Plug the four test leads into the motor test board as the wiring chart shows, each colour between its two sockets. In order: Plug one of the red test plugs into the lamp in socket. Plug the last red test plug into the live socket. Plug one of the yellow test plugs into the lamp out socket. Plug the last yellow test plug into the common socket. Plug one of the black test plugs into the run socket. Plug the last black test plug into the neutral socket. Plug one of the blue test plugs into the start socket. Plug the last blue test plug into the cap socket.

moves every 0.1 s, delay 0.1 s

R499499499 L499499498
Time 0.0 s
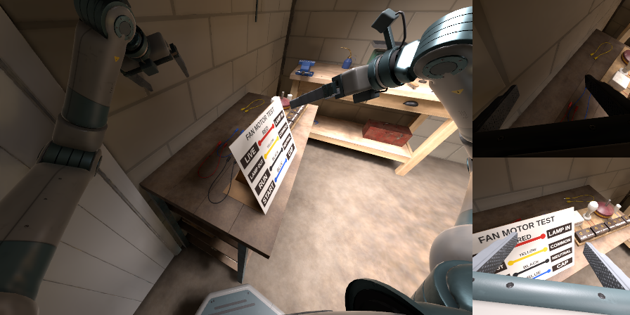C543 R553554369465561571589498545128e643562306 L436550399499566575593474524128e394571318

B499497502
B497491509
R500499498 B495481518
B492471527
B490461535
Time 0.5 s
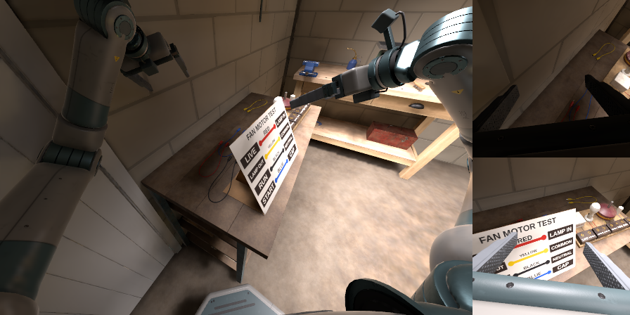C543 R553553369465561571589498545128e643562305 L436550399499567575593474524128e395571319

B487453543
B486446550
B485441556
B484436560
B483432563
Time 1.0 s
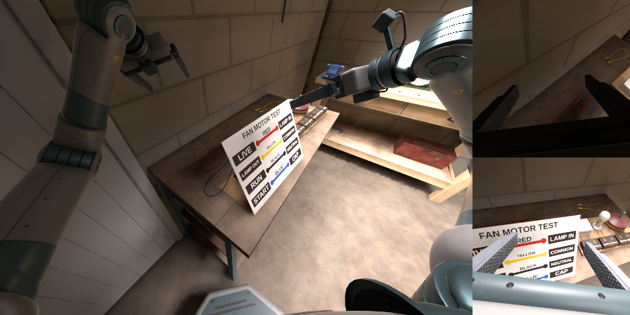C543 R553553369465561571589498545128e642562303 L436549399499566575593474524128e393571321

B483429565
B484429565
B484430564
B484433562
B484437559
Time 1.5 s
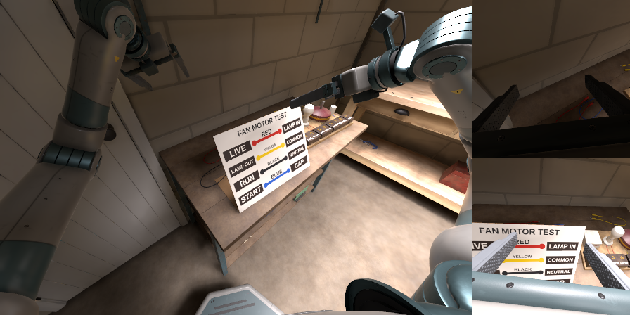C543 R553554369465561571589498545128e641562303 L436550399499567575593474524128e393571321

B485443554
B487449548
B489456541
B490465533
B492474524
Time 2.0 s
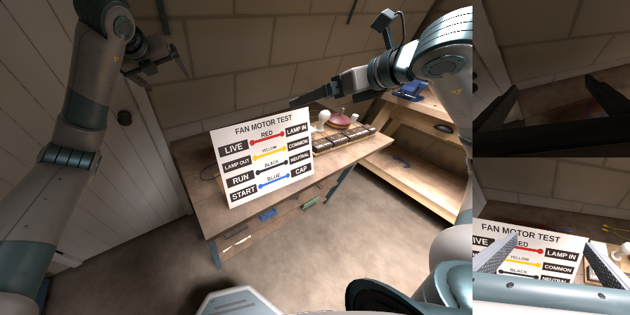C543 R553554369465561571589498545128e641562305 L436550399499567575593474524128e393571320

B495484515
hold
B500496502
B501492503
B502485506
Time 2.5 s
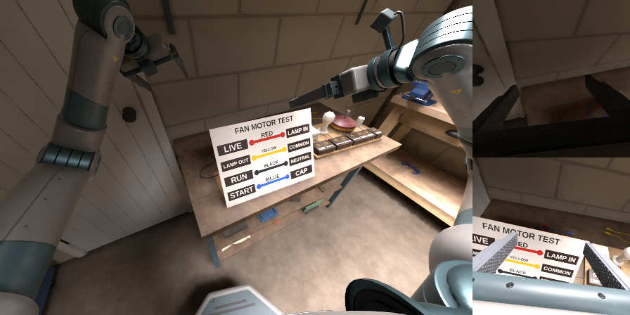C543 R553553369465561571589498545128e643562306 L436550399499567575593474524128e394571318

B502478508
B502472510
B503466513
L500499499 B504461515
B504455518
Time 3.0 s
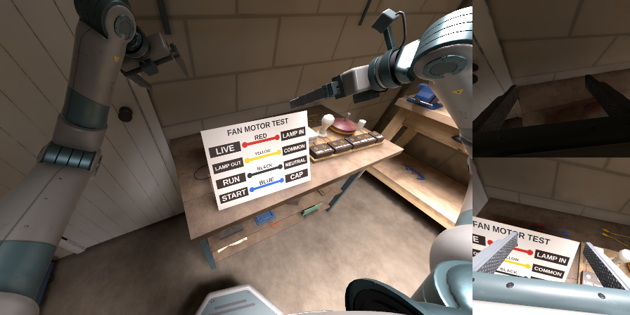C543 R553553369465561571589498545128e642562305 L436550399499567575593474524128e393571318

B505451519
B505446521
B506442522
B506437525
B507434526
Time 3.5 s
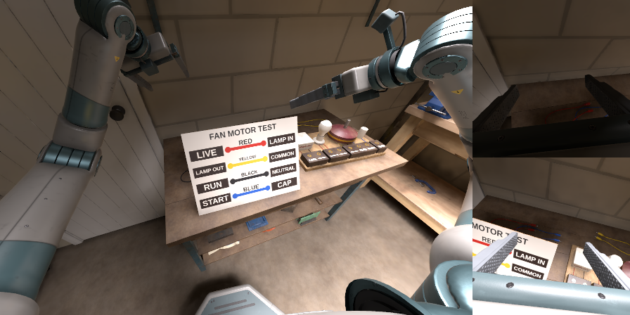C543 R553554369465561571589498545128e641562304 L436550399499567575593474524128e392571318

B507431527
B507429527
B507426528
B508425529
B508424530
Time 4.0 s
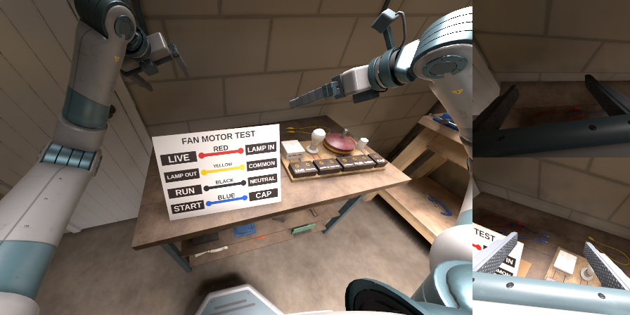C543 R553554369465561571589498545128e640562304 L436550399499567575593474524128e392571318

B508424530
B508423530
B508424529
B508425529
B508427528
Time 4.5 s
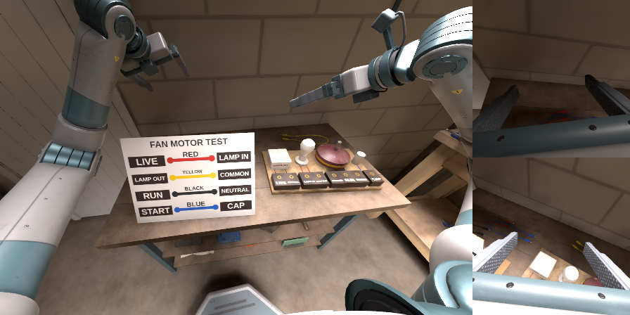C543 R553554369465561571589498545128e640562304 L436550399499567575593474524128e391571318

B507429528
B507432526
B507435525
B506438524
B505442523
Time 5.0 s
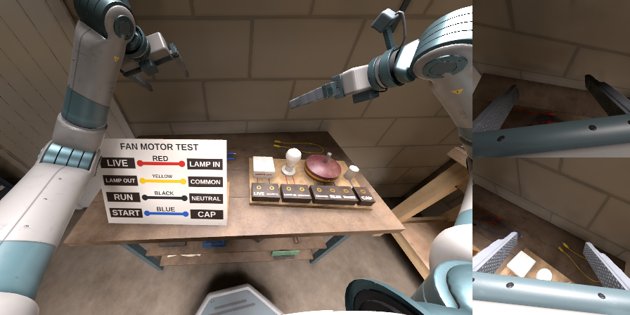C543 R553554369465561571589498545128e640562304 L436550399499567575593474524128e392571318

B505447521
B505451519
B504456517
B503462515
B503468512
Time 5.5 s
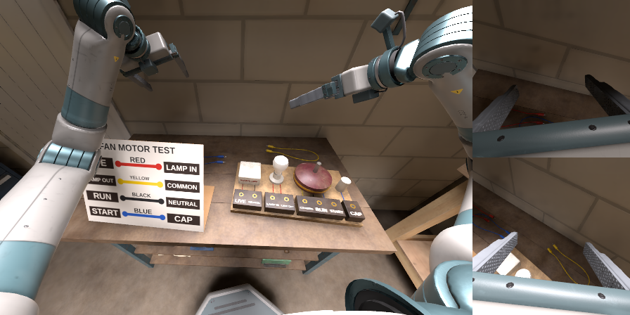C543 R553554369465561571589498545128e641562305 L436550399499567575593474524128e392571318

B503473510
B502479508
B501486506
B500492503
hold
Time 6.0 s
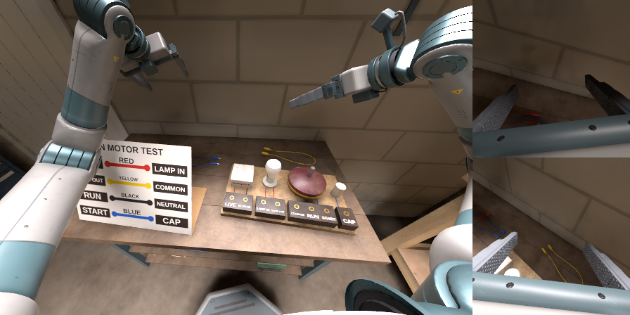C543 R553554369465561571589498545128e642562306 L436550399499567575593474525128e393571318

hold
hold
hold
hold
hold
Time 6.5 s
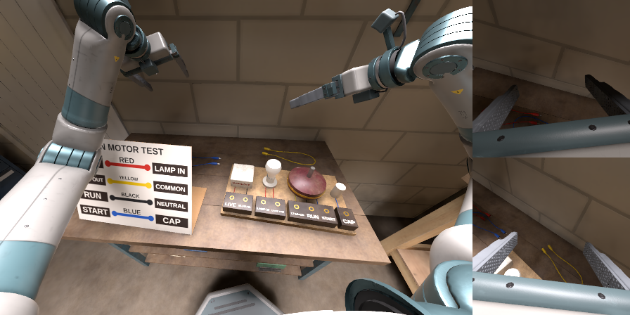C543 R553554369465561571589498545128e643562306 L436550399499567575593474524128e394571318

hold
hold
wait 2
Re501499498 Le500500499
R499500499 L499500499
Re504493494 Le498499497
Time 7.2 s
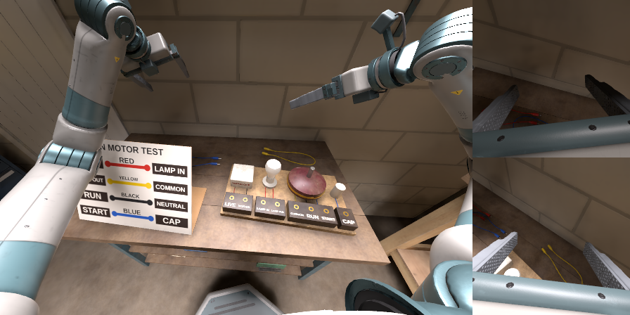C543 R553554369465561571589498545128e643563306 L436551399499567575593474524128e394572318

Re505492492 L499500498e498499497
Re506489491 Le497497496
Re506488490 Le498497495
Re506487489 Le497496495
Re506484488 Le497496494
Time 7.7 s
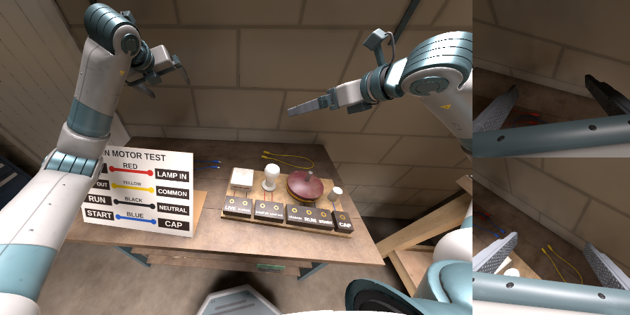C543 R553561369465561571589498545128e645565302 L436557399499567575593474525128e393578317

Re507483488 Le497496493
Re507481487 Le497495493
Re506481488 Le497495492
Re506480488 Le497494492
Re505480488 Le497493492
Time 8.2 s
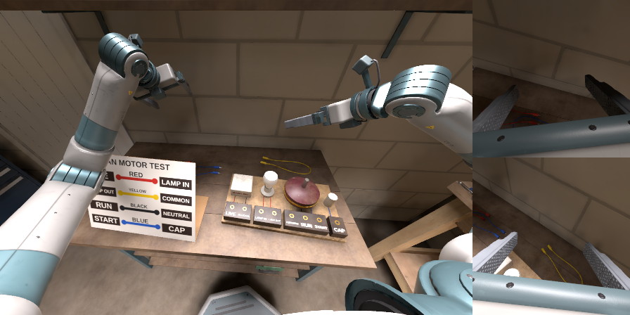C543 R553572369465561571589498545128e648568297 L436568399499566575593474524128e392586314

Re505479489 Le497493491
Re505479489 Le497493491
R500499498e504479490 Le498493491
Re503480491 Le498492491
Re503479492 Le498492491
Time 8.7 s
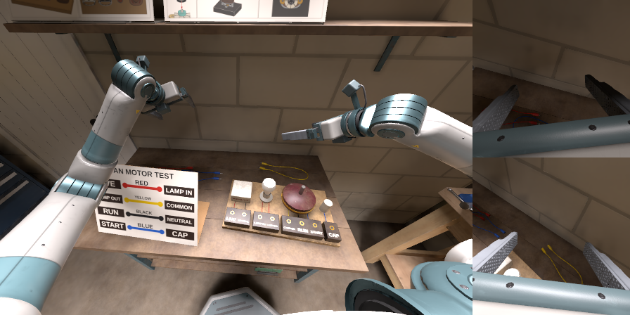C543 R553584369465561571589498545128e651570291 L436579399499567575593474524128e390594310

Re502480493 Le498492491
Re502482495 Le498493492
R499498499e501486497 Le499493493
Re500488498 Le499494494
Re500490498 Le500494495
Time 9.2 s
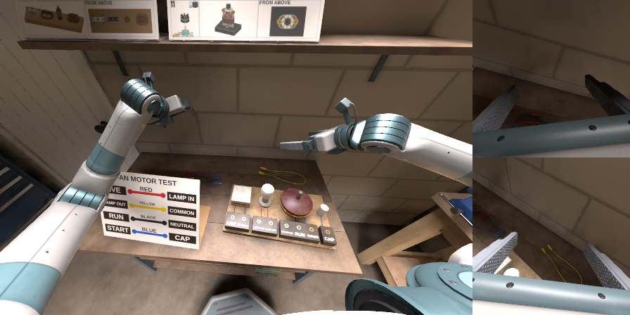C543 R553593369465561571589498545128e652571288 L436589399499567575593474525128e389601306

hold
R499498498e499496500 L499498498e501497497
Re499498501 Le501498499
hold
hold
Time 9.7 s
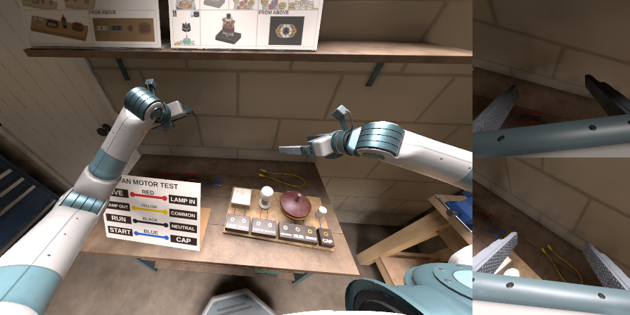C543 R553597369465561571589498545128e653572287 L436593399499567575593474524128e389603304

hold
hold
R490505500499496499482
R478513503499491498470
R462524507498486497500
R451531510498484496490
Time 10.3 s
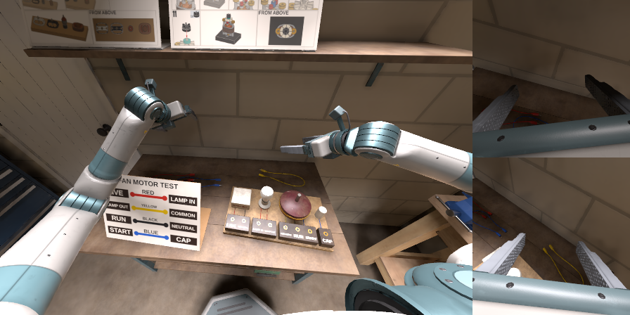C543 R550599369463562569587498549098e651574289 L436593399499567575593474524128e389603304

R444535511498484496500
R441537510498485496490
R441537510498485496500
R441538510498486497490e455534536
R442537510498486497500
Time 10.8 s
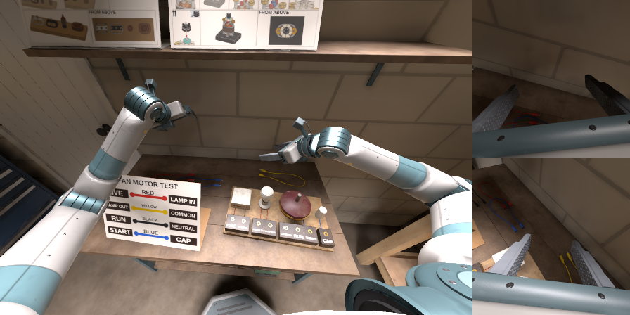C543 R528614374452567557573495568078e636592305 L436593399499567575593474525128e389603304

R442537510498486497490
R442538510498486497500
R441537511498486497491
R441538511498486497500
R442537511498487496490
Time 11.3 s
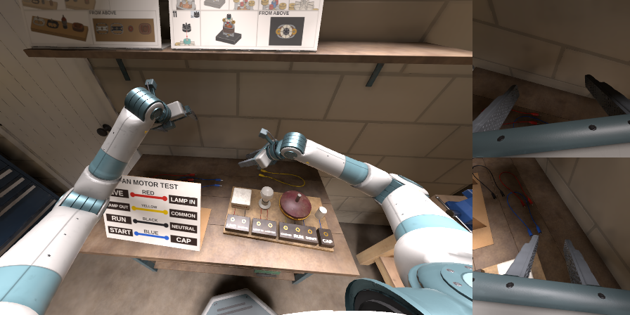C543 R503632379444571543557495582049e616604318 L436594398499567575593474525128e389603304

R443537511498487497500
R443537510498487497490
R443537511498486497500 L500499499
R443537511498486497490
R443536511498486497500
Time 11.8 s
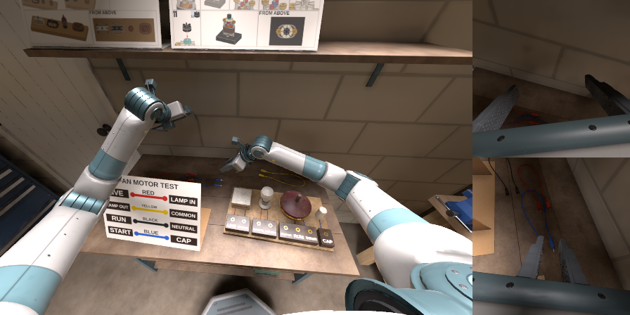C543 R478648384440575529539495592029e593611328 L436593398499567575593474525128e389603304

R444536511499486497500
R445536511498485496500
R447535511498484496500
R454530510498483496500
R463524508498484496500
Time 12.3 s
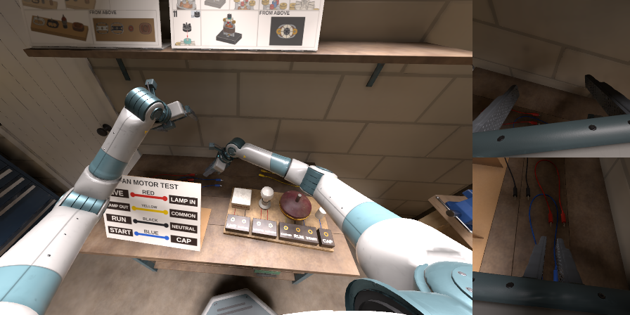C543 R453665389440579512516498599019e566612335 L436594398499567575593474525128e390603304

R475516505499487497500
R485509503499490498500
R493504501
R498500500500498499500
hold
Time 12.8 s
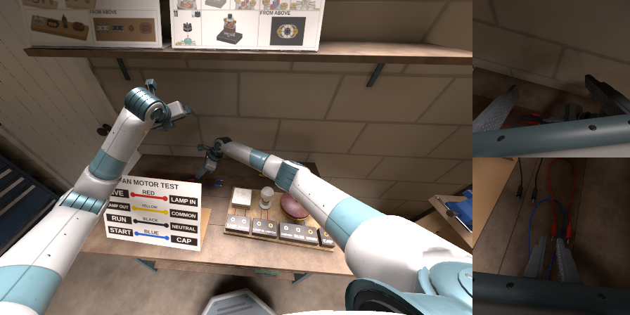C543 R442673391442582498497500600019e546608337 L437594398499567575593474524128e390603304

hold
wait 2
R501498499
R502497498
hold
hold
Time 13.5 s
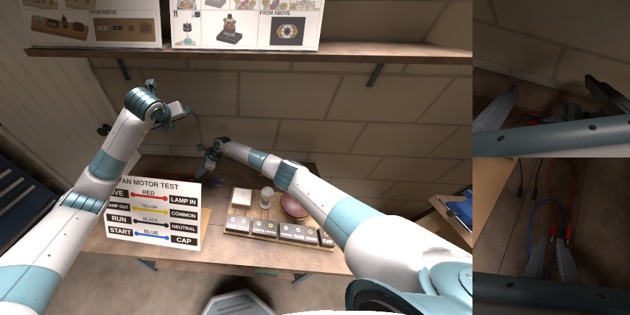C543 R442673391443582498497500600019e545608337 L437594398499567575593474524128e390603304

hold
hold
R492504499
R484510500500501500500
R476515500
R474517501500502500500
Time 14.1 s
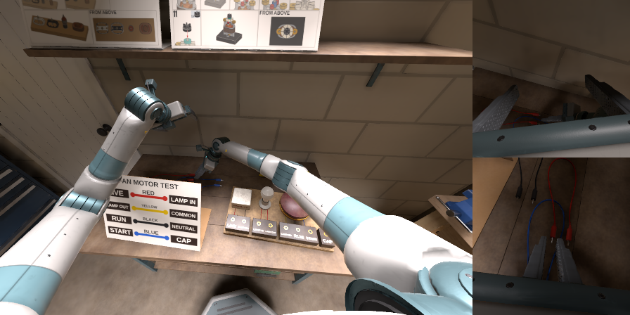C543 R439675391443582498497500600019e539608336 L436594398499567575593474524128e390603304

R480517500
R488515500
R495512499
R499509499
R500505499
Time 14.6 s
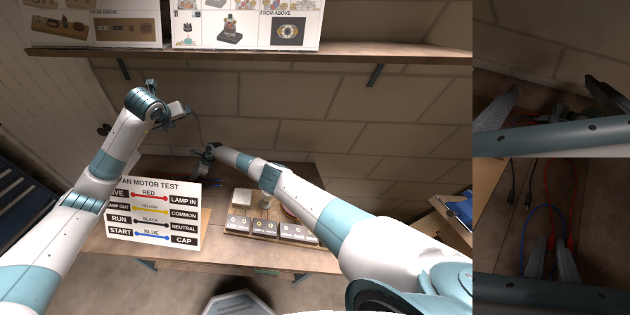C543 R432681392443582499499501600019e531608334 L437594398499567575593474524128e390603304

R501502499
hold
R501501499500500500481
hold
hold
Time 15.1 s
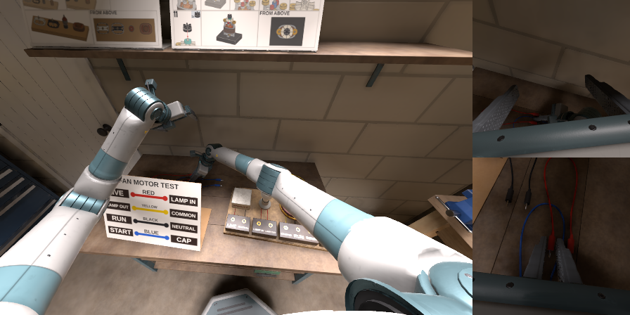C543 R432683392442582499499500600013e529608334 L436594399499567575593474524128e390603304

hold
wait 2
R501488498 L505499495501504501488e490496497
R504476496500500501500 L509499490502509501479e481492493
R515465488499498506500 L516500484503515502500e476495488
R530463478498495511500 L521500478503519502491
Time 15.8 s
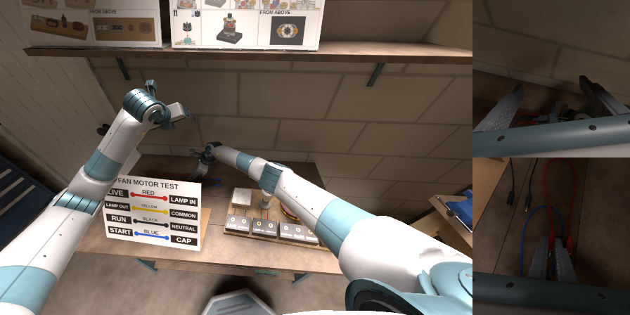C543 R432678392442582500499500600012e532608334 L438594397503566575595474519107e387602303

R545467468497493514500 L530502471504522502500
R552470464496493514500 L537503466505524502490
R554473462496494513500 L542506460505524501500
R553474461496494513500 L544508457505524500489
R553475460496494512500 L547510454505523499500
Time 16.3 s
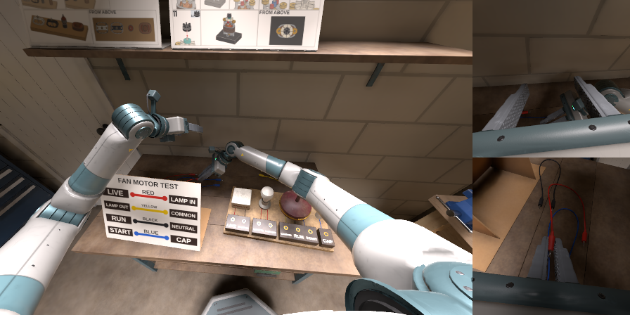C543 R450665379429570492491502600012e563615333 L452595384526561575596477485077e379605296

R554475460497494512500 L549511452506523498490
R554474461497494512500 L551514450507523497500
R554474461497494512500 L551516450507523496489
R554474461497494512500 L551518450508522496500
R554475460497494511500 L550520450508520495490
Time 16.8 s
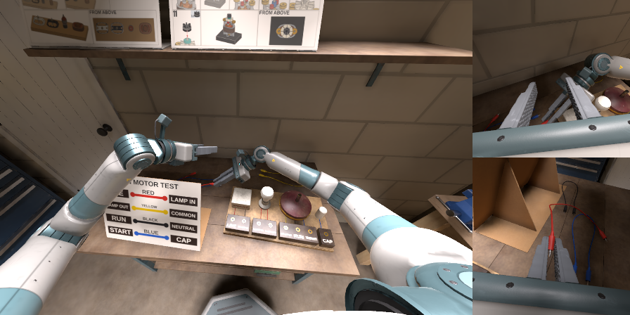C543 R473654363419557484483504598012e592619322 L473601364552552567585477452056e378615287

R554475461497494511500 L550522450509519494500
R554474460497494512500 L549523451509518494490e508532469
R554474461497494512500 L548524452510517494500e509532468
R554474460497494512500 L547525453510516494491e511531466
R553474461497494512500 L547527454511515493500e512532462
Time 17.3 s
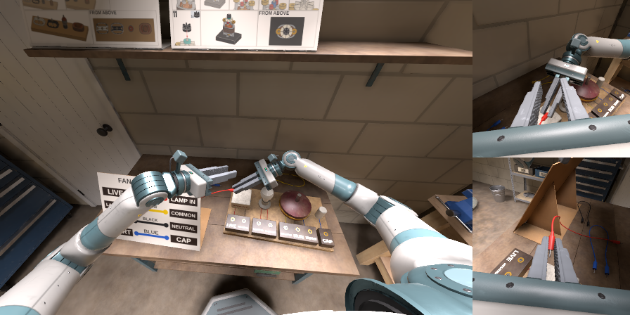C543 R497644347413542476475504597012e616618307 L494611343573539556567480428027e381629275

R553474461497494512500 L545528454512514492500e512530461
R553474461497494513500 L543528456514513492500e508525461
R552474461497494514500 L539527460515513491500e504519467
R547477465496493515500 L531522468516512492500
R539481470496493515500 L522517476514510492500
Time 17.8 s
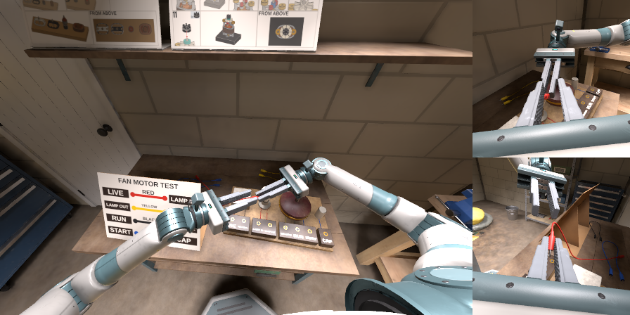C543 R519633332409525468467502594012e634613290 L513623326587520546548490413027e386642259

R528485479497493514500 L514511484512507494500
R518489486498495511500 L508508490508505496500
R509494492 L504504494505503498500e498499499
Le500499499
R501499498
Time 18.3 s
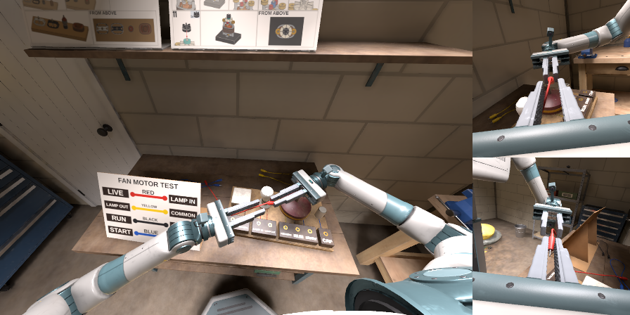C543 R529628324409509461460500592012e639612281 L519628320591508540540500408027e384642255

hold
hold
R499499499
hold
R498499498 L499498498
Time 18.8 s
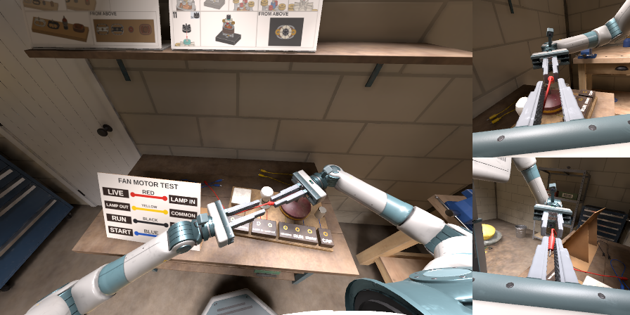C543 R530629324409509460460500592012e639612281 L519628320591507540540500408027e384643254

R497500498 L498498497
hold
hold
L499499499
hold
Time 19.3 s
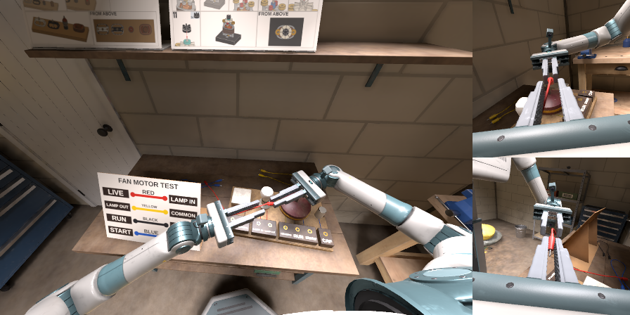C543 R529629324409509460460500592012e638612281 L519628320591507540540500408027e384643254

hold
hold
hold
L506501502502500496500
L512504505503500493500
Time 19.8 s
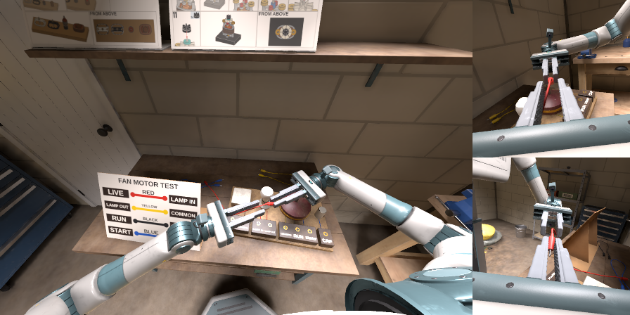C543 R529629324409509460460500592012e638612281 L519628320591507540540500408027e384643254

L517506507504500491500
L518505508504499491500
L515503507
L512501505
L507500502501500499500
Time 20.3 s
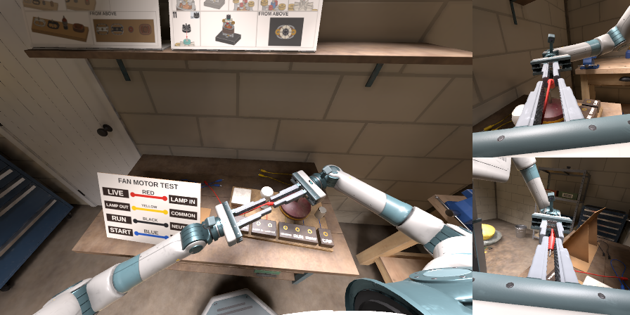C543 R529629324409509460460500592012e638612281 L526630323591495540540500409027e390645256

L503499500
hold
L499499499500500500473
hold
hold
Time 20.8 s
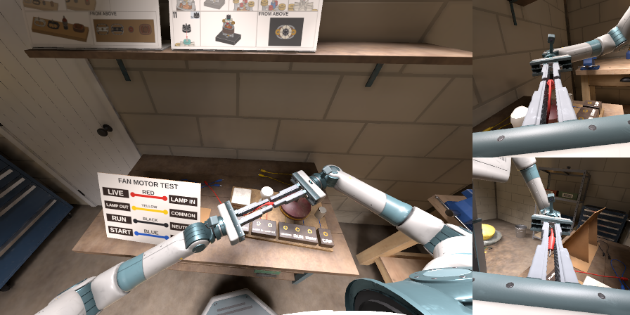C543 R529629324409509460460500592012e638612281 L527630324591495540540500408012e392646257

hold
hold
hold
R499500498500500500511
R501500499 L499499499500500501500e501502499
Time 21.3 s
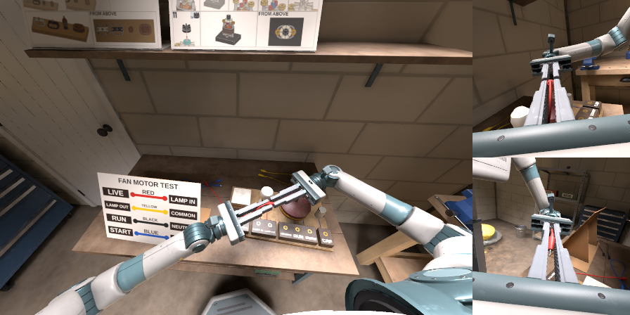C543 R529629324409509460460500592012e638612281 L527630324591495540540500408011e392646257

R510498503 L498502499498500504500
R518495509500500499500 L498506498496500508500
R511495520501502495500 L496513498494501514500
R493498529502504491500 L495519498493501518500
R468503535503505488500 L493525499492501521500
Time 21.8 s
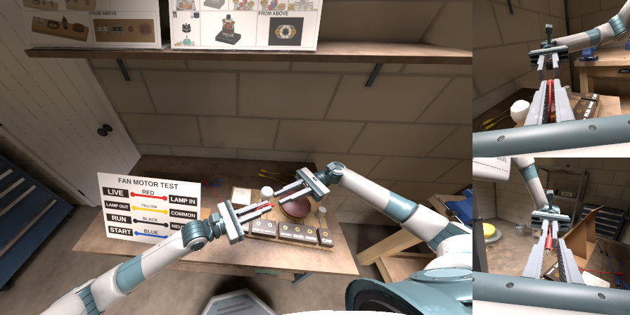C543 R533628329408512462461501592023e639610282 L527633324592507540540500408011e392647256

R451506536503505488503 L492528499491501522500
R442508536503505489500 L492529498491501523500
R440508536503505489500 L493529498491501523500e508491529
R439508535503505489500 L493529497491501523500
R440508535503505489500 L493529498490501523500
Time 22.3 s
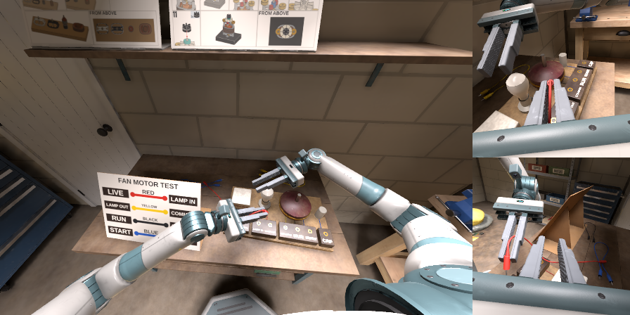C543 R512631344410528468468503595026e628614297 L524645323584541535538500408011e395645262

R439509535503505490500 L493527498490501523500
R439509535503505490500 L493524498491501523500
R439509535503505489500 L494519498492501521500
R441508534503505489500 L496514498493501519500
R445507531503506488500 L498513498494501513500
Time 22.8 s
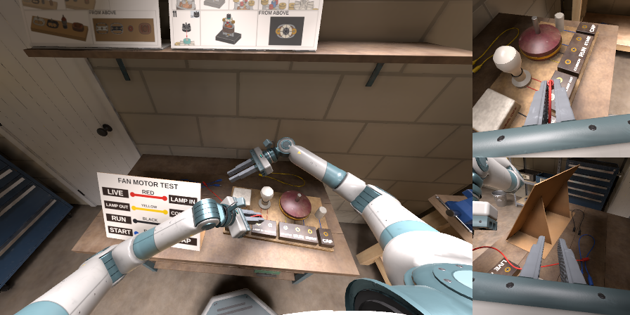C543 R486635359413543475474504596026e608616316 L521656323567570527537500407011e401640276

R452507527503506488500 L499514498496501508500
R464505520503505489500 L498511498498500504500
R475503513503504491500
R487501507502503494500
hold
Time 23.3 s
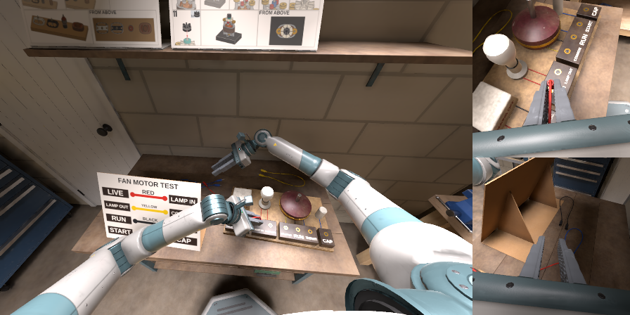C543 R469638370420557482481504598026e590611329 L521661322559577523537500407011e406638282

hold
hold
hold
hold
L500499499
hold
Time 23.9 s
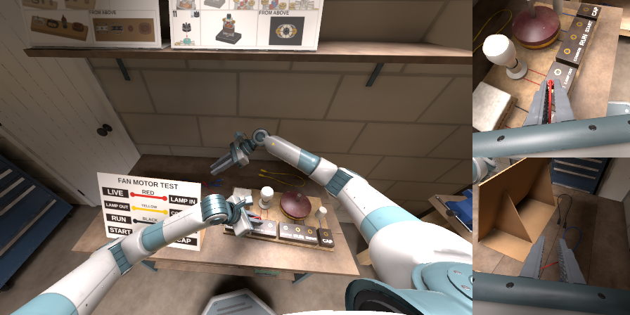C543 R469638370420558483482504598026e589611330 L521660322559577523537500407011e406638282

L501499500
hold
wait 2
L498503502
L497507505500500501500
L497509505
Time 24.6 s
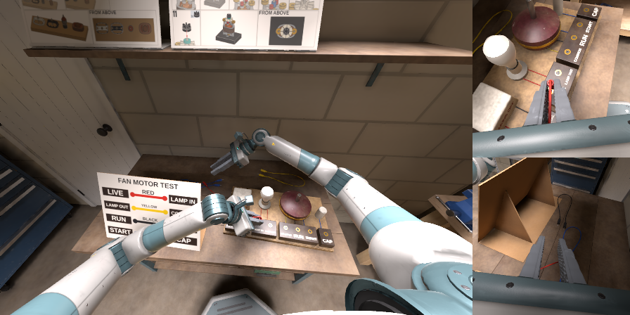C543 R469638370420558483482504598026e589611330 L522661323559577523537500407011e406638282

L498508502
L499507500
L500506499
L500506499
L499506499
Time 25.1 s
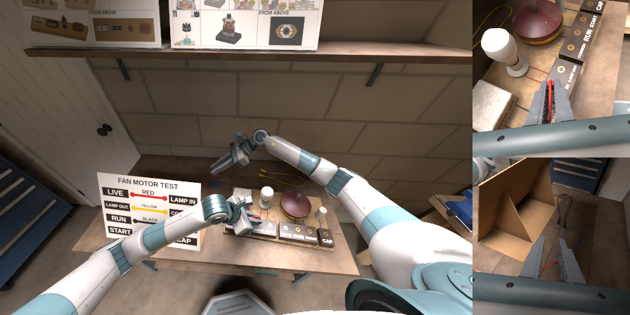C543 R469638370420558483482504598026e589611330 L521664324559578523537500407011e406639281

hold
L500505499
L500503499500500501500
L500501499
hold
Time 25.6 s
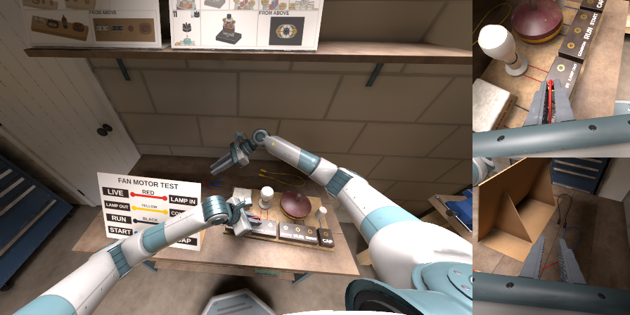C543 R469638370420558483482504598026e589611330 L521666324559578523537500407011e406639280

L500501499
L499503499
L499507498
L499510498499500501500
L499513498499500502500
L498513498498500503500
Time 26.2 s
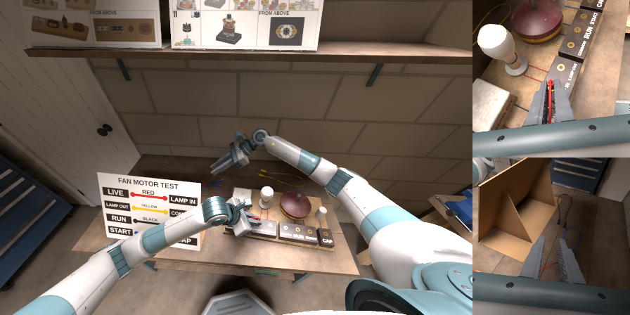C543 R469638370420558483482504598026e590611330 L521667325559577523536500407011e406639280

L498512498
L498510498
hold
L498507498499500502500
L498504499
R500499499 L498504499499500501500
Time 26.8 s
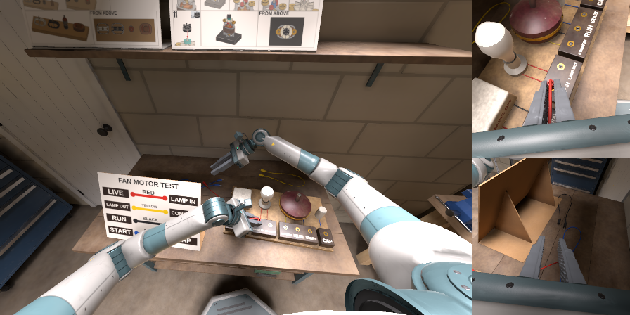C543 R469638370420558483482504598026e589611330 L521668325559577523536500407011e406640280

hold
hold
hold
hold
L499501499500500501500
L499499499500500500512
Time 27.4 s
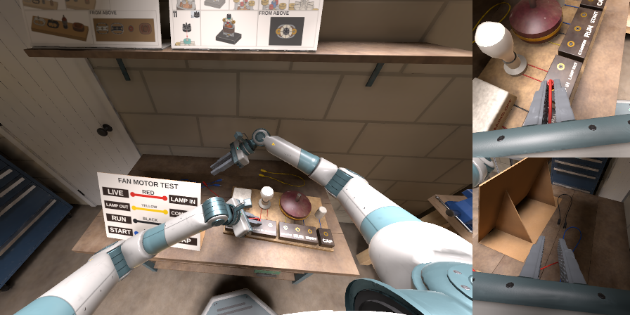C543 R469638370420558483482504598026e589611330 L521668325559577523536500407011e405640279

hold
L499497499
R500499499497502498500 L493489496
R501500501493505495500 L486479493
R502501502489508492500 L477465490
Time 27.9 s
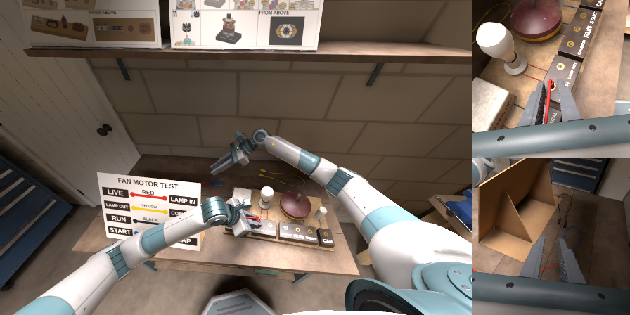C543 R469638370420558483483506598026e589610330 L520666324559577523536500407023e405639279

R502501503487510490500 L471456488500501499500e473480510
R502502504485512488500 L467449488497503499500
R503502505485512487500 L465446489494506499500
R503503506485513486500 L466444490492507499500
R504504507485513486500 L466443490492508499500
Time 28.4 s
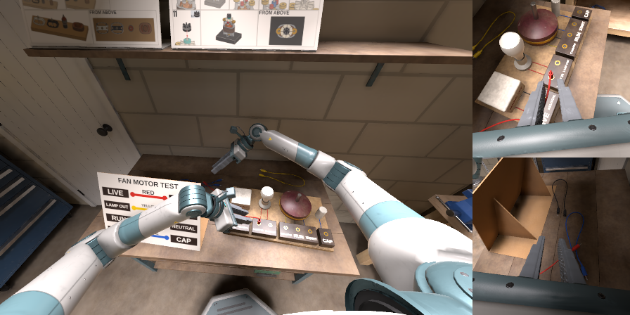C543 R470639372428567482501527596026e587605334 L507647320561577518533496406023e394631284

R504505508486513485500 L466442491493508498500
R504508508487513485500 L465442492494507497500
R503509509489513484500 L464443492494506497500
R502512508489514484500 L463444492495506496503
R500514508491514483500 L461445492496506495500
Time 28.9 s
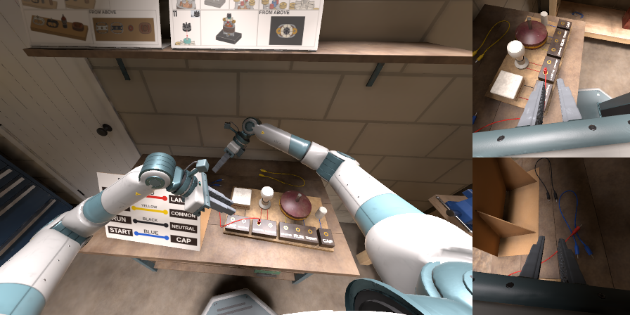C543 R472642376440578480528543586026e582599339 L492622316564576505523486404023e380614290

R498518508493515482500 L460447493497506494500
R495522507497515482500 L458448492498505493500
R492526506500516482500 L456450492500504492500
R488532503505516485500 L453453492502503491500
R483536501511515487500 L452456492504503490500
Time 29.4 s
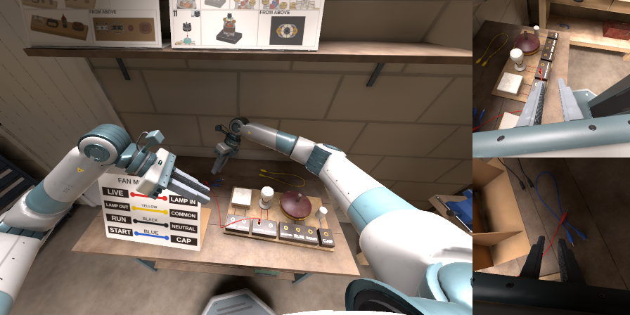C543 R470652379458590486557538573026e571594343 L474600313571570498515482403026e365601285

R481538498516514491500 L452462492507502488500
R480536496519512494500 L455468492510502487500
R482531495521511499500 L463478493511500488500
R484525495522510502500 L474485495511500489500
R488519496523509505500 L485492497509499491500
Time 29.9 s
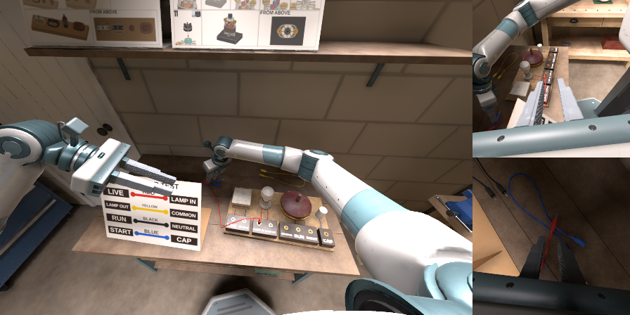C543 R462668379468593519574512566026e565602341 L454586310583555506511494401026e348598260

R491515496522508506500 L493495498507500493500
R494511497520506507500 L498497499505500496500
R495508497518505507500
R497504498514504506500
R498502498511503504500
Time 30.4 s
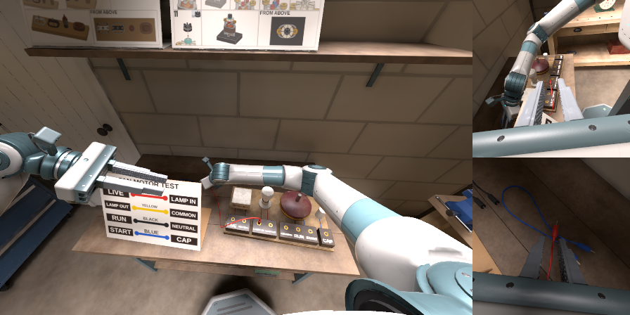C543 R458674378463581545580502561026e567611335 L452585310586549510511501401026e346600253

hold
R500500499
hold
hold
hold
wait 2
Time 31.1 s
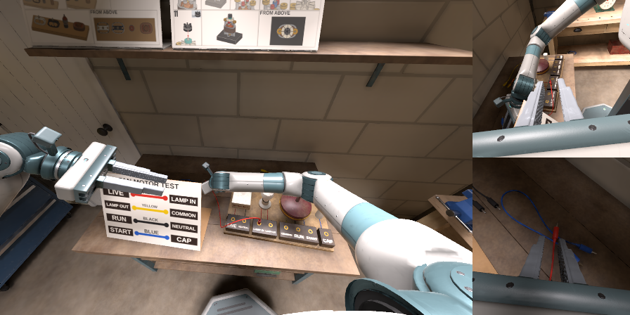C543 R458674378462577552581500559026e567616332 L452585310586549510511501401026e346600253

R502499500
R503499500 L503499499
hold
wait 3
R498502507501501502500
R495505514503502502500
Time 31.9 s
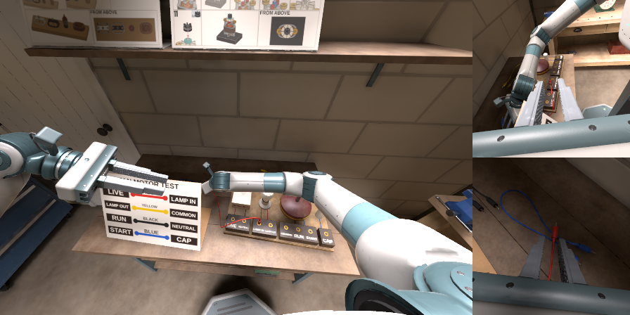C543 R458674378462577552581500559026e568616332 L452585310586549510511501401026e346600253

R492509520503503503500
R491510520504503503500e486504498 L501500499
R494511515e489503498
R497510508
R499509503
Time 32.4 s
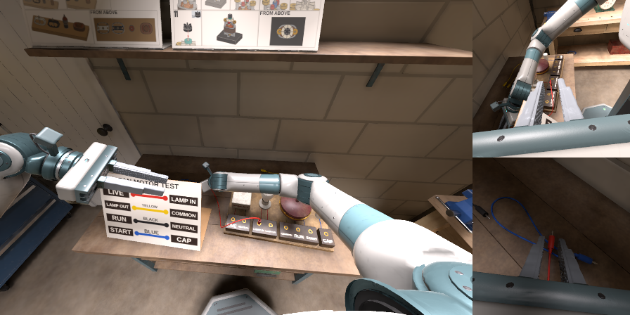C543 R455678385462573556583500556026e564618331 L452585310586549510511501401026e346600253

R500508501
R501505500
hold
R501500499
R501499499500500500474
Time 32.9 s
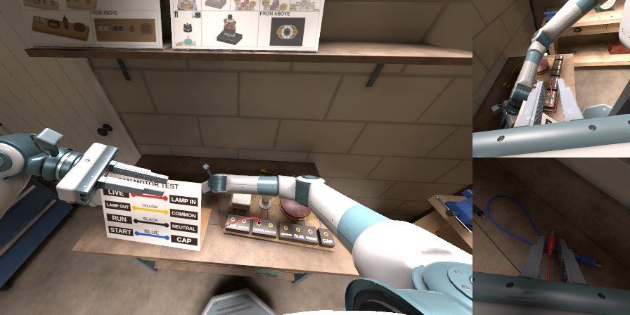C543 R455682386461573556583500556026e563619330 L452585310586549510511501401026e346600253

hold
hold
hold
hold
hold
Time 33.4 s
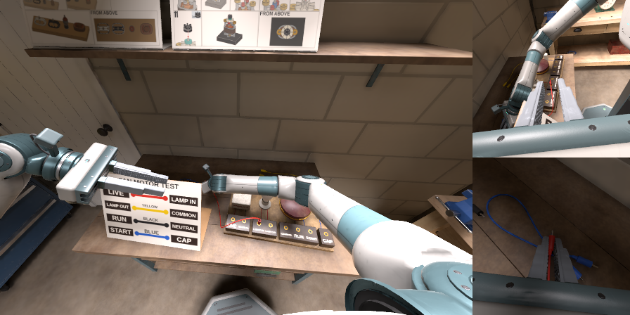C543 R455682386462573556583500556011e563619330 L452585310586549510511501401026e346600253

R501486499
R501475499499501500500
R505469495493504499500
R508475489486506498500
R512481483481508498500
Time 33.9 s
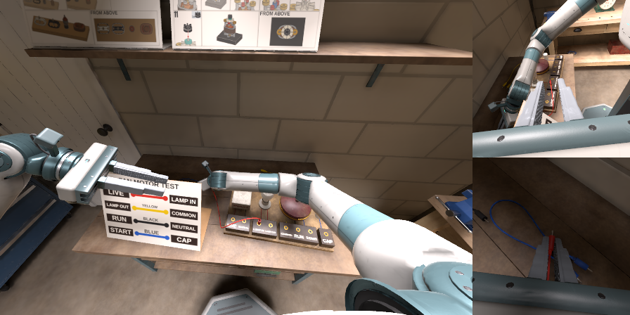C543 R455676386462574555584501555011e563617332 L452585310586549510511501401026e346600253

R515487478479509497500
R518488474478509497500
R520489471477509497500e502486509
R522488468477509497500
R523488468477509497500
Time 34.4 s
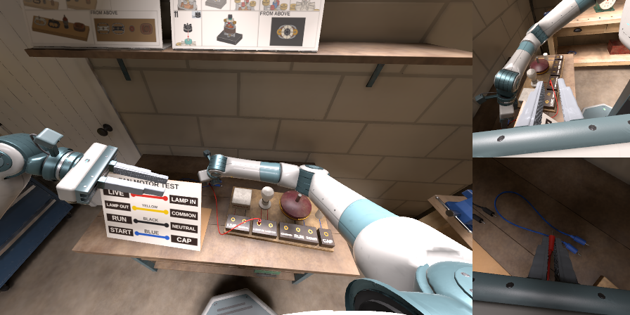C543 R461669377471589535590512542011e564611336 L452585310586549510511501401026e346600253

R523488467477509497500
R523488467477509497500
R523488467477509497500
R523488467478510497500
R523488467477510496500
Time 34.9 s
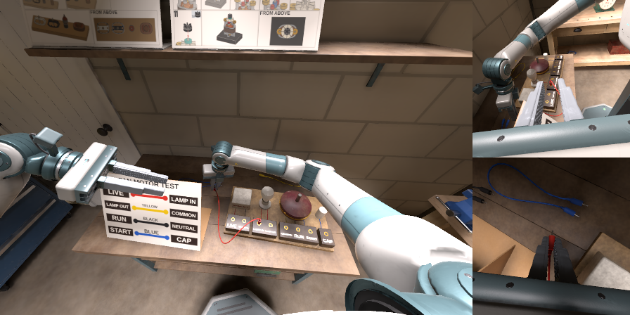C543 R470664364478597507595520524011e567608337 L452585310586549510511501401026e346600253

R523488466477509496500
R523488467477509497500
R523489467477509497500
R523488467477509497500
R523488468478509497500
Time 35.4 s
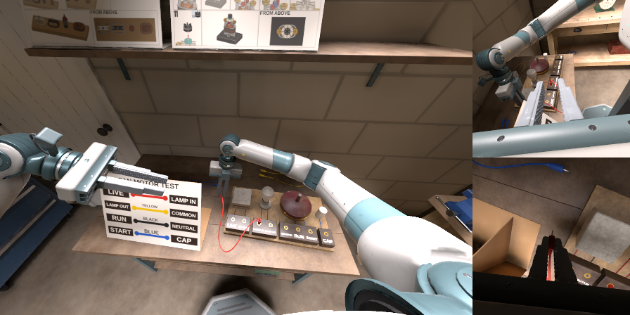C543 R480659350482596478598519503011e572608337 L452585310586549510511501401026e346600253

R522488469478509497500
R521489470478509497500e515501496
R519490472477509497500e515497498
R517491476477509497500e514497498
R514493480477509497500e509503495
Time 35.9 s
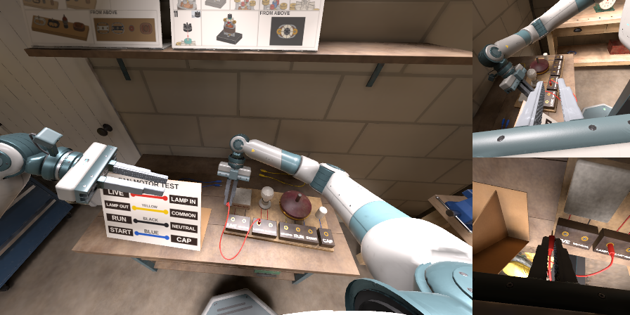C543 R489655337481585450598512484011e578609335 L452585310586549510511501401026e346600253

R512496484478509497500e505509493
R509503488482508498500
R507512491485507498500
R504519494491504499500
R502520496
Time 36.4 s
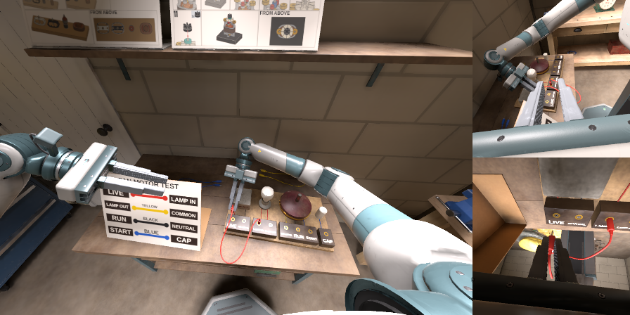C543 R493655330476567430595502469011e581612332 L452585310586549510511501401026e346600253

R501515498
hold
hold
hold
hold
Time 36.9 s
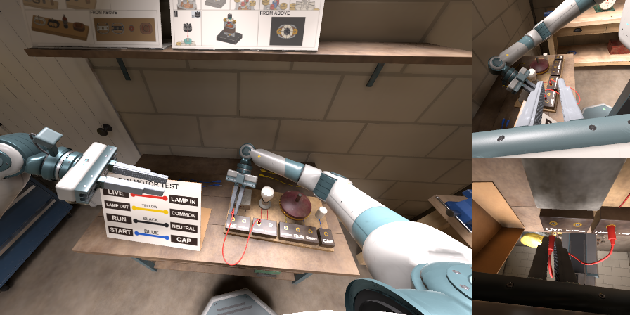C543 R494661330476565428595500468011e581615330 L452585310586549510511501401026e346600253

hold
hold
hold
hold
hold
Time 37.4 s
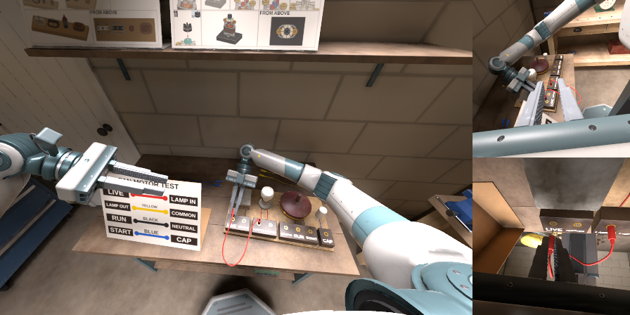C543 R494661330476565428595500468011e581615330 L452585310586549510511501401026e346600253

hold
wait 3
R500503498
R500508497
R500510497
R500509498
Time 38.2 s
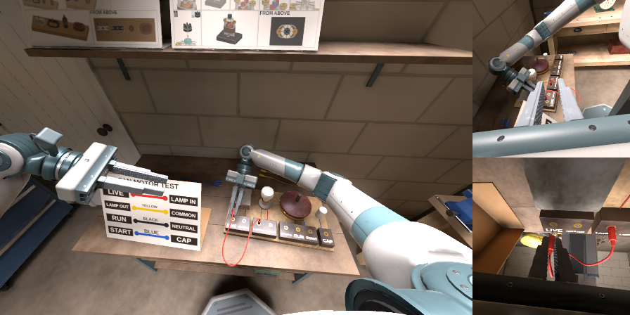C543 R494662330476565428595500468011e580615330 L452585310586549510511501401026e346600253

R501506499
R501506499
R501506499
R501506499
hold
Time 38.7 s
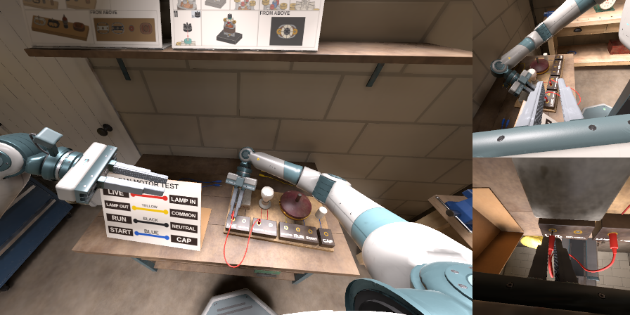C543 R494665329476564428595500468011e580617329 L452585310586549510511501401026e346600253

L501499499
hold
hold
R501504499
R502507498
R502510498501500499500
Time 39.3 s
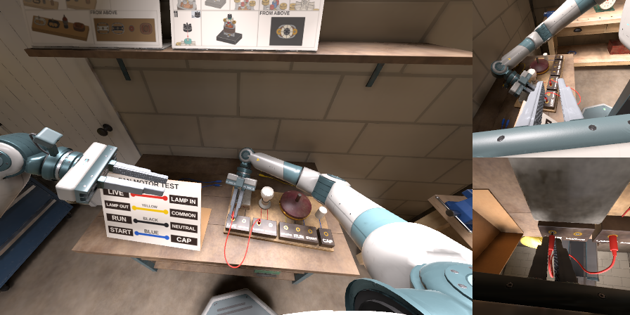C543 R494667329475564427595500468011e580617329 L452585310586549510511501401026e346600253

R502510498
R502511498
R502510498502500499500
R502507498
R502506498
R502504498
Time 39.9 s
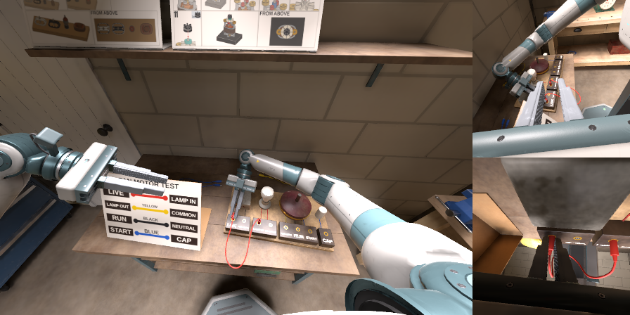C543 R494668330475564427595500468011e579618329 L452585310586549510511501401026e346600254

R502502499501500499500
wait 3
R501500499
R501498499500500500512
hold
R501499499
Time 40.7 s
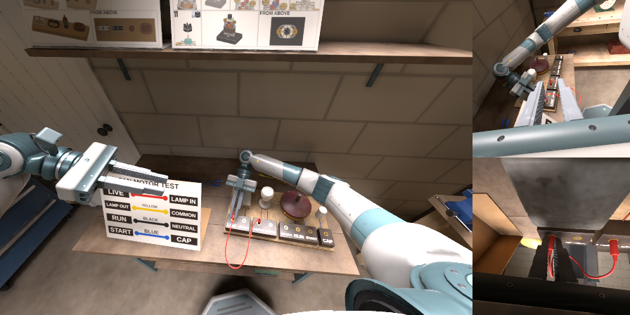C543 R494668329475564428595500468013e579618329 L452585310586549510511501401026e346600253

hold
R501498500
R503490507
R507480517
R511467530e499474518
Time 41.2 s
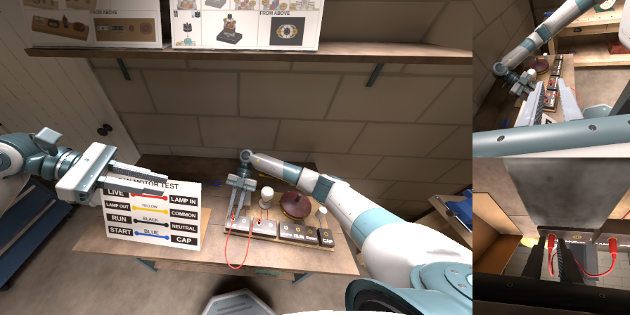C543 R494666331475564427595500468023e579617329 L452585310586549510511501401026e346600253

R515459538501500501500e500464523
R517456543504497502500e502454526
R519459543508495504500e503453524
R518470536513491506500e506462517
R518483529516489507500
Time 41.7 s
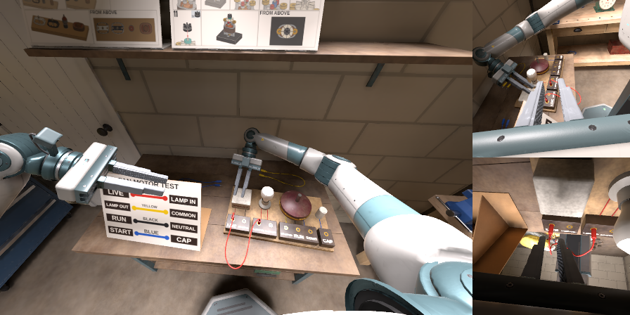C543 R500650347476568430596505471023e581602338 L452585310586549510511501401026e346600253

R518497522518488508500
R518505520519488508503
R519510520520488509500
R521511520520487509500
R522512521519487509500
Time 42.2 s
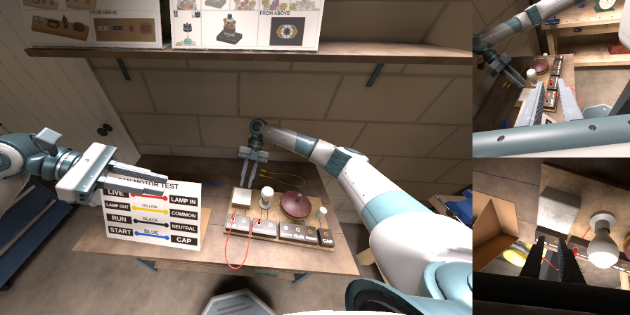C543 R508650358478582447597522492026e587595339 L452585310586549510511501401026e346600253

R522513521519488508500
R522514522519488508500
R521513522519488508500
R522513522519488509500
R522513522519488509500
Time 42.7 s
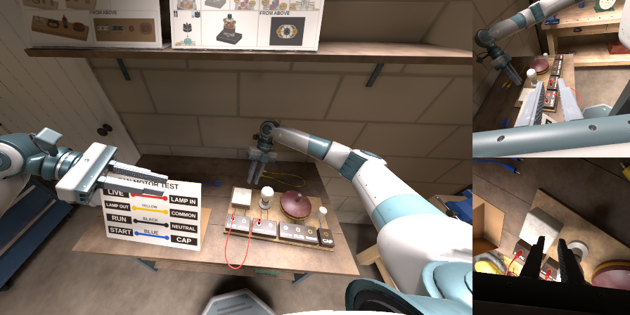C543 R517656368475591467593532518026e597594335 L452585310586549510511501401026e346600253

R522513521520488509500
R522514521520488509500
R522513522520488509500
R522514522519488508500
R521513522519487508500
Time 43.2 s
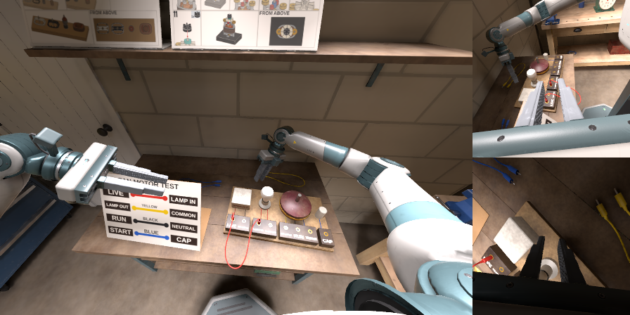C543 R526662378466593488582535545026e610596328 L452585310586549510511501401026e346600253

R521514521519488508500
R522514522519488509500
R522513522519488509500
R522513521520488509500
R520513520520488509500
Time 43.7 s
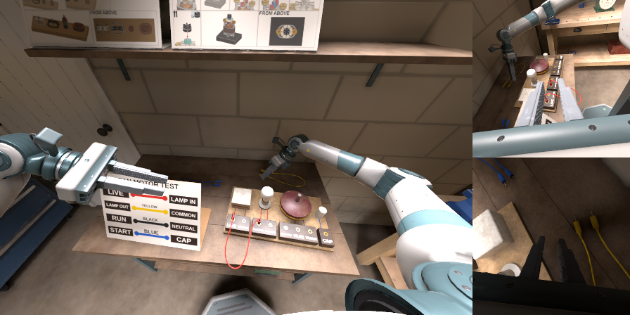C543 R536669388454588508566528570026e621599317 L452585310586549510511501401026e346600253

R518511518520488509500
R516510516519488509500
R514508514519488508500
R512507512519488508500
R510505509518489508500
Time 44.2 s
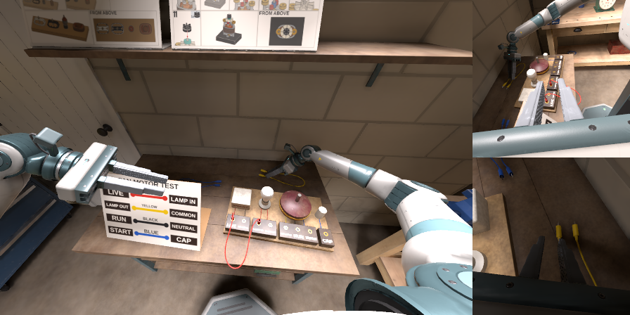C543 R542673395441578521550515585026e625603311 L452585310586550510511501401026e346600253

R507504506516490507500
R505503504513493506500
R503502502509495504500
R502501501505497502500
hold
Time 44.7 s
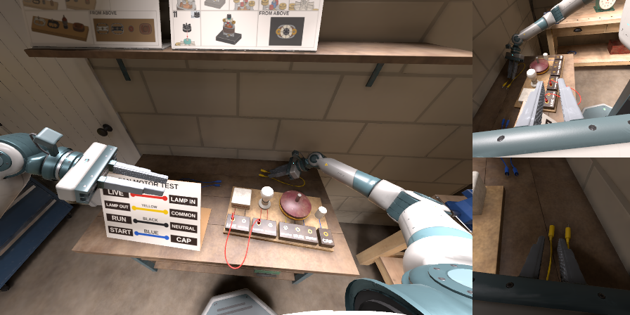C543 R545675398431567528538501593026e627608305 L452585310586550510511501401026e346600253

R500499499501499500500
hold
hold
R491501502
R482504505
R473507508500501500500
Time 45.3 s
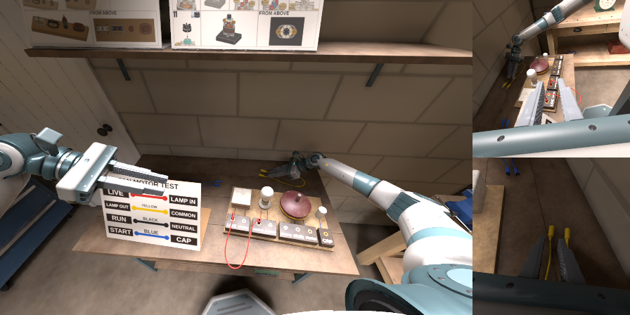C543 R544675398431567528537500593026e626609305 L452585310586550510511501401026e346600253

R472509509
R478510507
R486511504
R493510501
R497509500
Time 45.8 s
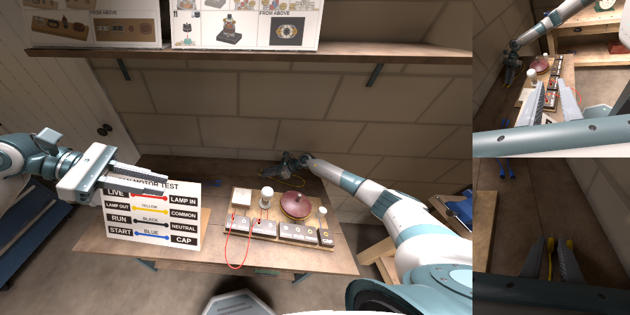C543 R535680401431567528538500593026e619613309 L452585310586549510511501401026e346600253

R499506500
R499503499
hold
R500499499500500501474
hold
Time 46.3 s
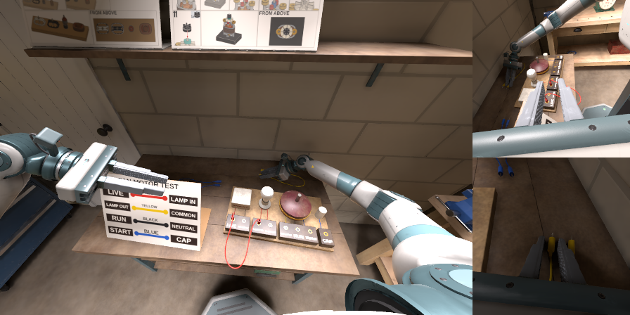C543 R534682402431567528538500593026e617614309 L452585310586550510511501401026e346600253

hold
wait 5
R499498499
hold
hold
hold
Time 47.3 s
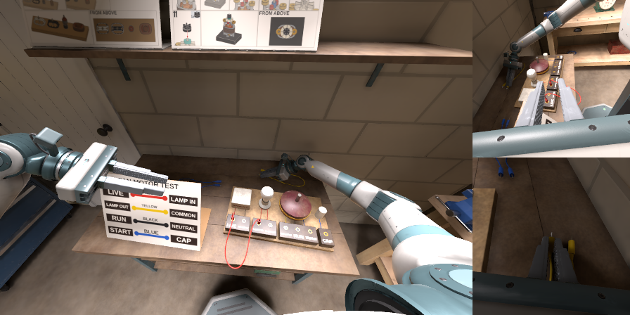C543 R533682402431566528538500593011e617615309 L452585310586550510511501401026e346600253

R500487498
R501475498499501500500
R504467495495505499500
R508470490490509499500
R511477486486512499500
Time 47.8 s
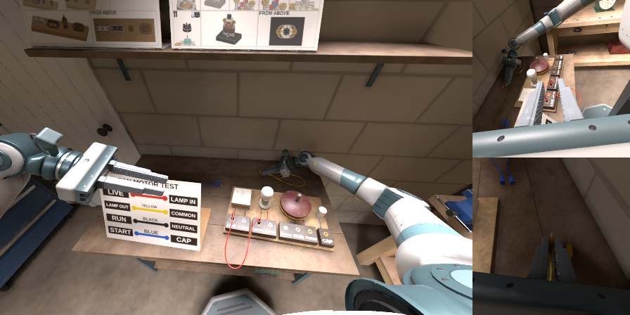C543 R534675401432568528541503591011e620611310 L452585310586549510511501401026e346600253

R514484482483514499500
R515487479483515499500
R517487477482516499500
R518486473482516499500
R518485471482515499500
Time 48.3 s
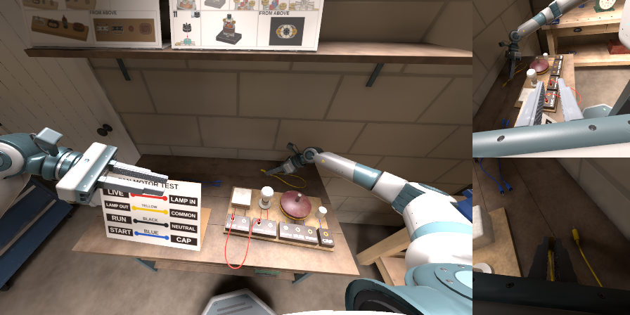C543 R540668393439575525560523577011e628602308 L452585310586549510511501401026e346600253

R517484469482515498500
R516485469482515498500
R515485469482515499500
R513485469482515499500
R511485469482515499500
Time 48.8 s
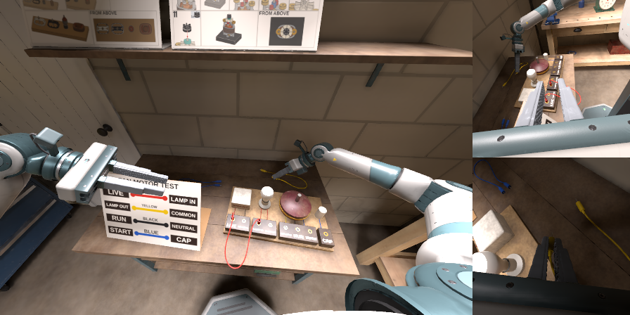C543 R548662381446582517576539552011e636594304 L452585310586549510511501401026e346600253

R510484469482516498500
R508485468482515499500
R506485468482515499500
R504486468482515499500
R503486469482516498500
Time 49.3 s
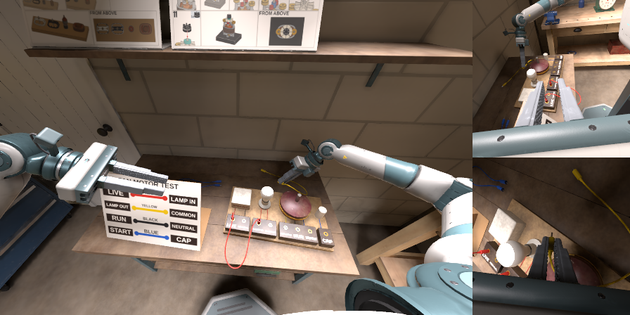C543 R551656368451587507586547522011e641588300 L452585310586549510511501401026e346600253

R501487469482516498500
R499488469482515499500
R497488469483515499500
R496488469483515499500
R494488468482515499500
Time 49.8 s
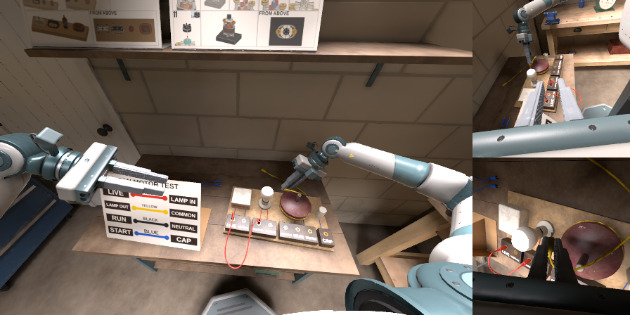C543 R552651355453588495588546488011e644584298 L452585310586550510511501401026e346600253

R492489468482515499500
R490489468482515499500e500495502
R489490469482515499500
R488490470482516499500
R487490472482516499500
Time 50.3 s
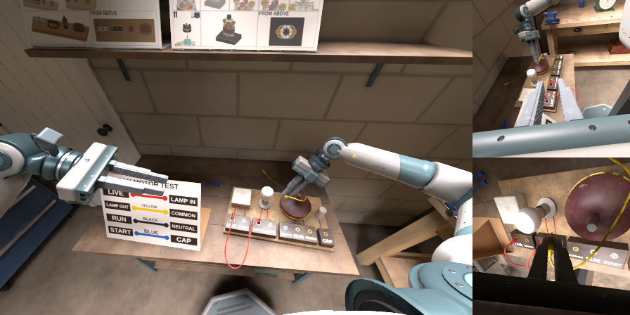C543 R548647341452586483582537457011e645581298 L452585310586550510511501401026e346600253

R487491474482515498500
R487492476482515499500
R487493479482515499500
R488494481482516499500
R490496484483515499500
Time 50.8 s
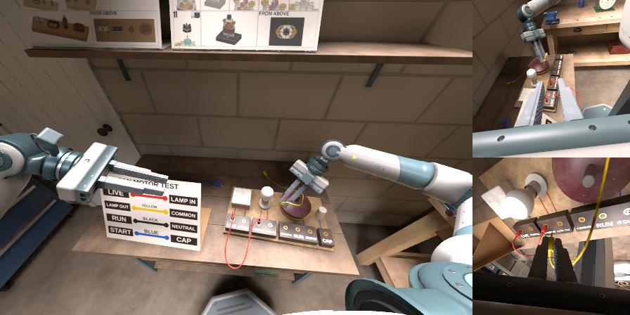C543 R542643331449581472570520431011e645582298 L452585310586550510511501401026e346600253

R491500486483515499500
R489514487485513499500
R487529487487511499500
R487540488492507499500
R489541491
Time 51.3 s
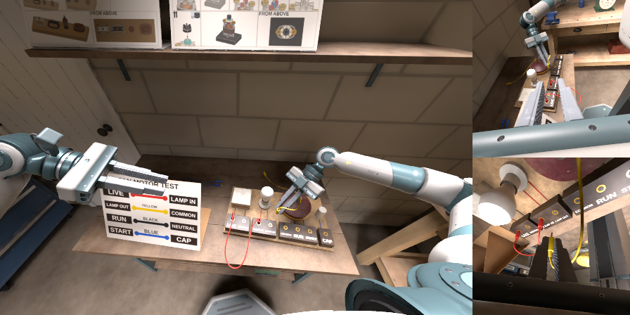C543 R538649325444575465554501416011e643585299 L452585310586550510511501401026e346600253

R492535493
R494526495
R497515497
hold
hold
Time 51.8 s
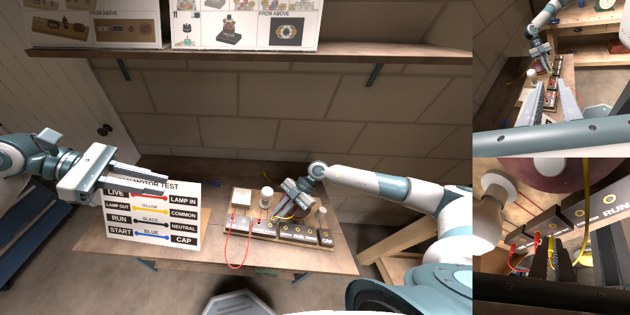C543 R535661323443574465553500415011e640592299 L452585310586550510511501401026e346600253

hold
R499503500
R499508500
R499510499
R500509499501501500500
R500507499
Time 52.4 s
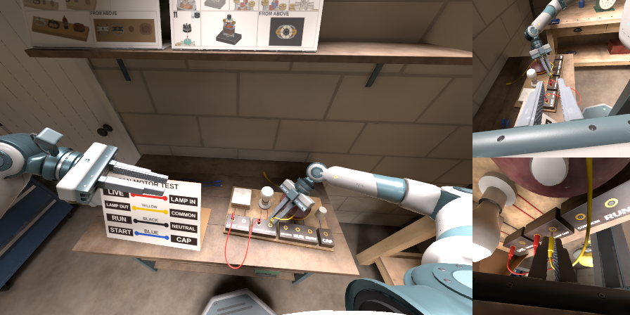C543 R534664323443574465553500415011e640594299 L452585310586550510511501401026e346600253

R501506499
R501506499
R501506499
R501506499500500499500
hold
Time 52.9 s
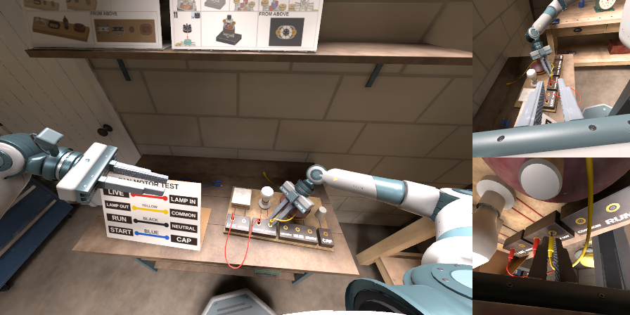C543 R534666324442574465552501415011e640595299 L452585310586549510511501401026e346600254

hold
R500501498
R499496498
hold
R499496498
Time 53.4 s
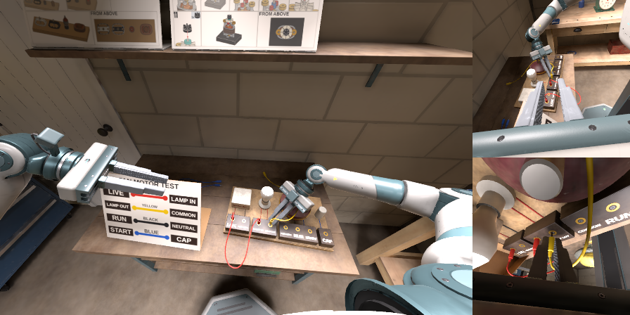C543 R534666323443575465552500415011e640594299 L452585311586549510511501401026e346600254

R500499498
R500502498
R500505498
R500507499
R500505499
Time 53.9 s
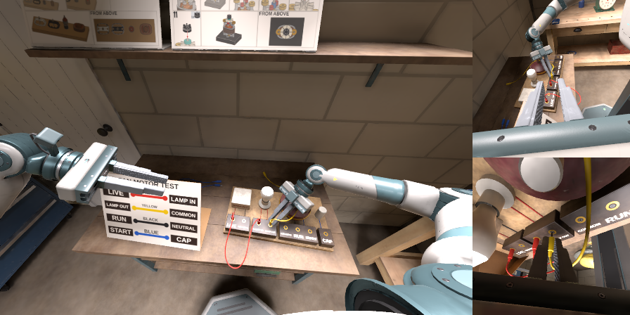C543 R534666323443575466552500415011e640595299 L452585310586550510511501401026e346600253

hold
hold
hold
R500505499
R500508499500500499500
R500510499
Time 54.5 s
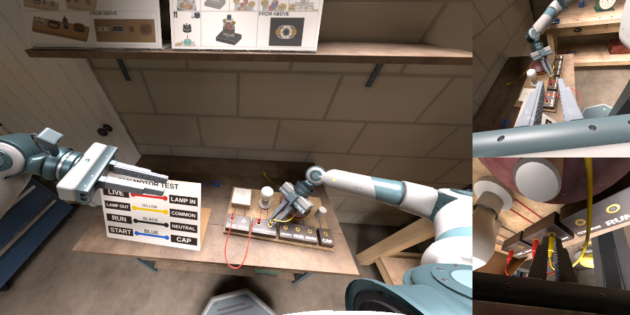C543 R534667323443575465552500415011e639595298 L452585310586550510511501401026e346600253

R501510499
R501511499501500498500
R501510498
hold
hold
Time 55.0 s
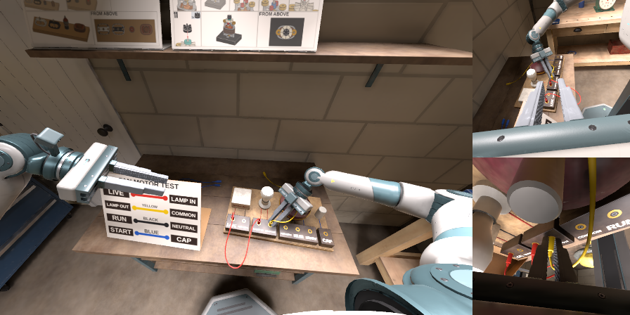C543 R534669323443574465552500415011e639596299 L452585311586549510511501401026e346600254

R501505499
R500503499501500499500
hold
hold
R500502499
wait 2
R500500500
R500499500500500500512
hold
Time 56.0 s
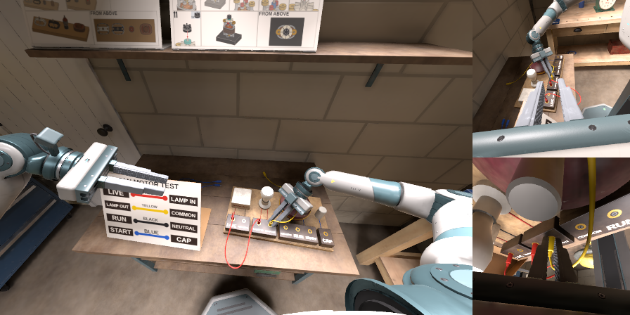C543 R534669323443575465552500415017e639596299 L452585310586549510511501401026e346600254

R501497500
R506489503
R513478507
R522465513
R528456517
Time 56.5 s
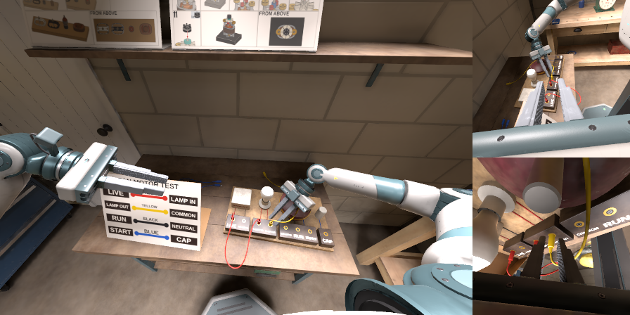C543 R537665325443575465552500415023e640594298 L452585310586549510511501401026e346600253

R531453521503497499500
R530455524507494497500
R523467524512491495500
R514480524515488493500
R505494526517487492500
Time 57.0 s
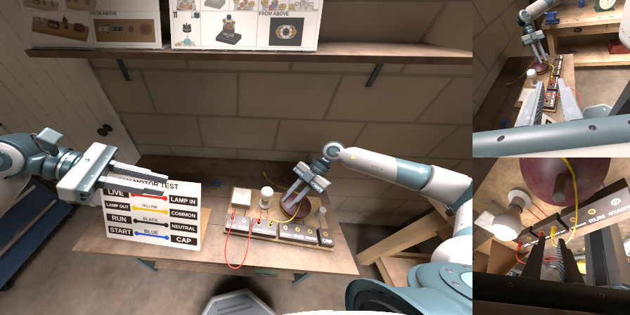C543 R549647335448580469558506419023e645583297 L452585310586550510511501401026e346600253

R500503528518486492500
R497509531518487492500e484505522
R495512532518487493500e483505522
R495513533518487492500
R495513533518486492503
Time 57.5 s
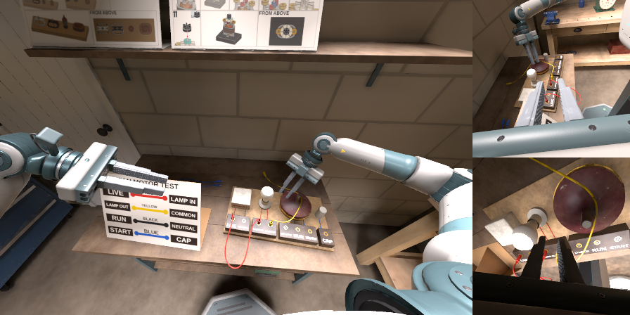C543 R548649348463591482574518435023e640584305 L452585310586550510511501401026e346600253

R495513533518486492500
R495513533519487492500
R496513533519487492500
R495513533519487492500
R496512533518487493500
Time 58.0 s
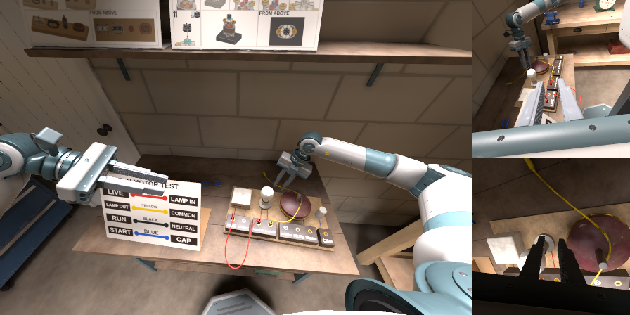C543 R546656362476597501588522458026e633587312 L452585310586550510511501401026e346600253

R495513533518487493500
R496513533518487492500
R495513533519487492500
R495513533519487492500
R495513532519486493500
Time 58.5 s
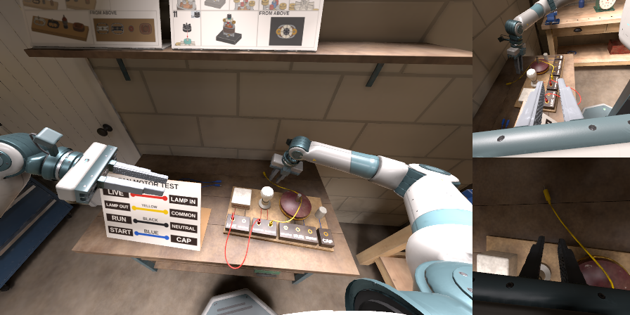C543 R544662377484596523596520482026e627591316 L452585310586550510511501401026e346600253

R496512530518486493500
R497511527518487492500
R497510522518487492500
R497508519518487493500e497508498
R498505514517488494500e500506496
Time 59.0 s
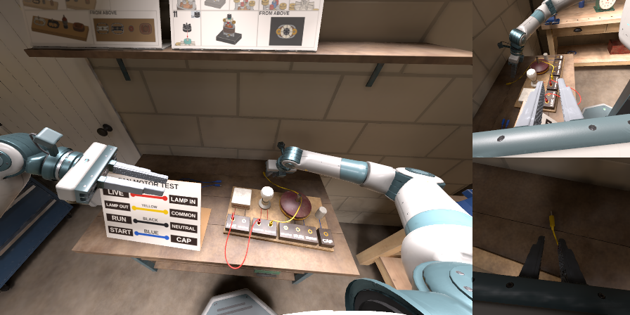C543 R542668390488587547599509509026e624596317 L452585310586550510511501401026e346600253

R499503511515489494500
R499503506512492495500
R499502504509494497500
hold
hold
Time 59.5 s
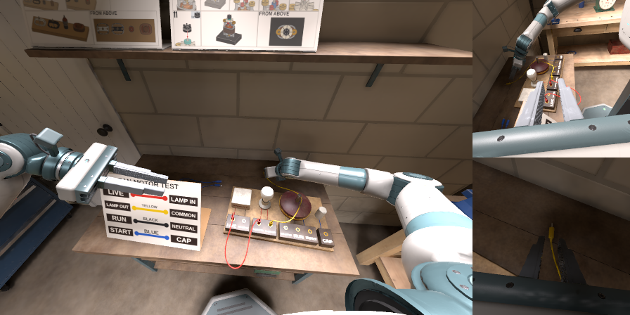C543 R541669394487579559598501521026e624598315 L452585310586550510511501401026e346600253

hold
R499507507500499500500
R497515516500497500500
R496523523500496499500
R495525525500496500500
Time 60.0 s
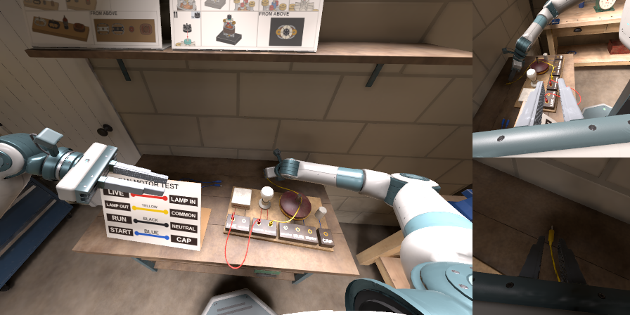C543 R541674399485579559597500524026e622600316 L452585310586550510511501401026e346600253

R496523520501497500500
R497519513501498500500
R498515505
R499511502
hold
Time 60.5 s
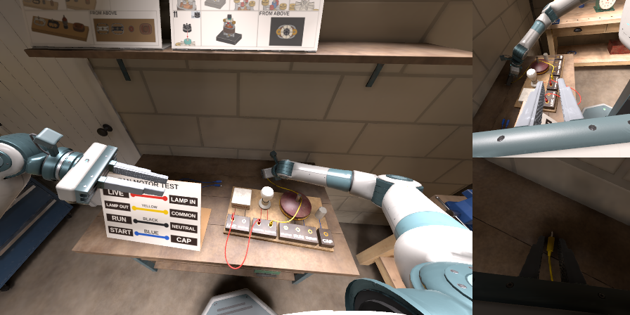C543 R539682404484579559596500527026e618604317 L452585310586550510511501401026e346600253

hold
hold
R501499499500500500474
hold
hold
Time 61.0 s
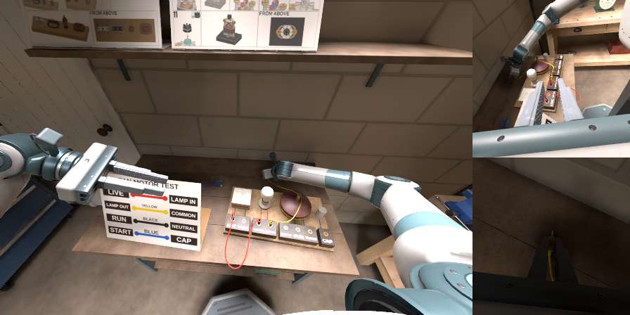C543 R539683404484579559596500527011e617605317 L452585310586549510511501401026e346600253

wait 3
R500487499e502491505
R502475498499501501500
R512468495495504503500
R524471490490508506500
R536478485486512508500
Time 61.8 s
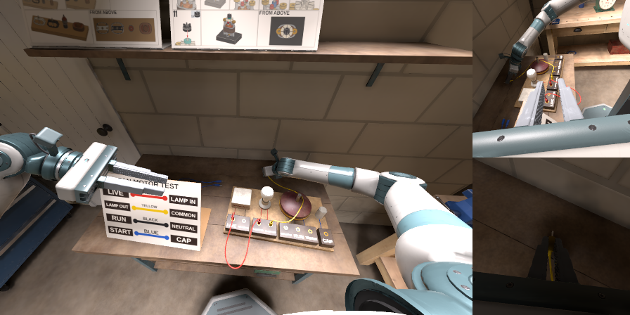C543 R541675404484580558597502525011e621598318 L452585310586549510511501401026e346600253

R543484481484513510500
R549486477484514510500
R553486474484514510500
R554485470484514510500
R553485467483514510500e532471473
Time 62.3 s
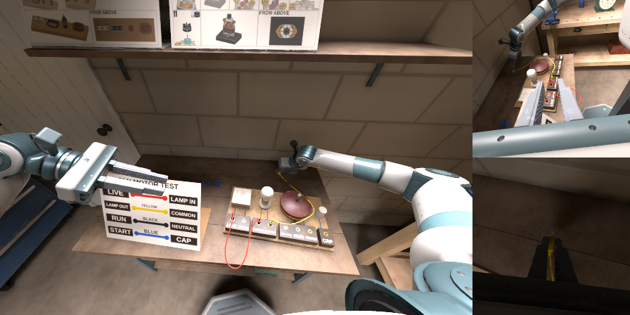C543 R559669396482588543598518505011e632590311 L452585310586549510511501401026e346600253

R549484465483514511500
R544484464483514511500
R537485464483514510500
R531485463483514510500
R524485462483514510500
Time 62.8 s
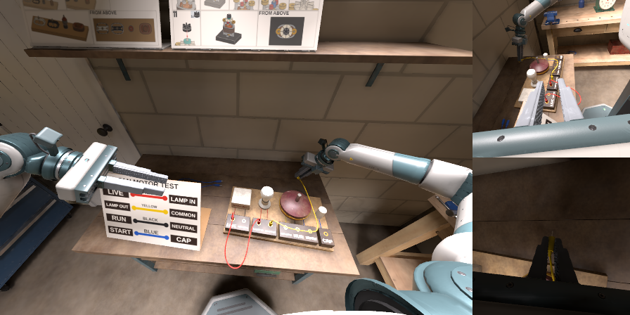C543 R579663382475593525593531478011e645578299 L452585310586549510511501401026e346600253

R519484462483514510500
R512484461483513510500
R507484460483513510500
R500485459484514510500
R494486458484514510500
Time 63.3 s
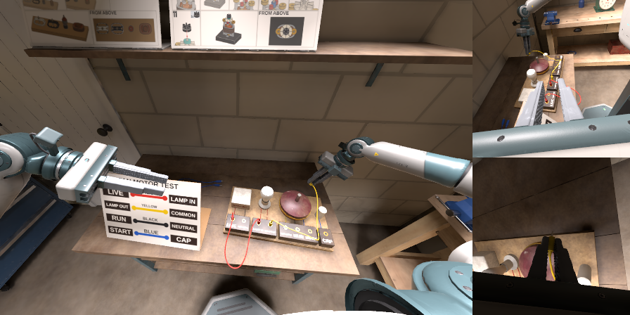C543 R587656366465593508580535452011e652571289 L452585310586550510511501401026e346600253

R487487457483514511500
R482487457483514511500
R476488456483514511500
R470488456483513510500
R466489457483513510500
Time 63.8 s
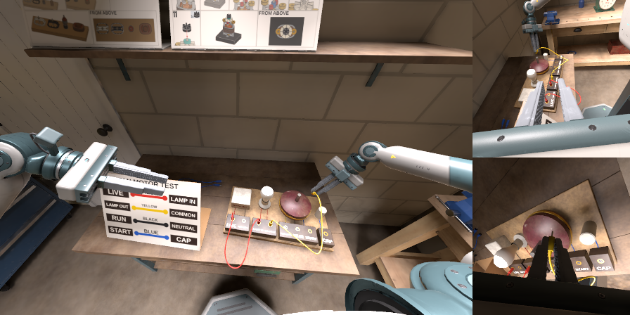C543 R582651348451587495562531428011e656566281 L452585310586550510511501401026e346600254

R462489459483513510500
R462491462484514511500
R463492466484514511500
R466494470484514511500
R468496474484514511500
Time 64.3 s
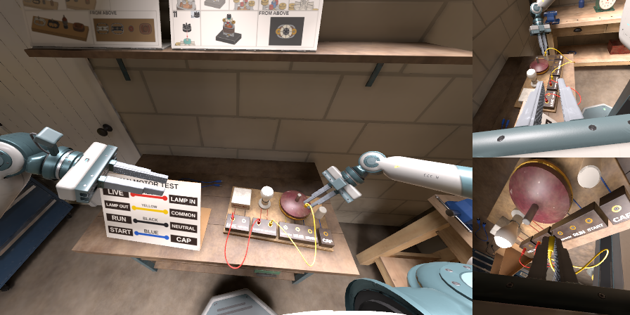C543 R567647331437576487541519411011e657564277 L452585310586550510511501401026e346600254

R471502477484514510500
R473510481485513509500
R476523486489509507500
R480534491494505504500
R486534495
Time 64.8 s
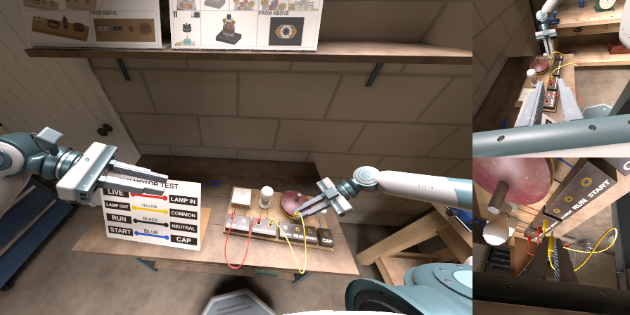C543 R554650322424563484522501402011e657567278 L452585311586550510511501401026e346600254

R490528497e493515513
R495516498e496509507
R498507499e498502505
Re499503501
hold
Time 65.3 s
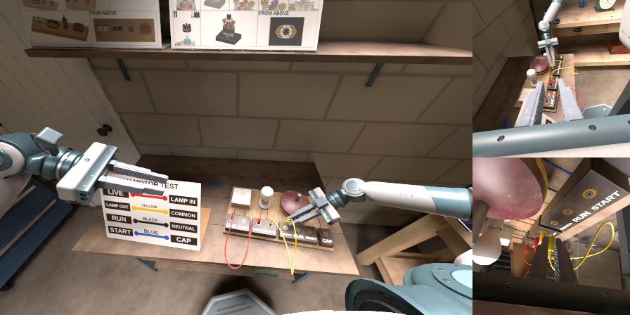C543 R550661321423562484520500402011e654574282 L452585310586550510511501401026e346600253

hold
hold
hold
hold
hold
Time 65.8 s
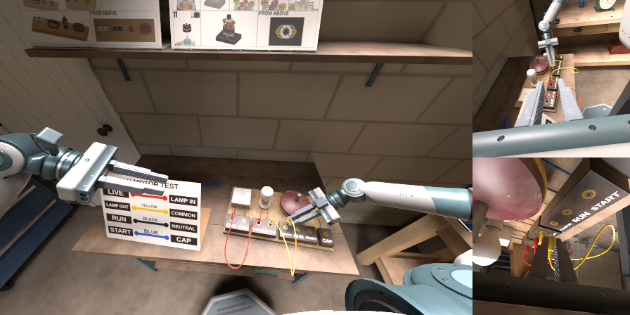C543 R550661321423562484520500402011e654574282 L452585310586550510511501401026e346600254

hold
hold
hold
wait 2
R499503499500500499500
R499507498501500498500
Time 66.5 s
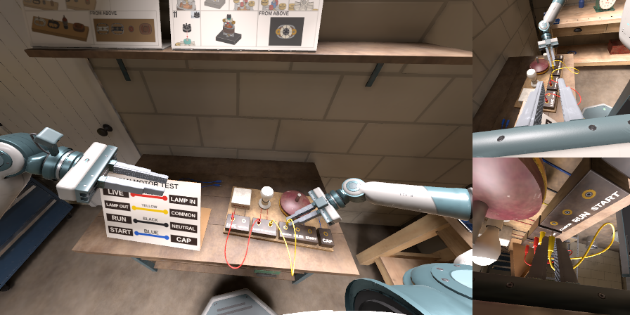C543 R550661321423562484520500402011e654574282 L452585310586550510511501401026e346600254

R499509498
R500508498501500498500
R500507499
R500506499500500499500
R500506499
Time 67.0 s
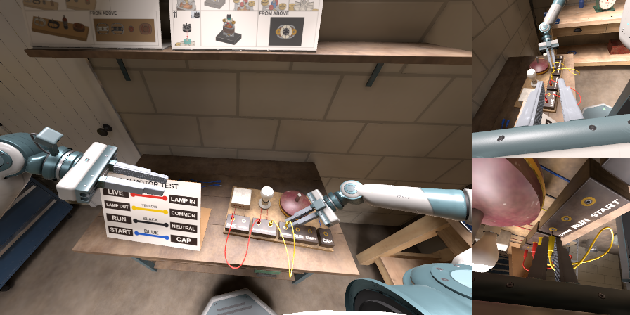C543 R550665321425564485520500402011e654575282 L452585310586550510511501401026e346600254

R500505499
R500504499
hold
hold
hold
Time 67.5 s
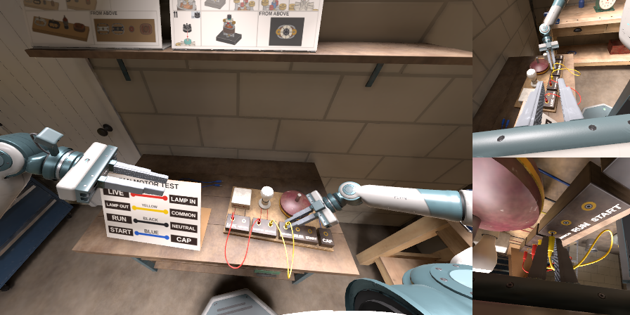C543 R550666321424563484520500402011e654577283 L452585311586550510511501401026e346600254

R500504499
R500507499500500498500
R500509499
R501509498
R501510498
R501510498500500498500
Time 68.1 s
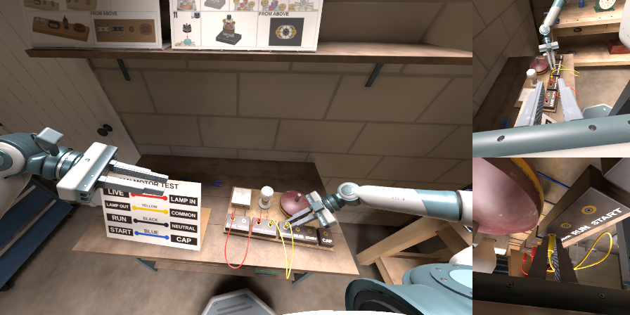C543 R550668321424563484520500402011e653578284 L452585311586550510511501401026e346600254

R501507498500500497500
hold
R501503498500500498500
R500501499500500499500
hold
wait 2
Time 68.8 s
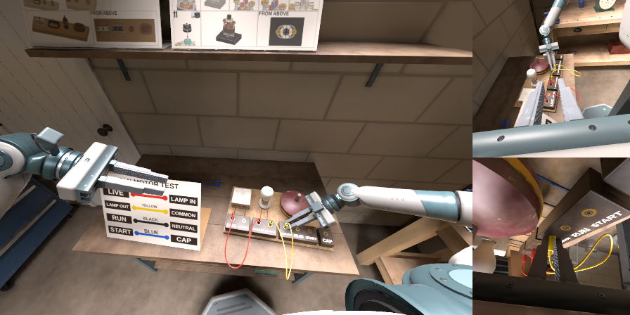C543 R550669321425564484520499402011e653578284 L452585311586550510511501401026e346600254

R500499499500500500500
R500499499500500500512
hold
hold
hold
R501497499
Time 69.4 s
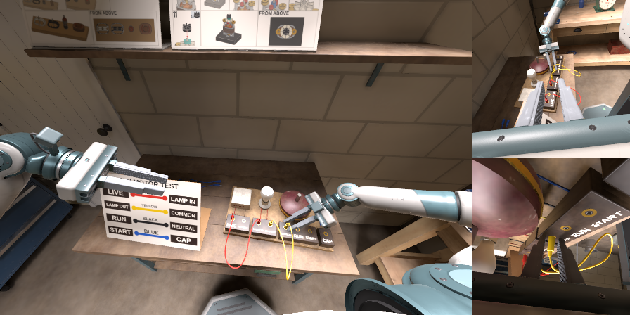C543 R550669321425564484520499402023e653578284 L452585310586550510511501401026e346600254

R509490501
R519480503
R531468506
R538459507501499501500
R539454510503496501500
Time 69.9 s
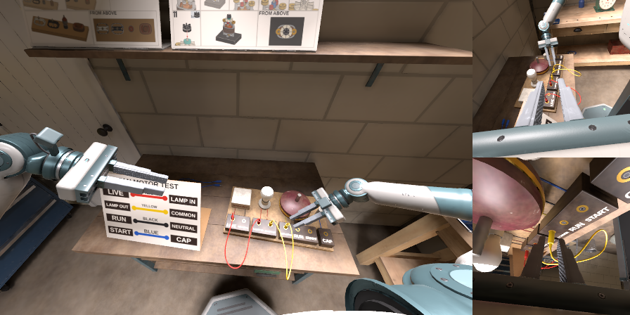C543 R557662322425564484520499402023e655573281 L452585310586550510511501401026e346600253

R533453512506492501500
R515463513509487501500
R496475513511483501500
R479487514513481501500
R468491514514480502500
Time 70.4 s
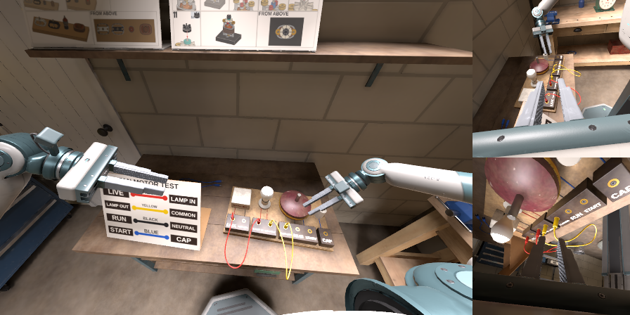C543 R565646328427565480535511407023e657564277 L452585311586550510511501401026e346600254

R460493515514480502500
R455493517515480503500e480525539
R450494519515481503500
R448495520515481503500
R446495519515481503500
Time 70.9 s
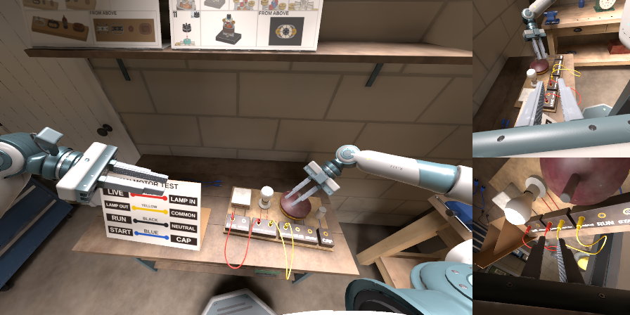C543 R547643335431568473560531426023e650574291 L452585310586550510511501401026e346600254

R446496519515481503500
R446497518515482503500
R446498519515482503500
R447499518515482503500
R447500518516482504500
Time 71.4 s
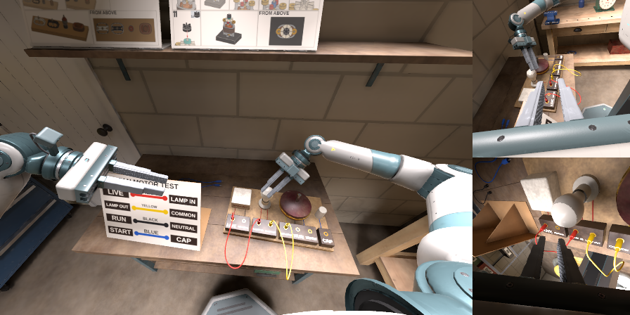C543 R524642343437571469575547454023e635585310 L452585310586550510511501401026e346600253

R447502517516482504500
R447503516516482504500
R447504515516482504500
R447505515516482504503
R447507514516482504500
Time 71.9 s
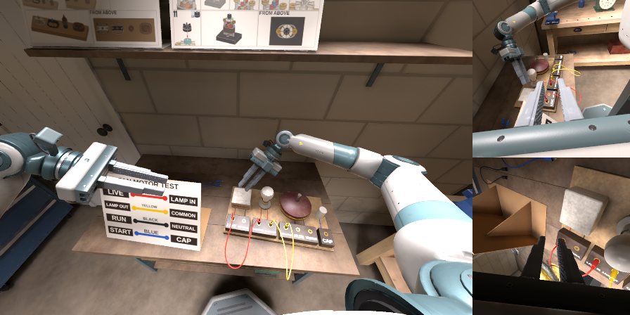C543 R501644351441574469580559489023e616592326 L452585310586550510511501401026e346600253

R447508514516482504500
R448509513517483504500
R448510513517483504500e449505521
R448511512517483505500e449504518
R448513512517483505500
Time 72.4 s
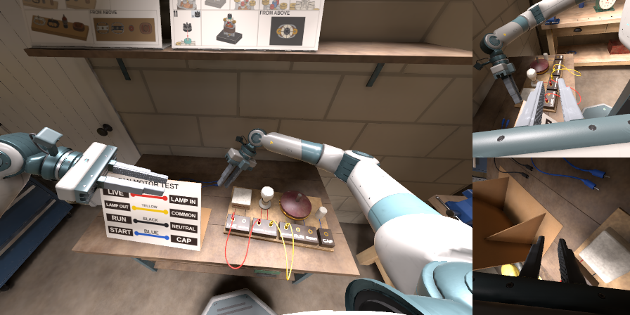C543 R476648358445578471573562528026e589596338 L452585310586550510511501401026e346600253

R449515511517483504500
R450516510517483504500
R450517510517483504500
R450518509517483504500
R451518508517483504500
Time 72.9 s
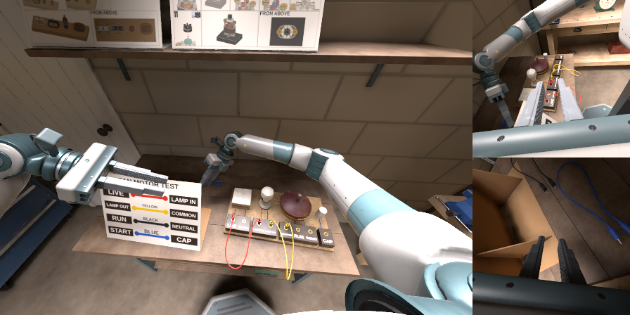C543 R456655362446581476560556557026e572598341 L452585310586549510511501401026e346600253

R454519507517484504500
R457519507518484505500
R461519506518484505500
R464517504518484504500
R468516503518484504500
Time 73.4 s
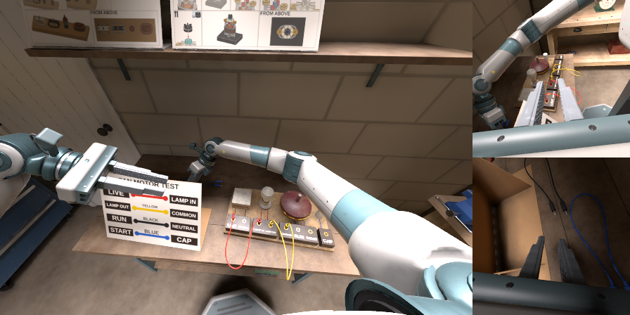C543 R437664365446583483538542582026e552601341 L452585310586549510511501401026e346600253

R471515503518484504500
R475514503518484504500
R478513502518484504500
R481511501518484503500
R485509501516486503500
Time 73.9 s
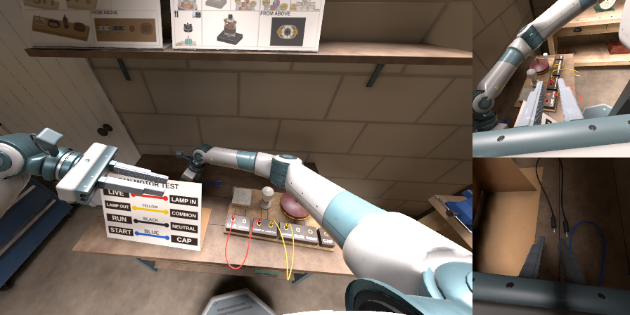C543 R424670367445583491514519597026e540603339 L452585310586549510511501401026e347600253

R488507500515487503500
R491505500512490502500
R494503500509493502500
R497501499505496501500
hold
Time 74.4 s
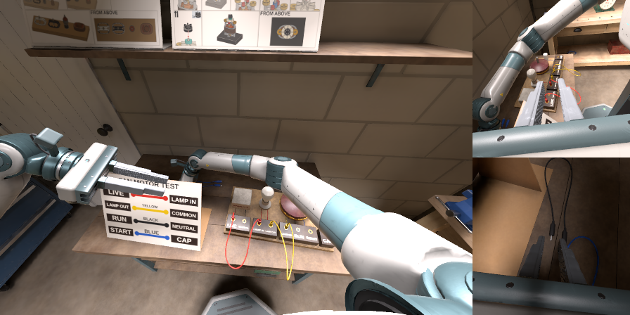C543 R419674367443582498497501600026e536604338 L452585310586549510511501401026e347600253

hold
hold
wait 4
R494503499
R485507499500501500500
R478512498
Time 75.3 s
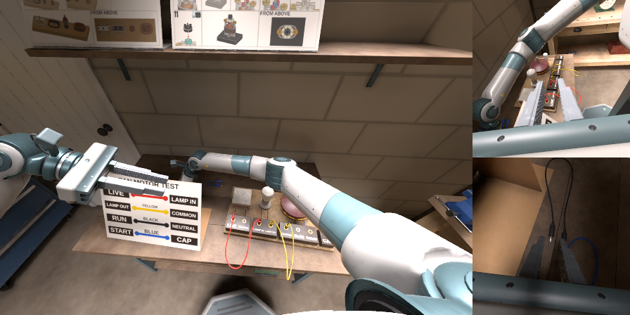C543 R418674367443582498496500600026e536604338 L452585310586549510511501401026e346600253

R478515499
R483515499500501500500
R490513499
R496510499
R500509499
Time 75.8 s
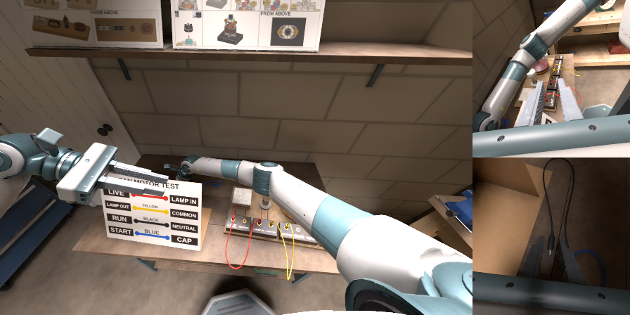C543 R410681367443582498497501600026e525606333 L452585310586549510511501401026e347600253

hold
hold
hold
R501499499500500501473
hold
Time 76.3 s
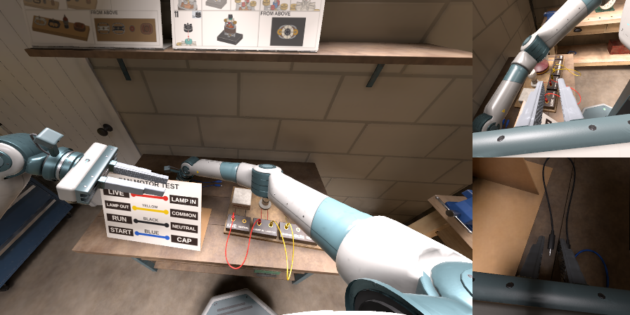C543 R410683367443582498498500600026e524607332 L452585310586549510511501401026e347600253

hold
hold
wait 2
R501486499
R504473498
R517462495500498504500
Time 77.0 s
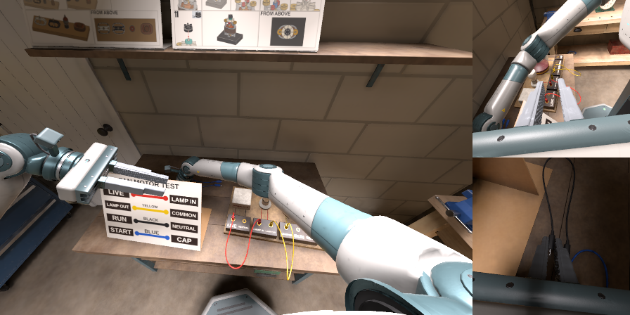C543 R410681367442582498498501600012e524608332 L452585310586549510511501401026e347600253

R535462492499496509500
R551466488497495512500
R560470486497495513500
R563472485497495512500
R564474484497496511500
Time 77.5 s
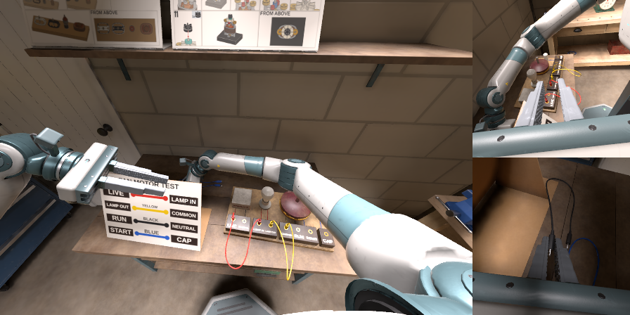C543 R426667363433574494493501600012e548607338 L452585310586549510511501401026e346600253

R564474484497496510500
R564474484497496509500 L503499499
R564474485498495509500 L513500502500498498500
R564474485498496510500 L527501505501497495500
R565474485498496510500 L543505509501496493500
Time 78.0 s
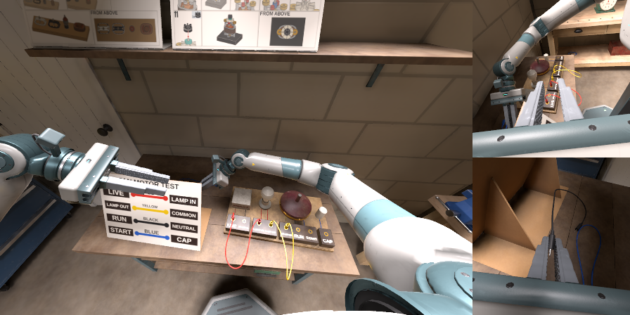C543 R453656357424564488487503599012e581608334 L454585311587548511512500401026e347601254

R565474484497496510500 L555507512502495492500
R565474485498496510500 L562510513502495492500
R565475485498496510500 L564512514502495492500
R565475485498496510500 L564514514502495492500
R565475484498495510500 L563517514502495492500
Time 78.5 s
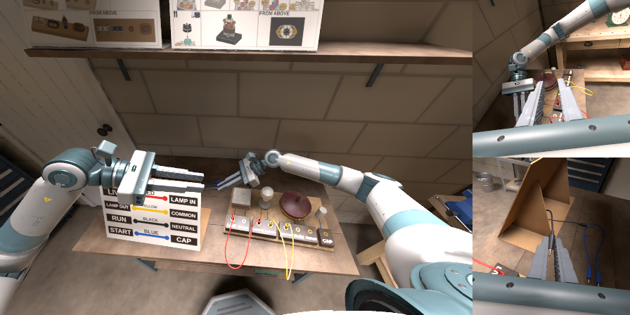C543 R481645351416552483482504598012e609607322 L477589316591538517518501402026e358613264

R565475484498495510500 L562520513502495493500
R565476484498496510500 L561522513502495493500
R565476485498496510500 L560524513502495493500
R565476485498496510500 L559527513502495493500
R564476485498496510500e535481466 L558529513502495493500
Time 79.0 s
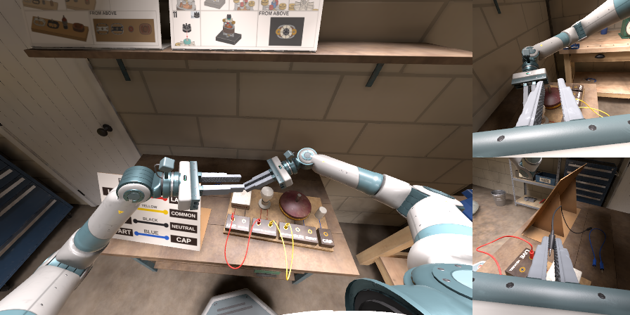C543 R508635345411539477476503597012e630602305 L504598323593527524525501403026e381631272

R564476484498496511500e532479468 L557531513502495493500
R564476484497495512500 L555532512502495493500
R563477484497495513500 L553533512502495493500
R558479486497494513500 L547532510502495493500
R551482488498495514500 L541529509502495493500
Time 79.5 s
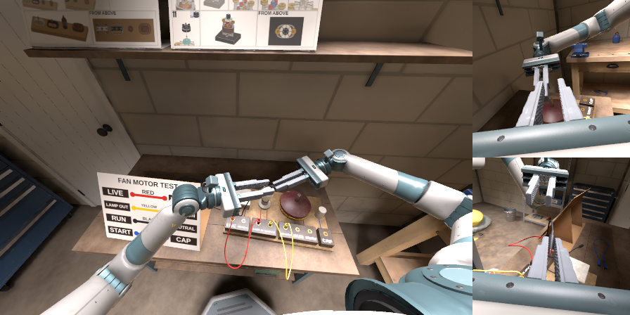C543 R536625339408524470470502595012e644593291 L528611329594516531531501405026e405647268

R538487491498495512500 L530523507501495493500
R526491493498496510500 L521517505501496494500
L511510503501497496500
R504497498
hold
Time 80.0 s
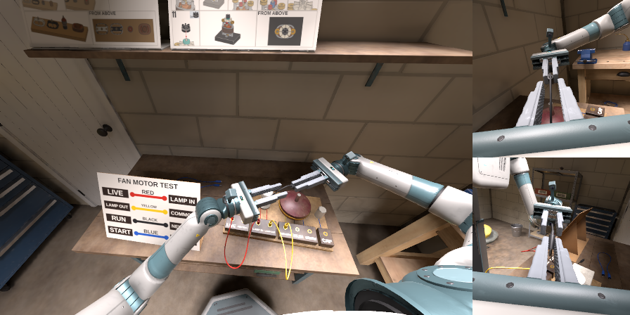C543 R549621336407509465464500593012e647591286 L539620332593507536536500407026e418654260

R500499499500500501500
L499499498
R499499498
hold
hold
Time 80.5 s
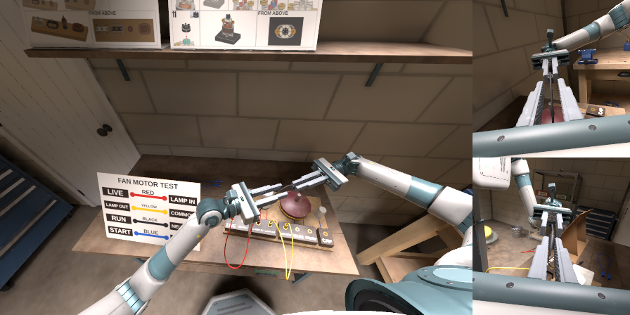C543 R550621336407508464464500593012e647592286 L539620332593507536536500407026e419654259

L498499499
L497499499
hold
hold
hold
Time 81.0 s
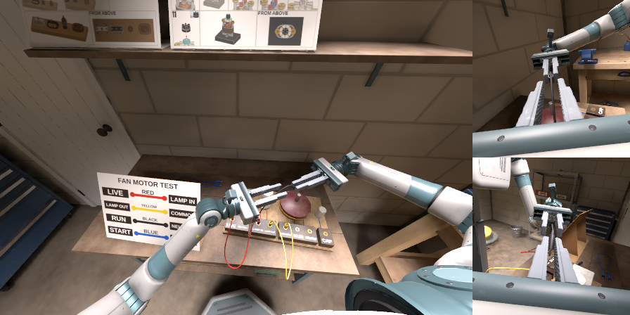C543 R550621336407508464464500593012e647592286 L539620332593507536536500407026e418654259

hold
L507499502
L515500505500500499500
L521501507
R500499499 L521501506500501498500
L516500505
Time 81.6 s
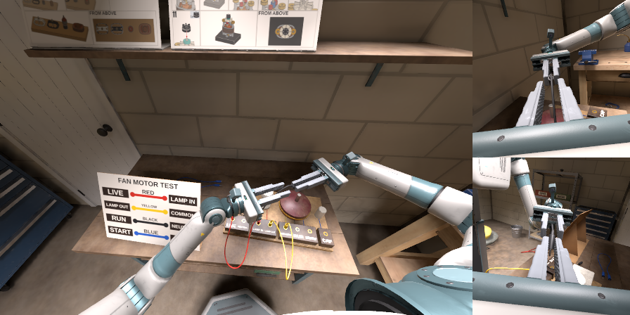C543 R550621336407508464464500593012e647592286 L543620334593507536536500407026e422654260

L511499503
L506500501
hold
L500499499
L499499499500500500473
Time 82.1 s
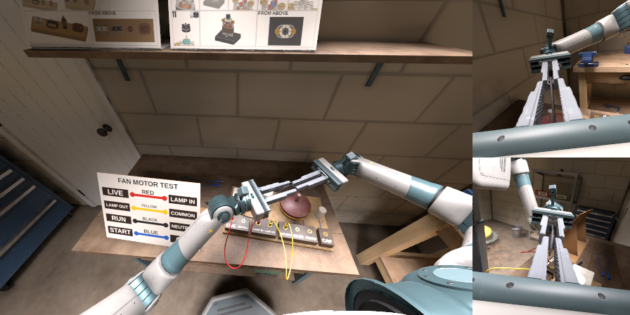C543 R550621336407508464464500593012e647592286 L548621335593505535535499406026e426654262

hold
hold
hold
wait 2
R500499499500500500511
R503498500 L499499498500500501500
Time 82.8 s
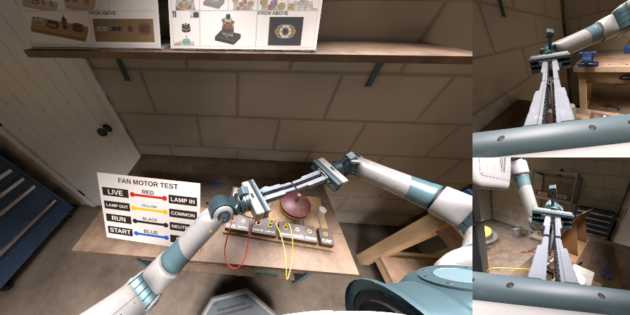C543 R550621336407508464464500593012e647592286 L548621336593506535535499406011e426654262

R513496503 L500501497500502504500
R524494506500501500504 L501504494500505507500
R535496501 L503509491500509512500
R539499493 L504514486499513515500e486478539
R535502486 L505518483499515518500e487474544
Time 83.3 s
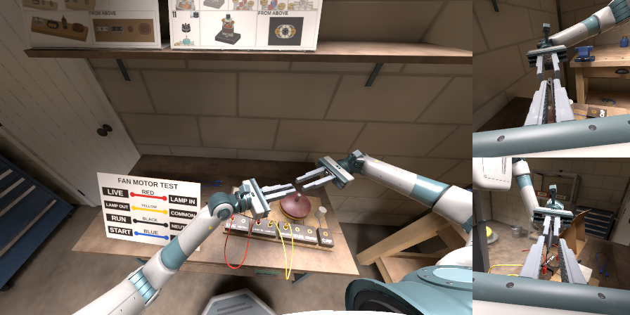C543 R557620338407508465465500594027e648590285 L548622334594512531531501405011e425652267

R526502485 L506520481499515519500e491473544
R514502489 L506522481499515519500e498474541
L506522480499515519500
L506522480499515519500
L507521480499515519500
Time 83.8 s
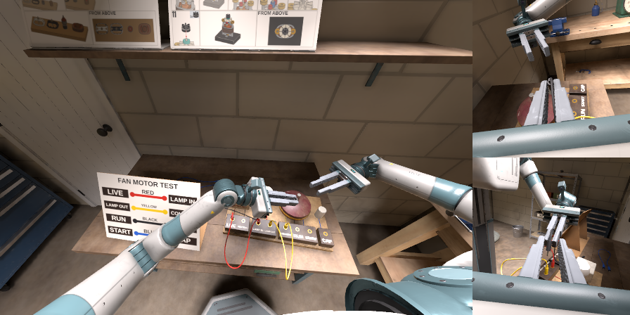C543 R567621334407508465465500594027e652584281 L551631327592538510509505401011e421642284

L507521481499515519500
L507523483499515519500
L508527485499515518500
L509533488500514517500
L511539491500510512500
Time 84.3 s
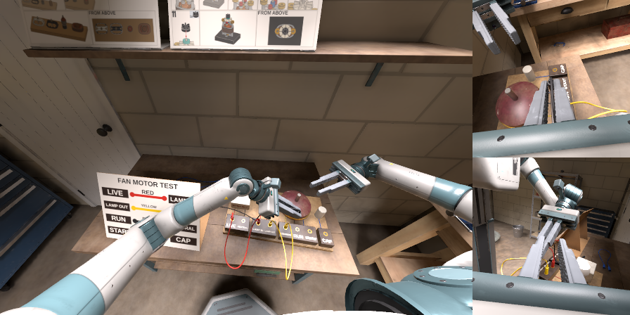C543 R567621333407508465465500594027e652584280 L555642320578562490485503401011e428630298

L512542493
L510537495
L507528496
L503516498
hold
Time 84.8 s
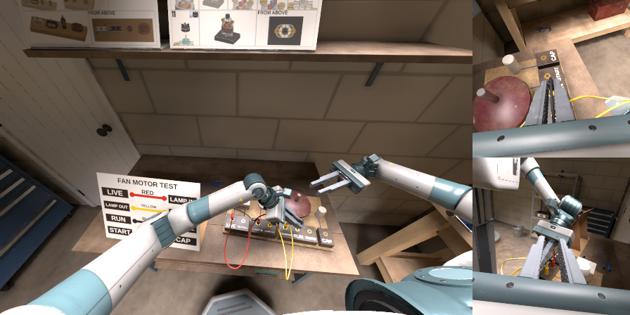C543 R567621333407508465465500594027e651584280 L560659317570570483476500403011e435631298

L500501499
hold
hold
hold
hold
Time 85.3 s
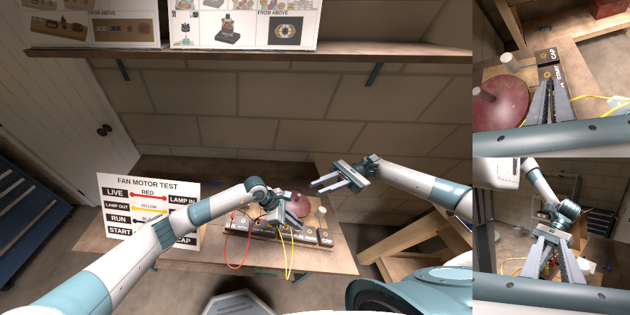C543 R567621333407508465465500594027e651584280 L560660317570570483476500403011e435631298

R497499498
hold
hold
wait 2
L500504502500500501500
L501508504
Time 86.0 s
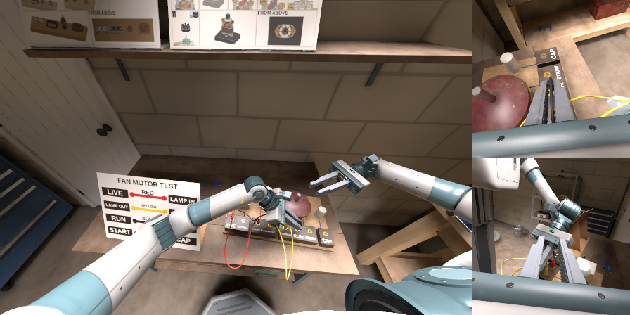C543 R567621333407508465465500594027e651584280 L560660317570570483476500403011e435631298

L501509504
L500508501
L499506500
L499506499
L499506500500500500500
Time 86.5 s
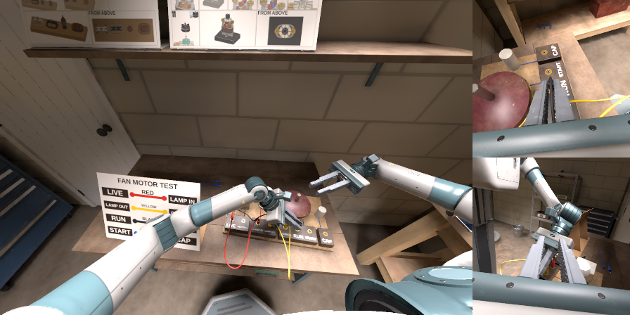C543 R567621333407508465465500594027e651584280 L561663318569570483476500403011e436631297

L499507499500500501500
L499506499
hold
hold
hold
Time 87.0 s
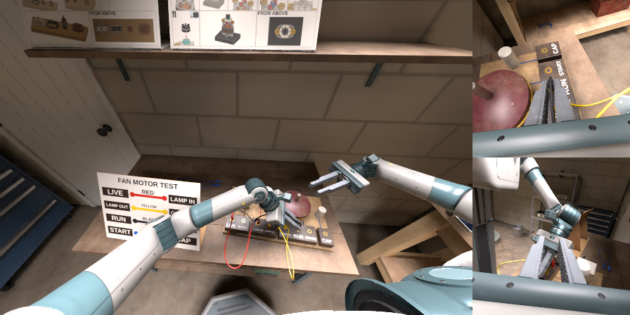C543 R567621334407508465465500594027e651584281 L561665319569571484477500403011e437632297

L498507499
L498510499
L498512498500500502500
L498514498
L498515498
L497516499499501503500
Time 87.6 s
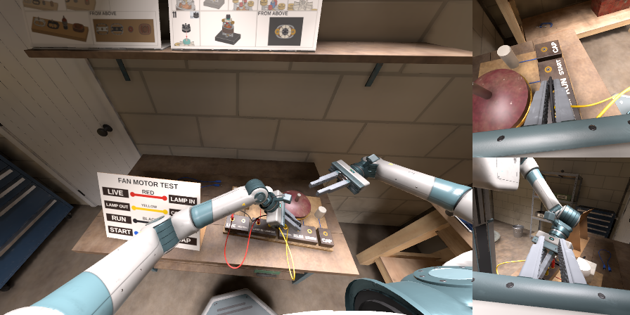C543 R567621334407508465465500594027e652585281 L561666319569571484477501403011e437632297

L497516499
L497515499
L497512499500501503500
L498509499500500502500
L498508499
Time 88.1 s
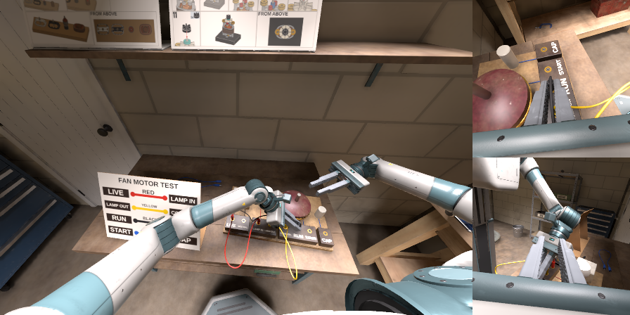C543 R567621334407508465465500594027e652585281 L561667319569570484477500403011e437632297

hold
hold
L499503499501501504500
L499499499501501507500
L499501499501501507500
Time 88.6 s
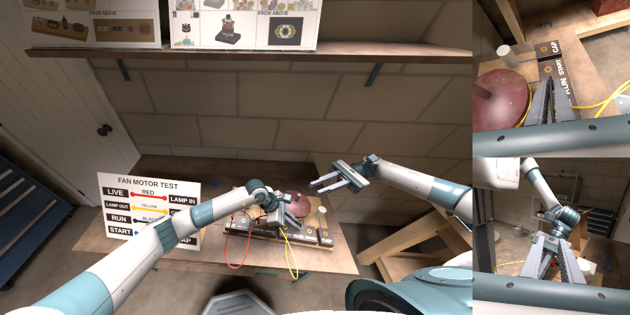C543 R567621334407508465465500594027e652585281 L561666319568571484477500403011e437632297

L499504499501500505500
L499508498
L499511498500500502500
L498513498500500503500
L498514498
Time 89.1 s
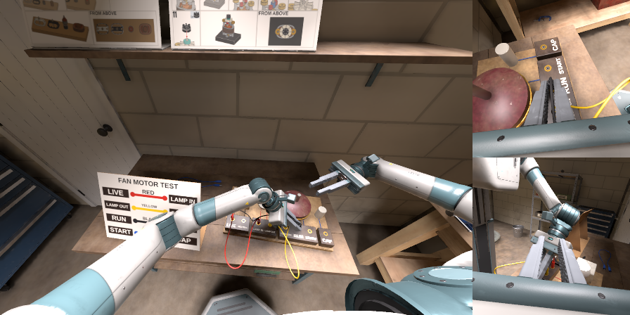C543 R567621334407508465465500594027e652584281 L561666319565574485477500403011e439630299

hold
hold
L499510498500501503500
L499507499500501502500
hold
hold
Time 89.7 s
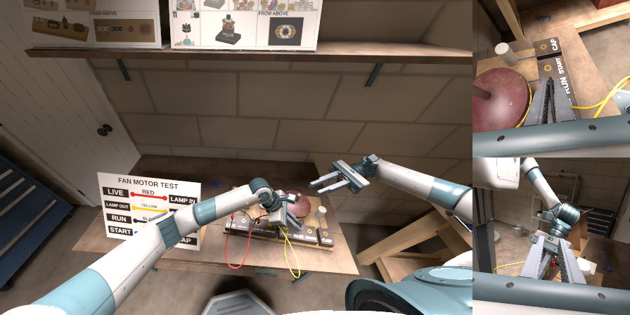C543 R567621334407508465465500594027e652585281 L561667319565574484477500403011e439630299

hold
L499502499500500501500
L500498499e503501498
L499500499
L499503498500500501500
L499507498500500501500
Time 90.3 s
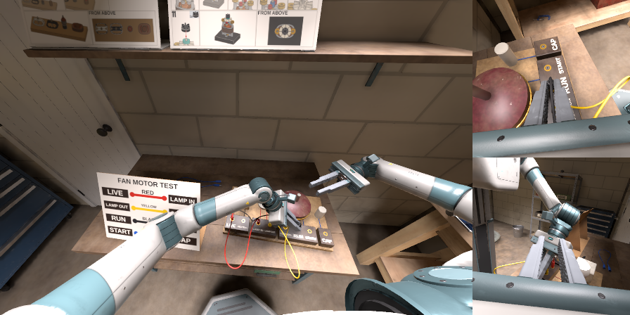C543 R567621334407508465465500594027e651584281 L561667318564575484476500403011e439630298

L499510498
L498513498500500502500
L498515498500500503500
hold
hold
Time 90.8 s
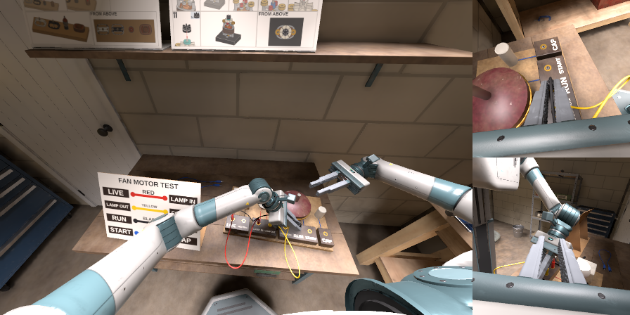C543 R567621334407508465465500594027e652585281 L561667319565574485477500403011e440631298

L498510498500500503500
L499506498500500502500
hold
L499505498
hold
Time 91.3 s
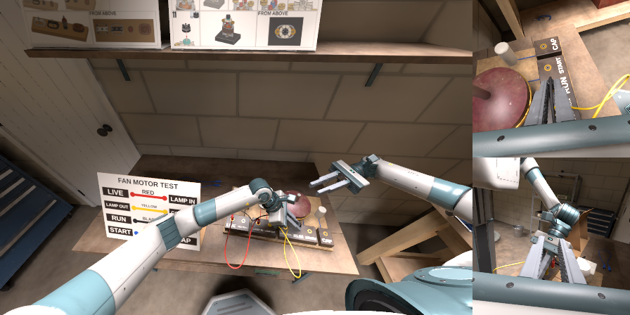C543 R567621334407508465465500594027e652585281 L561667319565575485477500403011e439631298

hold
L499502499500500501500
L499500499500500500510
L499499499500500500508
L500498499500500500500
L499499499501498503500
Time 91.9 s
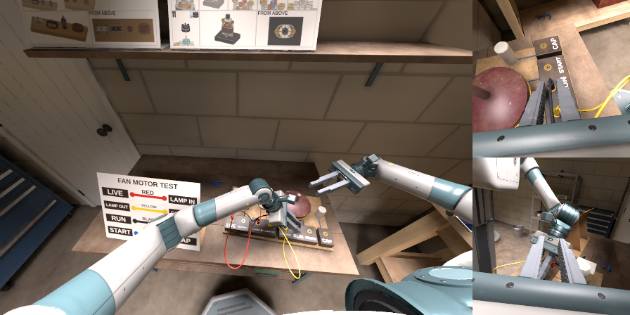C543 R567621333407508465465500594027e651584280 L561667318565575485477500403020e439631298

L498500499501496506500
L498500499502494509500
L498499499502493509500
hold
L498499499
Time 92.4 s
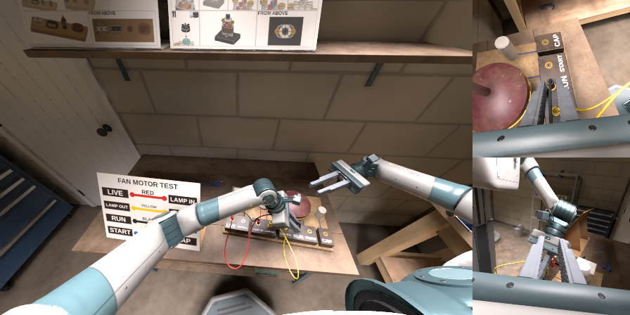C543 R567621333407508465465500594027e651584280 L561667318559580490483500401019e441629299

hold
L499499499500500500480
hold
hold
L499500499
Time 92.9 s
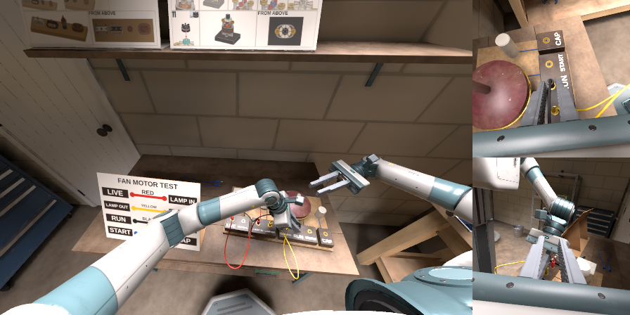C543 R567621333407508465465500594027e651584280 L560667318557582491485500401019e442628300

hold
hold
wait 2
L499502499500500502500
L498505499500500504500
L498508498
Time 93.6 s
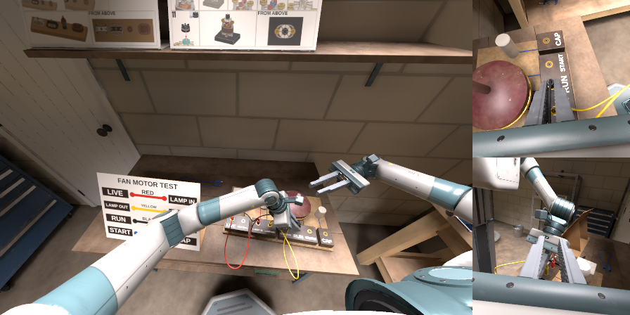C543 R567621333407508465465500594027e651584280 L560667319557582491485500401011e442628300

L498512498500500504500
L497514498
L497512498500500504500
L497511498
hold
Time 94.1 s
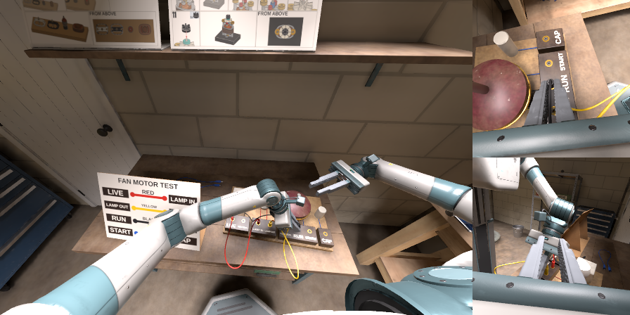C543 R567621334407508465465500594027e652585281 L561669319555583491485500401011e443628300

L498507499500500502500
L498504499
L498504499500500501500
hold
hold
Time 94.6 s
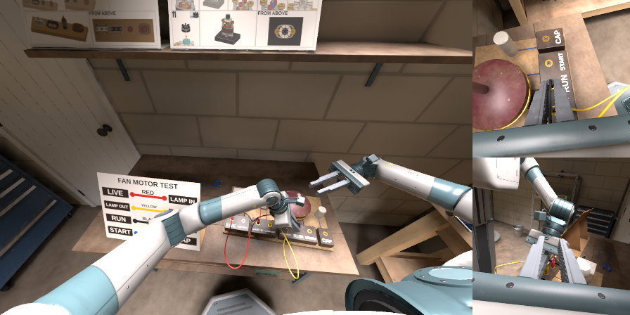C543 R567621334407508465465500594027e651585281 L560668319555583491485500401011e443628300

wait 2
L499501499500500501500
L499499499500500500512
hold
R498499499500500499500 L499496498
R491499501500502496500 L494488499
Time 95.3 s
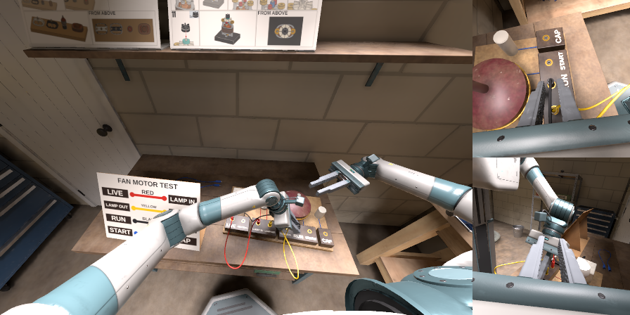C543 R567621333407508465465500594027e651584280 L560669319556583491485499401023e442628300

R482501504500506493500 L487477500
R467506508500510488500 L478462503
R453512512500513485500 L471452503
R442517515500514483500e497500508 L464447502e475482515
R436520516500514483500e492509514 L459447500500499499500
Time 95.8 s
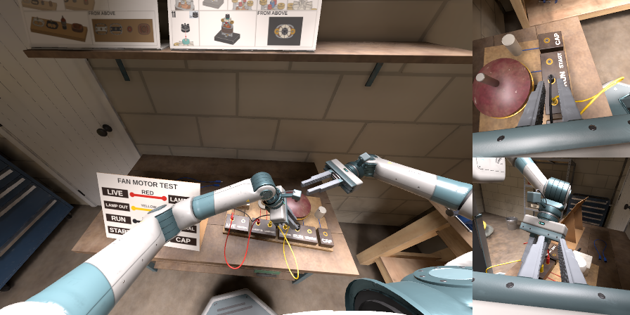C543 R557623336406519474474504596027e652582280 L554658319556583492485500401023e437624304

R434520516500513484500e489513519 L454451497
R433520515500513485500 L451454495499499498500
R433519514500513485500 L448458492499499499500
R432518512500513485500 L446460491499499499503
R433517511500513486500 L445462490499499499500
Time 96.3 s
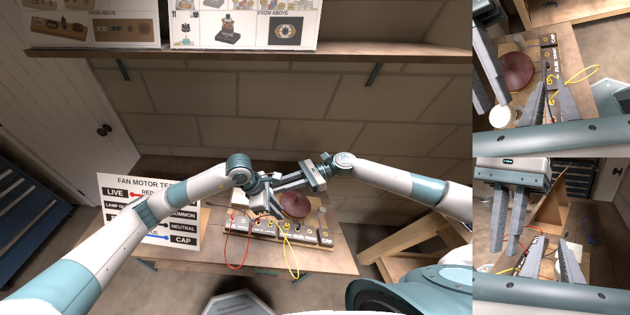C543 R530633343409541491494509599027e648587288 L535637319557582493487500401023e421618307

R434516509501512486500 L445463490499499498500
R435516508501512487500 L446464490
R435516507501511487500 L446465489499499498500
R435517506500511487500 L445464490
R435517506500512486500 L445464490500499499500
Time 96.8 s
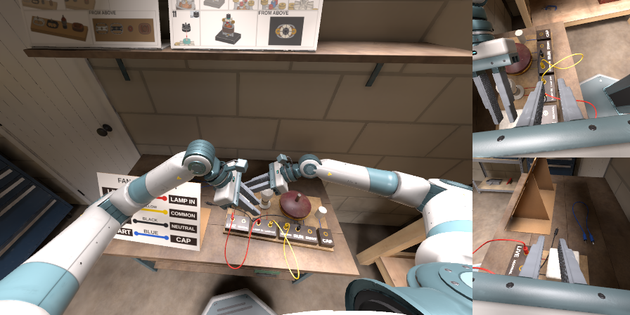C543 R502640347419559506513508599027e633595307 L512621315559580494489500401026e401611305

R437520506500514485500 L444463489500499499500
R440523506500515483500 L444463489499499498500
R452534504500514484500 L443463489499499498500
R465545502501513486500 L444463489499499498500
R481554500501509490500e461528500 L448465489
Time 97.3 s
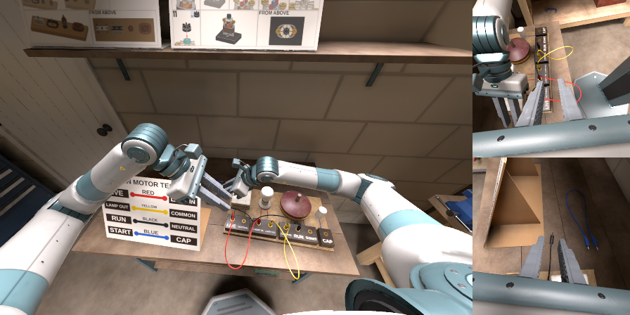C543 R476650349436575518532504595027e602610324 L489606311562579495492500400026e380602299

R492554499 L455469491499499498500
R500546499 L466475493499499498500
R502535498 L475482495
R501520499 L486489496
R501510499
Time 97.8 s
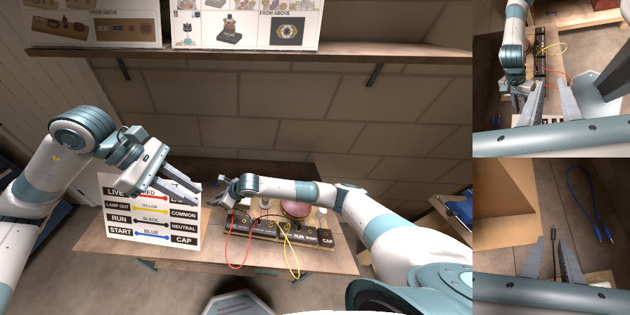C543 R471671350445580524540500592027e592621321 L470593307564577496493500400026e364594289

L498498498500500500500
R501500499 L500499499
hold
hold
hold
R501499499
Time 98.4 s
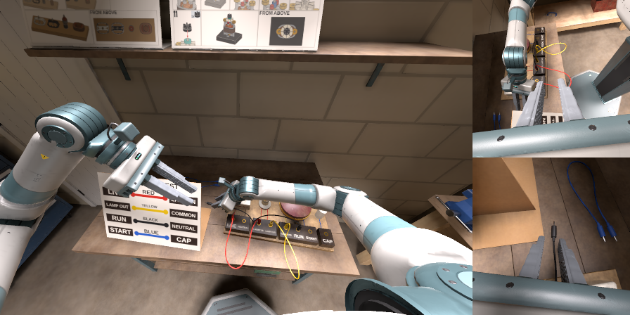C543 R471674350445580524540500592027e592622320 L468592307564577496493500400026e363593288

R502499500 L502500500
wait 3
L501499498
hold
R496500501500499500496
R487503506500496500500
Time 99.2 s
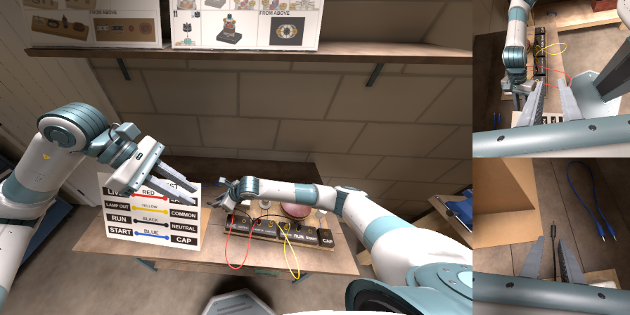C543 R472674350445580524540500592027e593622320 L469592307564577496493500400026e363593288

R479507510500493500497
R477512512500492500500
R482515510500494500500
R489515506
R495513502
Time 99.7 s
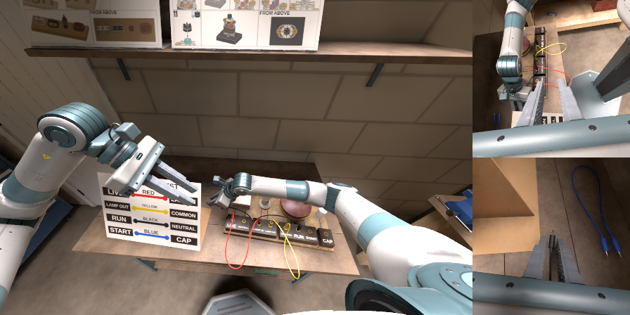C543 R464678354443580518531500595020e585621324 L469592307564577496493500400026e363593288

R499512499
R500509499
R500506499
hold
hold
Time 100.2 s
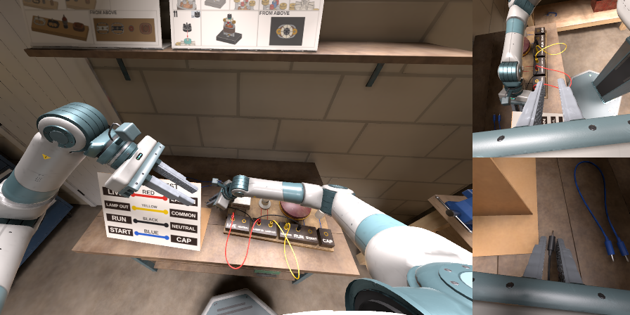C543 R463683355443580518531500595020e584623323 L469592307564577496493500400026e363593288

R501499499500499500480
hold
hold
hold
hold
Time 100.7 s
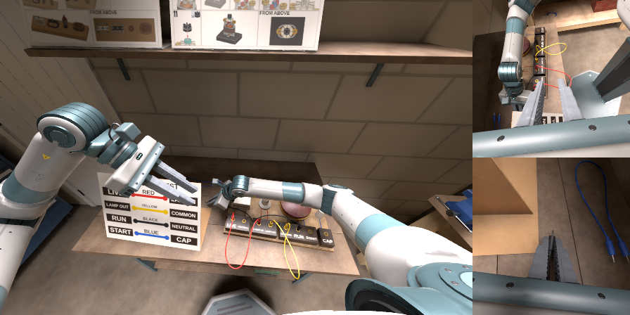C543 R463683354443580518530500595011e584623323 L469592307564577496493500400026e363593288

hold
R501486499500501500500
R501473500499501499500
R503464503494504497500e496479518
R506464506488507494500
R509467508483510492500
R511470509481511491500
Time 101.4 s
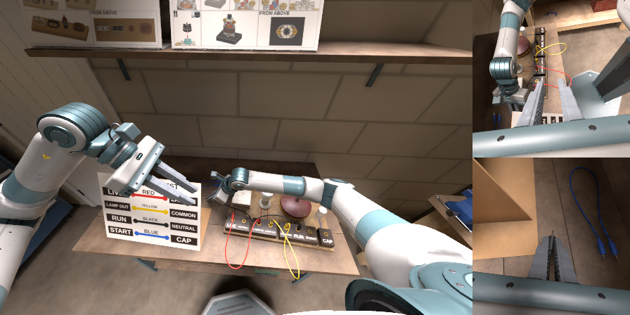C543 R464673356446583516534505594011e583618327 L469592307564577496493500400026e363593288

R514471508480511490500
R517469507480511490500
R520467504480510489500
R523467501481510489500
R525469497481510489500
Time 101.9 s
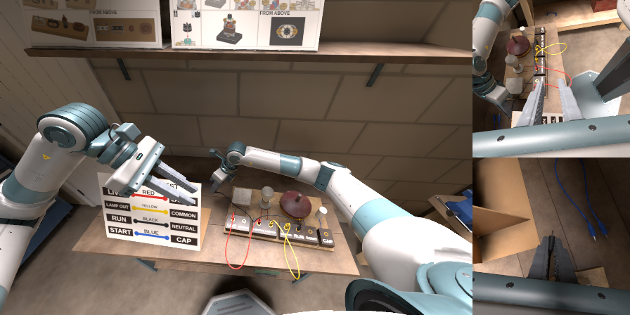C543 R470660359460591498551525582011e578606336 L469592307564577496493500400026e363593288

R526472493481509488500
R527475489480509488500
R527477485480508488500
R528481482480508487500
R528484479481508487500
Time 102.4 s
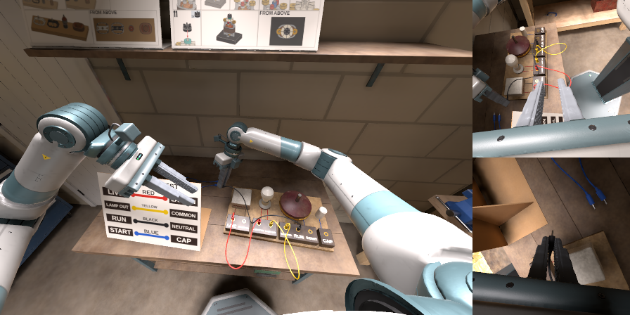C543 R481649356474593476567536565011e577597341 L469592307564577496493500400026e363593288

R528486476481508486500
R527488475482507486500e500488505
R527491473481507485500e500484506
R526493473482507484500e501480507
R524494474482507484500e499478508
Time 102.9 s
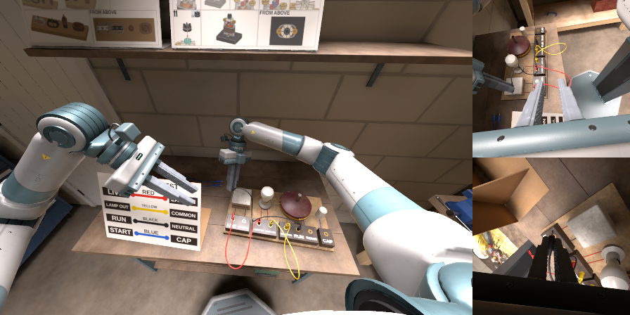C543 R492643347488587452581536546011e577592343 L469592307564577496493500400026e363593288

R522495475483506483500e497477508
R520496477484506483500e492480508
R516497480485506482500e487481508
R512498484487506481500e480480509
R509501488488506480500e475486508
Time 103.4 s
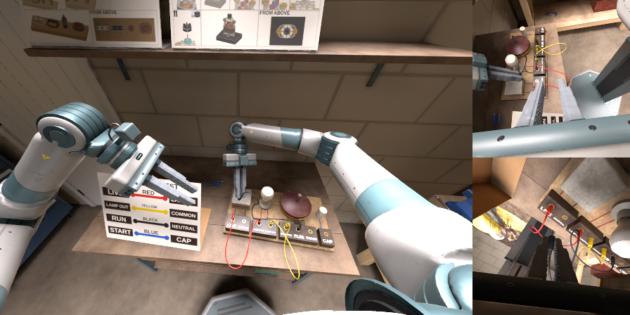C543 R502642337503574432593523530011e576583346 L469592307564577496493500400026e363593288

R507512488490505480500e474498504
R506526486492504482500e475507501
R505538483496503488500e480511500
R504543483e487515498
R503539485
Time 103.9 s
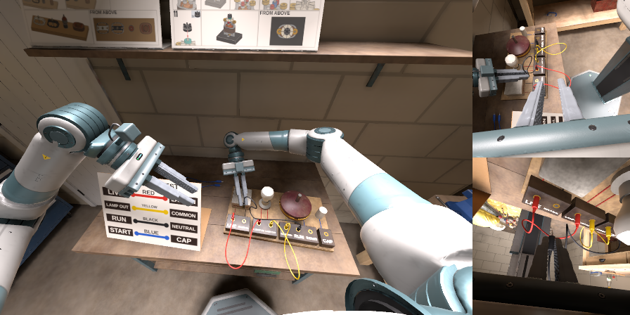C543 R505649331516560422598501521011e567582347 L469592307564577496493500400026e363593288

R503530489
R502517494
hold
hold
R501499499
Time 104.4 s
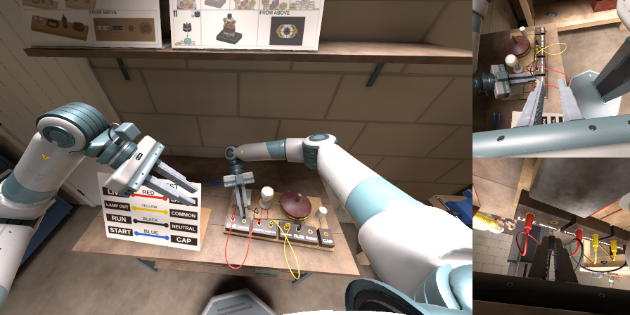C543 R505661327516560422598499520011e566587346 L469592307564577496493500400026e363593288

hold
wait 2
R501503499499500500500
R501507499
R501510498499500501500
R501509498
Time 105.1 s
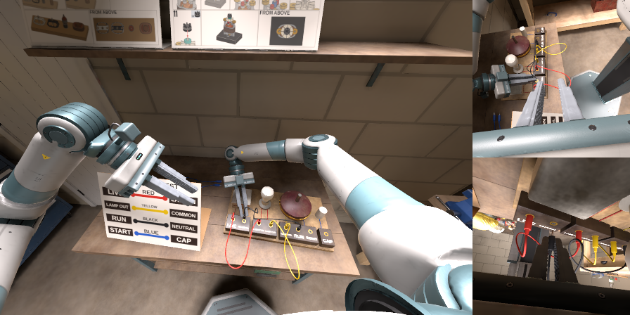C543 R506662327516560421598499520011e566588346 L469592307564577496493500400026e363593288

R501507499
R501506499
R501505499
R501505499
R501503499
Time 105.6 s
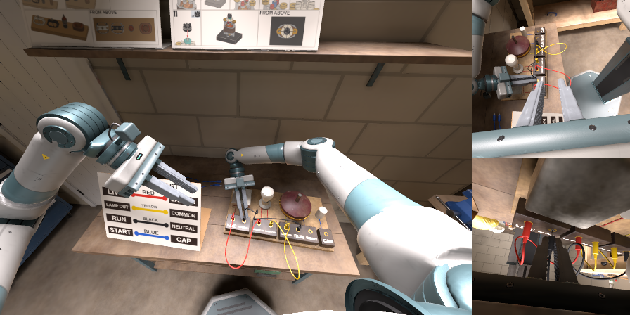C543 R506665327516560421598500520011e565590345 L469592307564577496493500400026e363593288

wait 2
R501501499
R501502499501500500500
R501505499
R502508498
R502510498502500500500
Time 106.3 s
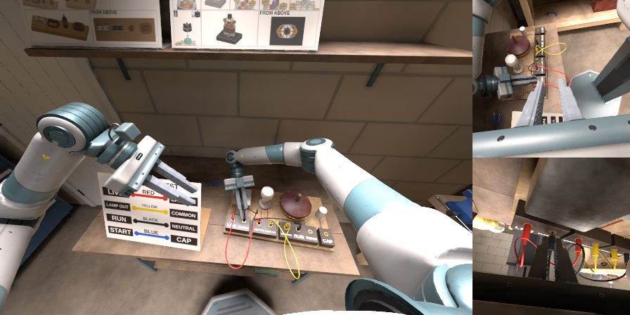C543 R506666327516559421598500520011e565591345 L469592307564577496493500400026e363593288

R502510498
R502510498
R502509498
hold
R502505498
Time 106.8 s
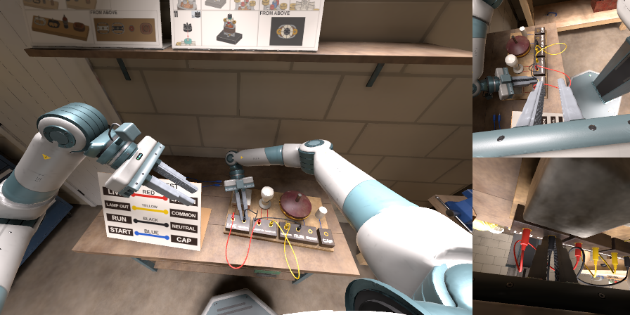C543 R506668327516560421598500520011e564592345 L469592307564577496493500400026e363593288

R502503498
R501501499501500500500
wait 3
R501500499500500500500
R501499499500500500512
hold
R501499499500500500500
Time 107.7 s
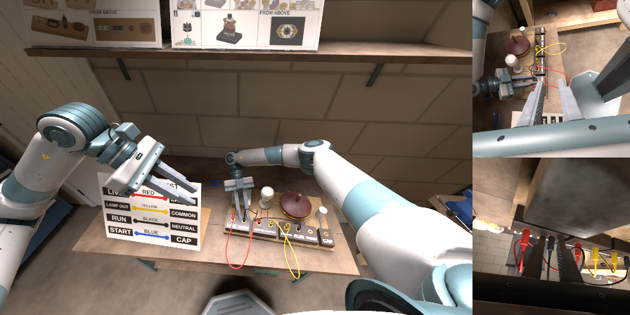C543 R506668327516559421598500520023e564592345 L469592307564577496493500400026e363593288

hold
R500497500
R499491508
R497482518
R494470531
R492462540500499501500
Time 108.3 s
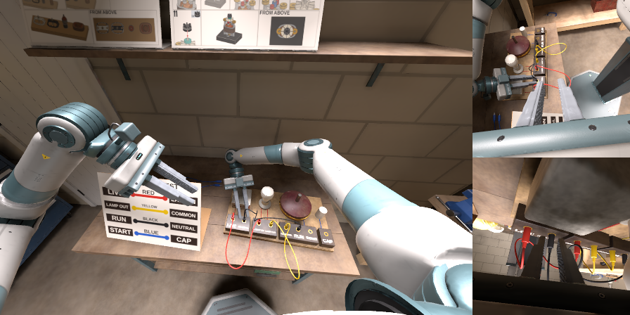C543 R505666330516559421598500520023e563590345 L469592307564577496493500400026e363593288

R490459545502496502500e465467510
R490462546503492504500e458461509
R489471542506486506500e453462507
R489482537507483508500e456474502
R488493532508480509500
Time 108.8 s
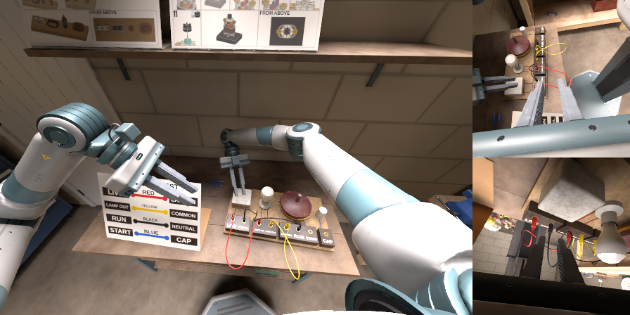C543 R501651348520562424596504528023e550577349 L469592307564577496493500400026e363593288

R487502530508479509500
R486508528509479509500
R485511527509479509500
R485513526509479509500
R484513525509479509500
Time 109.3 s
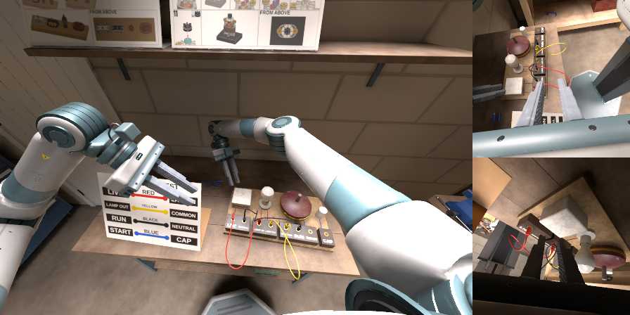C543 R494652363532575441580512558023e531573347 L469592307564577496493500400026e364593288

R484514525509479509500
R484514525509479509500
R483515525508479508500
R482515524508479508500
R481516524508479508500
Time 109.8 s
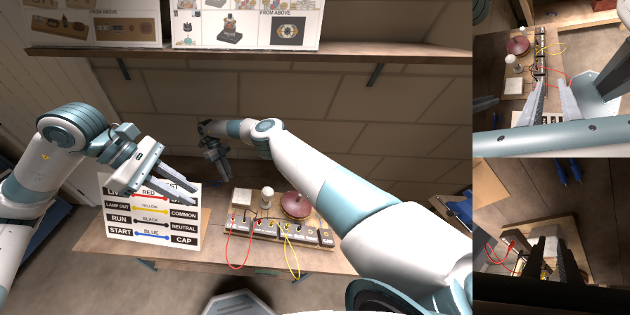C543 R487657373536584460559513579023e522573344 L469592307564577496493500400026e364593288

R481516523508478508500
R482516522508478508500
R482515521508478508500
R484514519508478508500
R485512515507479508500
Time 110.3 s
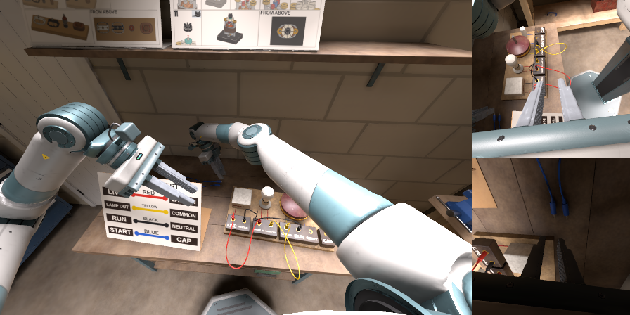C543 R479665384536591481530508595023e513575340 L469592307564577496493500400026e364593288

R489509511506480507500
R493506508505483506500
R496504505504487505500
R497501503503490504500
R499500501
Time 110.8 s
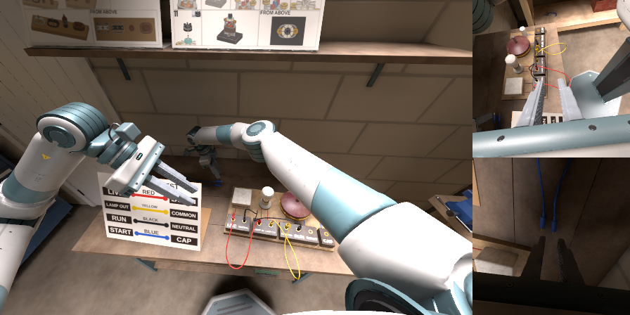C543 R474669389530595498501502600023e517573342 L469592307564577496493500400026e364593288

hold
hold
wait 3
R503499498
hold
hold
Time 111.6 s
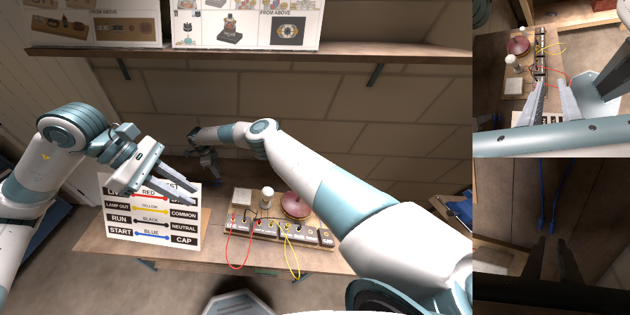C543 R473669390528596501496500600023e519573343 L469592307564577496493500400026e364593288

hold
R500508498501500500497
R498517498
R497526497
R497527498
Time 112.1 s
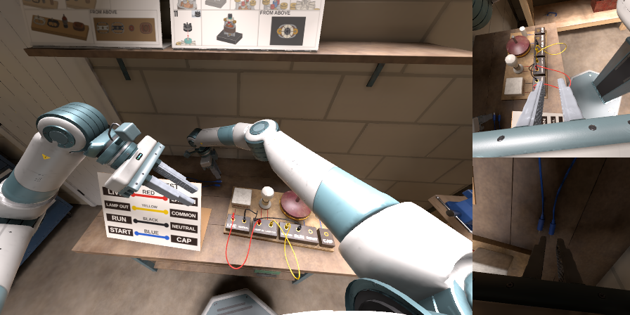C543 R473672390528596501497500600020e518574343 L469592307564577496493500400026e364593288

R499524498500501501500
R500518499
R501512499
R502509498501500500500
R502507497
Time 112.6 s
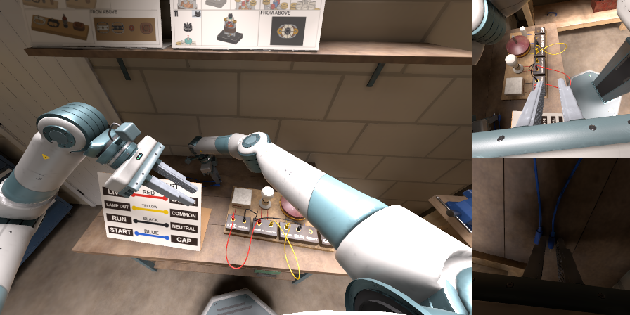C543 R472682390528596501498500600020e514582339 L469592307564577496493500400026e364593288

hold
hold
R501498499500500500480
hold
hold
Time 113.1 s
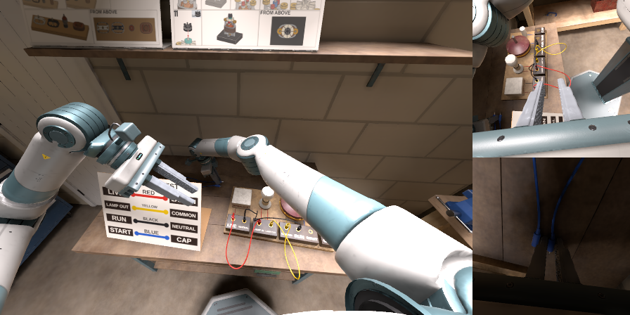C543 R472684389528596501497500600012e513584338 L469592307564577496493500400026e364593288

hold
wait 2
R502486498500500501500
R505474499500500502500
R518464503499501507500
R533464505498502512500
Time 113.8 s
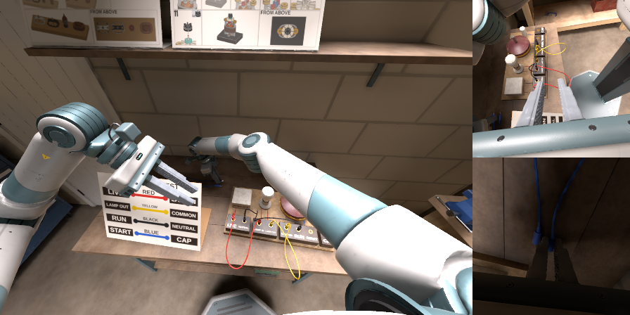C543 R472680390527596501497499600011e516581340 L469592307564577496493500400026e364593288

R547466508497502516500
R554468508497502519500e597470520
R558470508496502519500
R560470508497503518500
R560470508497502516500
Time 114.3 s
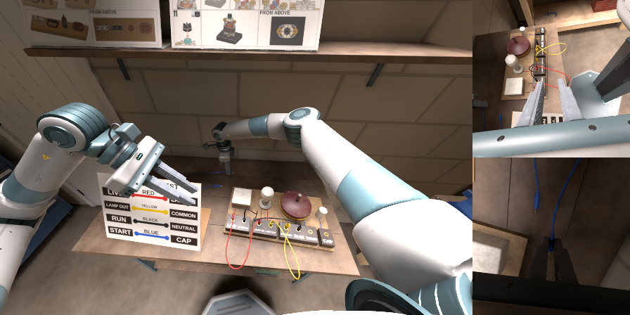C543 R489666393506600499499501600011e552566351 L469592307564577496493500400026e363593288

R561470508498502515500
R561471507498501514500
R562471506498501514500
R562471504498501513500
R562471503498501513500
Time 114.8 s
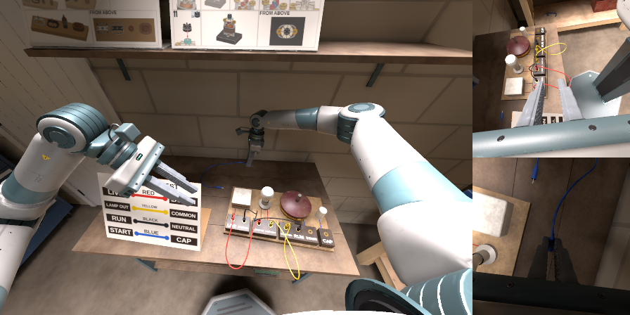C543 R515654397483598496501505600011e588561346 L469592307564577496493500400026e363593288

R561471502499501513500
R561471501499501513500
R561471499499501513500e547498472
R561472497499501514500
R561472494499501514500
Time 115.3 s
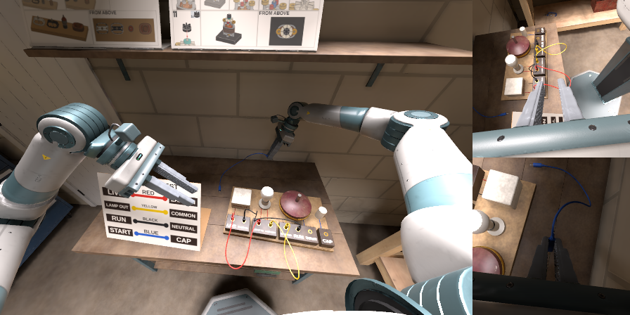C543 R541642398464593494501507600011e614561334 L469592307564577496493500400026e363593288

R561473491499500515500
R561473487500500516500
R560474484500500517500
R558476477500500518500
R556478471500499519500
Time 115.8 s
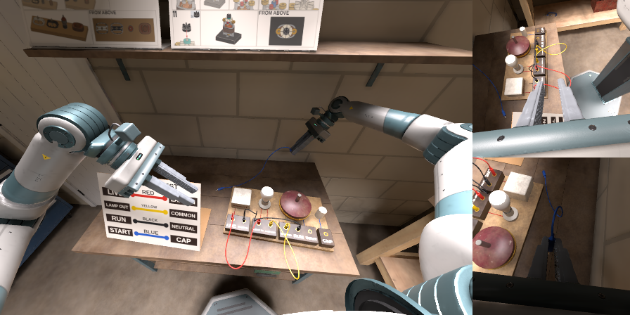C543 R568630395444583494500507600011e632562318 L469592307564577496493500400026e363593288

R550482461500498520500
R544486453500498520500
R533493443500497520500e528503456
R523498437501496519500 Le502504501
R510505432501496517500
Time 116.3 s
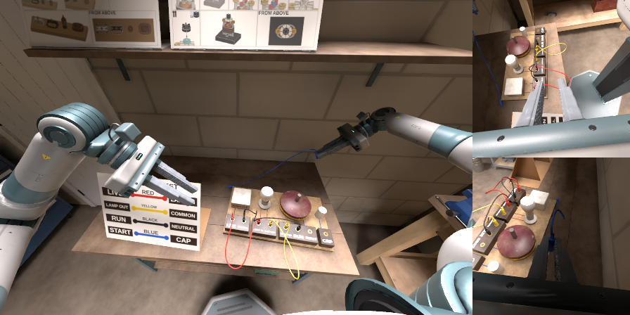C543 R589624379423563493496507600011e647564300 L469592307564577496493500400026e362593288

R500510431501496515500
R490514431500495513500
R484516432500495512500
R478519434500494511500
R475521435500494510500
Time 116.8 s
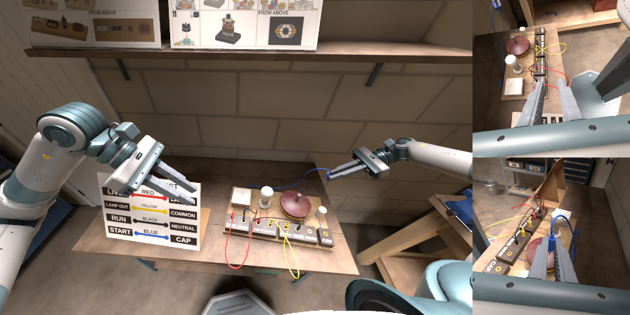C543 R590628350411545489489504599011e656563280 L469592307564577496493500400026e363593289

R472523436500493510500
R471524438500492509500
R471531444500491508500
R473539452500490507500
R481547467500492505500e490525524
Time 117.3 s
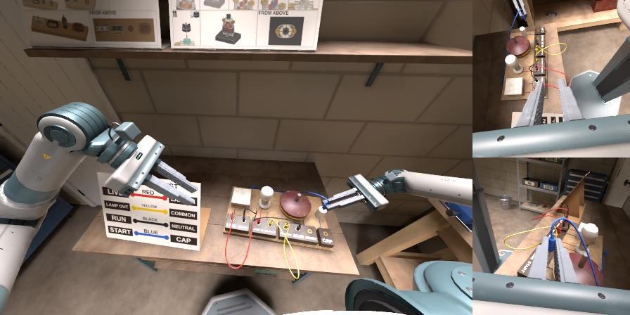C543 R579638324407532480479501598011e658563274 L469592307564577496493500400026e363593289

R490550482
R497543494
R499534498
R499520498
hold
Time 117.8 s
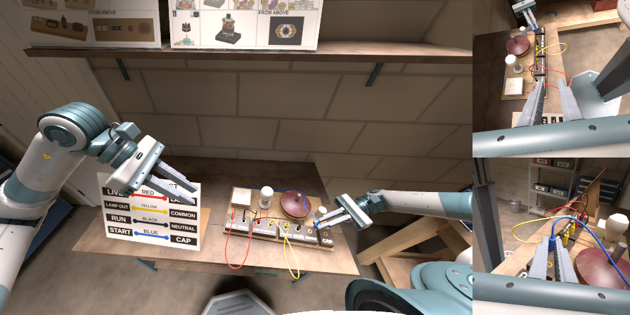C543 R574658316407527473472500596011e654573283 L469592307564577496493500400026e363593288

hold
hold
hold
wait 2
R498499499
R497499500
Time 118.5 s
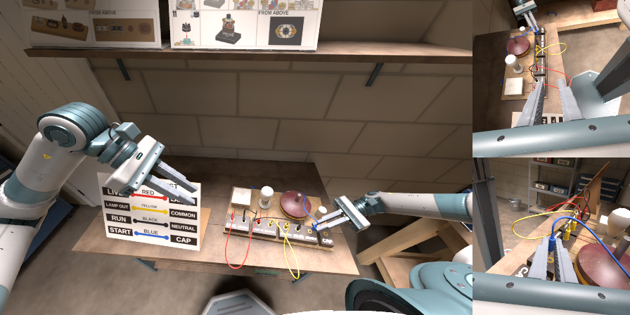C543 R574660316408527473472500596011e653574284 L469592307564577496493500400026e363593289

hold
hold
hold
R498502500
R498506501501499499500
R498509501
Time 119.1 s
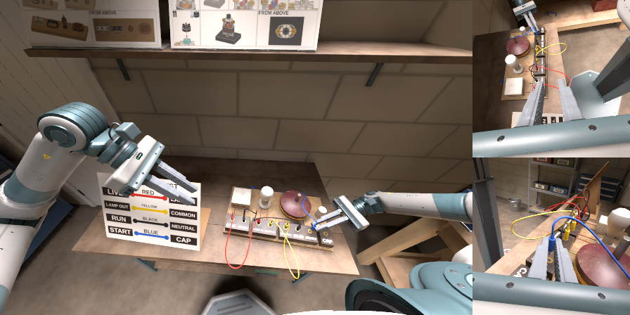C543 R574661316408527473472500596011e653575284 L469592307564577496493500400026e363593289

R499508500
R499507499
R499506498
R499505498
R499505499
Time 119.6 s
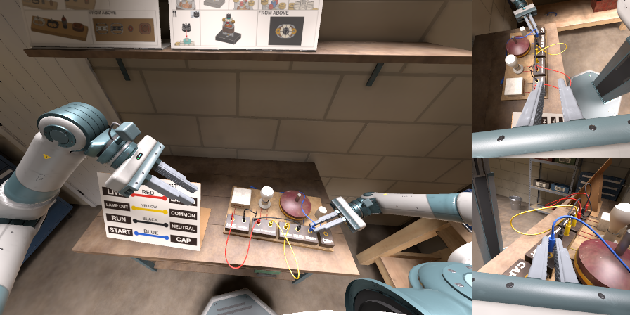C543 R573664316408528473471500596011e652577286 L469592307564577496493500400026e363593289

R500504499500500499500
R499502499
R499501499
hold
hold
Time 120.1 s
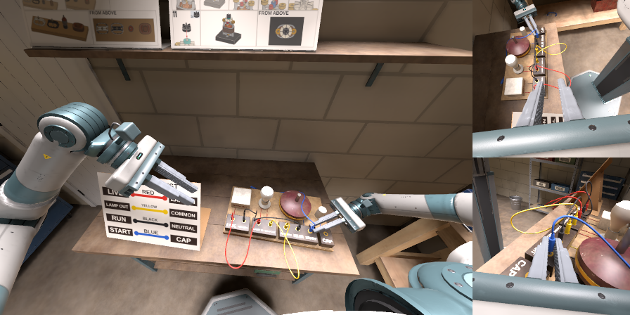C543 R574665316408528473471500596011e652578286 L469592307564577496493500400026e363593289

R500504499
R500507498
R500509498500500498500
R500509498
R501510498501500497500
R501510498
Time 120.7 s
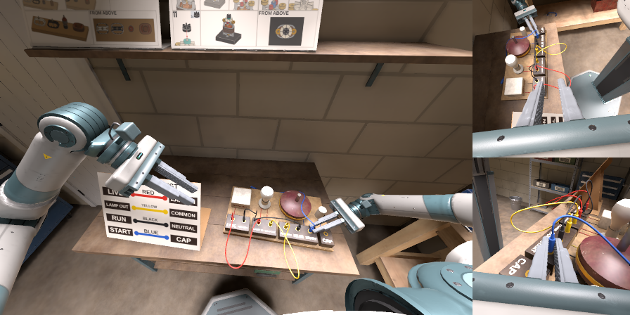C543 R574667317408528473471500596011e651579287 L469592307564577496493500400026e363593289

hold
hold
R500504498
R500502498500500498500
R500501499
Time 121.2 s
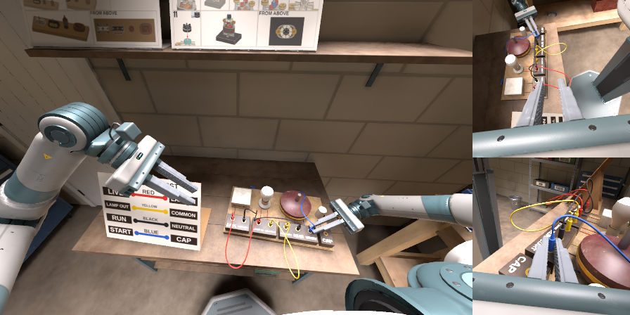C543 R574668317408528473472500596011e651580287 L469592308564577496493500400026e363594289

hold
hold
R499499498500500499500
R499498499500500500511
hold
hold
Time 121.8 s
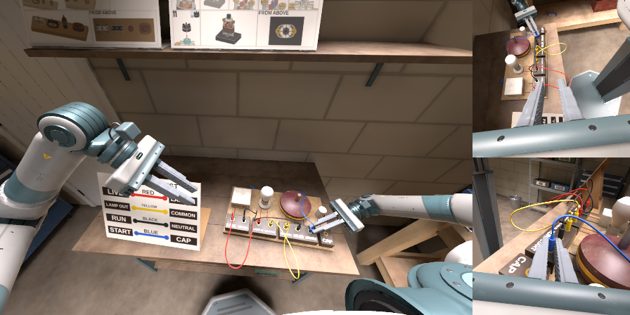C543 R574668316408528473472500596022e651580287 L469592307564577496493500400026e363593289

hold
R501498499
R509492501
R519483504
R532472508
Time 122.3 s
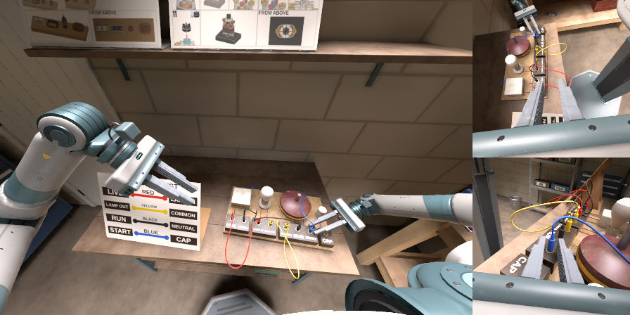C543 R576665317408528473472500596022e652578286 L469592307564577496493500400026e363593289

R540464511
R544458515501501498500
R541457518501502495500
R522461524501504489500
R500468531501506484500
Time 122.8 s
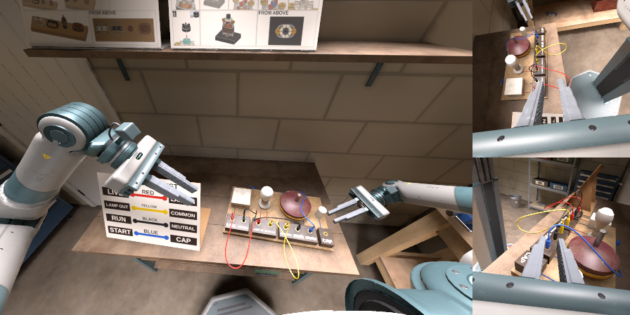C543 R592651323409532475473500596022e655570281 L469592307564577496493500400026e363593289

R475477538501506481500
R460485541502507480500
R450493542502506482500
R447498540502507483500e491502526
R446502539502507483500
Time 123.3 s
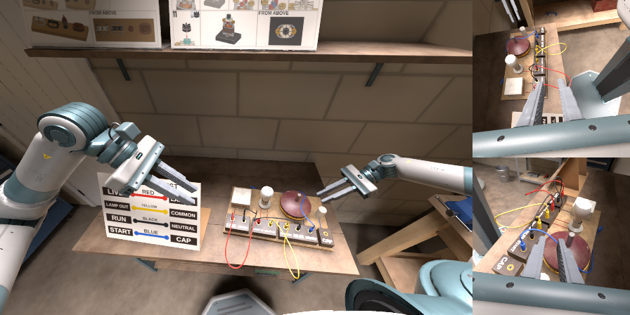C543 R580643340419556483482505598022e657564279 L469592307564577496493500400026e363593289

R446506538502507483500
R446511537502506483500
R446516537502506484500
R447520537502506484500
R449524536502506484500
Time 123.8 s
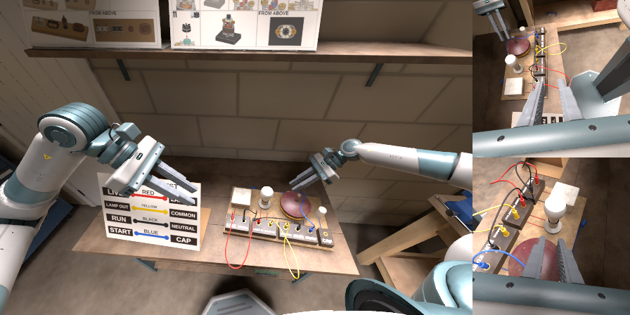C543 R555649358436577491493506600022e646568300 L469592307564577496493500400026e363593289

R450526535502506484500e457506558
R451527534502507484500e452503558
R452528533502507483500
R454530531502507482500
R461528526503507482500
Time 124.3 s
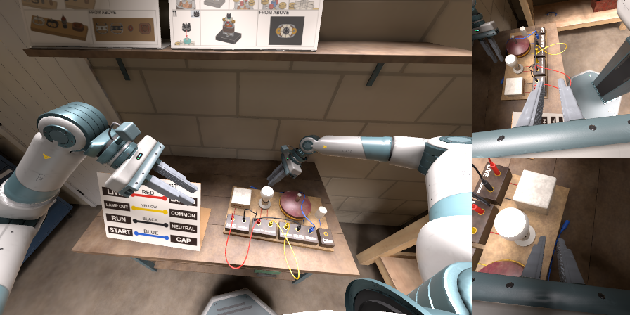C543 R536660371454589497503505600022e630569320 L469592307564577496493500400026e363593289

R470525521503506483500
R481520513502505486500
R489516507501504490500
R495510503
hold
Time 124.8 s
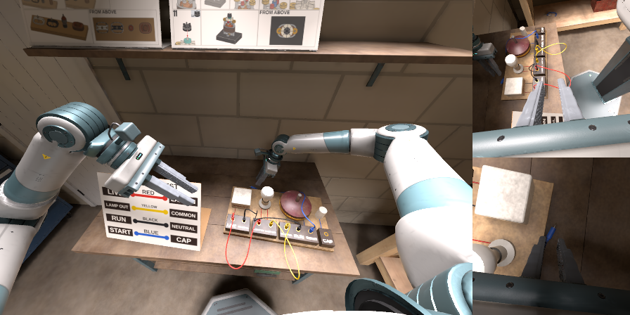C543 R525670379473596502511501599022e610571335 L469592307564577496493500400026e364593288

R500501499501500499500
R500499499
hold
R498499500500500500497
R490504502500502500500
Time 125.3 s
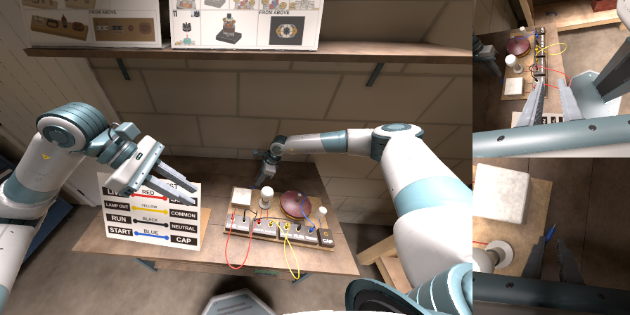C543 R525671379475597503511500599022e608571336 L469592307564577496493500400026e364593288

R480510505500503500500
R472516508500505500500
R469519509501506500500
R476520506
R486519503
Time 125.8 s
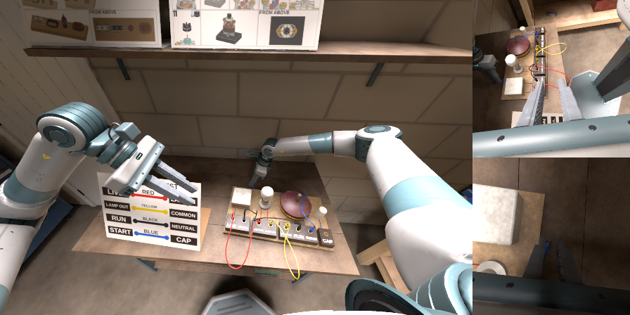C543 R514678382475597504517500598019e598576340 L469592307564577496494500400026e364593288

R495516501
R499514499
hold
hold
hold
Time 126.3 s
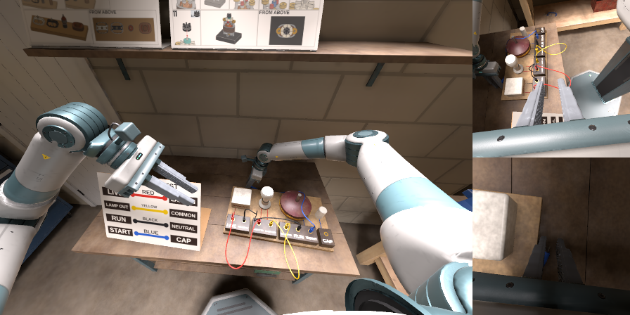C543 R513683383475597505518500598019e596579341 L469592307564577496493500400026e364593288

R501499499500500500480
hold
hold
R500499499
R500499501
R501497509
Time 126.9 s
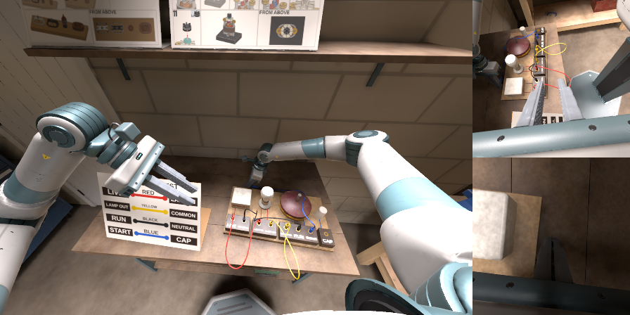C543 R513683383475597505518500598002e596580341 L469592307564577496493500400026e364593288

R503496518
R504497522
R504500520500500500525
R502501512
hold
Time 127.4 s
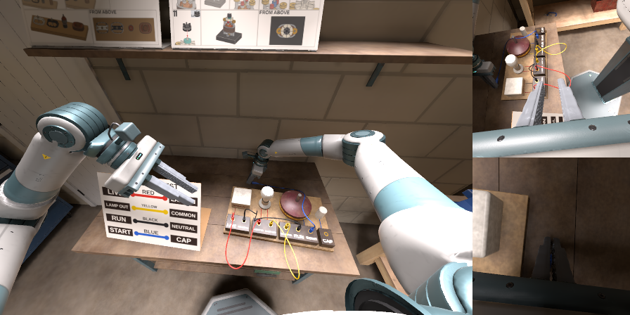C543 R514683389475597504518500598020e594580341 L469592307564577496493500400026e364593288

R500499501
R501498500501501501500
R503493499501501504500e507497498
R506488498502500508500
R513485496502500513500
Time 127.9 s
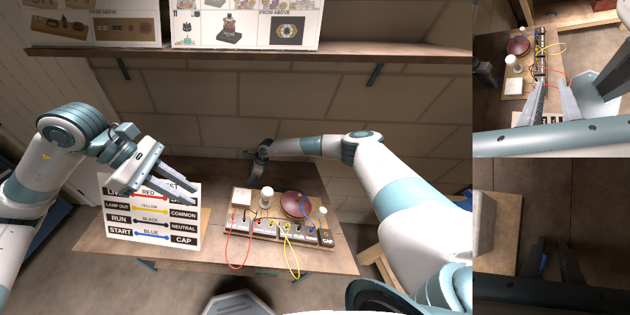C543 R515682391473596505519500598027e596579341 L469592307564577496493500400026e364593288

R520486494503500516500
R524490494503500517500
R523492495504500516500
R519495495503500513500
R514496497502500509500
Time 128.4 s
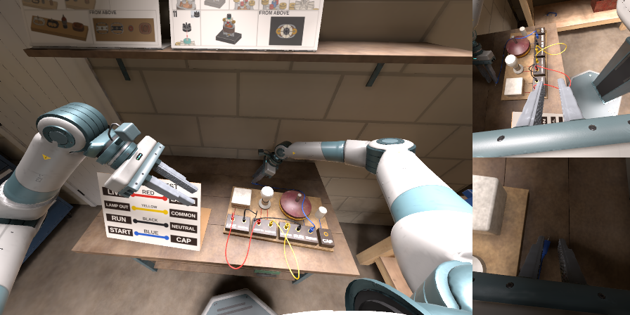C543 R522678390454588509518500598027e611582332 L469592307564577496493500400026e363593288

R507496498501500505500
hold
R500498499500500501500
hold
hold
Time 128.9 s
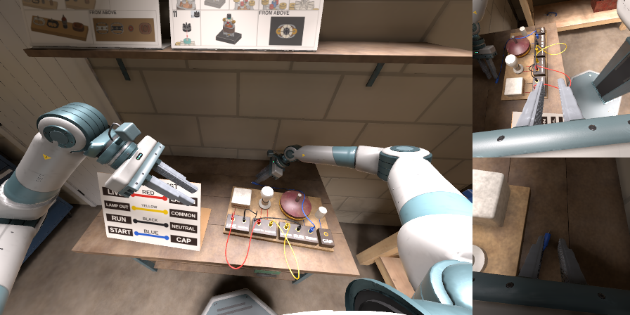C543 R526677389447584510518500598027e617584328 L469592307564577496493500400026e363593288

hold
hold
hold
R496499495500503500500
R492500491500505500500
R492504490500505500500
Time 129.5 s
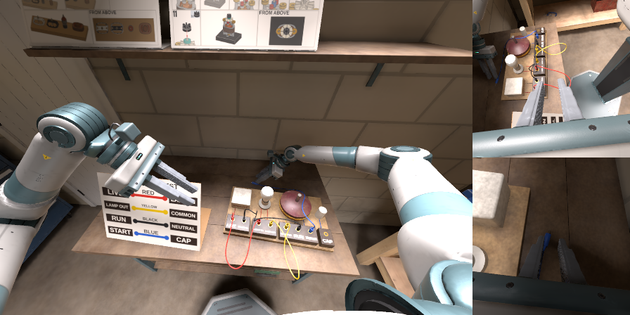C543 R525677388447584511520500598027e617584328 L469592307564577496493500400026e363593288

R494508493
R496510497500502500500
R498511499
R499510499
R499508499
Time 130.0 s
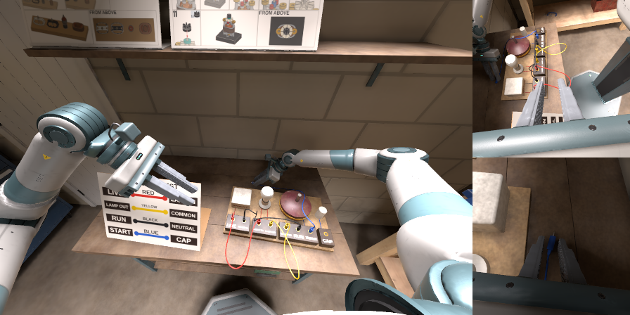C543 R523681387447584513524500597027e616585328 L469592307564577496493500400026e363593288

R499505499
hold
hold
R499499499500500500473
hold
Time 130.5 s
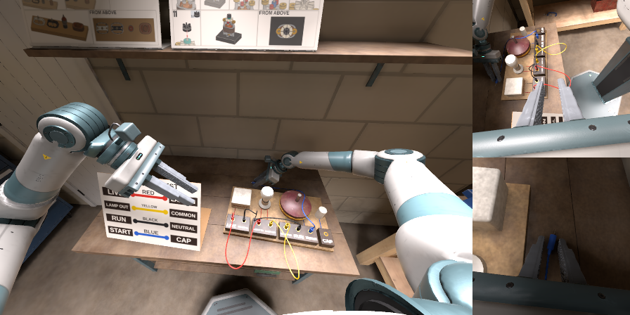C543 R523683387447584513524500597021e615586328 L469592307564577496493500400026e363593288

hold
R500499498
hold
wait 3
R500486499
R501473499499500499500
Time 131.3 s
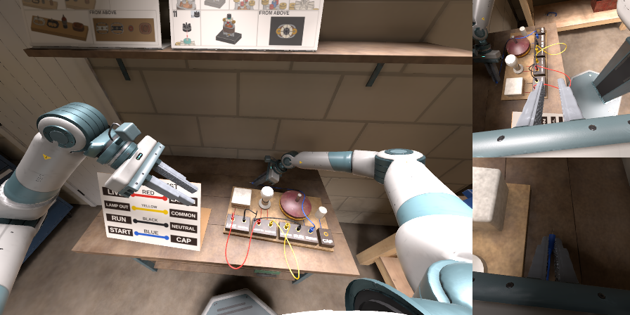C543 R523683387447584513524500597012e615586328 L469592307564577496493500400026e363593288

R508463500496504498500
R517463499491508496500e507473503
R527470499487512494500
R534476498484513493500
R541481497482514492500
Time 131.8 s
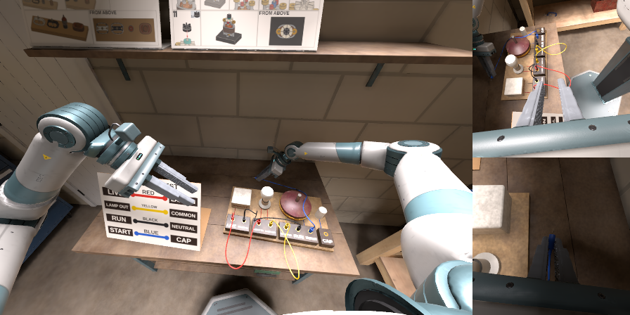C543 R528671387451587510532507595011e619578328 L469592307564577496493500400026e363593288

R546481495482515492500
R550480492482515492500
R552479490483515492500
R552479487482514492500
R549479485482514492500
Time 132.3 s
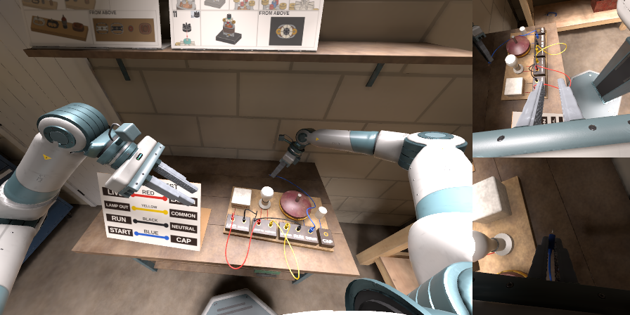C543 R548663385462592496553525581011e624570325 L469592307564577496493500400026e363593288

R547479482482515492500
R544479480483515492500e508485495
R541479477483515492500
R538478475482514492500
R536479473482515492500
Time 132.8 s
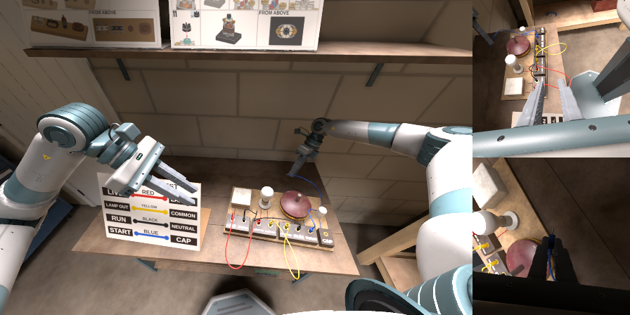C543 R568654378470593480573536558011e629563322 L469592307564577496493500400026e363593288

R533481470482514492500
R530483467482515492500
R527485465482514492500
R523486462482515493500
R521487460482515493500
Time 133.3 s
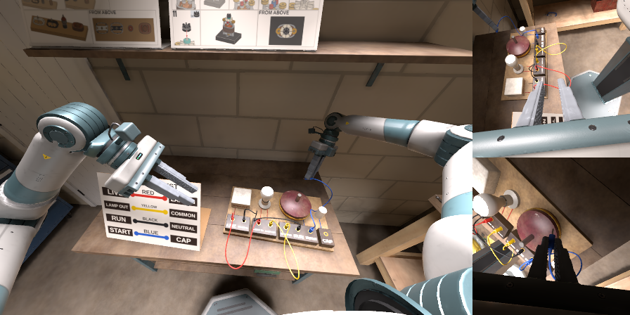C543 R582646365474589462587539530011e634560317 L469592307564577496493500400026e363593288

R518489457482515493500
R516490454482514492500e511497487
R513491452482514492500e512497485
R510492452482514492500e512498484
R507494453482515493500e512501483
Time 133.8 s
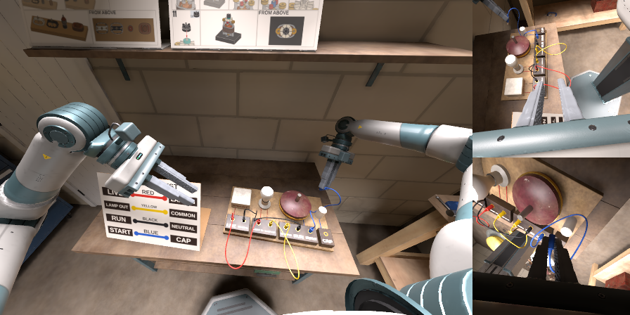C543 R591642347473579445595532500011e640559310 L469592307564577496493500400026e363593288

R504494455482515493500
R503496458482515493500
R501497462482514492500
R500499467482515492500
R498503471483514493500
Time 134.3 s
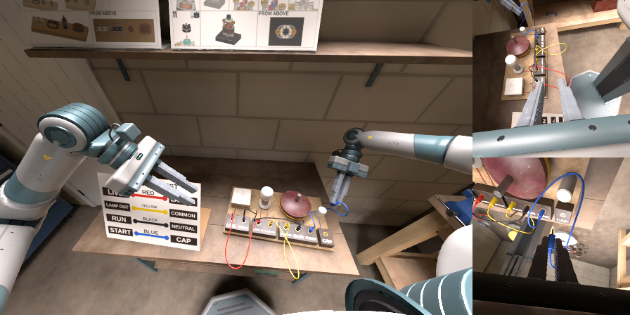C543 R593641329467566433594518472011e645560303 L469593307564577496493500400026e363594288

R496516473485513494500
R494530474487511495500
R493541478492507496500
R492543483
R493536487
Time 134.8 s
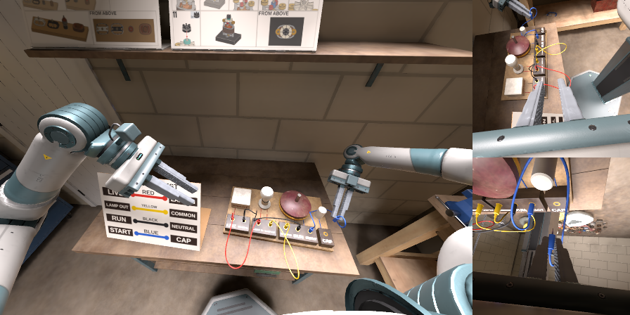C543 R592649318460554426588501453011e645565302 L469592307564577496493500400026e363594289

R494527491e494509507
R497515494e496505505
Re497502504
hold
hold
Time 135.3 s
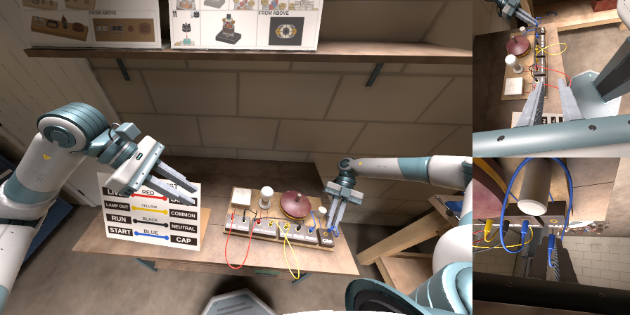C543 R590660314460554426588500453011e643569304 L469592307564577496493500400026e363593288

hold
R499503499
R498507499
R498509499500501499500
R498508499
R499506498
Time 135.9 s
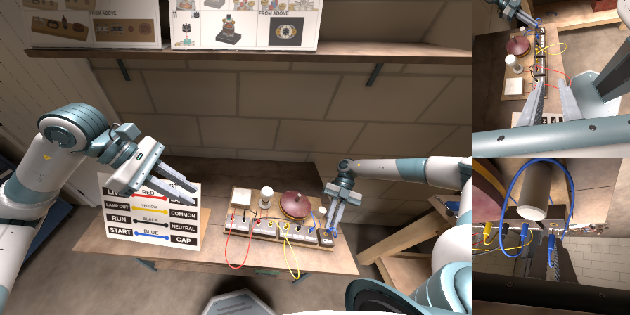C543 R590663314460554426588500452011e643570305 L469592307564577496493500400026e363594288

R499506498501500500500
R500505499
R500505499
hold
hold
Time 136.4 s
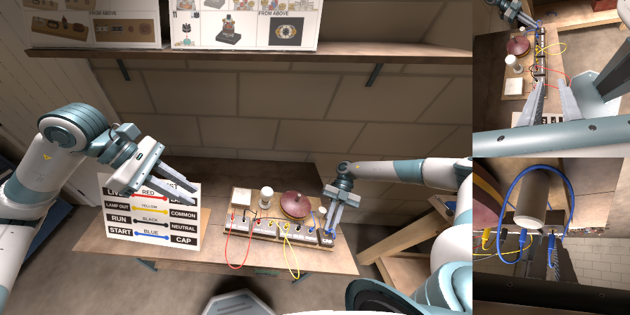C543 R590665314460554426588500452011e642571306 L469592307564577496493500400026e363594289

hold
R500504499
R500507499501500499500
R500509499
R500510499502500499500
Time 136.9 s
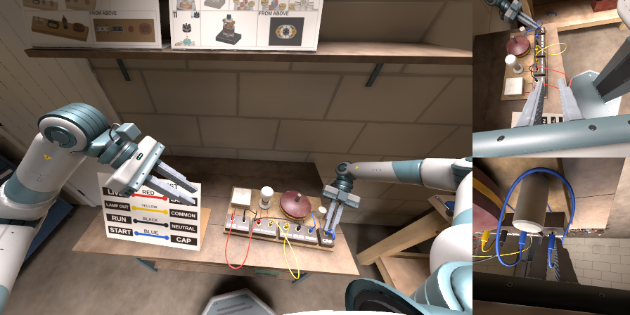C543 R590667314460554426588500452011e642572306 L469593307564577496493500400026e363594289

R501510499
R501508499
R501507499502500498500
R501506499
R500504499502500498500
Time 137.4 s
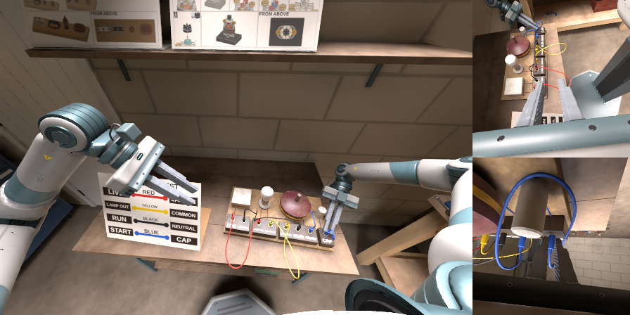C543 R590668314460554426588500452011e641573307 L469593307564577496493500400026e364594289

R500502499502500499500
hold
hold
hold
R500500499501500499500
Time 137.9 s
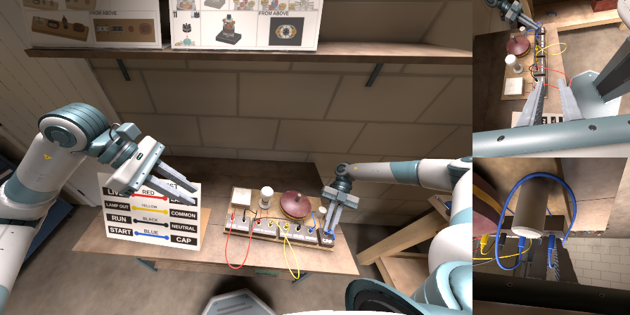C543 R590668314460554426588500452011e641573307 L469592307564577496493500400026e363594289

R499499499500500500512
hold
hold
hold
R500497500
R504491506
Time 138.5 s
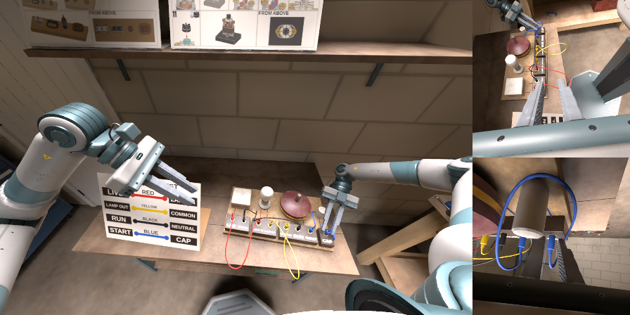C543 R590668314460554426588500452023e641573306 L469592307564577496493500400026e363593288

R508483514
R513473525
R517466531500501500500e495487510
R521460535500503500500e496486509
R525458532500506500500
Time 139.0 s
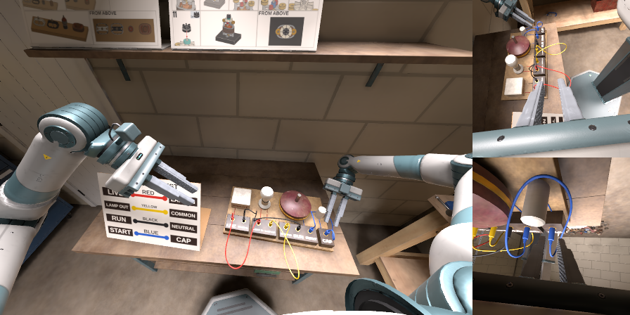C543 R594660321460554427588500452023e641570307 L469592307564577496493500400026e363594288

R531457520500509500500
R537457506500512500503
R542459493499514500500
R544461487499515500526
R544464483500515500500
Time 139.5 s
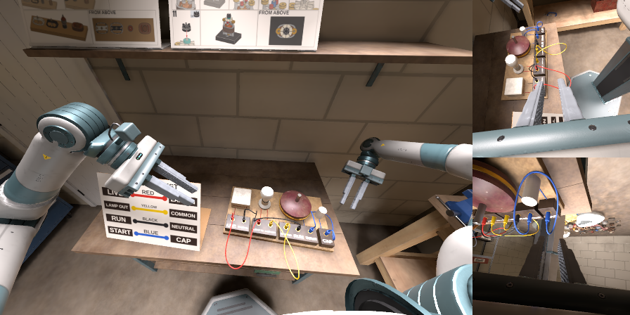C543 R608643329450555433580500440026e647563300 L469592307564577496493500400026e363593288

R542467482500514500540
R536471482500513500500
R529477483499512500540
R520485487499511500536
R512491491499508500500
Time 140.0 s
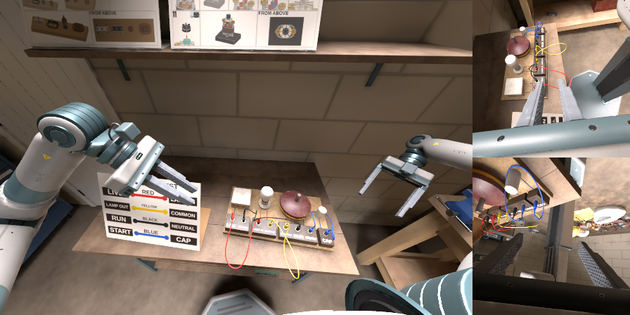C543 R626629322436555446564500423128e656559279 L469592307564577496493500400026e363594289

R505496495500505500500
hold
hold
hold
hold
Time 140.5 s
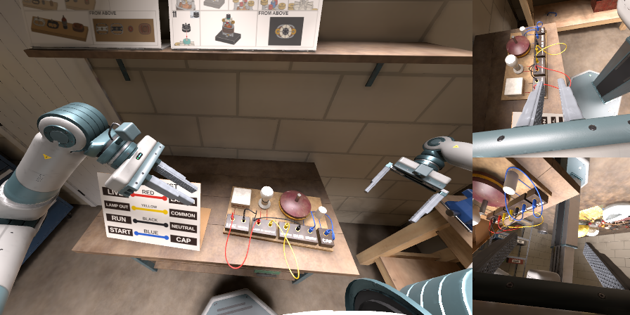C543 R628627321432555450559500419128e657559277 L468592307564577496493500400026e363594289

hold
hold
R499499498
hold
hold
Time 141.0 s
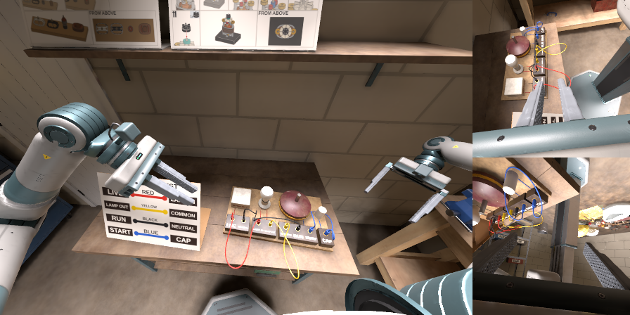C543 R628627321432554450559500419128e657559277 L469592307564577496493500400026e363594289

hold
hold
hold
hold
hold
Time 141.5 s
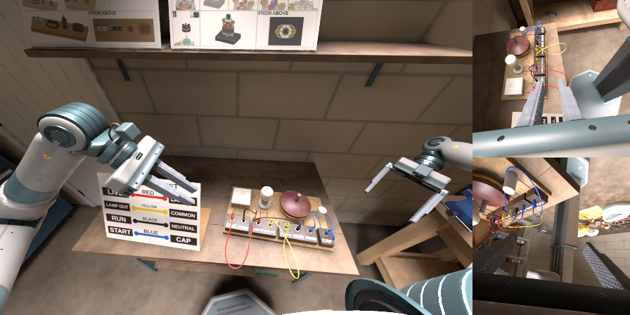C543 R628627321432554450559500419128e657559277 L469592307564577496493500400026e363594288

done
